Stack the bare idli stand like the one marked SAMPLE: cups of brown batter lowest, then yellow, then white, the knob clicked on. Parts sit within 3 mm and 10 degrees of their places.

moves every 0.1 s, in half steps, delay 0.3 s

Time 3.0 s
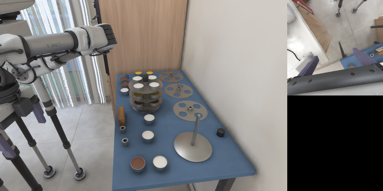C533 R423587326499600500512500599110e464542405

hold
R500494500
R500480500e500482500
R500464500e500464500
R500452500e500452500
R500454500e500454500
R500460500e500458500
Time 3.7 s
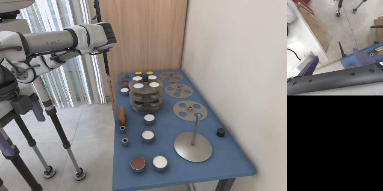C533 R423583326499600500512500599110e464538405

R500476500e502470500
hold
hold
hold
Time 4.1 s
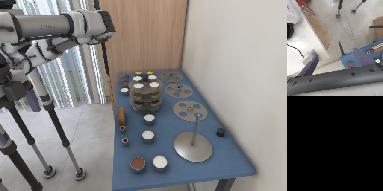C533 R423575326500600500512500599110e464530405

hold
hold
B502498503
B508491513
B517482526
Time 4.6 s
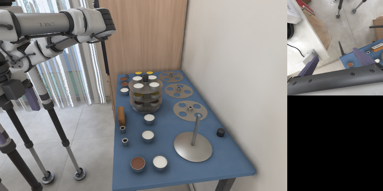C533 R423575326499600500512500599110e464530405

B526473539
B532468547
B535465551
B534466550
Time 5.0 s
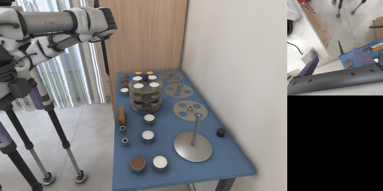C533 R430575326500600500507500600110e470530408

B530470545
B523477535
B514485522
hold
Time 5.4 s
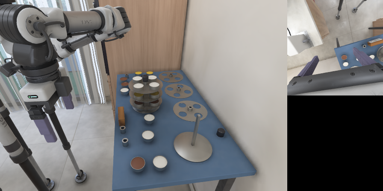C533 R455575327499600500493500600110e482530414

hold
hold
hold
hold
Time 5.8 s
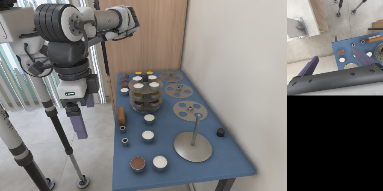C533 R464575329499600500488500599110e485530416

hold
hold
R505486517500500500460
R513474539500496500460
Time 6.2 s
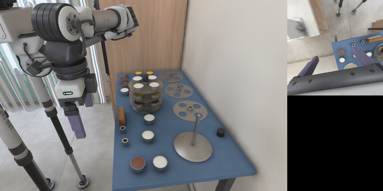C533 R464575329499600500488500599110e485530416

R523476572499482504460
R528488597499464506500
R531500610498448510460
R531506610496436511462
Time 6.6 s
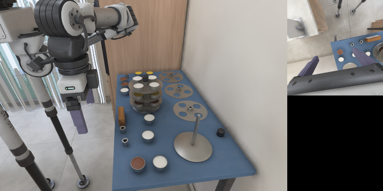C533 R465572334499600500486500599102e482529424

R530510608494430511500
R529512603494430511500
R527512599492430509500
R528514597492430509500
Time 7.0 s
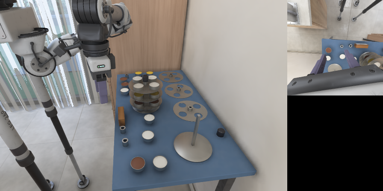C533 R472572356493600495449501586044e471534450

R526514595491430506500
R527514593489430506500
R525516591489430504500
R525516591489430502500
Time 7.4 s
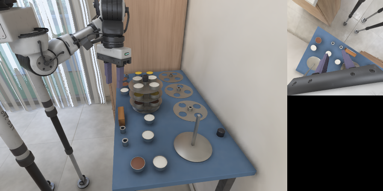C533 R477575377491599485414500551042e453541470

R523516590488430500500
R523518590488430500500
R523518590488430498500
R523518592489430496500e393520524
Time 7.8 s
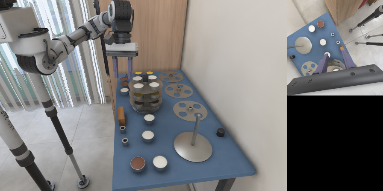C533 R482578395499597474400500502042e431547483

R521520592489430494500
R520520594491430492500
R518522593491430492500
R516522595492428490500
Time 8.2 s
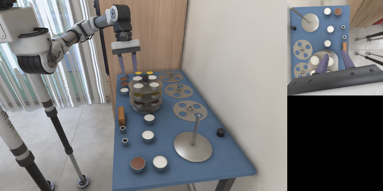C533 R487581414516594469411500454042e409552488

R514524596494428489500
R513522600496430489500
R511524602496430487500
R508528604496430487500
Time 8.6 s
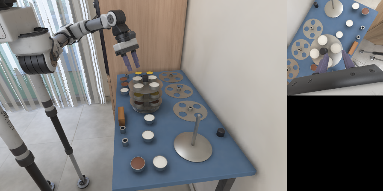C533 R491586434536590476445500416042e391556488

R502530604499430485500
R499530608500430488500
R495532609504428489500
R490536612504428489500
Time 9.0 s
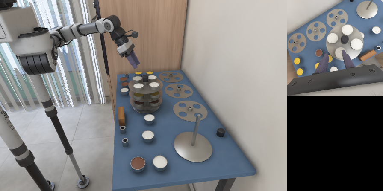C533 R493591455550586496492499400042e378559486

R482538613507428487500
R476542613509430487500
R470546612508430489500
R464548611510432492500
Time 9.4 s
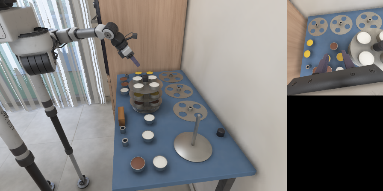C533 R491598477553582524542500409042e373562484

R457552608509434494500
R449554602509438494500
R441558594511442496500
R437558583511448498500
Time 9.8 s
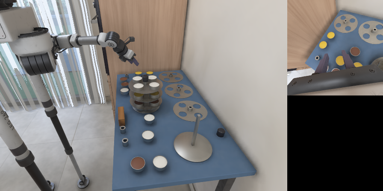C533 R485608500540576551579500439042e372569484

R443550560506464499500
R454540538504480501500
R472522519502492500500
hold
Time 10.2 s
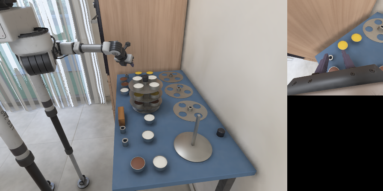C533 R473620519519571568597500474042e371577482

hold
R500500498
hold
hold
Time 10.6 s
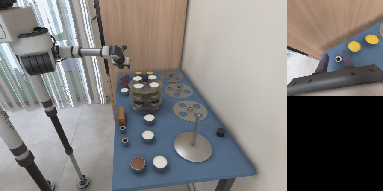C533 R468624522515571569598500479042e369578481

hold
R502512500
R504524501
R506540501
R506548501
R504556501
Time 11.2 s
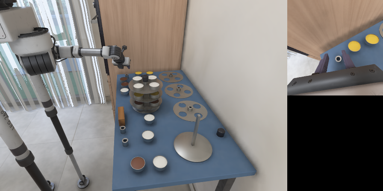C533 R468625522515571569598500479042e370580481

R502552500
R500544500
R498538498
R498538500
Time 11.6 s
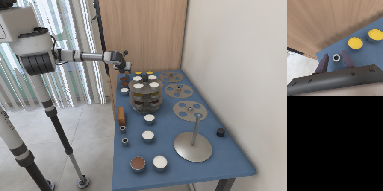C533 R469635523515571569598500479042e371585480

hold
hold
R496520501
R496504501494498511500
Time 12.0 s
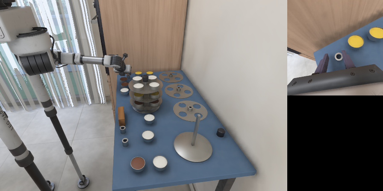C533 R470636523517568571598497479042e370586479

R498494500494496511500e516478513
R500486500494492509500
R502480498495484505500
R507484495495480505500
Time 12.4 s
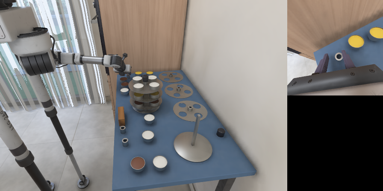C533 R469636523515570570598499480042e371585480

R511496496495480503500e546492515
R511502498497484504500e538488514
R506502499500490502500e525490509
hold
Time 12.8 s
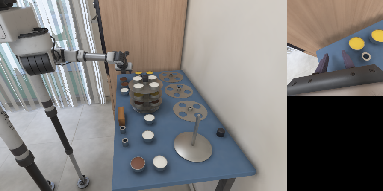C533 R470633522505573569600502491042e378583483

hold
hold
hold
hold
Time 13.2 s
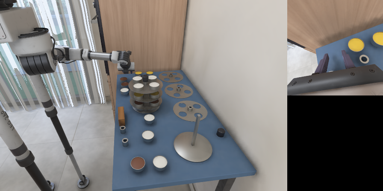C533 R471633522500573568600503497042e382582484

hold
R507486497500502500500
R517470495500504498500
R541462488501510496500
R563468482503516496500
R578482477502520498500
R578496477502518498500
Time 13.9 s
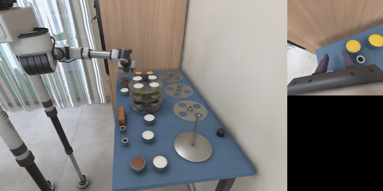C533 R475628521503573568600502493042e383580485

R563510482503514496500
R541520488503508496500
R518516493
R505506497500502500500
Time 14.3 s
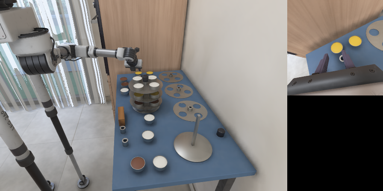C533 R490627516513571569598501481042e393580486

hold
hold
hold
hold
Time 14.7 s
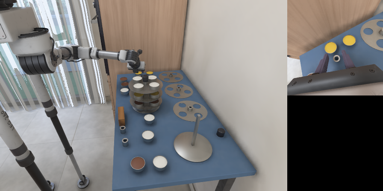C533 R492629515514571569598500479042e395581486

hold
R500514502
R499528504
R500542502
R500546502
R500544500
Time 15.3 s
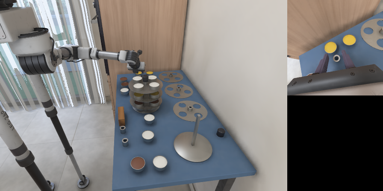C533 R492632516515571569598500479042e395582486

R500534500
R500518500
hold
hold
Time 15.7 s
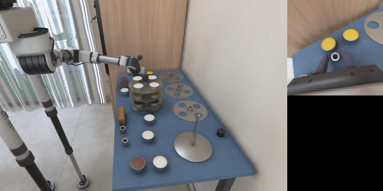C533 R492640516514571569598500479042e395586485

R500500498500500500477
hold
R500500500
hold
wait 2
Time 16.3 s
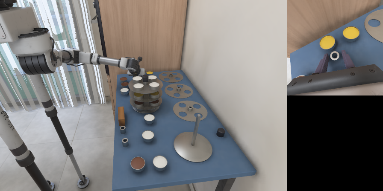C533 R492641516514571569598500479034e395586485

R500496500
R501476496500500500493
R504450491500500500504
R514428470500504500500
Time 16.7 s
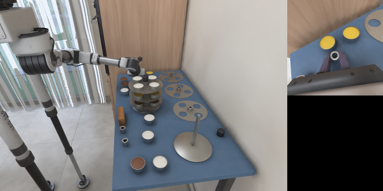C533 R492641516514571569598500479025e395586485

R526416450500508500500
R534416431500514500500
R538420422500516500500e533456510
R541428414500518500500e542432512
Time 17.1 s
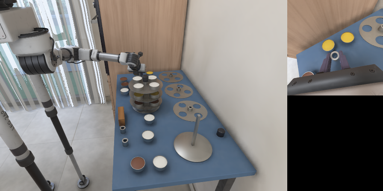C533 R495627510517571568597500477025e397581486

R542432410500520500500e547430509
R543440406500520500500
R542446402500520500500
R542452400500522500500e560446495
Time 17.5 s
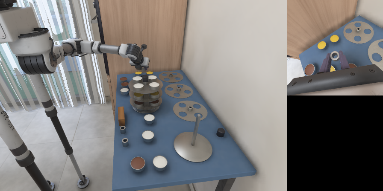C533 R503612493525571566593500464025e405569488

R542454398500522500500e562440494
R543456394500522500500
R542462392500522500500
R542466392500524500500e572458477
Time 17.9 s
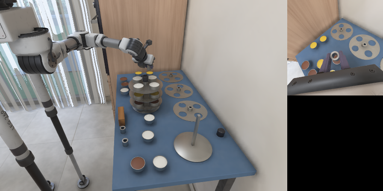C533 R512601473535571562587500451025e417559488

R540468390500524500500e573442471
R538470389498522500500e574454468
R538474387498522500500
R536480387500522500500
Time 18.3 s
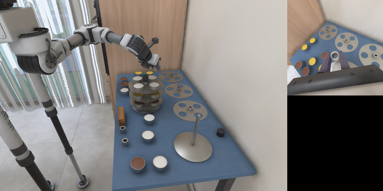C533 R520594450544571555578501437025e432551483

R536484387500522500500
R535484385500522498500e573470449
R533488384500520498500e571454440
R531490384500520500500e570464436
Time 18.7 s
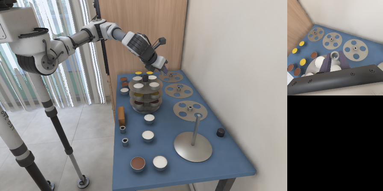C533 R528590427552571548567500426025e448547475

R531494384500520500500
R529496381498520500500
R525500383498518500500
R523504382500516500500
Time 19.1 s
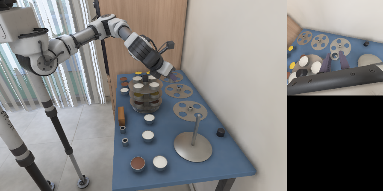C533 R534588403559570540556500417025e463541462

R523508382500516500500
R521514384500516500500
R517520391500514500500
R511526412500510500500
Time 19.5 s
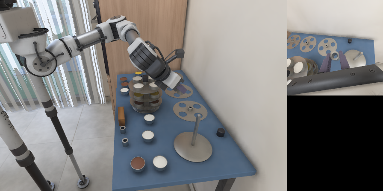C533 R539588379563571533546500411025e476542446

R506526438
R502518468
hold
hold
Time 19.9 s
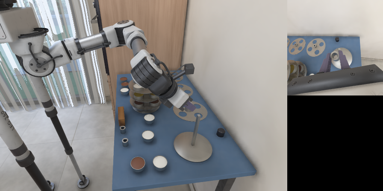C533 R542593360565571528540501408025e484545431

hold
hold
hold
R500500500
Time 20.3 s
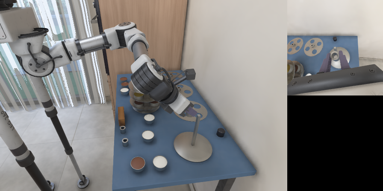C533 R542594359565571528539500408025e484545430

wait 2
R515500507
R530502514
R543504521
R547508521
R536514515
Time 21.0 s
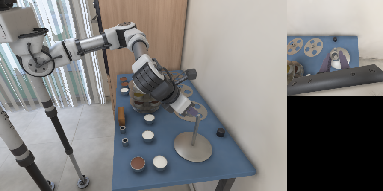C533 R545594360565571528539500408025e484545431

R519518508
R506518503
R502520500
R500526500
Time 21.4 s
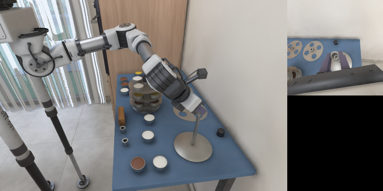C533 R552597363565571528539500408025e484547432

R500538500
R500554500
R500570500
R500578500
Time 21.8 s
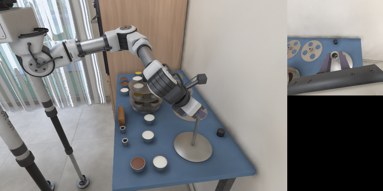C533 R552602364565571528540500408025e485550432

R500582500
R500584500
R500584500
R500580500
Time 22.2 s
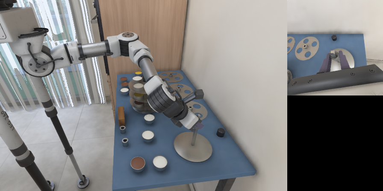C533 R552618364565571528540500408025e486558431

R500572500
R500556500
R500538500
R500518500
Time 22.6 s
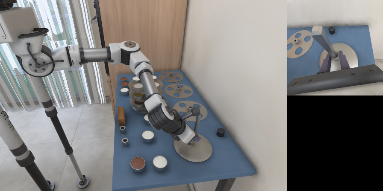C533 R552634364565571528539500408025e486567429

hold
hold
R500500500500500500517
hold
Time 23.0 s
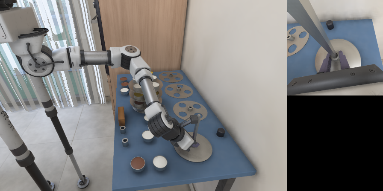C533 R552639364565571528539500408025e486570428

hold
hold
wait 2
R491492496
R477476491e502478502
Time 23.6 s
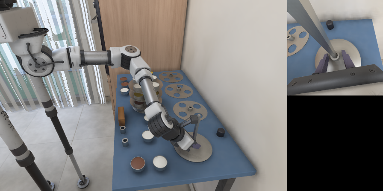C533 R552639364565571528539500408042e486570428

R460452496e497470518
R445430510e492458531
R441420531500502500500
R447418553
R457422573500502500500
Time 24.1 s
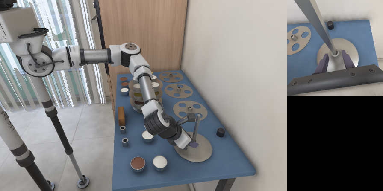C533 R547632363565571528539500408042e485564431

R467432587500502500500
R479444598500504500500
R488452604
R495462609500502500500
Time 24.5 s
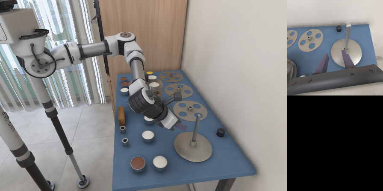C533 R536616374566570527538500407042e477554447

R501468610500504500500e412470583
R506476613502504500500e410474576
R510482614502504500500e410480566
R512492614e414490554
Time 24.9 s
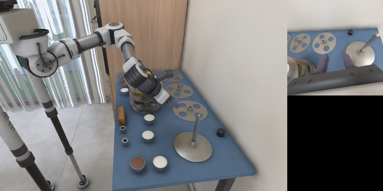C533 R534607396567570525535499406042e460548466

R516494615500504500500e413492548
R519498614e418500543
R519502614500504500500e426504534
R520506614500504500500e436504526
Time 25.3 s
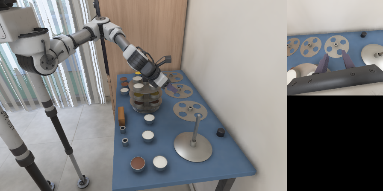C533 R536604419567570523533500406042e442545478

R520512614500504500500e443500519
R521514612500504500500
R521518610
R521520610500504500500
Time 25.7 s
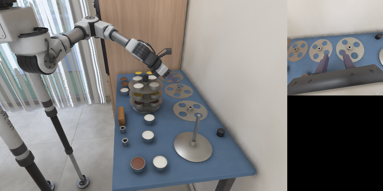C533 R540604443568570521530500405042e428545484

R521524610
R521526610500504500500e489508504
R522528608
R519530610500504500500
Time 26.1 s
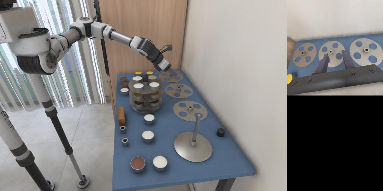C533 R544608466568571519527500404042e422548486

R518536607
R516538607500502500500
R514542605500504500500
R513544602
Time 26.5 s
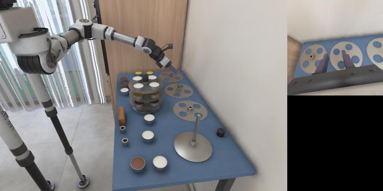C533 R549614488569571517525500403042e422551486

R509548600
R505546587502502500500
R499542567
R498530540
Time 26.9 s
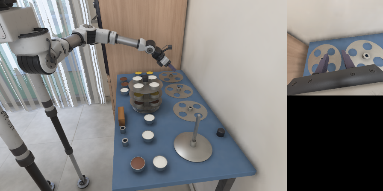C533 R552623510569571516523499403042e426560485

R499514518
hold
R500500500500500500500
R500500500
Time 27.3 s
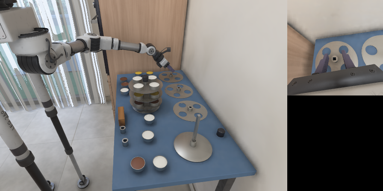C533 R552630522569571516522500403042e428568484

hold
hold
hold
R499510504
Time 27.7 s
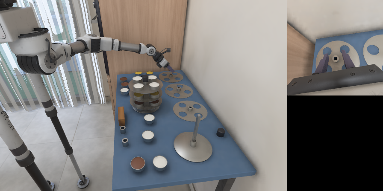C533 R552630522569571516522500403042e428568484

R498522508
R499534506
R500540502
R500538502
R500530502
R500518500
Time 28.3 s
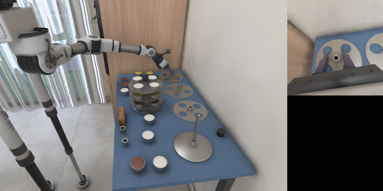C533 R552635523569571516522500403042e429572483

hold
hold
hold
R500500500500500500473
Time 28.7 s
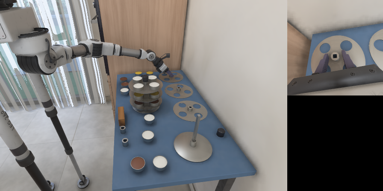C533 R552641523569571516522500403042e430575483

hold
hold
hold
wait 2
R501488496
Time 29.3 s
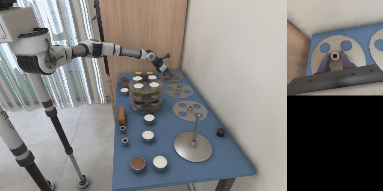C533 R551641523569571516522500403025e430575483

R500468492
R503448472
R503438444
R506438416
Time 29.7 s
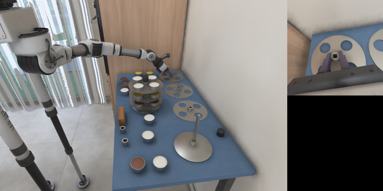C533 R552638523569571516522500403025e429573483

R506442405500498500500
R505446399
R506450397500496500500
R506454395
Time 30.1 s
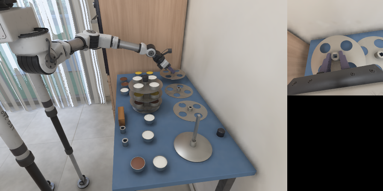C533 R553626508569571516523500403025e426559485

R507458393
R504460395500496500500
R505460393e522476490
R505464391498496500500e529478487
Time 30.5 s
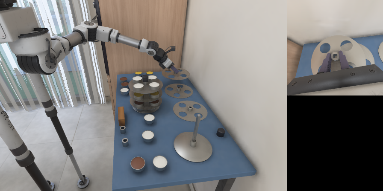C533 R554617486568571518525500403025e427551485

R503464391e531480486
R503468393500498500500e538484483
R501468392500496498500e543484480
R501470390e545482476
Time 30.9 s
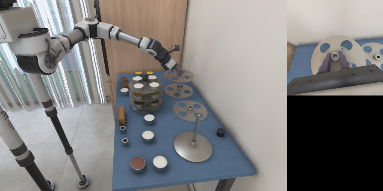C533 R554609464568571519527500404025e432546482

R501472390500496500500
R502472388
R500474388500496500500
R498476387
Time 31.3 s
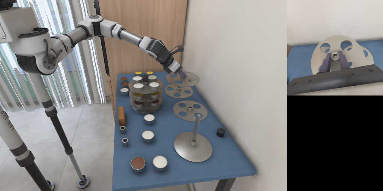C533 R555603442568570521530500405025e441543478

R497478389500498500500e562484453
R497478389500498500500e563482447
R498478387500496500500e564484441
R496482387e566490433
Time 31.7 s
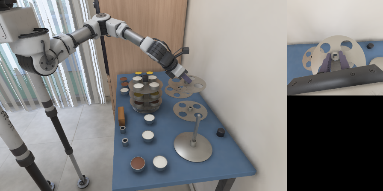C533 R554598419567571523532500405025e454540469

R496484387500498500500e562492431
R494486387498498500500e562494424
R492488386498496500500
R491490388
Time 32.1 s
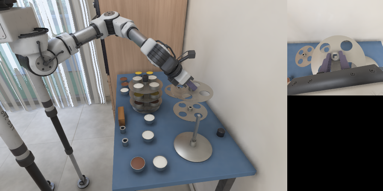C533 R554594396566571524534501406025e467538456

R491496390500498500500
R491502402
R491510423
R495512454
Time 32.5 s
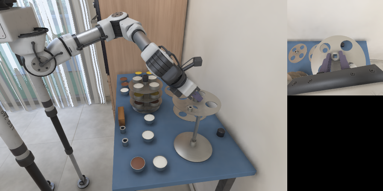C533 R552593373566571525536500407025e479538440

R498506481
hold
hold
hold
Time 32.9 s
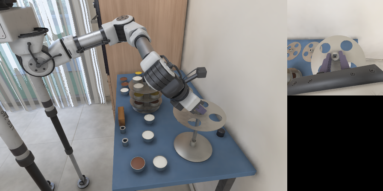C533 R551595362566571526536500407025e483539431

R500500500
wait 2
R505504507500498500500
R509510514
R508516514
R503518507
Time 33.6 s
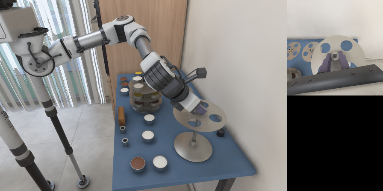C533 R551595362566571526536500407025e483539431

R500520500
R500522498
R500534500
R500546500
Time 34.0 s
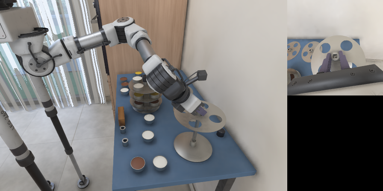C533 R552598364566571526537500407025e483541432

R500562500
R500574500
R500578500
R500578500e509540487
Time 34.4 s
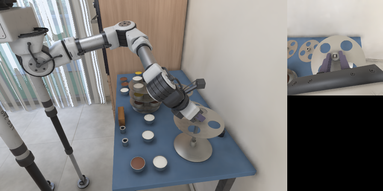C533 R552608364566571526537500407025e484546431

R500574500e506534491
R500568500
R500552500
R498536500
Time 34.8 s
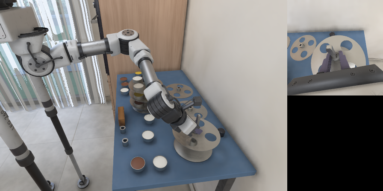C533 R552624364566571526537500407025e486555429

R498516502
R500506500
R500502500500500500500
hold
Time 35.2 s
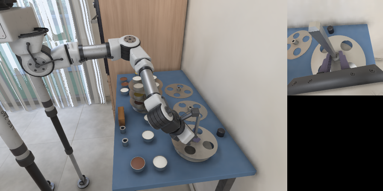C533 R552632364566571526537500407025e486559428

R500502500500500500540
R500502500500500500540
R500502500500500500540
R500502500500500500540
R500502500500500500532
R500500500
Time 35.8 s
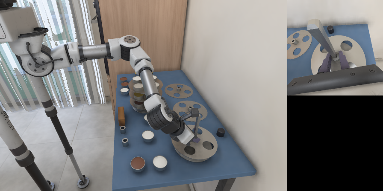C533 R552632364566571526537500407027e486559428

hold
hold
R498496500
R485482495
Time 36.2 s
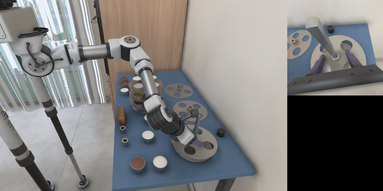C533 R552632364566571526537500407065e486559428

R467462493
R447438502500498502500
R435422518497496506500
R430418535496492511500
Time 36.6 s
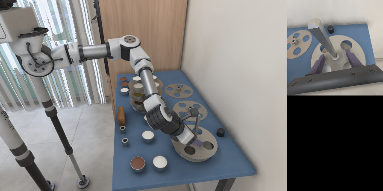C533 R550630363566571526537500407067e486557429

R431420552495490515500e465448563
R430426564493490517500e456450569
R430432574493490517500
R431440580493488517500
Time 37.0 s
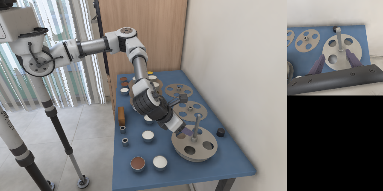C533 R537615367561574527540500408067e481548439

R432446585492488519500
R433454591490488518500
R434458595490488518500
R434466597490488518500
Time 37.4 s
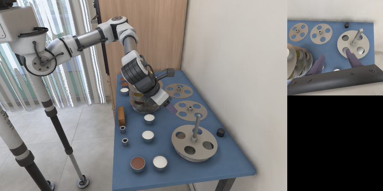C533 R523601382550582526547500412067e469540455

R436472599490488518500
R437480602488486518500
R439486604489486516500
R439492604491488517500
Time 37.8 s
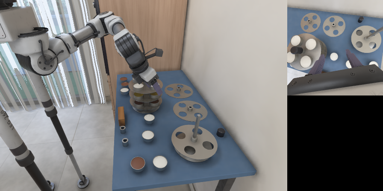C533 R509593401538589524554500416067e449539472

R439498604491490517500
R442506607489490514500e381534536
R444514607489490514500e382544530
R447522606489490514500
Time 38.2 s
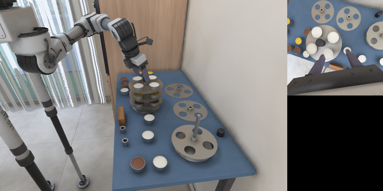C533 R497590422525595520561500421067e425543484

R447528602491490513500
R449536602492490511500
R452542601492490511500
R456552597492492511500
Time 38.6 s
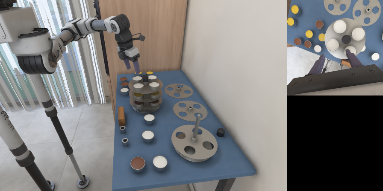C533 R485593444515598513566500425067e402551489

R461560594492492511500
R464570589492492509500
R468578581492494509500
R474586572495494507500
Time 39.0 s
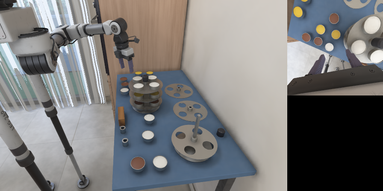C533 R476603464507599507570500429067e385559488

R479590563495494507500e481548492
R489582545
R497564528
R500534512500500500500
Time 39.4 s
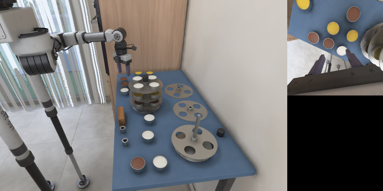C533 R469619481501600502574500433067e379568486

R499512504
hold
hold
hold
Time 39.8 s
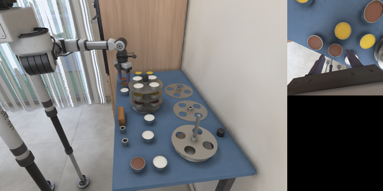C533 R468630486500600500575500433067e378572485

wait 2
R502510498
R504520499
R504530501
R504534501
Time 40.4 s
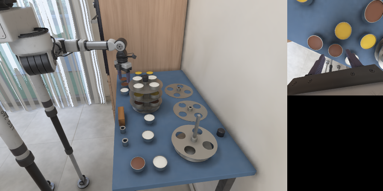C533 R468631486500600500575500433067e378572485

R502534500
R500528500
hold
R500506500
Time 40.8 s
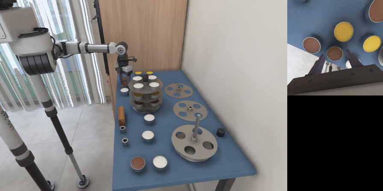C533 R469638486500600500575500433067e379575485

hold
R500500500
R500498500500500500480
hold
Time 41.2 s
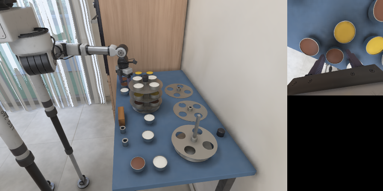C533 R469640486500600500575500433067e379576485

R500500500
hold
hold
hold
R500496500
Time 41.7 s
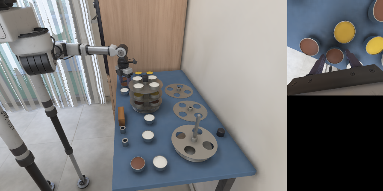C533 R469640486500600500575500433052e379576485

R500478498
R501452494
R504426480
R507408465
R512402449e517458509
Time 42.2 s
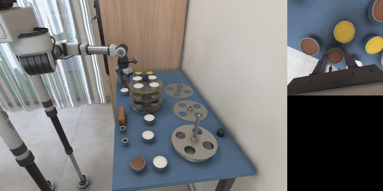C533 R469637485500600500575500433051e379574485

R516406440e527462509
R520412430e537462509
R523418425
R528428418e552422506
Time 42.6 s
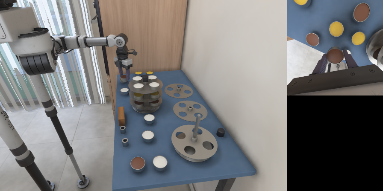C533 R471618478500600501575500433051e382565487

R531434412e558420503
R535440407
R539448404
R542460402
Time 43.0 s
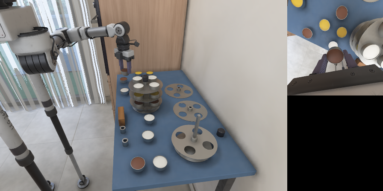C533 R476602462500600501575501433051e392552488

R544468401
R548476399
R550484400
R553494398
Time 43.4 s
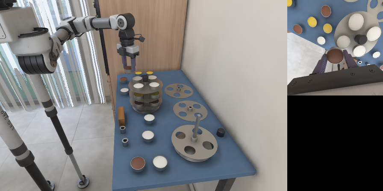C533 R484592442499600501575501433051e410544487

R555500399e607488464
R555506399e606494458
R556512401e601494451
R558518403e599498444
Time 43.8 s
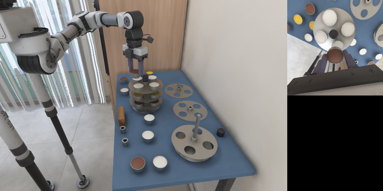C533 R494590421499600501575501433051e432539481

R557522405
R559526406
R559530408
R560536410
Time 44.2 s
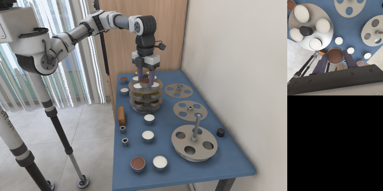C533 R506592401499600501575501434051e453538469

R560540412
R562542414
R561544416
R563548419
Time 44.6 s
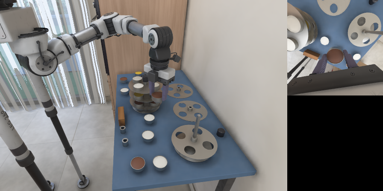C533 R518599382499600501575501433051e470540454

R562550421
R562554424
R561556430
R551552449
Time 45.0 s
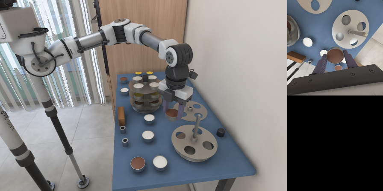C533 R531608365499600501575501433051e482546436

R537542468
R521524488
hold
hold
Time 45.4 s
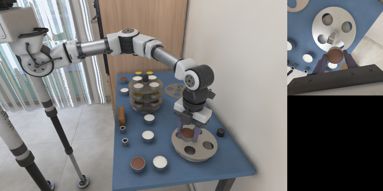C533 R542619352499600501575501433051e488553422

R500500502
hold
hold
hold
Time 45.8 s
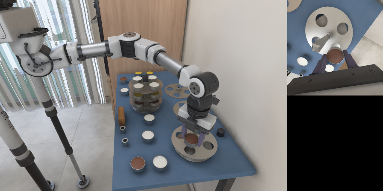C533 R544621351500600500575501433051e488553421

R502512500
R502528500
R502544500
R502550500e502534500
R500544500
R500532500
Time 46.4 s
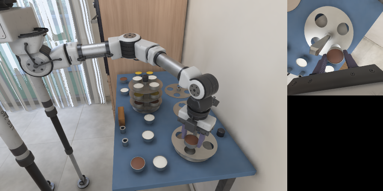C533 R544625351500600501575501433051e489556420

R500516500
hold
hold
R500500500500500500516
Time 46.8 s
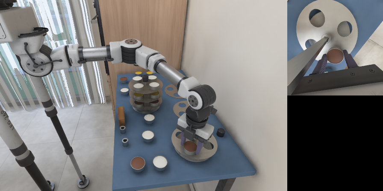C533 R544633351499600500575501433051e489561420

hold
hold
hold
hold
hold
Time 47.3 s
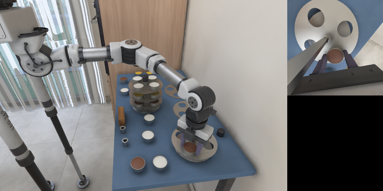C533 R544633351500600501575501433051e489561420

R500496500
R500478502
R497454506
R483434525500502500500
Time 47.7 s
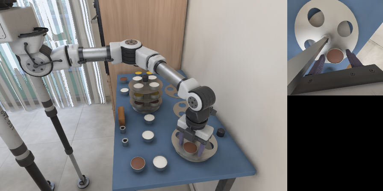C533 R544633351500600501575501433067e489561420

R466426546
R452430566500504500500
R444438577500508500500
R439446582500510500500
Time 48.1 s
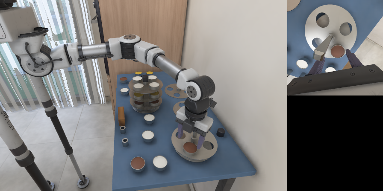C533 R541622356500600501574500433067e487554427

R439452584500510502500
R436458585500510502500
R436462587500510502500
R436464589500510502500
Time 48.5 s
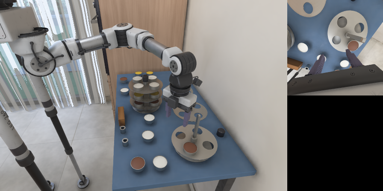C533 R529610372500600500570500429067e477546445

R437468592502510502500
R437472592502510502500e418490574
R437476592500512500500e413500571
R439480594500512500500
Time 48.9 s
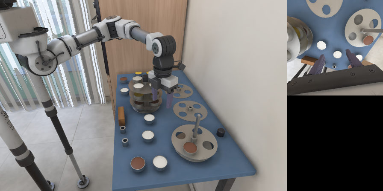C533 R516602390500600500565500424067e462541462

R438482596500510502500
R440486598502510502500
R440490598502512502500
R442494599500512502500
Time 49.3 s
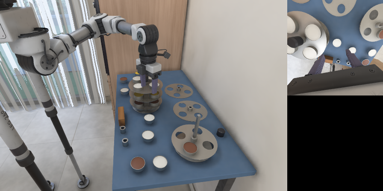C533 R503598409500600500559500419067e443541476

R444500599500510502500
R446504599500510500500
R447506602502510500500e394524520
R449512602502510500500
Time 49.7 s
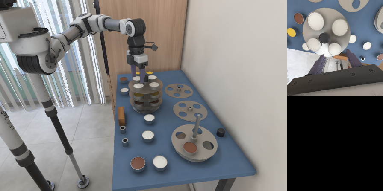C533 R491596429500600500552500415067e420543485

R451516603500510502500
R455522603500510502500
R457526604502510500500
R462532603502510500500
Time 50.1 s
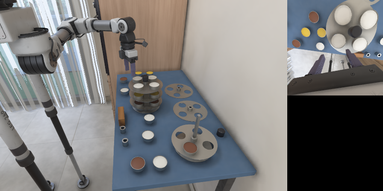C533 R480598450500600500545500411067e399548488

R464536601500508500500
R468542602500508500500
R470546600500508500500
R475554597502508500500e471534494
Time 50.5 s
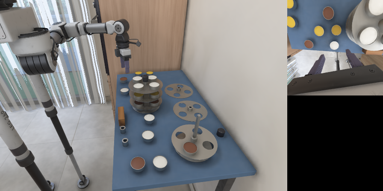C533 R472605471500600500539500408067e384554487

R478560593502508500500
R483568586502508500500
R487570577500506500500
R491566555
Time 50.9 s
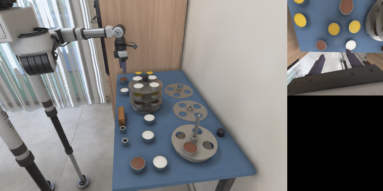C533 R467616491500600500534500406067e377560486

R495554534502502500500
R499532514
hold
R500500500
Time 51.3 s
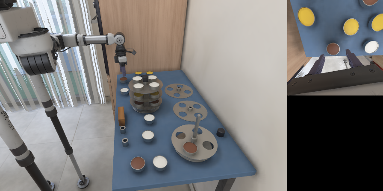C533 R465629504500600500531500405067e377566485

hold
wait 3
R500510500
R502520500
R502532500
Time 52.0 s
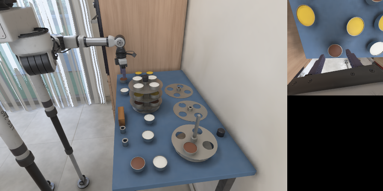C533 R465630504500600501531501405067e377567485

R500536500
R500534500
R500528500
R500516500
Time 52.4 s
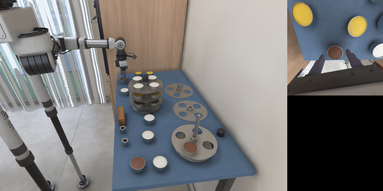C533 R465636504500600501531501405067e377569485

hold
hold
R500500500500500500480
hold
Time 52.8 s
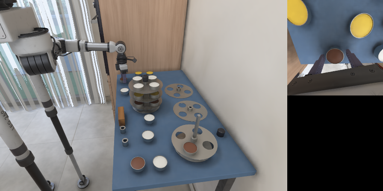C533 R465640504500600501531501405067e377571485

hold
hold
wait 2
R500496500
R502476498500500500495
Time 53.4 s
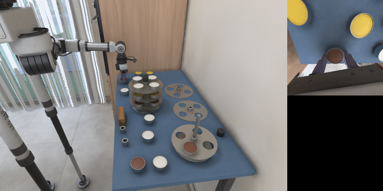C533 R465640504500600501531501405051e377571485

R507454493
R522430480e515472507
R538418463e531470510
R552416451
R558420444
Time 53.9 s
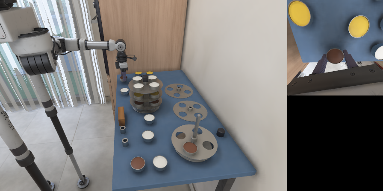C533 R466634503500600501531501405051e378567486

R563428439
R566432435
R568438432
R569444430
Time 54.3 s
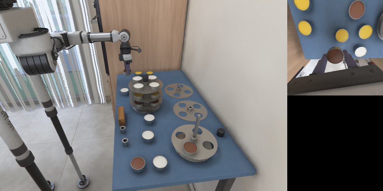C533 R476617493500600501531501405051e388560488

R570450426
R570454424
R571460420
R573464420
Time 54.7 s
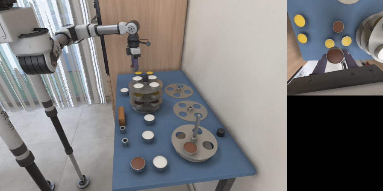C533 R490604479499600501531501405051e404553489

R573470419
R571476416
R570482412
R569488410
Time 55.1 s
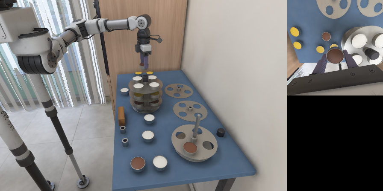C533 R505596463499600501531501405051e422548486

R569494410e587500462
R567500409498500498500
R567506409
R565510407
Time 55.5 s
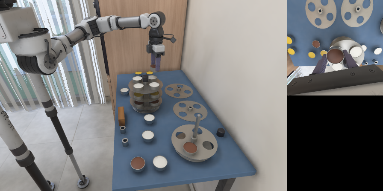C533 R520593445499600501531501405051e440545479

R561514406
R559520406
R555526405
R553532404
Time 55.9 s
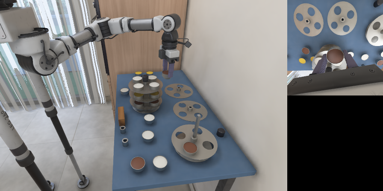C533 R533594426500600500531500405051e457546468

R551538406
R549542408
R545546407
R542550408
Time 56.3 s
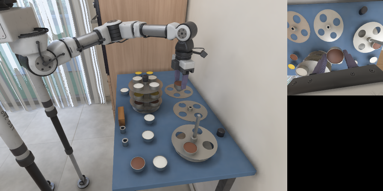C533 R545600406499600500531500405051e472548454

R538556412
R532560419
R522556437
R514546458
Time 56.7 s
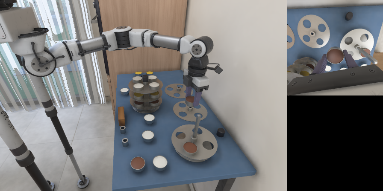C533 R554610387499600500531500405051e482553438

R506526479
hold
hold
hold
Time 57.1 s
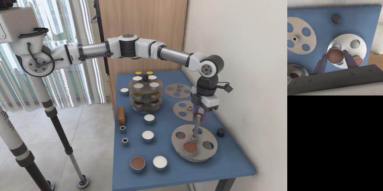C533 R558621376500600500531500405051e486558429

hold
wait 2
R500512500
R498528500
R498544500
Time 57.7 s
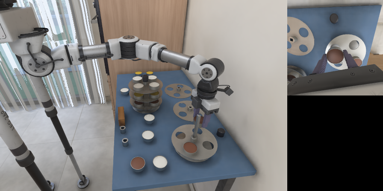C533 R558621375500600500531500405051e486558429

R500550500
R500544500
R500532500
R500516500
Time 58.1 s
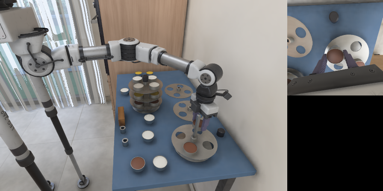C533 R558629375500600500531500405051e486562429

hold
hold
hold
R500500500500500500516
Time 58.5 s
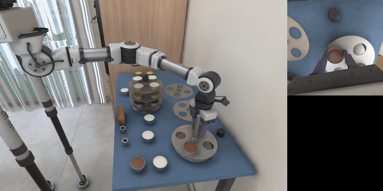C533 R558633375500600500531500405051e486564428

hold
hold
hold
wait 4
R500488502
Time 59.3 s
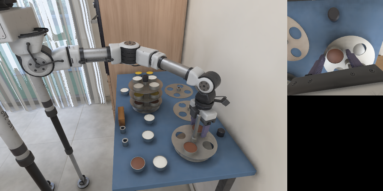C533 R558633375500600500531500405067e486564428

R500470502
R499456518
R495452546
R494456574e479482555
R490460594e471488566
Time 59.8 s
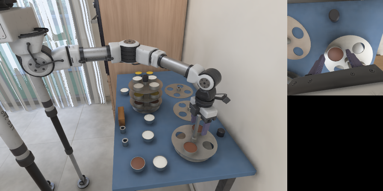C533 R558628376500600500531500405067e486562430

R488468604
R485472607500502500500
R481476606
R479476606502504500500
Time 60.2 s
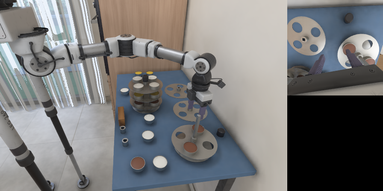C533 R556620394500600500531500405067e480558442

R475480605
R473486605500502502500
R469490606500502502500
R463492605
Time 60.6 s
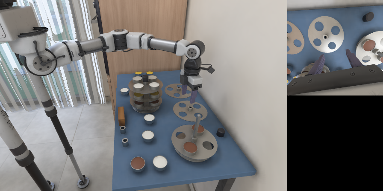C533 R552615416501600501529500404067e471555456

R457494604500502500500
R454498601500502500500
R450504598500504500500
R445510595
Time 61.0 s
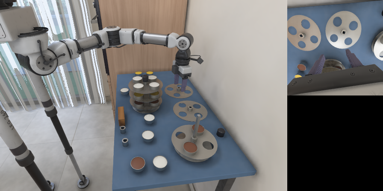C533 R544613438500600500527500404067e459554467

R441514592
R436518587500502502500
R431524582
R428530578500502500500
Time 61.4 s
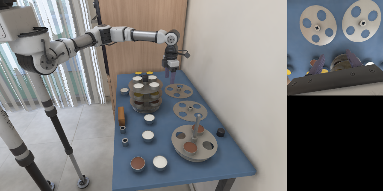C533 R533615457500600500526500403067e445555477

R425538571502502500500e419524531
R425546563502502500500
R435548549
R453546532500502500500
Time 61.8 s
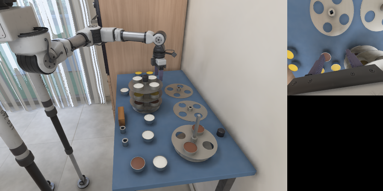C533 R518621473500600500524500403067e429558484

R473534515
R489518506
hold
hold
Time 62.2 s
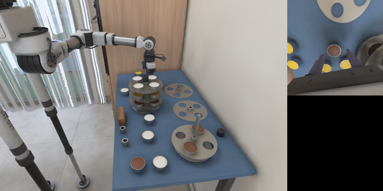C533 R508630481500600501523500403067e418562487

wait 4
R502510500
R504522501
R504534501
R502538502
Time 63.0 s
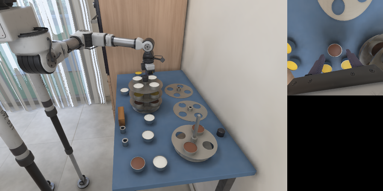C533 R508630481500600501523501403067e418563487

R500534502
R500526500
R500516500
hold
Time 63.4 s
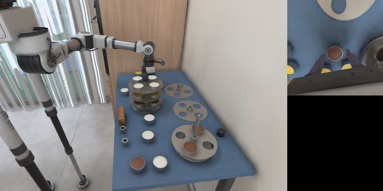C533 R508637481500600501523501403067e419566487

hold
hold
R500500500500500500480
hold
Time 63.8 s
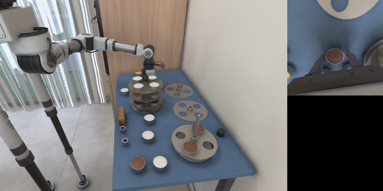C533 R508640481500600501523501403067e419567487

hold
hold
hold
hold
R504486499500500500495
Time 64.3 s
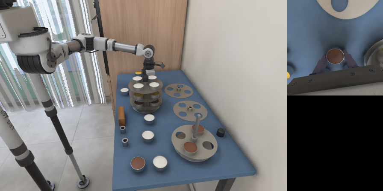C533 R508640481500600501523500403051e419567487

R509464498
R527444489
R552434474
R574436455
R577444438
R572456422
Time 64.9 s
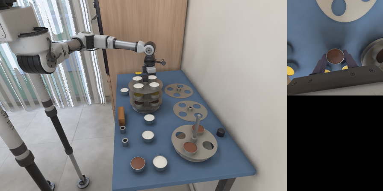C533 R512632480500600500523500403051e425562486

R565464409
R554472401
R545476395
R536482391
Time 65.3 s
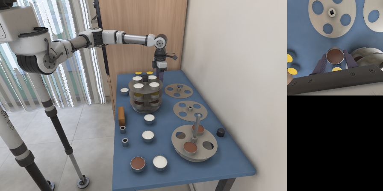C533 R527621466500600501523501403051e441558480

R530486388e552500465
R523490384
R517494383
R512496384
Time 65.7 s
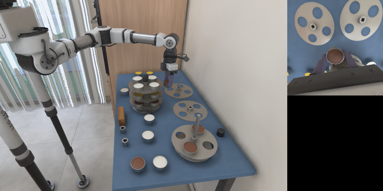C533 R536617444500600501523501403051e453556473

R509498383
R505500383
R501502382
R498506384
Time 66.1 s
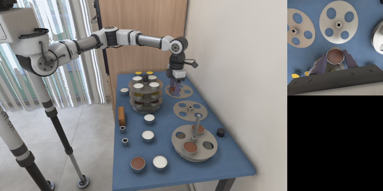C533 R540616420500600501523501403051e463555464

R496508383
R496510383
R494512383e543514437
R496514397
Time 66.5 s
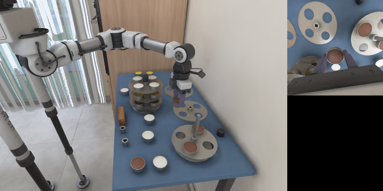C533 R540616396500600501523501403051e473555453

R499518422
R501516453
R500508480498500500500
hold
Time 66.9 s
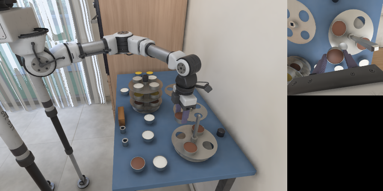C533 R539619374500600501523501403051e481558441

R500500500
R500500500
hold
hold
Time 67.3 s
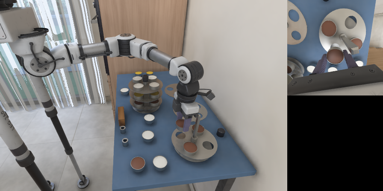C533 R539621370500600500523500403051e482558439

hold
R500514500
R500530500
R500548502
R500552502
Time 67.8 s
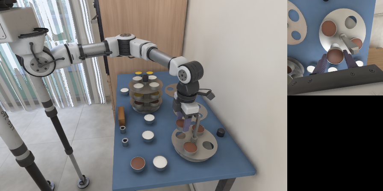C533 R539621370500600500523500403051e482559439

R500546500
R500532500
R500518500
R500506500
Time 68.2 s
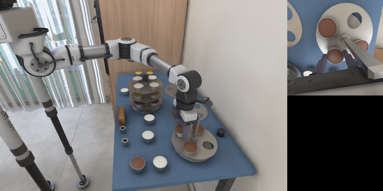C533 R539631370500600500523500403051e482564439

hold
hold
R500500500500500500516
hold
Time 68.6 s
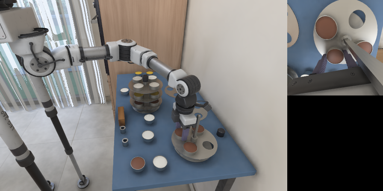C533 R539633370500600500523500403051e482565439

hold
hold
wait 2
R500496500
R500480500
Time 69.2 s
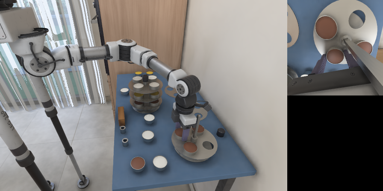C533 R539634370500600500523500403067e482565439

R494458497
R475446483
R452446466
R430460452
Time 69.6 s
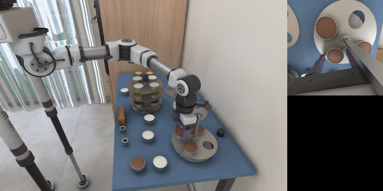C533 R539631370500600500523500403067e482562439

R415474443
R410490438
R408500437
R408510437
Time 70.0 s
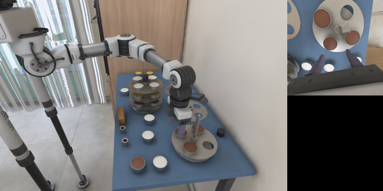C533 R528621362500600500523500403067e482558439

R410516438e514514470
R412524440e517518465
R419532445500500500500
R439538459
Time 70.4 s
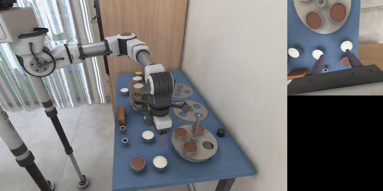C533 R509622350500600500523500403067e484558435

R462538474
R482524488
hold
R500500500
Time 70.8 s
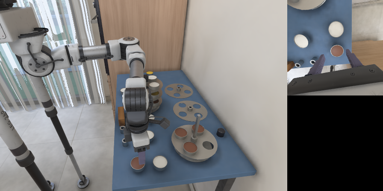C533 R494628340500600501523500403067e486562428

hold
hold
hold
hold
R504510501
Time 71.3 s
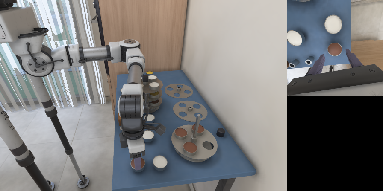C533 R493630339500600500523500403067e486562428

R510520502
R510532502
R506538501
R502536500
R500526500
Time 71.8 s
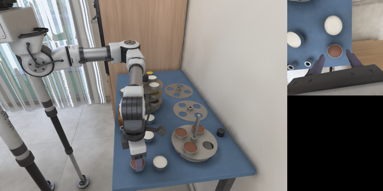C533 R494634339500600500523500403067e486564428

R500516500
hold
hold
hold
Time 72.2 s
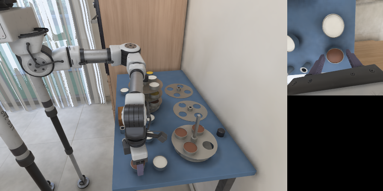C533 R495640339500600500523500403067e486567427

R500498500500500500480
hold
R500500500
hold
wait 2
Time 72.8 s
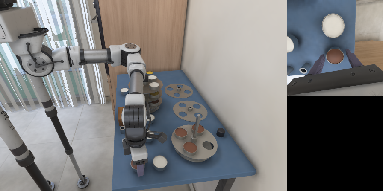C533 R495640339500600500523500403065e486567427

hold
R500500500500500500495
R500488500
R502468498
R517444495
R539430489
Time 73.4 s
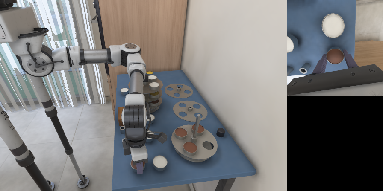C533 R495639339500600500523500403051e486567427

R564430484e508470479
R583444484e510480471
R596458486
R604468490
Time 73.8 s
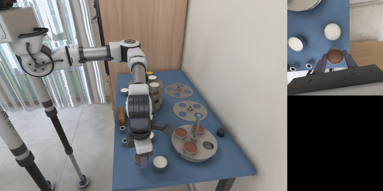C533 R502626337500600500523500403051e487560425

R607480496
R607484503
R608490509
R609492517
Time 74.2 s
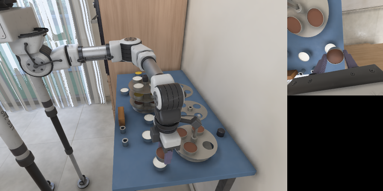C533 R523620335499600500523501403051e489558418

R607496527
R603500538
R594506551
R583510565500500500500
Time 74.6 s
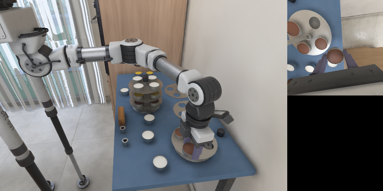C533 R545618338499600500523500403051e491557410

R562514569
R535516562
R514514543
R504508521
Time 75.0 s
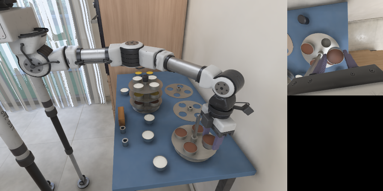C533 R562619350499600500523500403051e491558406

hold
hold
hold
hold
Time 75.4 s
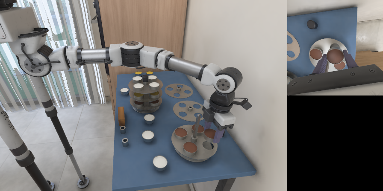C533 R564621356500600500523500403051e491559409

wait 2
R500514502
R502530502
R502546502
R502550502
R500542502
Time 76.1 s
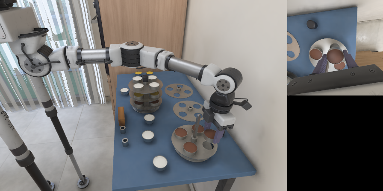C533 R563623356500600500523500403051e491561409

R500532500
R500516500
hold
hold
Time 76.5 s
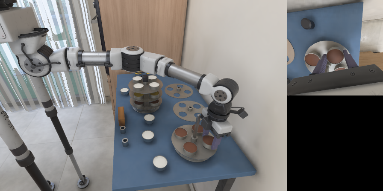C533 R564632356500600500523500403051e491565408

R500500500500500500514
hold
hold
hold
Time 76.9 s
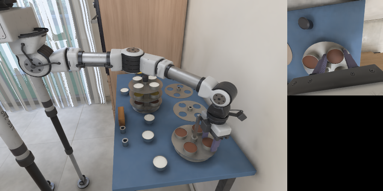C533 R564633356500600500523500403051e491565408

hold
hold
R500496500
R502476498
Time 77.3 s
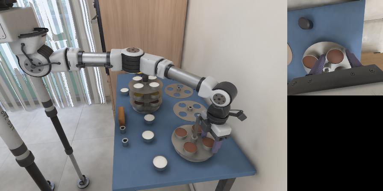C533 R564633356500600500523500403065e491565408

R505450495500500498500
R512424478501498494500
R512412460502496490500
R492418446505494487500
R461436448505492483500
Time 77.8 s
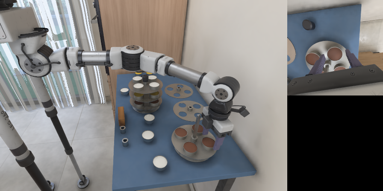C533 R565625355502600501523500403065e491561407

R428462461506490479500e494470550
R404484479507490477500e488478573
R391500493507490475500
R389510505509488475500
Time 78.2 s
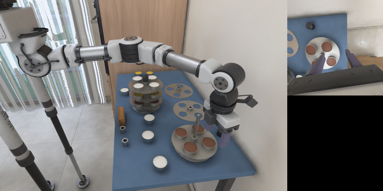C533 R558611345513599505529501404065e490552409

R389516513509488475500
R392520522511488476500
R393520526511486476500
R394522530511486476500
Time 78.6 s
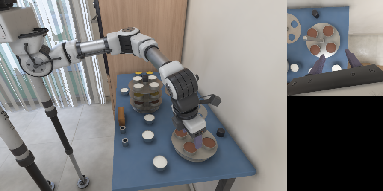C533 R536612345531594512536500407065e487547422

R395524535513488476500
R397526539513488476500
R396528541512488478500
R398528543512488478500e508482459
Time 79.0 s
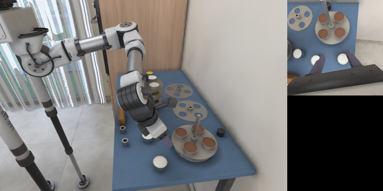C533 R514616351545586522544500410065e486544425

R403532548514488480500e511484445
R411534550512490482500e511488443
R430536543508492489500e508494449
R455534534505494493500e506502458
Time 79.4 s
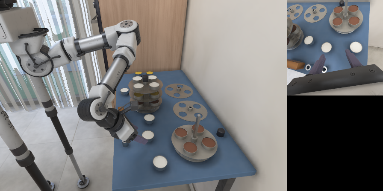C533 R493622360556576533551500414065e487541418

R478522518e504512478
R491510506e503506494
Re500504500
R500500500502500500500
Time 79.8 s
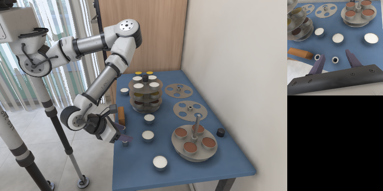C533 R482628367560570539555500416065e489542410

hold
hold
hold
R500514502500500500477
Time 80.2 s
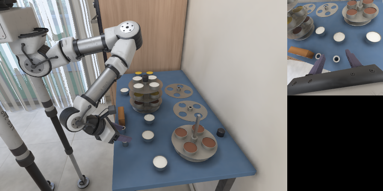C533 R482628367559570539555500416065e489542410

R499528504
R497542504
R498548500
R500544500
R500536500
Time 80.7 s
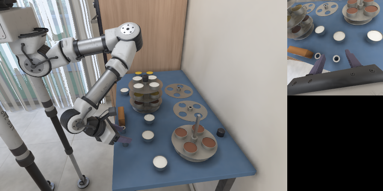C533 R482632368559570539555500416050e490546409

R500520500
hold
hold
hold
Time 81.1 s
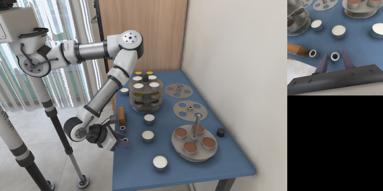C533 R481641368559570539555501416042e491551407

R500500500500500500477
hold
hold
hold
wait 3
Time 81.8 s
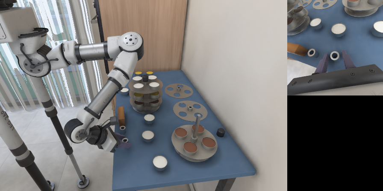C533 R481641367559570539555501416040e491551407

hold
R502488500500500500493
R506466501500500500504
R522444500500508500500
R549430499500520500500
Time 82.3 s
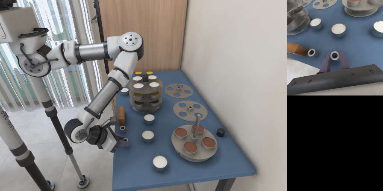C533 R481641367559570539555501416025e491551407

R569428499500530500500
R580432499500534500500e462436590
R580440499500536500500e460474610
R580446499500538500500e456486610
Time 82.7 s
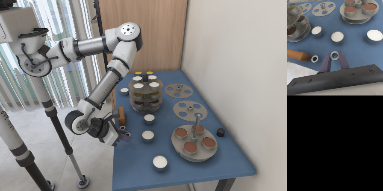C533 R488629367563570534547500412025e487536416

R577450501500540500500e451494603
R578450499500538498500e452508599
R575452500500538500500e450512588
R576454499500538500500e451500572
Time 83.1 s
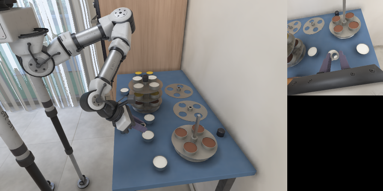C533 R505617367569571516523501403025e478532438

R576454499500538500500e454508566
R578452499500538500500e459508553
R582452500500538500500e467496534
R586450497500538500500e477498526
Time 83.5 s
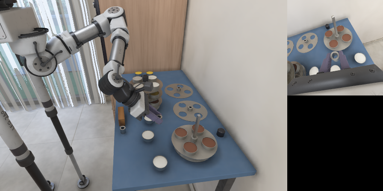C533 R520607367570571497496501400025e468533453

R578454497500532500500e488514520
R564468498500522500500
R541482500500512498500
R519492498
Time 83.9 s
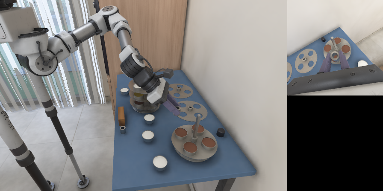C533 R537597366567571479470500405025e463534459

hold
hold
hold
hold
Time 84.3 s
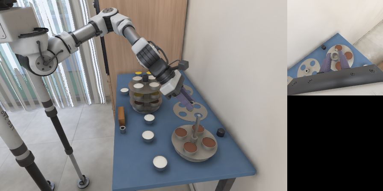C533 R545594366566571474462501407025e463535459

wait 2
R514500492
R527502485
R536508481
R534516482
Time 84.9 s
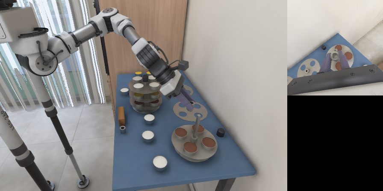C533 R545594366566571474463501407025e464535458

R522518490
R509520498500500500500
R502520500
R500526500
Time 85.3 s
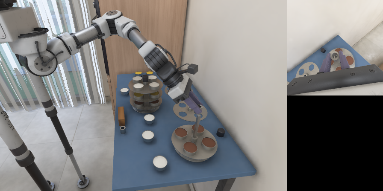C533 R552596362566571474463501407025e469538454

R500540500
R498556500e508530500
R500570500e511540498
R500580502e511548498
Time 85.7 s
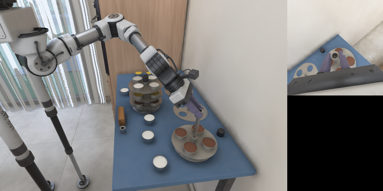C533 R552602362566571474463501407025e470542454

R500580500
R498574500
R498556500
R500540502
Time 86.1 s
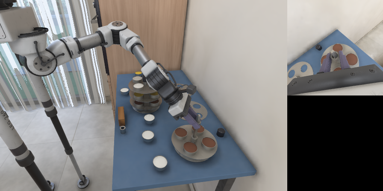C533 R552617362566571474463500407025e472551454

R500520502
hold
hold
R500500500500500500517
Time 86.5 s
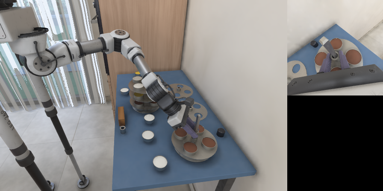C533 R552626362566571474462501407025e473558454

hold
hold
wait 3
R498498502
R485484505
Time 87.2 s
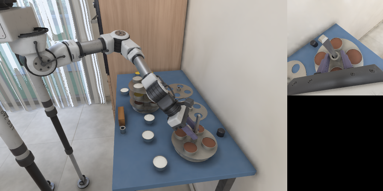C533 R552626362566571474462501407042e473558454

R471468515e482470521
R461450535e467450534
R460440557
R476446581500498500500
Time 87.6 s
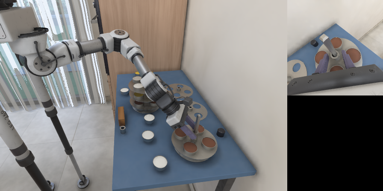C533 R549623364566571474462500407042e471556456

R497460597
R516474605500498502500e436460547
R524484607e442458536
R528492607500498500500e450466527
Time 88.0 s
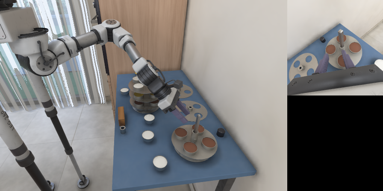C533 R544613379566570474463501407042e459546467

R530496608e455470522
R529502610500496500500
R528506609
R528510607
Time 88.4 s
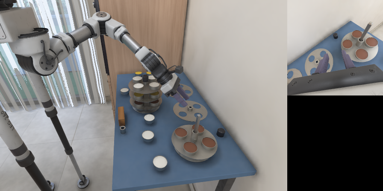C533 R549610401566571475465500407042e448539473

R526512607502498500500e482490507
R524518609502496500500e484500509
R520520608
R518524607500498500500
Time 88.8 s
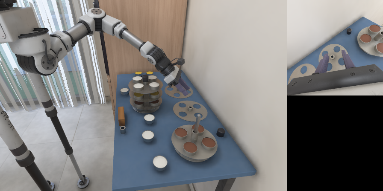C533 R555612423567571476466500406042e442536475

R514528607500498500500
R510532606500496500500
R506536605
R498542602500498500500
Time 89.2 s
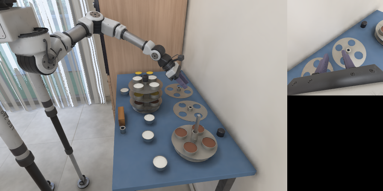C533 R559617445567571478468500405042e438544480

R494546595500498500500
R488544573
R486536548
R491520525
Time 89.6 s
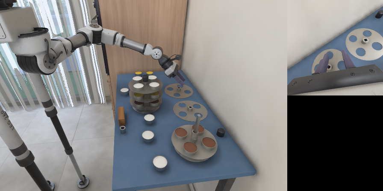C533 R559625466568571479470500405042e433559483

hold
hold
R500500498
hold
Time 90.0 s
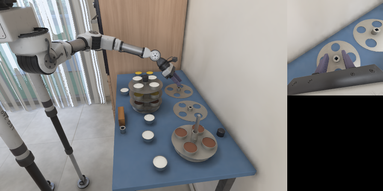C533 R557630473568571479471500404042e431564484

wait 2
R502512500
R502524502
R502536502
R502540502
R500538502
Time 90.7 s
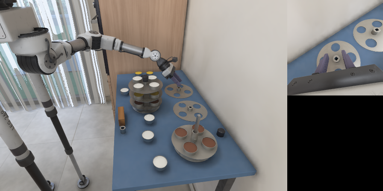C533 R557632473568571480471500404042e431565484

R498532500
R500518502
hold
hold
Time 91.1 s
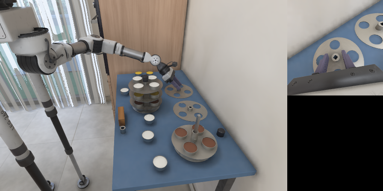C533 R557639473568571479471500404042e432570483

hold
R500500500500500500473
hold
hold
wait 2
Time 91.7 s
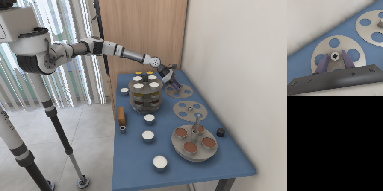C533 R557641473568571480471500404042e432571483

hold
hold
hold
R498488498
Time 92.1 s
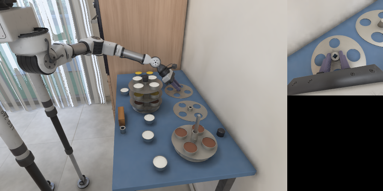C533 R557641473568571480471500404025e432571483

R500466492
R501444476
R500430449500502500500
R499426424
R499428412500504500500
R498434406500504500500
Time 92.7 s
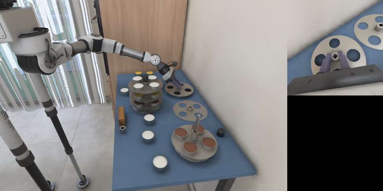C533 R557633470568571480471500404025e432562483

R496440404500504500500
R495444401500506500500
R493446401500506500500
R492448396500506500500e521440474
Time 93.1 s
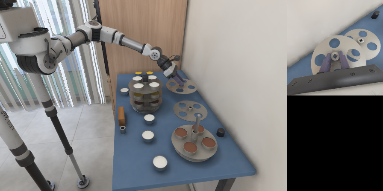C533 R557619452567571478469501405025e435545481

R492452396500504500500e518466481
R492454396500504500500e519486485
R492456396498506500500e520504492
R490458394e525500487
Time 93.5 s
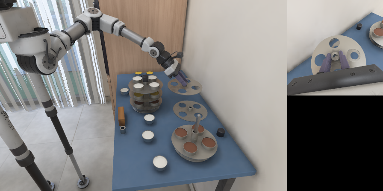C533 R555608431566571476465501406025e439533476

R490462394500504500500
R491464392500506498500e540498475
R491468392500506498500e543516478
R491472392498504500500
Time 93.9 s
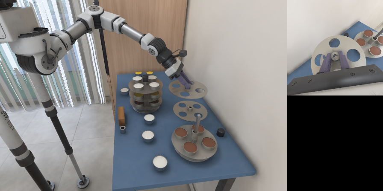C533 R554600410565571473462500407025e445532473

R491476388498504500500
R491482388500504500500
R491492390500506500500
R492502405
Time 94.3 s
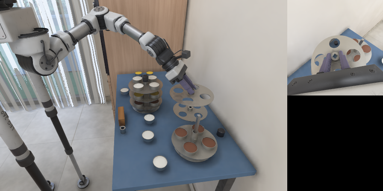C533 R552593387564571471459500409025e454533467

R494512427e540506463
R494514456e528504471
R498508481
R499502496
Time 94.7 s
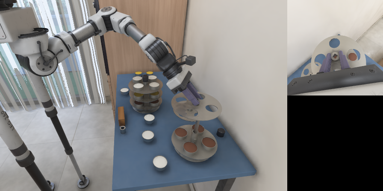C533 R550593366563571469456500410025e465534457

hold
hold
hold
hold
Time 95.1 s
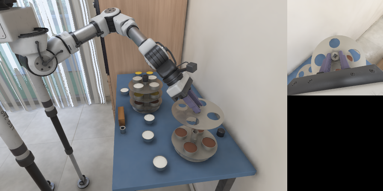C533 R550594362563571469456500410025e466534456

hold
R510504500
R518510501
R514516501500502500500
R506518501
R500516500
R500518500
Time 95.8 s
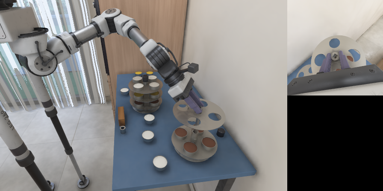C533 R552596362563571469456500410025e468536455

R500526500
R500536500
R500550500
R500562500e511538498
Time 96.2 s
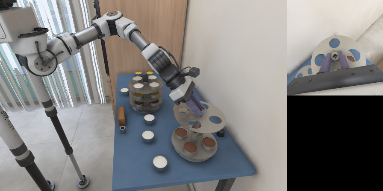C533 R552600362563571469455500411025e468539455

R500566500e511540496
R500560500e509540498
R500546502e507534497
R500532502
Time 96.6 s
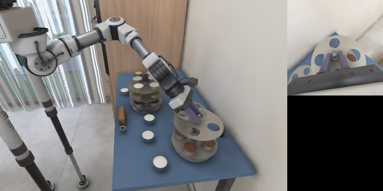C533 R552611362563571469455500411025e470547455

R500516502
R500506500
hold
hold
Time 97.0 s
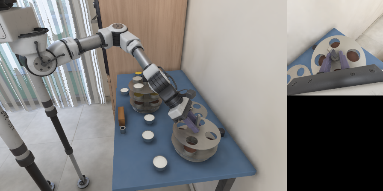C533 R552619362563571469455500411025e471552455

R500500500
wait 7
R500500500500500500540
R500500500500500500540
R500500500500500500540
R500500500500500500540
R500500500500500500528
hold
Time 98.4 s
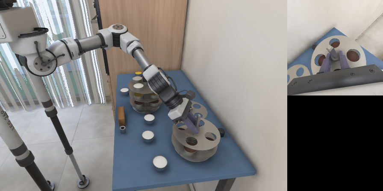C533 R552619362563571469455500411032e471552455

hold
hold
R496496501
R484484509
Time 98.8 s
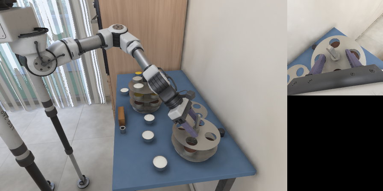C533 R552619362563571469455500411067e471552455

R468468520
R453450542502504500500
R444440558502510502500e433428552
R443440574503518505500
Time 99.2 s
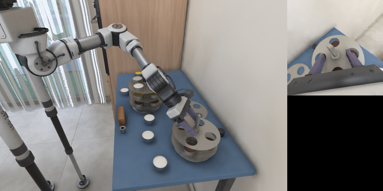C533 R549616364563571469455500411067e469550458

R445446583505522507500e405434557
R448450590505524507500e399456556
R449456594504526509500e398474553
R452460599504528509500e401494550
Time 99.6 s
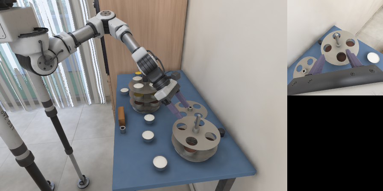C533 R538604378558573464446501416067e452535469

R454464599505530507500e407524549
R454468601507532507500e414546546
R455472603507532507500
R455476605507532507500
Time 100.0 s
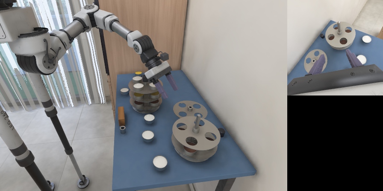C533 R528596398547577457432501427067e432534480

R457480608507532507500
R456488610509532506500
R454494609509532506500
R454502609509532506500
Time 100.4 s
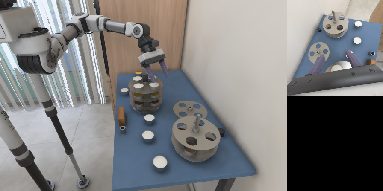C533 R518591419533581452417501444067e418543486

R454510609509530506500
R453524607509530506500
R451536605509530504500
R451550596507530503500
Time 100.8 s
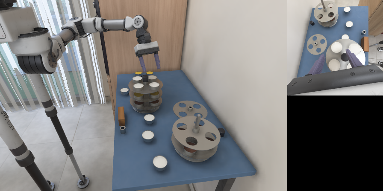C533 R509591441520585452407501463067e409548488

R452566586507528503500
R456582569510526502500
R459596551510526502500
R466604530508524502500
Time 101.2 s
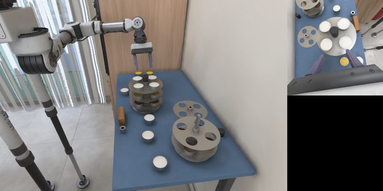C533 R499600461508588453401500483067e404554489

R473604513508520502500e496538499
R486586497506514499500e498526500
R496562491504508499500e506520499
R501534494
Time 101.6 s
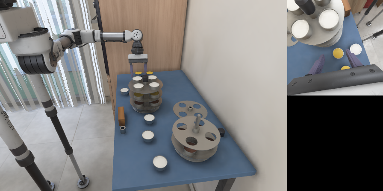C533 R492621468500591458400500500067e402563489

hold
hold
hold
hold
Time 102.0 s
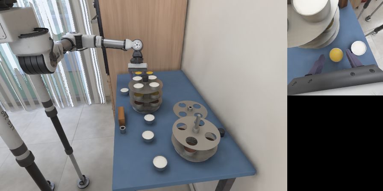C533 R491629467499591459400501504067e402565489

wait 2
R500510500
R500520500
R500532500
R502536500
R500536500
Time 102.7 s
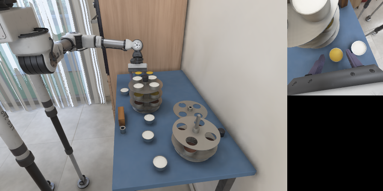C533 R491630467499591459400501504067e402566489

R500528500
R500516500
hold
R500500500
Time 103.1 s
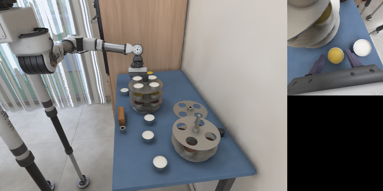C533 R491637467499591459400501504067e403570488

hold
R500498500500500500480
hold
R500500500
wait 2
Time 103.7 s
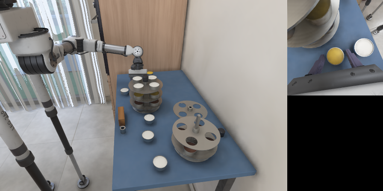C533 R491638467499591459400501504067e403570488

hold
hold
hold
R500496500500500500495
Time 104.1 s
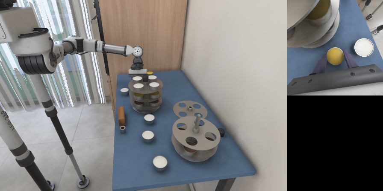C533 R491639467499591459400501504052e403570488

R502478500
R510454502
R529432508
R551420512
R571420510
R583426504
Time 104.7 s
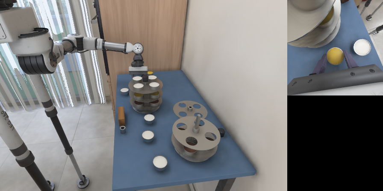C533 R494630468499591459400501504051e405566489

R589436493
R593442482500500500500
R594450467
R590458455
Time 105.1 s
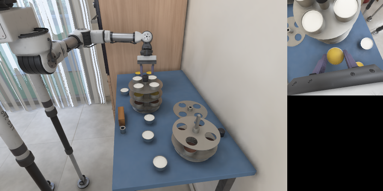C533 R510615469499591459400500504051e421559487

R585466439
R581470428
R573478419
R564484411
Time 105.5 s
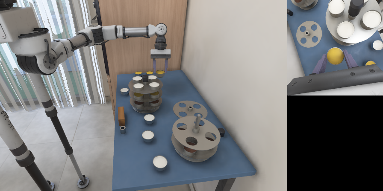C533 R529606460498591459400500504051e440555480

R555490405
R550492402
R542496398
R539498396
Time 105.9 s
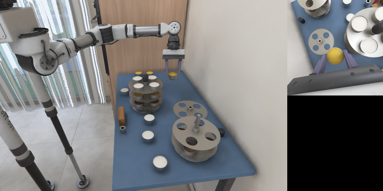C533 R542602442498591459400500504051e454553472

R533500392
R527502391
R523506390
R521508392e537494456
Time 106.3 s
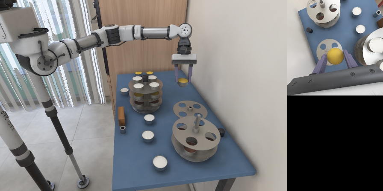C533 R551602421498591459400500504051e464553463

R517512391
R515514391
R511520392
R507524400
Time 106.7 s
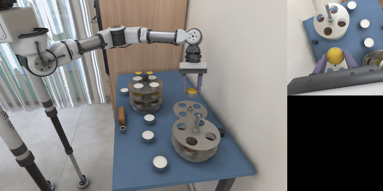C533 R555604398498591459400500504051e472552454

R506526420
R505526444
R502518470
hold
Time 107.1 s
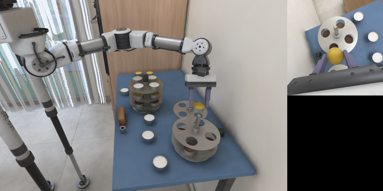C533 R557608378498591459400500504051e479554444

hold
hold
hold
hold
hold
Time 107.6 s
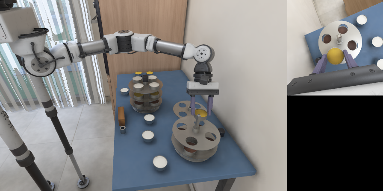C533 R557611374499591459400500504051e480555443

R504510501
R506522503
R506534503
R504536503
R500532500
R500522500
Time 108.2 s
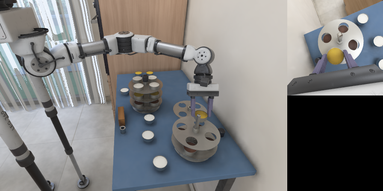C533 R558614374499591459400500504051e480557442

R500512500
R500504500
hold
hold
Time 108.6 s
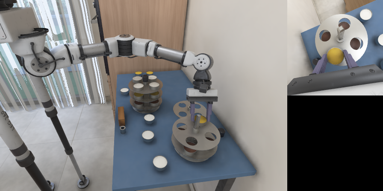C533 R558620374499591459400500504051e480560442

R500500500500500500515
hold
hold
hold
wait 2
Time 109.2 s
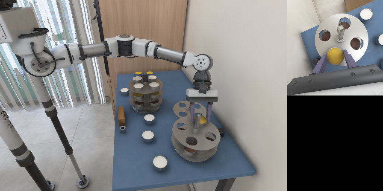C533 R558620374499591459400500504052e480560442

R499490506
R499470516
R497458538
R491458568502502500500
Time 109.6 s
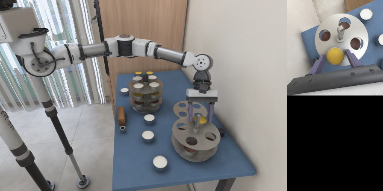C533 R558619375499591459400500504066e480560442

R482468594504506501500
R477480608506510499500
R472488611506512499500
R472494613508514500500
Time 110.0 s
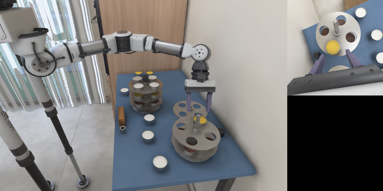C533 R556611387498592460400500505066e476556449

R470498612508514500500
R470502612510516500500
R468506612511516498500
R468508612511516498500
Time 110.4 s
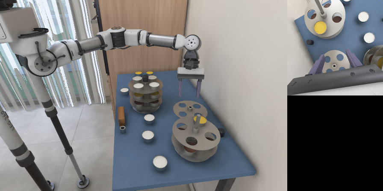C533 R550610410496594466401501515066e468554459

R466508612511516498500
R466510612511516498500
R464512611511518498500
R466514612511518498500
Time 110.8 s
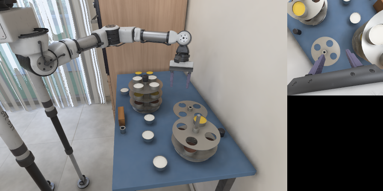C533 R544611433494596473403501526066e459553467

R466514610509518498500
R464514609509516496500e460494527
R464516609511516496500
R464516609511516496500
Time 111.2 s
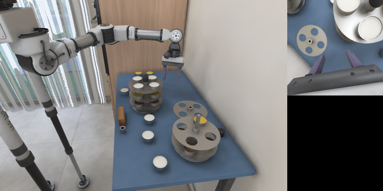C533 R536614456493598480408501538066e451553474

R465520607509518496500
R462520609509518496500
R462520609509516496500
R463522607509514494500
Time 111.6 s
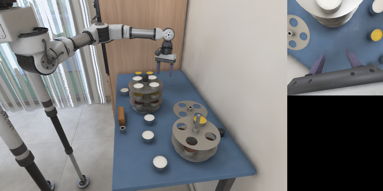C533 R529617479494599488413501549066e443553478

R463524605507514493500
R461524604507514495500
R461526604507514495500
R462528603507514495500
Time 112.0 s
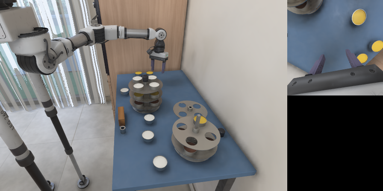C533 R521622501497600494419501558066e436555482

R467530587505510497500
R473530566505506497500
R484524540
R492512519
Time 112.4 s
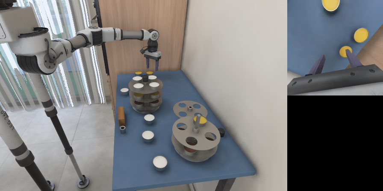C533 R513627521500600498425501566066e433559483

hold
hold
hold
hold
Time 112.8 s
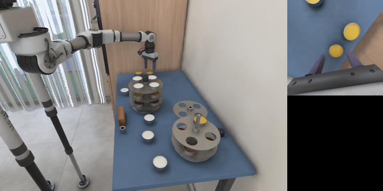C533 R511630527500600500425501567066e433561483

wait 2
R500508502
R497520504
R497532504
R499538504
R500534502
R500528498
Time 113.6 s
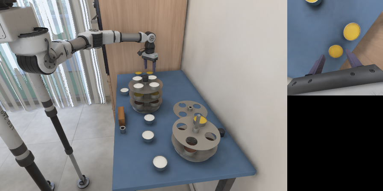C533 R511633527500600500425501567066e433563483

R500514498
hold
hold
R500500500500500500480
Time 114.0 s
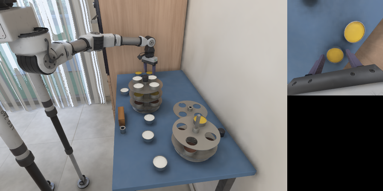C533 R511639527500600500425501567066e434566483

hold
hold
hold
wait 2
R502496500
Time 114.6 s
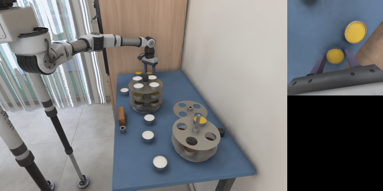C533 R511640527500600500425500567052e434566483

R503478496
R505454487
R507432465
R512424441
R515424421
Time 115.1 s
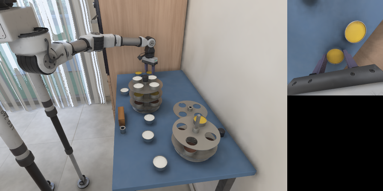C533 R511637527500600500425500567051e433563483

R517428412
R516434407
R515440403
R515444401
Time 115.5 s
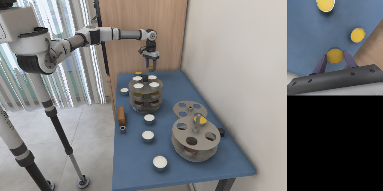C533 R514622514501600500425500567051e428554485

R514448399
R514452397
R514456395
R513460392
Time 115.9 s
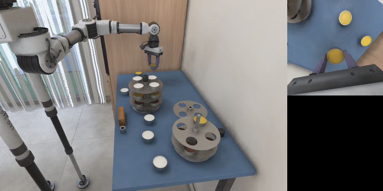C533 R517610494500600500425500566051e427546484

R511464390
R511468390
R511470390
R512474388
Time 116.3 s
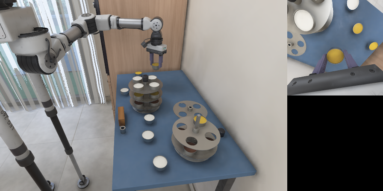C533 R520601472500600500425500566051e430540482

R510478388500502500500
R512482388
R512486386
R512490386
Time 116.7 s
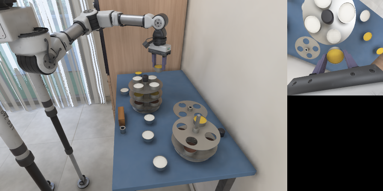C533 R522595449500600500425500566051e438536478

R512494386
R514498387
R514502385e558488452
R516506387
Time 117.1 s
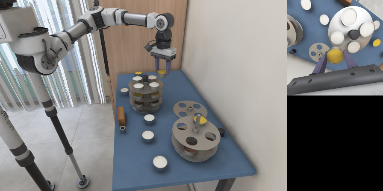C533 R524592426500600500426500567051e448533471

R516508387
R520514388
R522518388
R524522389
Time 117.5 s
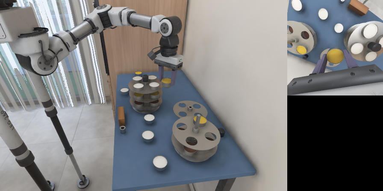C533 R527593402500600500426500567051e461532460

R525524391
R529530394
R533534396
R536542401
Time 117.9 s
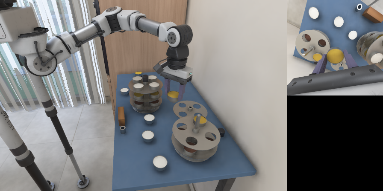C533 R532597379499600500426500567051e474534445

R538544412498500498500
R537544436
R532538461
R520524483
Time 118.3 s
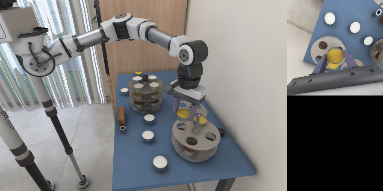C533 R539605358499600500426499567051e485540427

hold
hold
hold
hold
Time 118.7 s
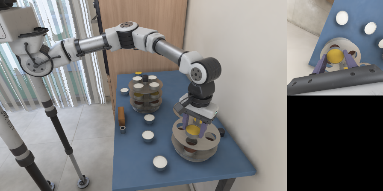C533 R544611351500600500426500567051e487544421

R500500500
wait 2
R500510500
R500524500
R500536500
R500538500
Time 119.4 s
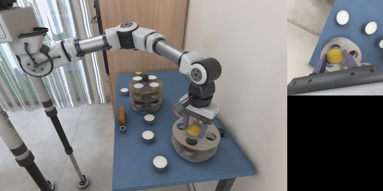C533 R544611351500600499426501567051e487544421

R500534500
R500524500
R500512500
hold
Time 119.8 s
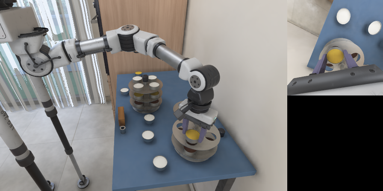C533 R544618351500600499426501567051e488548421

hold
R500500500500500500516
hold
hold
hold
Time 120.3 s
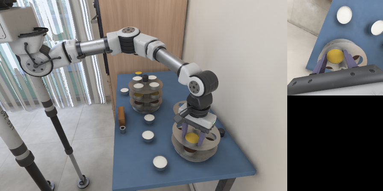C533 R544621351500600499426501567051e488549421

R500496500
R500476502
R497450507
R487424524
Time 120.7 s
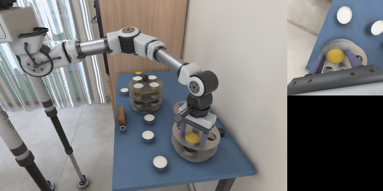C533 R544621351500600499426501567067e488549421

R477410544
R469412567
R463424583
R460438592500502502500
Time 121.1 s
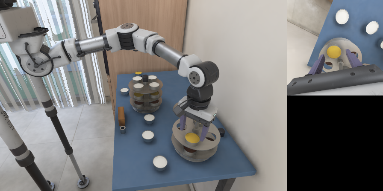C533 R542609354501600499426501567067e485541426

R458448600
R457462606
R457470608502502500500
R458480610
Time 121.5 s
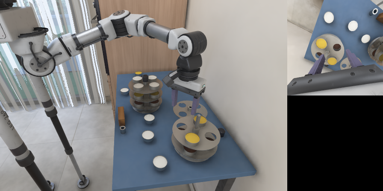C533 R535594371501600499426501568067e475533443

R460486612e424488575
R459496614500502502500e421494572
R460500612
R462506613
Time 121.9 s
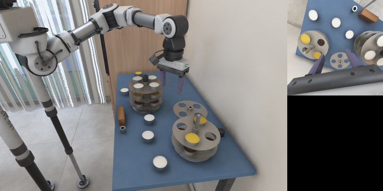C533 R526589393501600500427501568067e460529460

R464510613502502500500
R464514613
R464516613
R466520613500502502500
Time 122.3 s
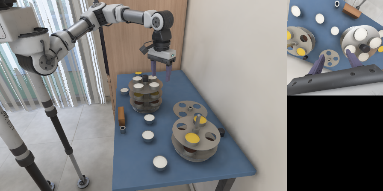C533 R518589417501600499428501569067e444531473

R468524612
R468528612
R468530612
R470532612500502500500
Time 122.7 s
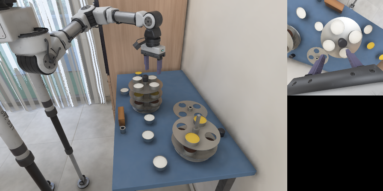C533 R510592440500600499429501570067e428535481

R472534613
R472536611502502500500
R472538611502502500500
R473540609
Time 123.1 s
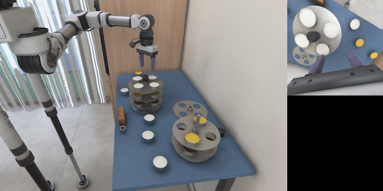C533 R504599463500600499430501571067e415540486

R475542609
R475544607
R477546608500502500500
R477548608
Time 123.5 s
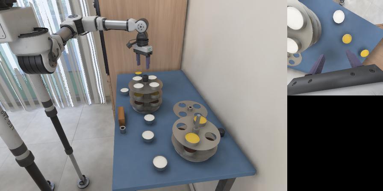C533 R498607485500600499430501572067e408546488

R479552606
R482556602
R486558593502502500500
R490554571
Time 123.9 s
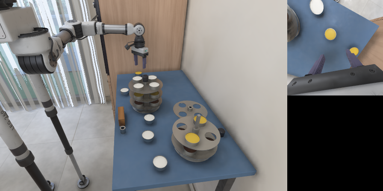C533 R493616508500600499431501573067e406553489

R495548548
R497528524
R500510508
hold
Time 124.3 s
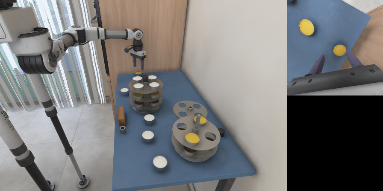C533 R490628525500600499432501573067e409559489

hold
hold
R500500500
hold
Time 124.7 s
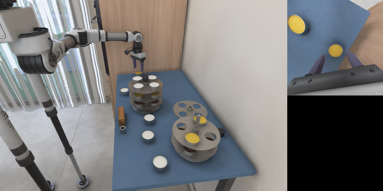C533 R490630527500600500432500573067e410560488

hold
R500510502
R498522502
R498534502
R500538502
R500534502
R500528500
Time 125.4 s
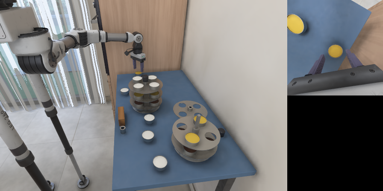C533 R490633527500600500432500573067e410562488

R500516500
R500506500
hold
hold
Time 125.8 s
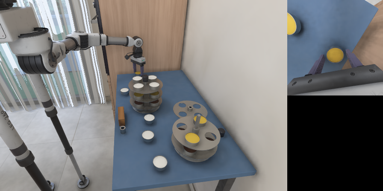C533 R490640527500600500432500573067e411565488

R500498500500500500480
hold
hold
hold
hold
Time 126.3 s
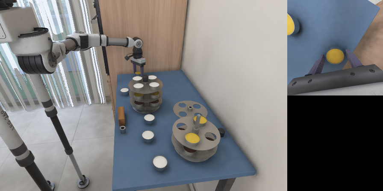C533 R490640528500600500432500573065e410565488

hold
R503490496500500500495
R507472493
R523456478
R542452453500502500500
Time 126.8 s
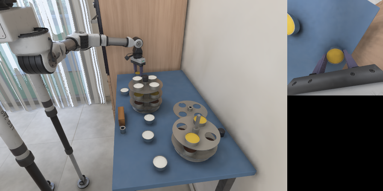C533 R490639527500600500432500573051e410565488

R561454430500504500500
R567460417500508500500
R566464411500508500500
R565468409498510500500
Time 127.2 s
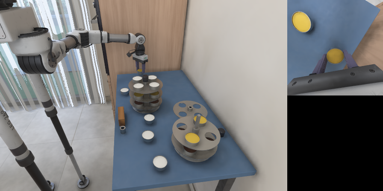C533 R498630519500600500433500574051e414560488

R563470406498510500500
R562474404500510500500
R558474401500510500500
R554476401500512500500
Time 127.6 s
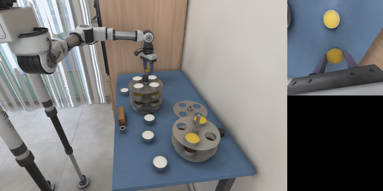C533 R511623500500600499438501578051e423556486

R550478400498512500500
R549480395498512500500
R545480395500512500500
R543480392500512500500
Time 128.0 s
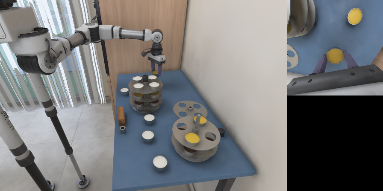C533 R523619480500600500444500583051e433553483

R540482392500512498500
R536484391500512500500
R532486390500512500500
R528486387498512500500
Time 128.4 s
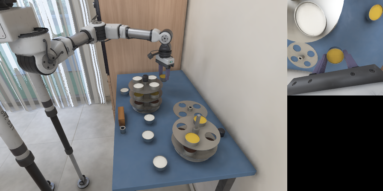C533 R532615458500600500451500587051e444551478

R524488387498512500500
R522488386500512500500
R520490386500512500500
R516490385500512498500
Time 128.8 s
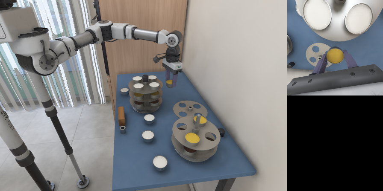C533 R537612435500600499459501591051e455549470

R510492386498510498500
R506492385498510500500
R504496385500510500500
R503498382500510500500
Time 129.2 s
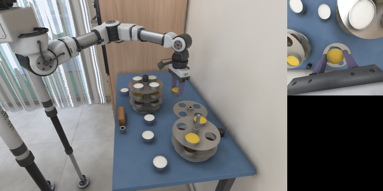C533 R541610411500600500467501594051e465548461

R498500384500510500500
R494502387500510500500
R489506400500508500500
R487512422
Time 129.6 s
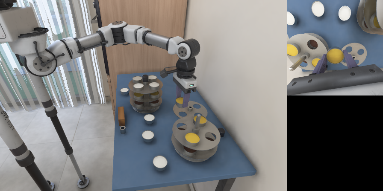C533 R541609387500600500473500596051e475547449

R489512453498502500500
R494506480
hold
hold
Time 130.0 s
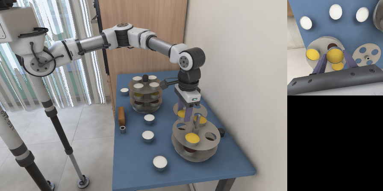C533 R539611371500600500477500597051e481548440

R500500500
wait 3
R500510500
R500522498
R500536498
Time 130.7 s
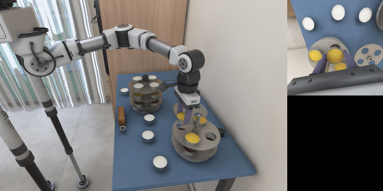C533 R539612370500600499477501597051e481548439

R500540500
R500534500
R500522500
R500512500
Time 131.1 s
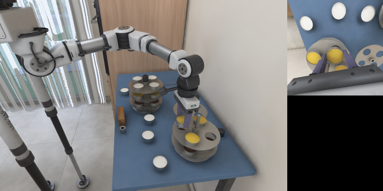C533 R539618370500600499477501597051e481551439

hold
hold
R500500500500500500516
hold
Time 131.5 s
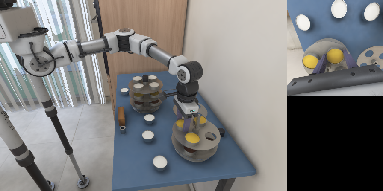C533 R539621370500600499477501597051e481553439

hold
hold
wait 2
R500496500
R500478502
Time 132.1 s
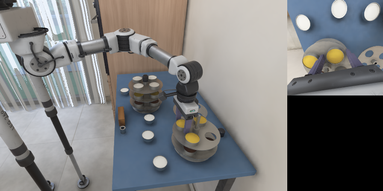C533 R539621370500600499477501597067e481553439

R497456507
R490440531
R481434555
R472438580500498500500
R468446592
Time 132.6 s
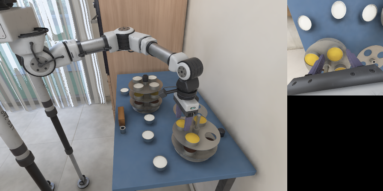C533 R538615371500600499477501597067e480549441

R467454597
R467460597502498502500
R464464599
R464468601500498500500
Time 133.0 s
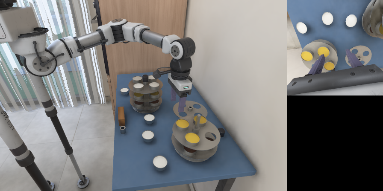C533 R533603387501600499477501597067e469543456

R464472603500498500500
R463478605
R461482604500498502500
R459486604500496502500
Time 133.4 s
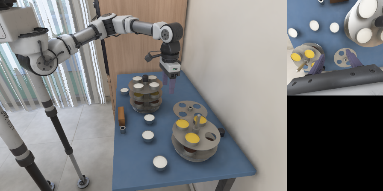C533 R525596408501600499475501597067e455540469

R459490604
R459496604502498500500
R457502604502498500500
R458508602
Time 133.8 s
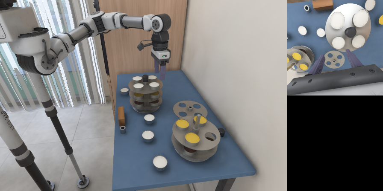C533 R517592429500600499473501596067e439539478

R456516601500498500500
R456526601500496500500
R455534597
R453542593
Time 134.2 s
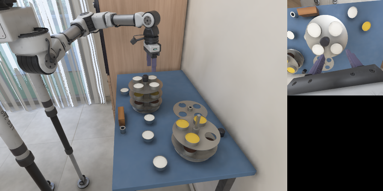C533 R509593450500600499473501596067e423542484

R454552587502498500500
R455560583
R457570575500498502500
R458578567
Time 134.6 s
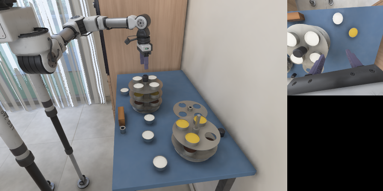C533 R499600470501600499471501596067e409547488

R463586556500498500500
R466588546
R476578530
R487560514e492536498
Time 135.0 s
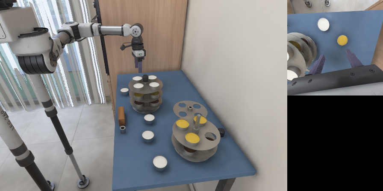C533 R490615485500600499470501595067e399556489

R495532503
R500512500
hold
hold
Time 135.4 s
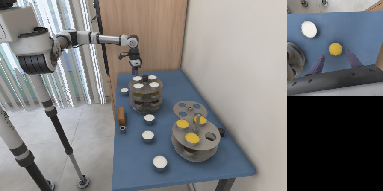C533 R486630490500600499469501595067e396562489

R500498500
hold
hold
hold
R500510500e502510500
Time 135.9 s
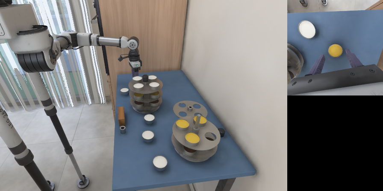C533 R486630490500600499469501595067e396563489

R498520502e500516500
R498532502e498520500
R500534502e502520498
R500536500
R500528498
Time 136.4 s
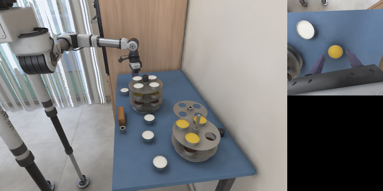C533 R486634491500600499469501595067e396565489

R500516500
hold
R500500500
hold
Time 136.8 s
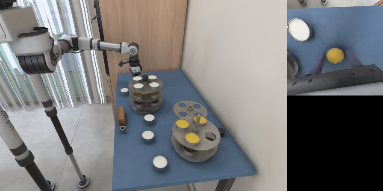C533 R486640490500600499469501595067e396568488

R500500500500500500480
R500500500
hold
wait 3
R500498500
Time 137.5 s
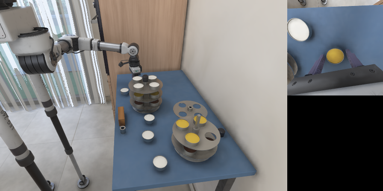C533 R486640490500600499469501595059e396568488

R506482499500500500495
R515466495
R540452481
R565448468
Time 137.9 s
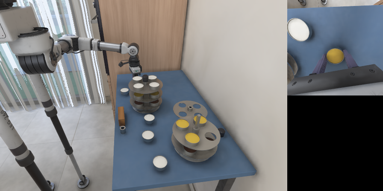C533 R486638490500600499469501595051e397568488

R582448455
R587452450
R587456442500502500500
R586458437
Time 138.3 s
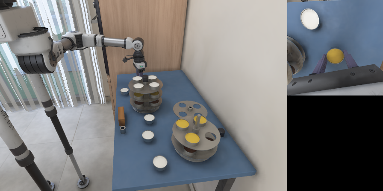C533 R498628485500600499469501595051e408563489

R583462431
R581466428
R578468424500502498500
R575470419
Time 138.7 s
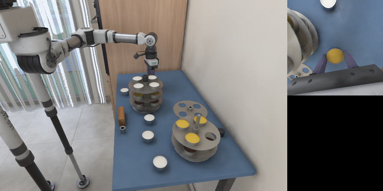C533 R515620472500600499470501595051e426558485

R572474414500502500500
R568476411500502500500
R565478409e577494452
R561480406500502498500e573498449
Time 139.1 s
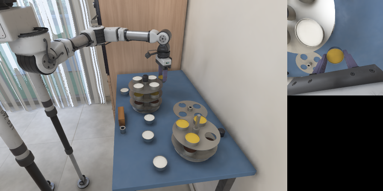C533 R531614456500600499471500596051e444555478

R558484403
R554486401500504500500
R551488398
R547490397
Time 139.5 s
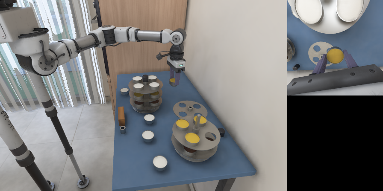C533 R544610437500600500472500596051e459554467

R541492396
R537494393500502498500
R536496391
R532498390500502500500
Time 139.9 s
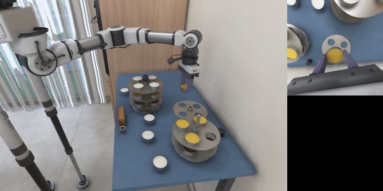C533 R554608415500600500474500596051e472553454

R528500389498502500500
R524500389
R520502390500502498500
R516504389500502500500
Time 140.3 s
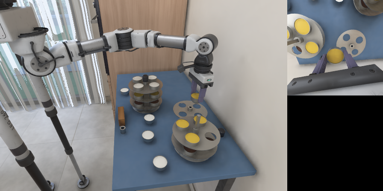C533 R560607393500600500475500597051e482552437

R510508388500502500500
R505512393
R498518414500502498500
R493520440
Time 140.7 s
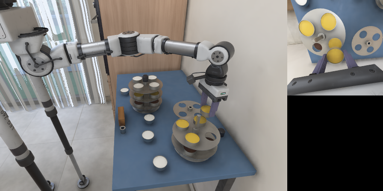C533 R564608370499600500476500597051e489553419

R494514470
R496504489
hold
hold
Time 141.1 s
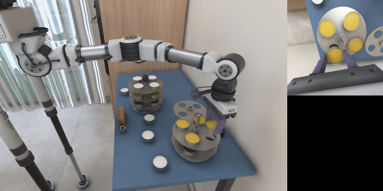C533 R563612356500600500477500597051e491554410

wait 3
R502510502
R504522503
R504534501
R502538500
R500534500
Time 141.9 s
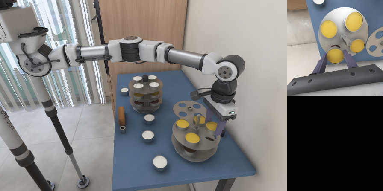C533 R563613356500600500477500597051e491556410

R500524500
R500512500
hold
hold
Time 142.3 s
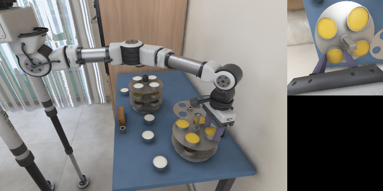C533 R563620356500600500477500597051e491559410

hold
R500500500500500500514
hold
hold
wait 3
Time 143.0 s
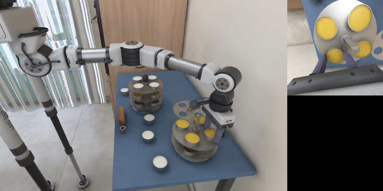C533 R563621356500600500477500597051e491559410

R500490500
R498470500
R484454509500504502500
R457450520499508506500
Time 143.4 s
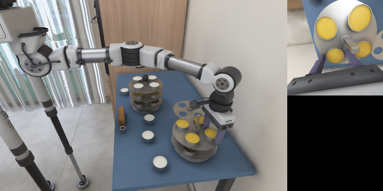C533 R563621356500600500477500597065e491559410

R430462535498516512500
R414478544497524518500
R407492549498528522500
R407500549499530524500
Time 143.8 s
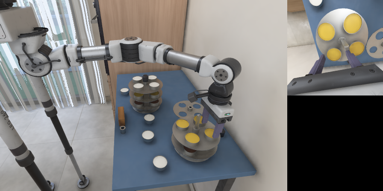C533 R558612359498600499481500598065e489554419

R411506548499530524500
R414510544501530525500
R417512541503530525500e483494537
R419516537503532525500e484474529
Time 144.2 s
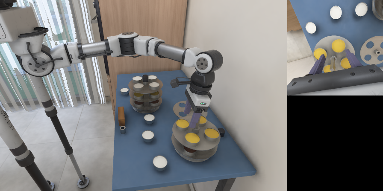C533 R539610369483599500500500600065e484555434

R422516536505532525500e488470520
R424518532506530524500e491478515
R425520528508530522500e492472509
R423520528508530522500e495478505
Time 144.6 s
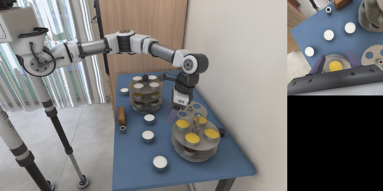C533 R522613377468595507522500598065e481552440

R424520526510530522500e497494504
R422522521510530520500e501490496
R423526518512530521500e505482487
R422526515513530519500e507490483
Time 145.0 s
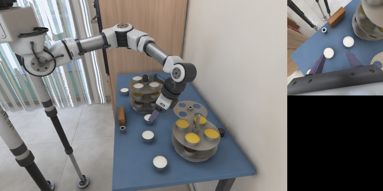C533 R506617383457588520542500591065e479548442

R418528511515530519500e510500482
R415530506515528517500e515488466
R422530501511524514500e515488464
R438526496508516510500
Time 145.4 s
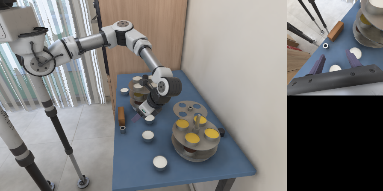C533 R490622386451579537561500579065e480546440

R460520494505510505500
R482510497
hold
hold
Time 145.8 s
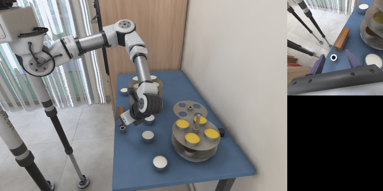C533 R475628386451571551572500569065e483546434

hold
hold
hold
hold
R500512498500500500477
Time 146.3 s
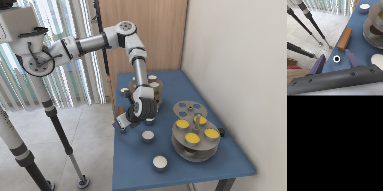C533 R474629386451571551573500568065e483546434

R500526498
R500540498
R500548500
R500544500
R500534500
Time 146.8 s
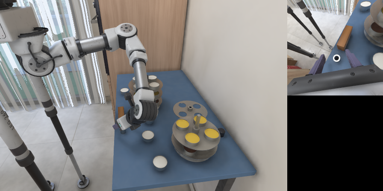C533 R474633386451571551573500569061e484549433

R500518500
R500506500
hold
hold
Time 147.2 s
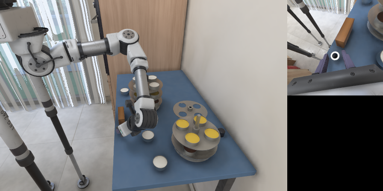C533 R474640386451571552573500568042e485554432

R500500500500500500477
hold
hold
hold
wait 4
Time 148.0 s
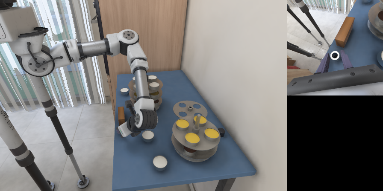C533 R474640386451571551573500568026e485554432

R502488498500500500493
R505464495500498500504
R511446486500490500500
R517442477500476500500
R522446472500466500500
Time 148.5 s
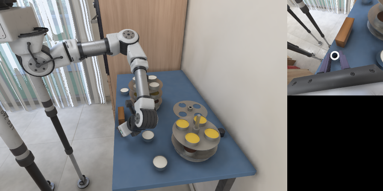C533 R475637385451571551573500569025e485552432

R526452470500460500500e495478505
R528458471500460502500
R530462473500460502500
R531464476500460500500
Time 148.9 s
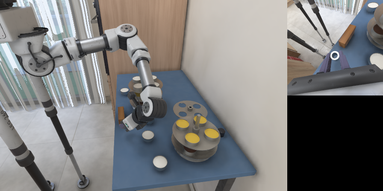C533 R479626380442571540556500583025e484547433

R535466478500458500500
R537466479500460500500
R538468481500460500500
R540468481500460500500e495486507
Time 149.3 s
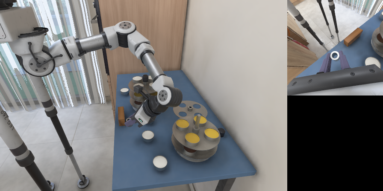C533 R486619375432571521530500595025e483545435

R542470484500460500500
R544470484500460500500
R546472485498458500500
R547472487500458500500
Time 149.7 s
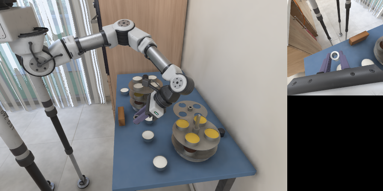C533 R494612371429570502502500600025e481543437

R549472487500460500500
R553472490500460500500e495488505
R554472492500460500500
R558472493500460500500
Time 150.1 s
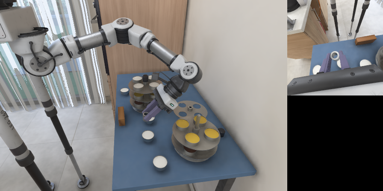C533 R504606368432570481473500596025e480543439

R562474494498460500500
R568474497500460500500
R571474500500460500500
R578474499500460498500e502492492
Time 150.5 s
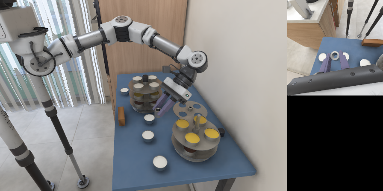C533 R516600367440570462447500585025e479541440

R585474502500458498500e507496487
R597476507500460500500e511502476
R606480513498460500500
R599492513500468500500
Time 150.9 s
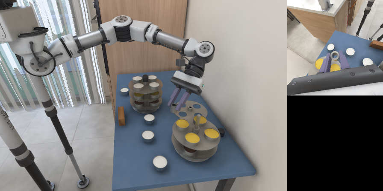C533 R532595367453571447425500566025e480541438

R579506513500478500500
R549512508500488498500
R522510504
hold
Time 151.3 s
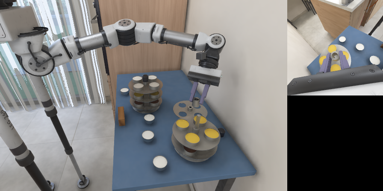C533 R552593370466570437412500547025e485545429

R498500500500500500500
hold
R500500500
hold
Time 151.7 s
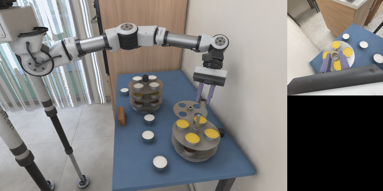C533 R555594370468571437411501545025e486546428

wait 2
R492500486
R487502473
R481504464
R481508462
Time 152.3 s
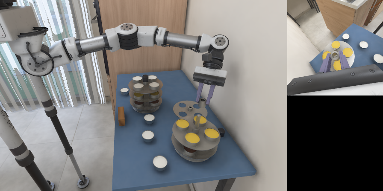C533 R554594369468570437411501545025e485546428

R487512473
R494516487
R500520498
R500522500
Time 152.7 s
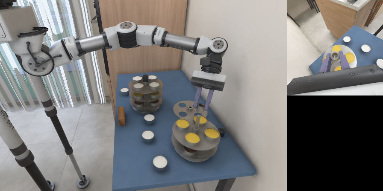C533 R551595362468571437411500545025e485545430

R500530500
R500542500e503514496
R500554500
R500558500
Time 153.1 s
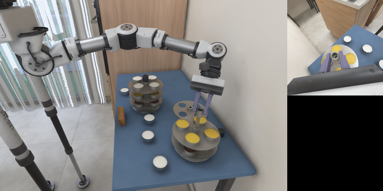C533 R551600362468571437411501545025e485548430

R500550500
R500536500
R500518502
hold
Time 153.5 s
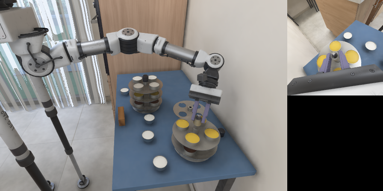C533 R551611362468570436411500545025e486553429

hold
hold
R502500500500500500517
hold
hold
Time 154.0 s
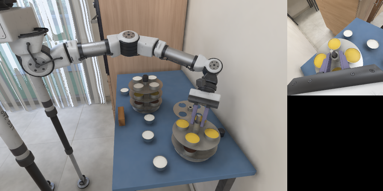C533 R551614362468570437411500545025e486554429

R500500500
hold
hold
R502496502
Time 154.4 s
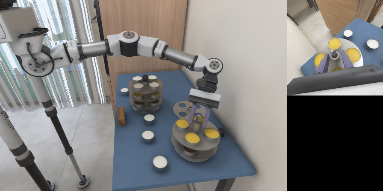C533 R551614362468570437411501545042e486554429

R507484516
R514472533500498500500
R521470561500490500500
R524478586500480500500
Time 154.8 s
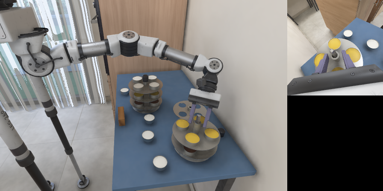C533 R551612363468571437411500545042e486554429

R523496602500472500500e474488560
R520512608500468500500
R518526607500466500500
R516536605500464500500
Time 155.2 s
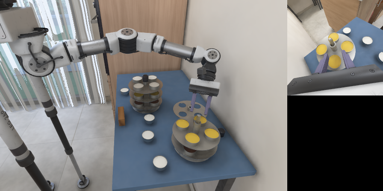C533 R556608379476571433406501534042e483552437

R515542603500464500500
R515548601500464500500
R514556594500468500500
R512560586502472500500e475526532
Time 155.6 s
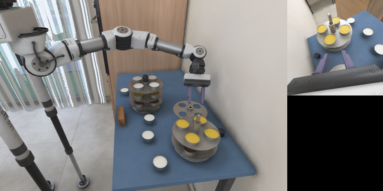C533 R559615401494570429400501509042e475554450

R508558565502478500500e484524519
R506548542500486500500e493520507
R503530517500494500500e496514501
Re500506500
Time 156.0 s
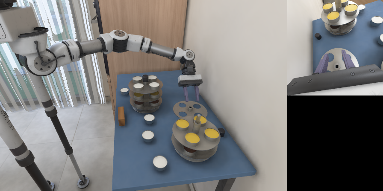C533 R561626418508571430401500489042e470560457

hold
hold
hold
R500500500
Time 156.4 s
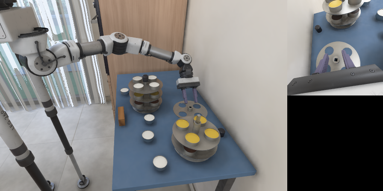C533 R562630421510571430401500486042e470562457

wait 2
R504510503
R505522507
R505536505
R504544503
R502540502
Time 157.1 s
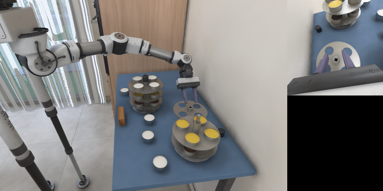C533 R562631421510571430401500486042e470564456

R500532500
R500516500
R500508500
hold
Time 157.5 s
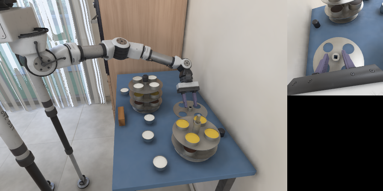C533 R563639422510571430401500486042e472569454

hold
R500498500500500500473
hold
hold
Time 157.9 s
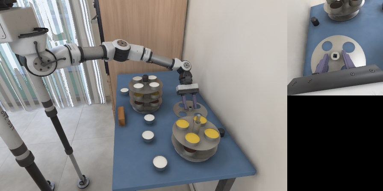C533 R563641422510571430401500486042e472570454

hold
hold
hold
R500498500
R500478498
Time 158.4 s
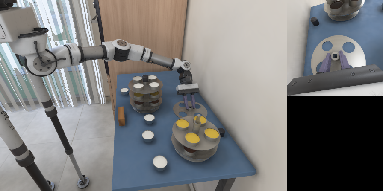C533 R563641422510571430401500486025e472570454

R499454494500498500500
R497426483500494500500
R494410470500490500500
R492402458500486500500e469416533
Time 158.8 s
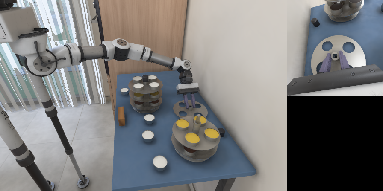C533 R563637421510571430401500486025e471567455

R492402449498484500500e469412524
R489406441498482500500
R488412437498482500500
R487418430500482500500
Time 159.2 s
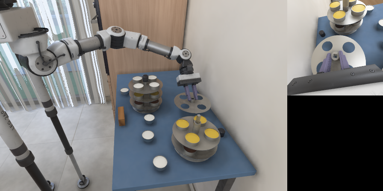C533 R561618413517571432403500476025e465551462

R486422424500482500500
R484430417500482500500
R480440413498482500500e487436483
R477454408498482500500e492458486
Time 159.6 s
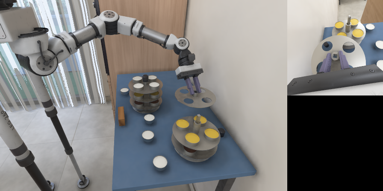C533 R559601399526571435407500464025e460534462

R476466404500484500500e499472485
R474484401500484500500e508478479
R476500406500486500500e516482472
R482516425498490500500e519492475
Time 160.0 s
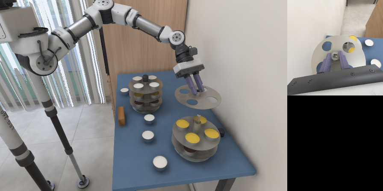C533 R554591380534571438412500452025e459524459

R490524449498494500500e520502480
R495518475e514506489
R498508491e505504497
Re502502500
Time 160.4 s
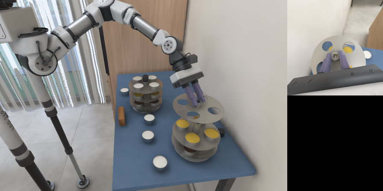C533 R551593364539570441416500446025e462521453

hold
hold
hold
hold
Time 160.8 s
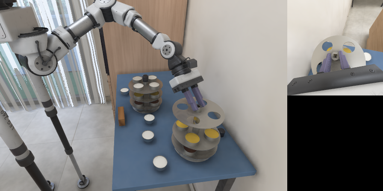C533 R550594363539570440416500445025e463522453

R507504497
R512512492e513518496
R509516494e512524500
R502518498e507522503
R500516502e506514501
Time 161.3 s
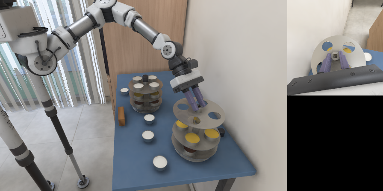C533 R552595362539570441416500445025e464523453

R500520500e506512501
R500528500e508514500
R500536500e508518500
R500536500
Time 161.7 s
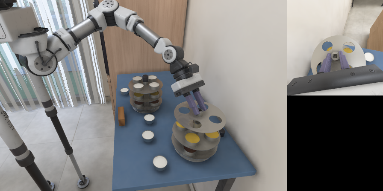C533 R552599362539570440416500445025e466527453

R500530500
R500516500
hold
R500500502502500500500
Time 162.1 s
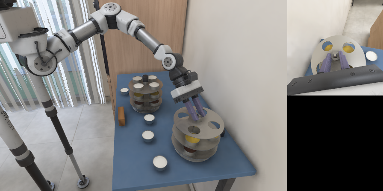C533 R552606362539570440416500445025e467530453

hold
hold
R500502500500500500540
R500502500500500500540
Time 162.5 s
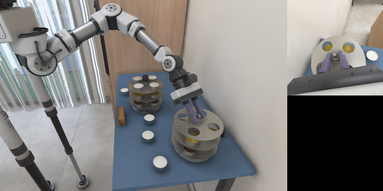C533 R552607362539571441416500446025e467530453

R500502500500500500540
R500500500500500500535
hold
hold
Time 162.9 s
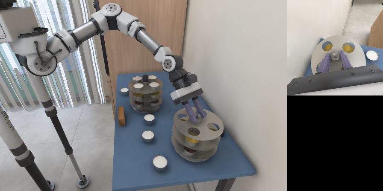C533 R552607362539571441416500445046e467530453

R500498502
R491486513
R477470526
R450458529504504501500
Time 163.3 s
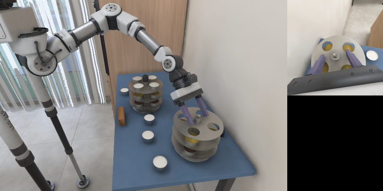C533 R552607362539571441416500446067e467530453

R422458523506510503500e446482547
R401474507509516506500e450502549
R392494491511518508500e463524544
R394514471513522507500e484530528
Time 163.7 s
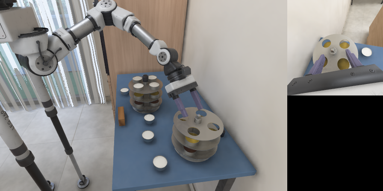C533 R542599367537572441415501448067e459525459

R400530458515524507500e505522507
R411546446517526507500e529528487
R424560438519526508500e549526467
R448572433519528506500
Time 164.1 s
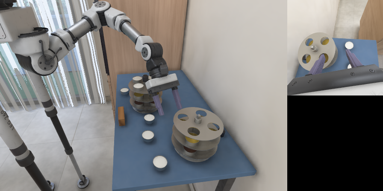C533 R521601363525579443408501461067e455529465

R471580431519528506500
R495584434520528504500
R514580440518526503500
R527564454514518503500
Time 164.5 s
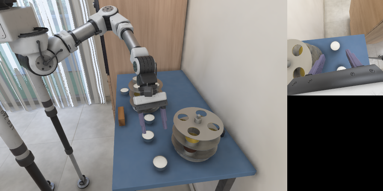C533 R509615349511587451402501480067e467534455

R530542471510512502500
R521520486
hold
hold
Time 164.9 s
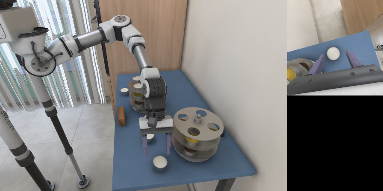C533 R514628339502591459400500494067e479542441

hold
hold
hold
hold
R500508502
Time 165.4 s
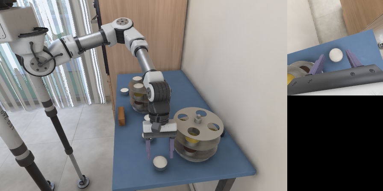C533 R515629339502592460400500495067e480543440

R502520502
R502532502
R502536500
R500534500
R500528500
R500516500
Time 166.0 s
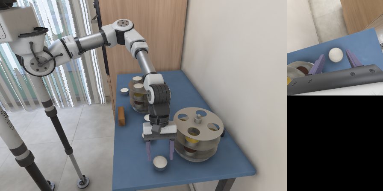C533 R515634339502592460400500495067e481546439

hold
hold
hold
R500500500500500500480
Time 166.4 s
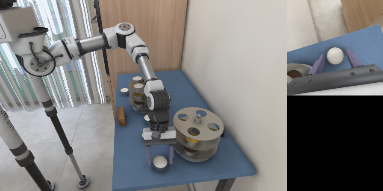C533 R515639339502592460400500495067e481548439

hold
hold
hold
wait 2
R500488500
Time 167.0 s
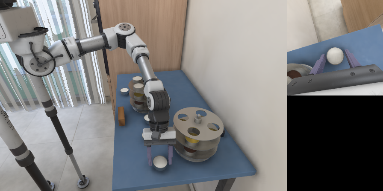C533 R515639339502592460400500495052e481548439

R502470500
R506444501
R510422502500502498500
R516406501500504500500
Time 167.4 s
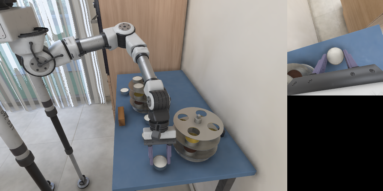C533 R515636339502592460400500495051e481547439

R522402500500506500500
R530402502500506500500
R540406506500506500500
R550414514
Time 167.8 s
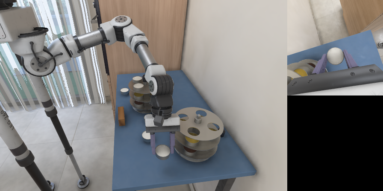C533 R518618340502592460400500497051e479539441

R561424522498504500500
R572442530498506500500
R579464536
R572490537500504500500
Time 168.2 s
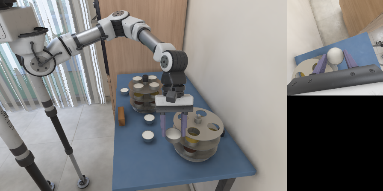C533 R528600342500591459400501500051e478535440

R555508529
R533516519
hold
hold
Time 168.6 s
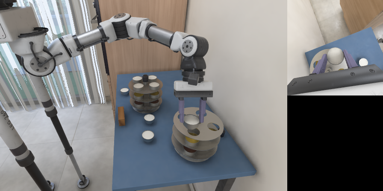C533 R542597349499591459400500504051e480539438

hold
hold
hold
hold
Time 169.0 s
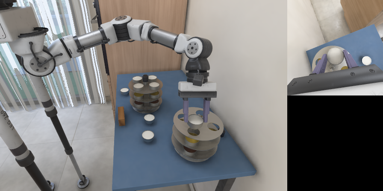C533 R544598350499591459400501503051e480540438

hold
R502510498
R504522499
R502536498
R502540500
R500534500
R500524500
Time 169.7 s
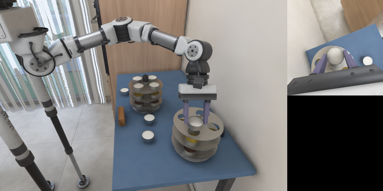C533 R544602350499591459400501503051e481542437

hold
R500504500
hold
hold
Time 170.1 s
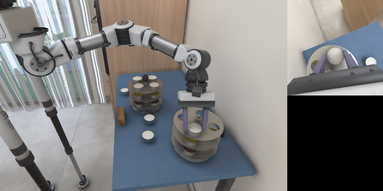C533 R544607350499591459400501503051e481545437

R500500500500500500516
hold
hold
hold
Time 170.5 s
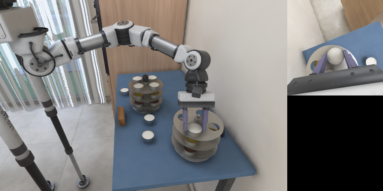C533 R544607350499591459400501503051e481545437

hold
R499486506
R499466516
R480446531
R455436542502500500500
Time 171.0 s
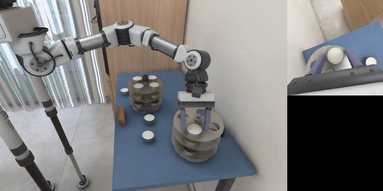C533 R544607350499591459400501503067e481545438

R432440554504500501500e450446559
R421450558506498501500
R416462563508498502500
R414468567510498502500
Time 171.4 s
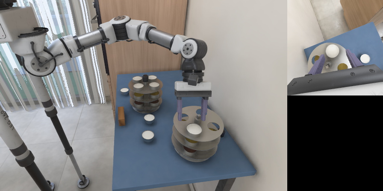C533 R538596357500592460400501503067e474536446

R413474571510498502500e430488568
R414478575510498500500e428498567
R420482578508500500500e424502565
R421484582510500502500e423512562
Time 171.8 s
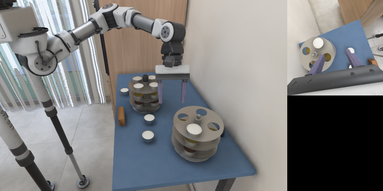C533 R521588370500594465400501502067e460528460

R422488585510498502500e417516559
R426492587510498502500
R429496590510498502500
R429500592510498502500
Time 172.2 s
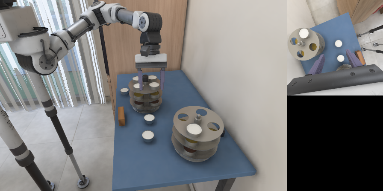C533 R504584386501596471400501501067e443530473

R433504595510498500500
R436508598510498500500
R442516599510498502500
R446522599510498502500
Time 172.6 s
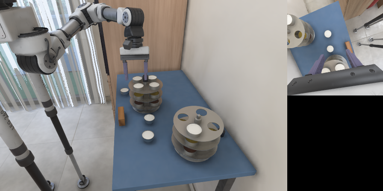C533 R490584404501598478400501499067e422531482

R450528600510498502500
R454534601510498502500
R460544598510498502500e416518500
R467550597510498500500e423522497
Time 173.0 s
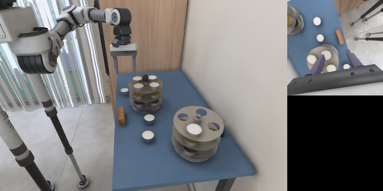C533 R478587424501599485400501498067e401535486

R472560592510498500500
R478568590510498502500
R488576583510498502500
R494584574508498500500
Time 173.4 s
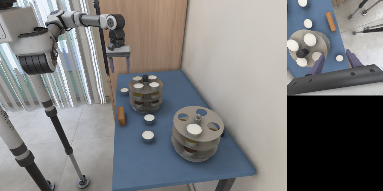C533 R470597445501600491400501496067e385541486

R502592562508498500500
R508594551508500502500
R512586533506500501500
R513568517
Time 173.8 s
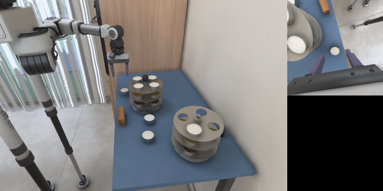C533 R467613461501600496400501495067e380549486

R509542506
hold
hold
hold
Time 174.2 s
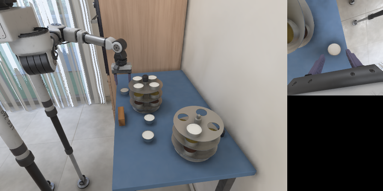C533 R470629467500600499400500495067e383555487

hold
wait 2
R500510498
R501522496
R500534498
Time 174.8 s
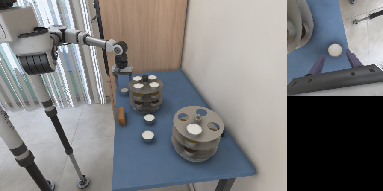C533 R470630467500600500400500495067e383555487

R500538500
R498536500
R500528498
R500516500
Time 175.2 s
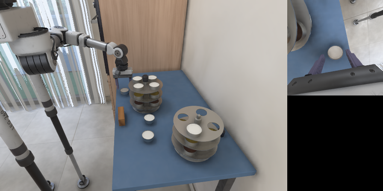C533 R470636466500600500400500495067e384558487

hold
hold
hold
R500500500500500500480
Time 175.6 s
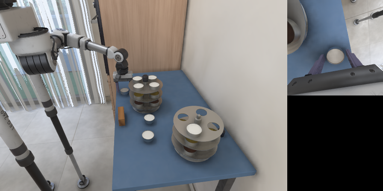C533 R470640466500600500400500495067e384560487

hold
hold
hold
hold
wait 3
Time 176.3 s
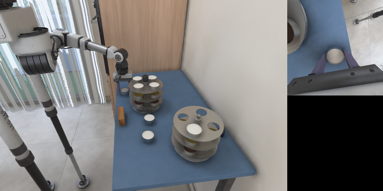C533 R470640466500600500400500495052e384560487

R500486500500500500495
R500464498
R502434498e492474498
R505410497
R510394492
R518388483
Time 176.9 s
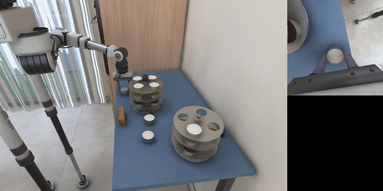C533 R470635466500600500400500495051e384557487

R525392474
R535398466
R545406458
R555416448
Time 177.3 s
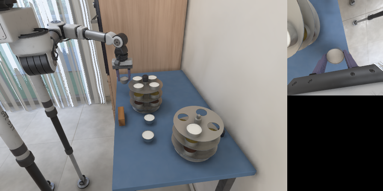C533 R472613464501600500400500495051e386546487

R563428439
R570440434
R573452429
R576462423
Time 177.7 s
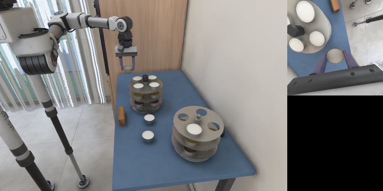C533 R482595455500600500400500495051e400536486

R579474420500500498500
R579482420
R579490418
R579496418
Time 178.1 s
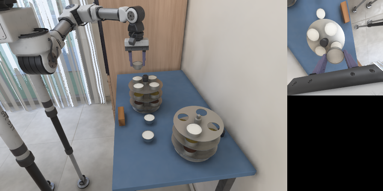C533 R497585440500600500400500495051e421530481

R579502418
R579506418
R578510415
R578514415
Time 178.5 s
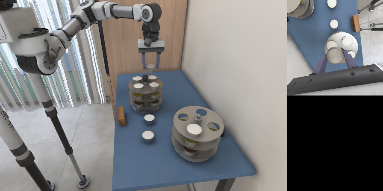C533 R514584423500600500400500495051e442528473

R577518417
R577522419
R575524417
R575526417
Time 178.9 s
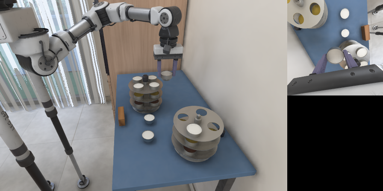C533 R530586406500600500400500495051e461530459

R573530420
R570534422
R562536433
R548536450
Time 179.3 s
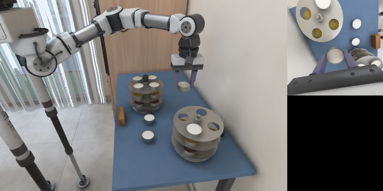C533 R546591389500600500400500495051e476535442

R530528471
R514514491
hold
hold
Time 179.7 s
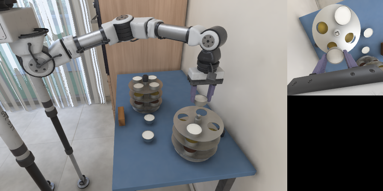C533 R557598376500600500400500495051e484540428

hold
hold
hold
hold
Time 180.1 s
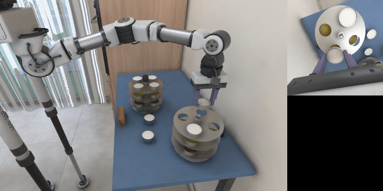C533 R558599375501600500400501495051e484541428

R500512500
R500524500
R500534500
R500538500
R500534500
R500524500
R500512500
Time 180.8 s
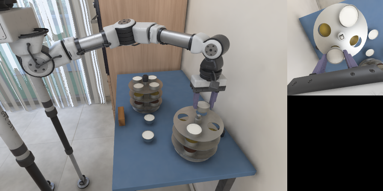C533 R558604375501600500400501495051e485543428

hold
hold
hold
R500500500500500500515
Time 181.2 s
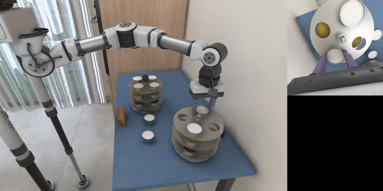C533 R558609375501600500400501495051e485545428

hold
hold
hold
hold
hold
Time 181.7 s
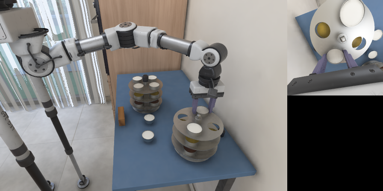C533 R558609375501600500400501495058e485545428

R500488500
R500468500
R486456508
R465458524504498501500
R439472539506496501500
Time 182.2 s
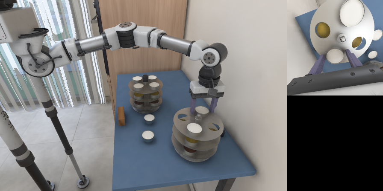C533 R558607375501600500400501495066e485544428

R421492548508496502500
R413516550508496502500
R409532549510496502500
R412544546512496502500
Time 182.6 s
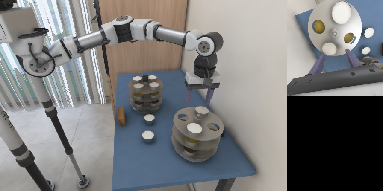C533 R549600381501600503400501493066e479538439

R414552542512496502500
R417560539510494502500
R419564537510494502500
R422566536510496502500
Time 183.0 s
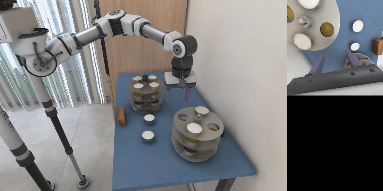C533 R531607390500599511400501491066e470535451

R428570533510496502500
R440566527508498502500
R457554520506498501500
R475536511
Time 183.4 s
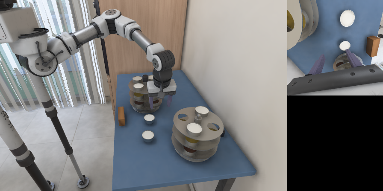C533 R515620398499598517401501487066e465537459

R491516506
R498504502
hold
hold
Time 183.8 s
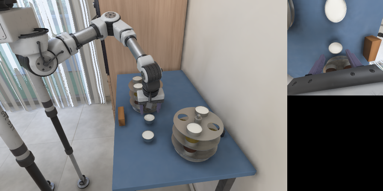C533 R507630401498598521401501486066e463540461

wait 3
R500510500
R498522498
R498534498
R500538500
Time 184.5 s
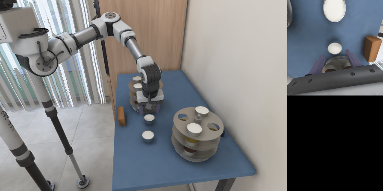C533 R507630402498598521401501486066e464540461

R500536502
R500528500
R500516500
hold
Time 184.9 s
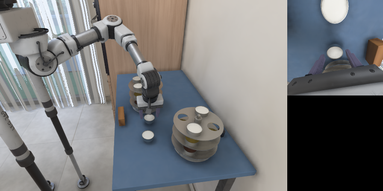C533 R506637401497598521401501486066e465544460

hold
hold
R500500500500500500480
hold
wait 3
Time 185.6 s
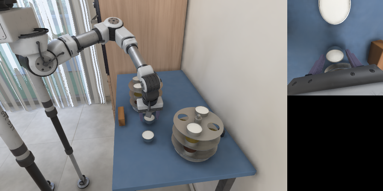C533 R506640401498598521401501486066e466545460

hold
R502488498
R503466496
R509440487500494500500
R519420475500484500500
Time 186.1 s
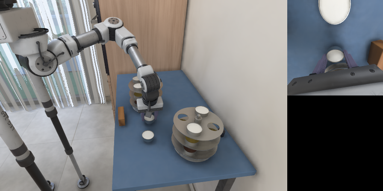C533 R506640401498598521401501486051e466545460

R530408463500476500500
R537408456500470500500
R545412450500466500500
R549416446500464500500
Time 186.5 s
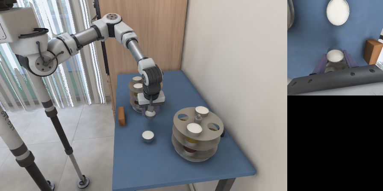C533 R509626398496598520402501479051e466538457

R554422443500466500500
R559430440500466500500
R565442437500466500500
R572456437500468500500
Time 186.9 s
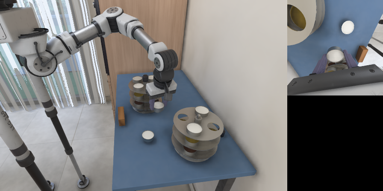C533 R519608388491598519410501456051e473532446

R566476442500474500500
R554498455500482498500
R534510474
R516508489498498498500
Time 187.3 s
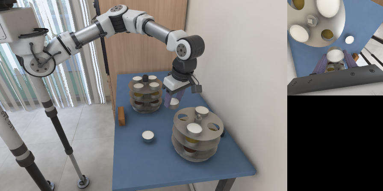C533 R532597375486598516423500436051e481531430

hold
hold
hold
hold
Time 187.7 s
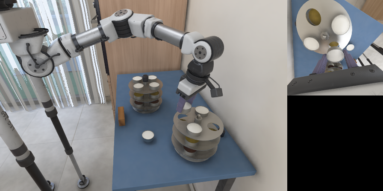C533 R539598370486598515427501432051e483533425

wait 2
R500512500
R502524500
R502538502
R502540502
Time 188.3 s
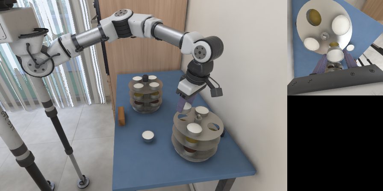C533 R539599370487598515427501432051e483534425

R500536500
R498526498
R500514500
hold
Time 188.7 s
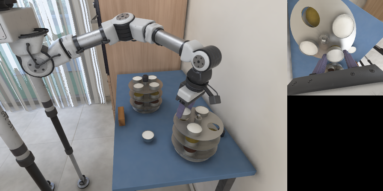C533 R539607370486598515427500432051e484537425

hold
R500500500
R500500500500500500516
hold
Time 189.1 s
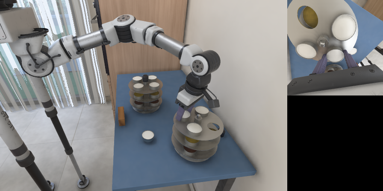C533 R539608370487598515427501432051e485538425

hold
hold
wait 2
R500496500
R500480498
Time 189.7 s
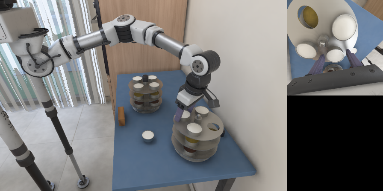C533 R539608370487598515427500432067e485538425

R498464498
R480466508498498498500
R455482522496496497500
R430514527493494493500
R414544522490494490500
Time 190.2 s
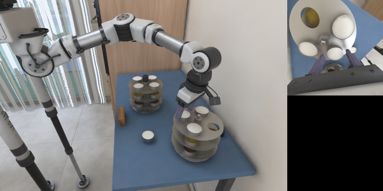C533 R538604370487598515427501432067e483535427

R410566513488494489500
R416576504488494489500
R422584495490494490500
R429584490489494492500
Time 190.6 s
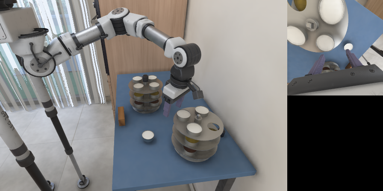C533 R523608375492599509429501429067e475534443

R445572491493496495500
R463556493494496497500
R481530494
R492512498
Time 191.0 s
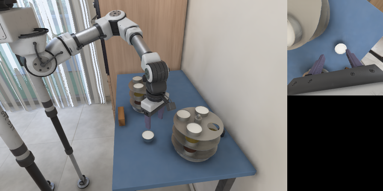C533 R508625374499600502433500426067e472539450

hold
hold
hold
hold
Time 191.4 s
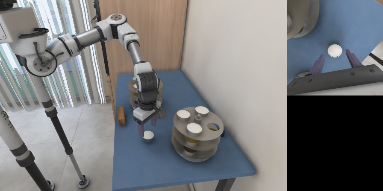C533 R504630373500600500434500425067e472541451

hold
R502510500
R502520500
R502532500
R502536500
R500534498
R500528500
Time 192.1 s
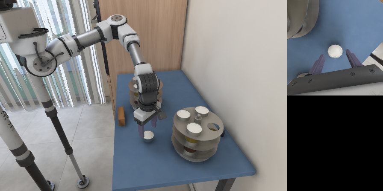C533 R504633373500600500434500425067e473543451

R500516500
hold
hold
hold
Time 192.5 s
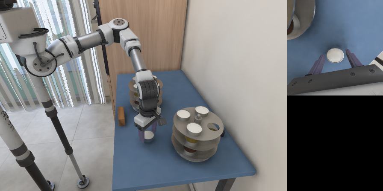C533 R505640373500600500434500425067e474546450

R500500500500500498480
hold
hold
hold
hold
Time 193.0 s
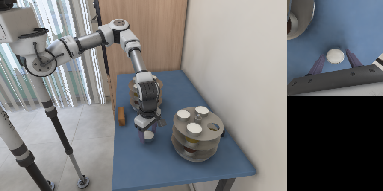C533 R504640373500600500434501425067e474546450

hold
hold
hold
R500486500500500500495
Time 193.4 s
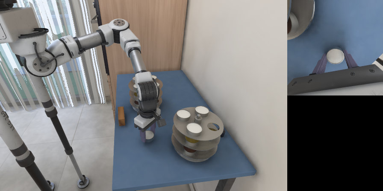C533 R504640373501600500434501425051e474546450

R500464500
R507436495
R514412489
R527398479500500502500
R538396473
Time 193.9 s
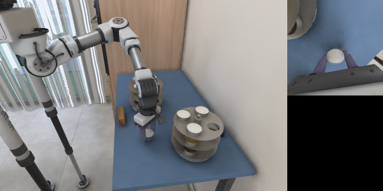C533 R505633373501600500433501425051e473542450

R551402469
R559410467
R570418467
R578426466
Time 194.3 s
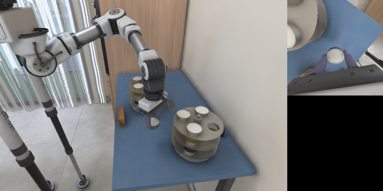C533 R512612368500600500434500425051e473533446

R588436466
R594448467
R601460471
R607474474
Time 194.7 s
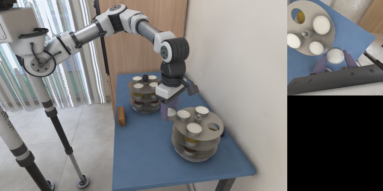C533 R528597361500600500433500425051e478530435

R608494480
R606518488
R590536499
R562546506
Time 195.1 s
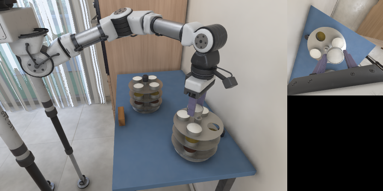C533 R550591355499600500433500425051e485533418

R533540508
R511522506
R502506502
hold
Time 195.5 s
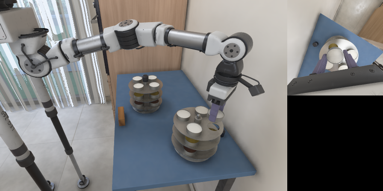C533 R563598356500600500433500425051e489541407

hold
hold
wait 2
R502510500
R502522502
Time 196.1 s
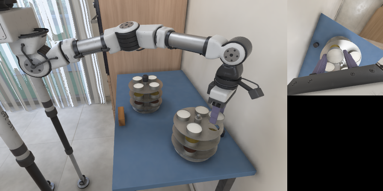C533 R564599356500600500433501425051e489541407

R502536502
R500540500
R500534500
R500522500
R500512500
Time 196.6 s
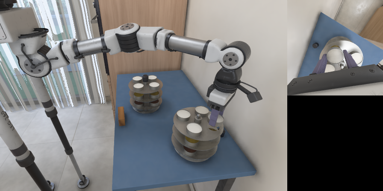C533 R564604356500600501433501425051e490544407

hold
hold
R500502500500502500514
hold
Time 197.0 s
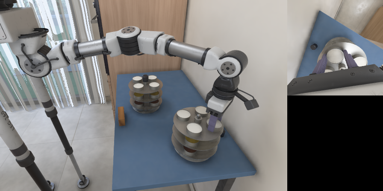C533 R564608356500600501433501425051e490546408

hold
hold
hold
hold
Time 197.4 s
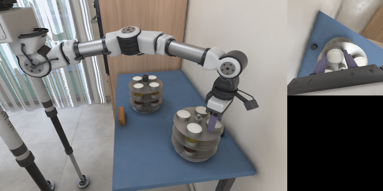C533 R564608356500600501433501426055e490546408

R500488500
R502468500498500500500
R504458503496506497500
R507462507495514495500
R513472515491522492500
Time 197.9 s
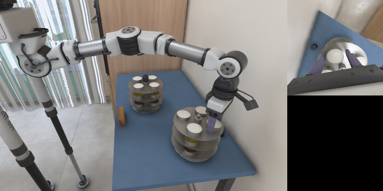C533 R564607356500600501433501426065e490545408

R520476522488530489500
R521482529486534489500
R522488531486534489500
R521498531485530491500
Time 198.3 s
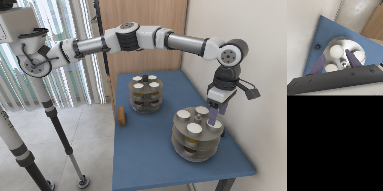C533 R566600358505600495425500434065e488542413

R518506524489524494500
R511510516493514497500
hold
R502500502
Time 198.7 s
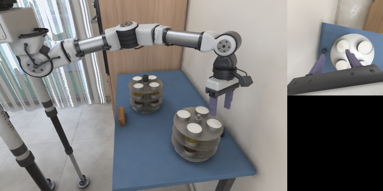C533 R570598364509598484412501453065e487544421

hold
hold
B504500500
B513500500
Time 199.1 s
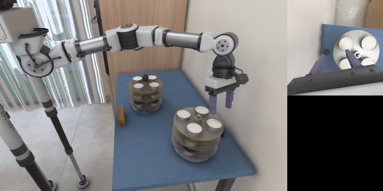C533 R571599366510598481410501457065e487545422

R502502498500502500500 B521500500
B520500500
R502504500 B511500500
hold
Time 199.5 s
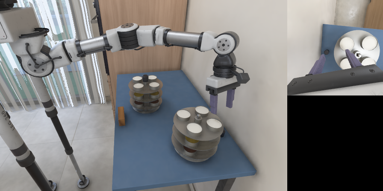C533 R574598366510598481410501457065e492545422

hold
hold
hold
hold
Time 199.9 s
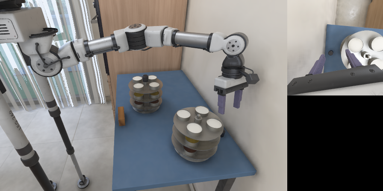C533 R578599367510598481410501457065e494545422

hold
R504492521498502500483
R510488545496506499500
R520504573494514499500
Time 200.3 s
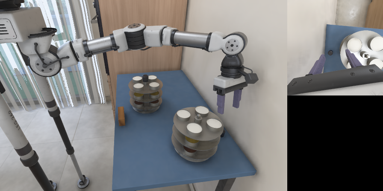C533 R578599367510598481410501457065e494545422

R527530583491520496500
R528568567487526495500
R521596537482530497500
R512610500482534497500
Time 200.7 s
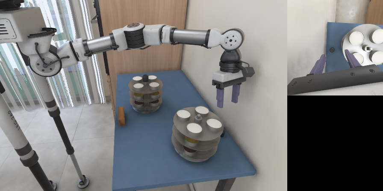C533 R581599377509597478407500464048e493548427

R509608477484532497500
R507596465488524500500
R503572464491516502500
R502500500500500502500
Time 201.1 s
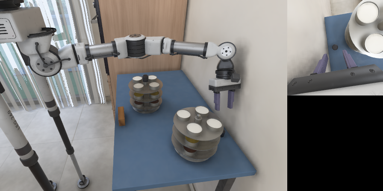C533 R584617383507593465401501485048e494562427

hold
hold
hold
hold
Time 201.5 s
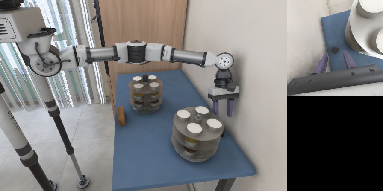C533 R585621381507593463401503487048e494563428

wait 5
R494494497495498503500
R487488493489494502500
R487484491482490500500
R494484491476486497500
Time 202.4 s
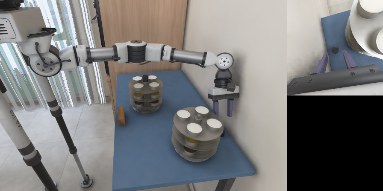C533 R585621381507592462401502487048e494563428

R500486490474484497500
R502488490472482497500
R506488491473482495500
R507488493473482493500
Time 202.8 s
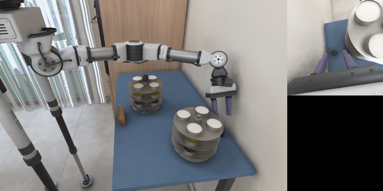C533 R583618379513585450403501478048e490566437

R510488492473482491500
R509490494475482491500
R513492494479484494500
R515496497483488495500
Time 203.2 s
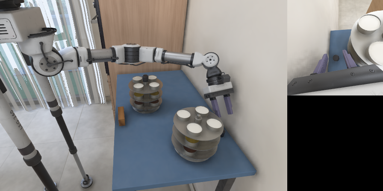C533 R584615378524574437406500465048e485572445

hold
hold
hold
hold
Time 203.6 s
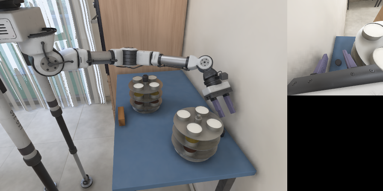C533 R587614377532565431410499457048e483576447

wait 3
Re499486504
Re503462507
R500500500e507444505
R500498500e506438503
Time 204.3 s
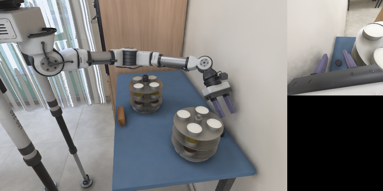C533 R587614377532565431410499457048e483576447

Re509440498
Re507442495
R500500498
Re505444487
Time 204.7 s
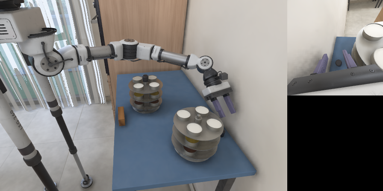C533 R587614377532565431410499457048e484564448

R500502500498500500500e508438481
Re509438477
Re509456477
R500498498e507456475
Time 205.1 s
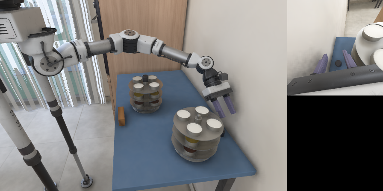C533 R587614377532564431410499457048e485553446

Re507460473
Re504472480
hold
hold
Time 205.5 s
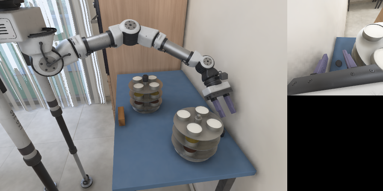C533 R587614377533564431410499457048e487544441

hold
R498512502
R497526504
R497536504
R500536502
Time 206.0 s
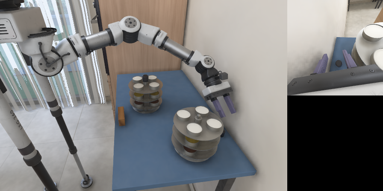C533 R587614377533564431410499457048e487543440

R500536502
R500538500
R500538500
R500538500
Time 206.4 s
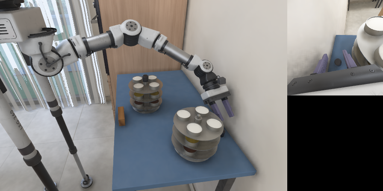C533 R587621378532564431410499457048e488548440

R500534500e505518493
R500528500
R500516500
hold
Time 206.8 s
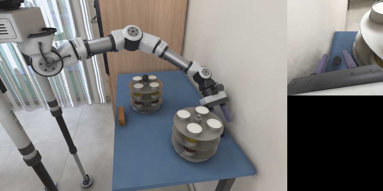C533 R587629378532564431410499457048e489553439

hold
hold
R500500500
hold
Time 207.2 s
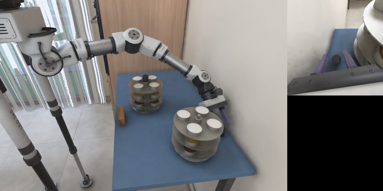C533 R586632378532564431410499457048e489554439

hold
R500510500
R500522498
R500532498
R502532500
R500530500
R500524500
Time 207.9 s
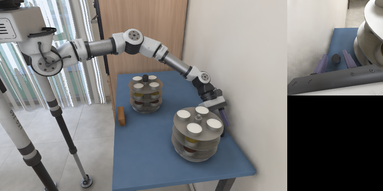C533 R587635377532564431410499457048e490557438

R498516498
R500506500
hold
hold
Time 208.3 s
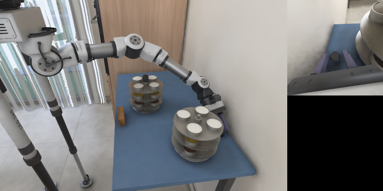C533 R586641377532564431410499457048e490561438

R500500500500500500470
hold
hold
hold
hold
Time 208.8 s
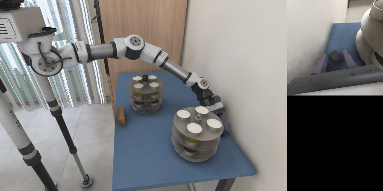C533 R587641377532564431410499457047e490561438

hold
R500488500
R500468502
R499444504
R497424504
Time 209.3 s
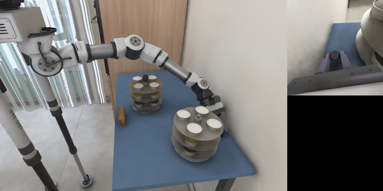C533 R586641377532564431410499457031e490561438

R497412504e490432508
R495406505
R491406502
R486408499e478442518
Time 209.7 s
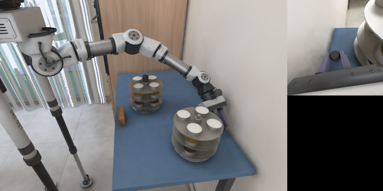C533 R586628378533564431410499457031e488550440

R477412491500502500500e474444519
R466416485500504500500e471452525
R454424475500512500500
R441434468500522500500
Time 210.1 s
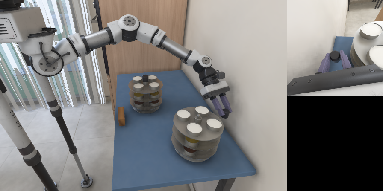C533 R584609378533564431410499457031e484537443

R436450465500532500500e485486515
R436466465500538500500e493506515
R439480470500540500500e501512506
R439490468500540502500e505510497
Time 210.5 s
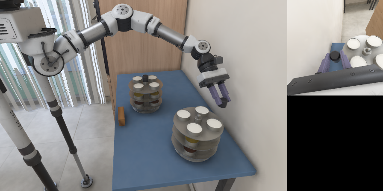C533 R574594373525565428406500466031e479529447

R441496470500540502500e509514494
R442502472500540500500e512514492
R451512478500534500500e510512492
R463520483500524500500
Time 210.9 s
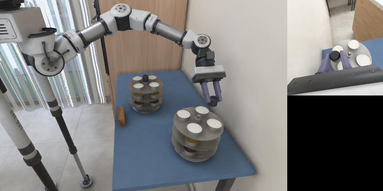C533 R561590366504564424400499494031e479532448

R476520489500512502500
R489510494
R498502498500502500500
hold
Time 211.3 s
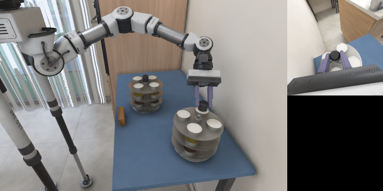C533 R552593362488565424401500515031e481534446

R500500500
hold
hold
hold
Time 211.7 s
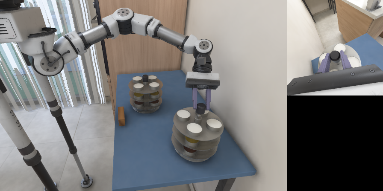C533 R551594361487564425401499516031e481535446

R500508502
R499518504
R499520504
R502518502
R502516500
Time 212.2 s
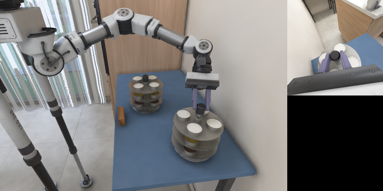C533 R551595362487564425401499516031e481535447

R500516500
R500516500
R500518502
R502516500
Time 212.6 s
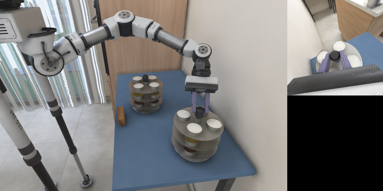C533 R551599362487564424401499516031e482538447

R500516500
R500520500
R500524500
R500526500
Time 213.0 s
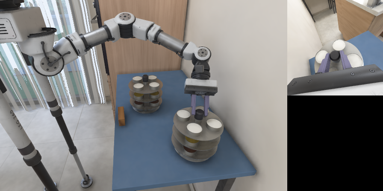C533 R551601362487564424401500516031e482539447

hold
hold
R500514500
R502506502
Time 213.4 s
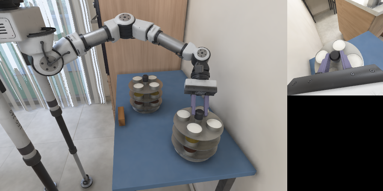C533 R551601362487563423401500516031e482540447

R502500502e496486497
R502496502
hold
hold
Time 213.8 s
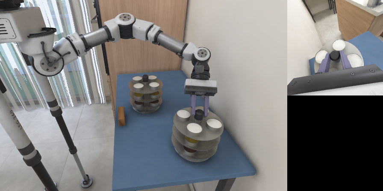C533 R551601362487564424401499516031e482539447

R500500500500500500500
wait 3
R500500500500500500521
hold
hold
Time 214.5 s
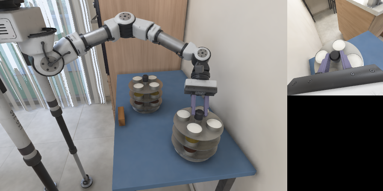C533 R551601362487564424401499516031e482539447

hold
hold
hold
R501494506
R502482521
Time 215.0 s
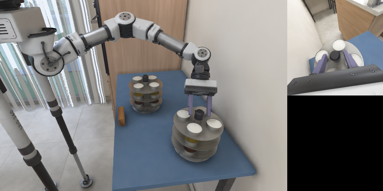C533 R551601362487564424401499516052e482539447

R498466532
R483450537
R463440532502500500500
R441438519e449460543
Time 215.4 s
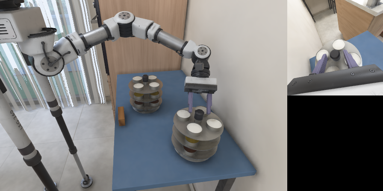C533 R551598365487564424401499516052e480537449

R425444506500500500500e445480554
R419452496e444494556
R424462491e454500546
R439474488e465502532
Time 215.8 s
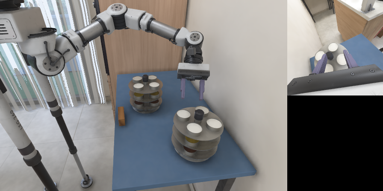C533 R540586369488565425401499516052e471530457

R459486492e477506522
R480494496e490504510
Re497502504
hold
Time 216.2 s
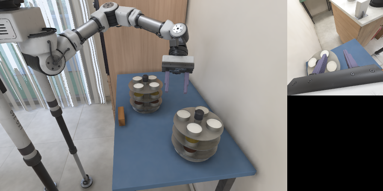C533 R527579367488564424401500516052e463530465

hold
hold
hold
hold
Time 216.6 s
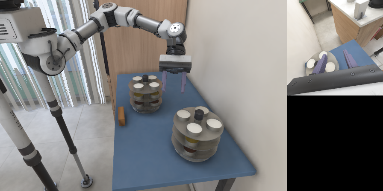C533 R527579367487564424401499516052e462530465

hold
hold
hold
hold
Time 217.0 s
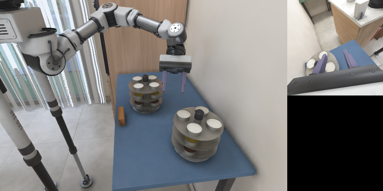C533 R527579367487564424401499516052e462530465

done
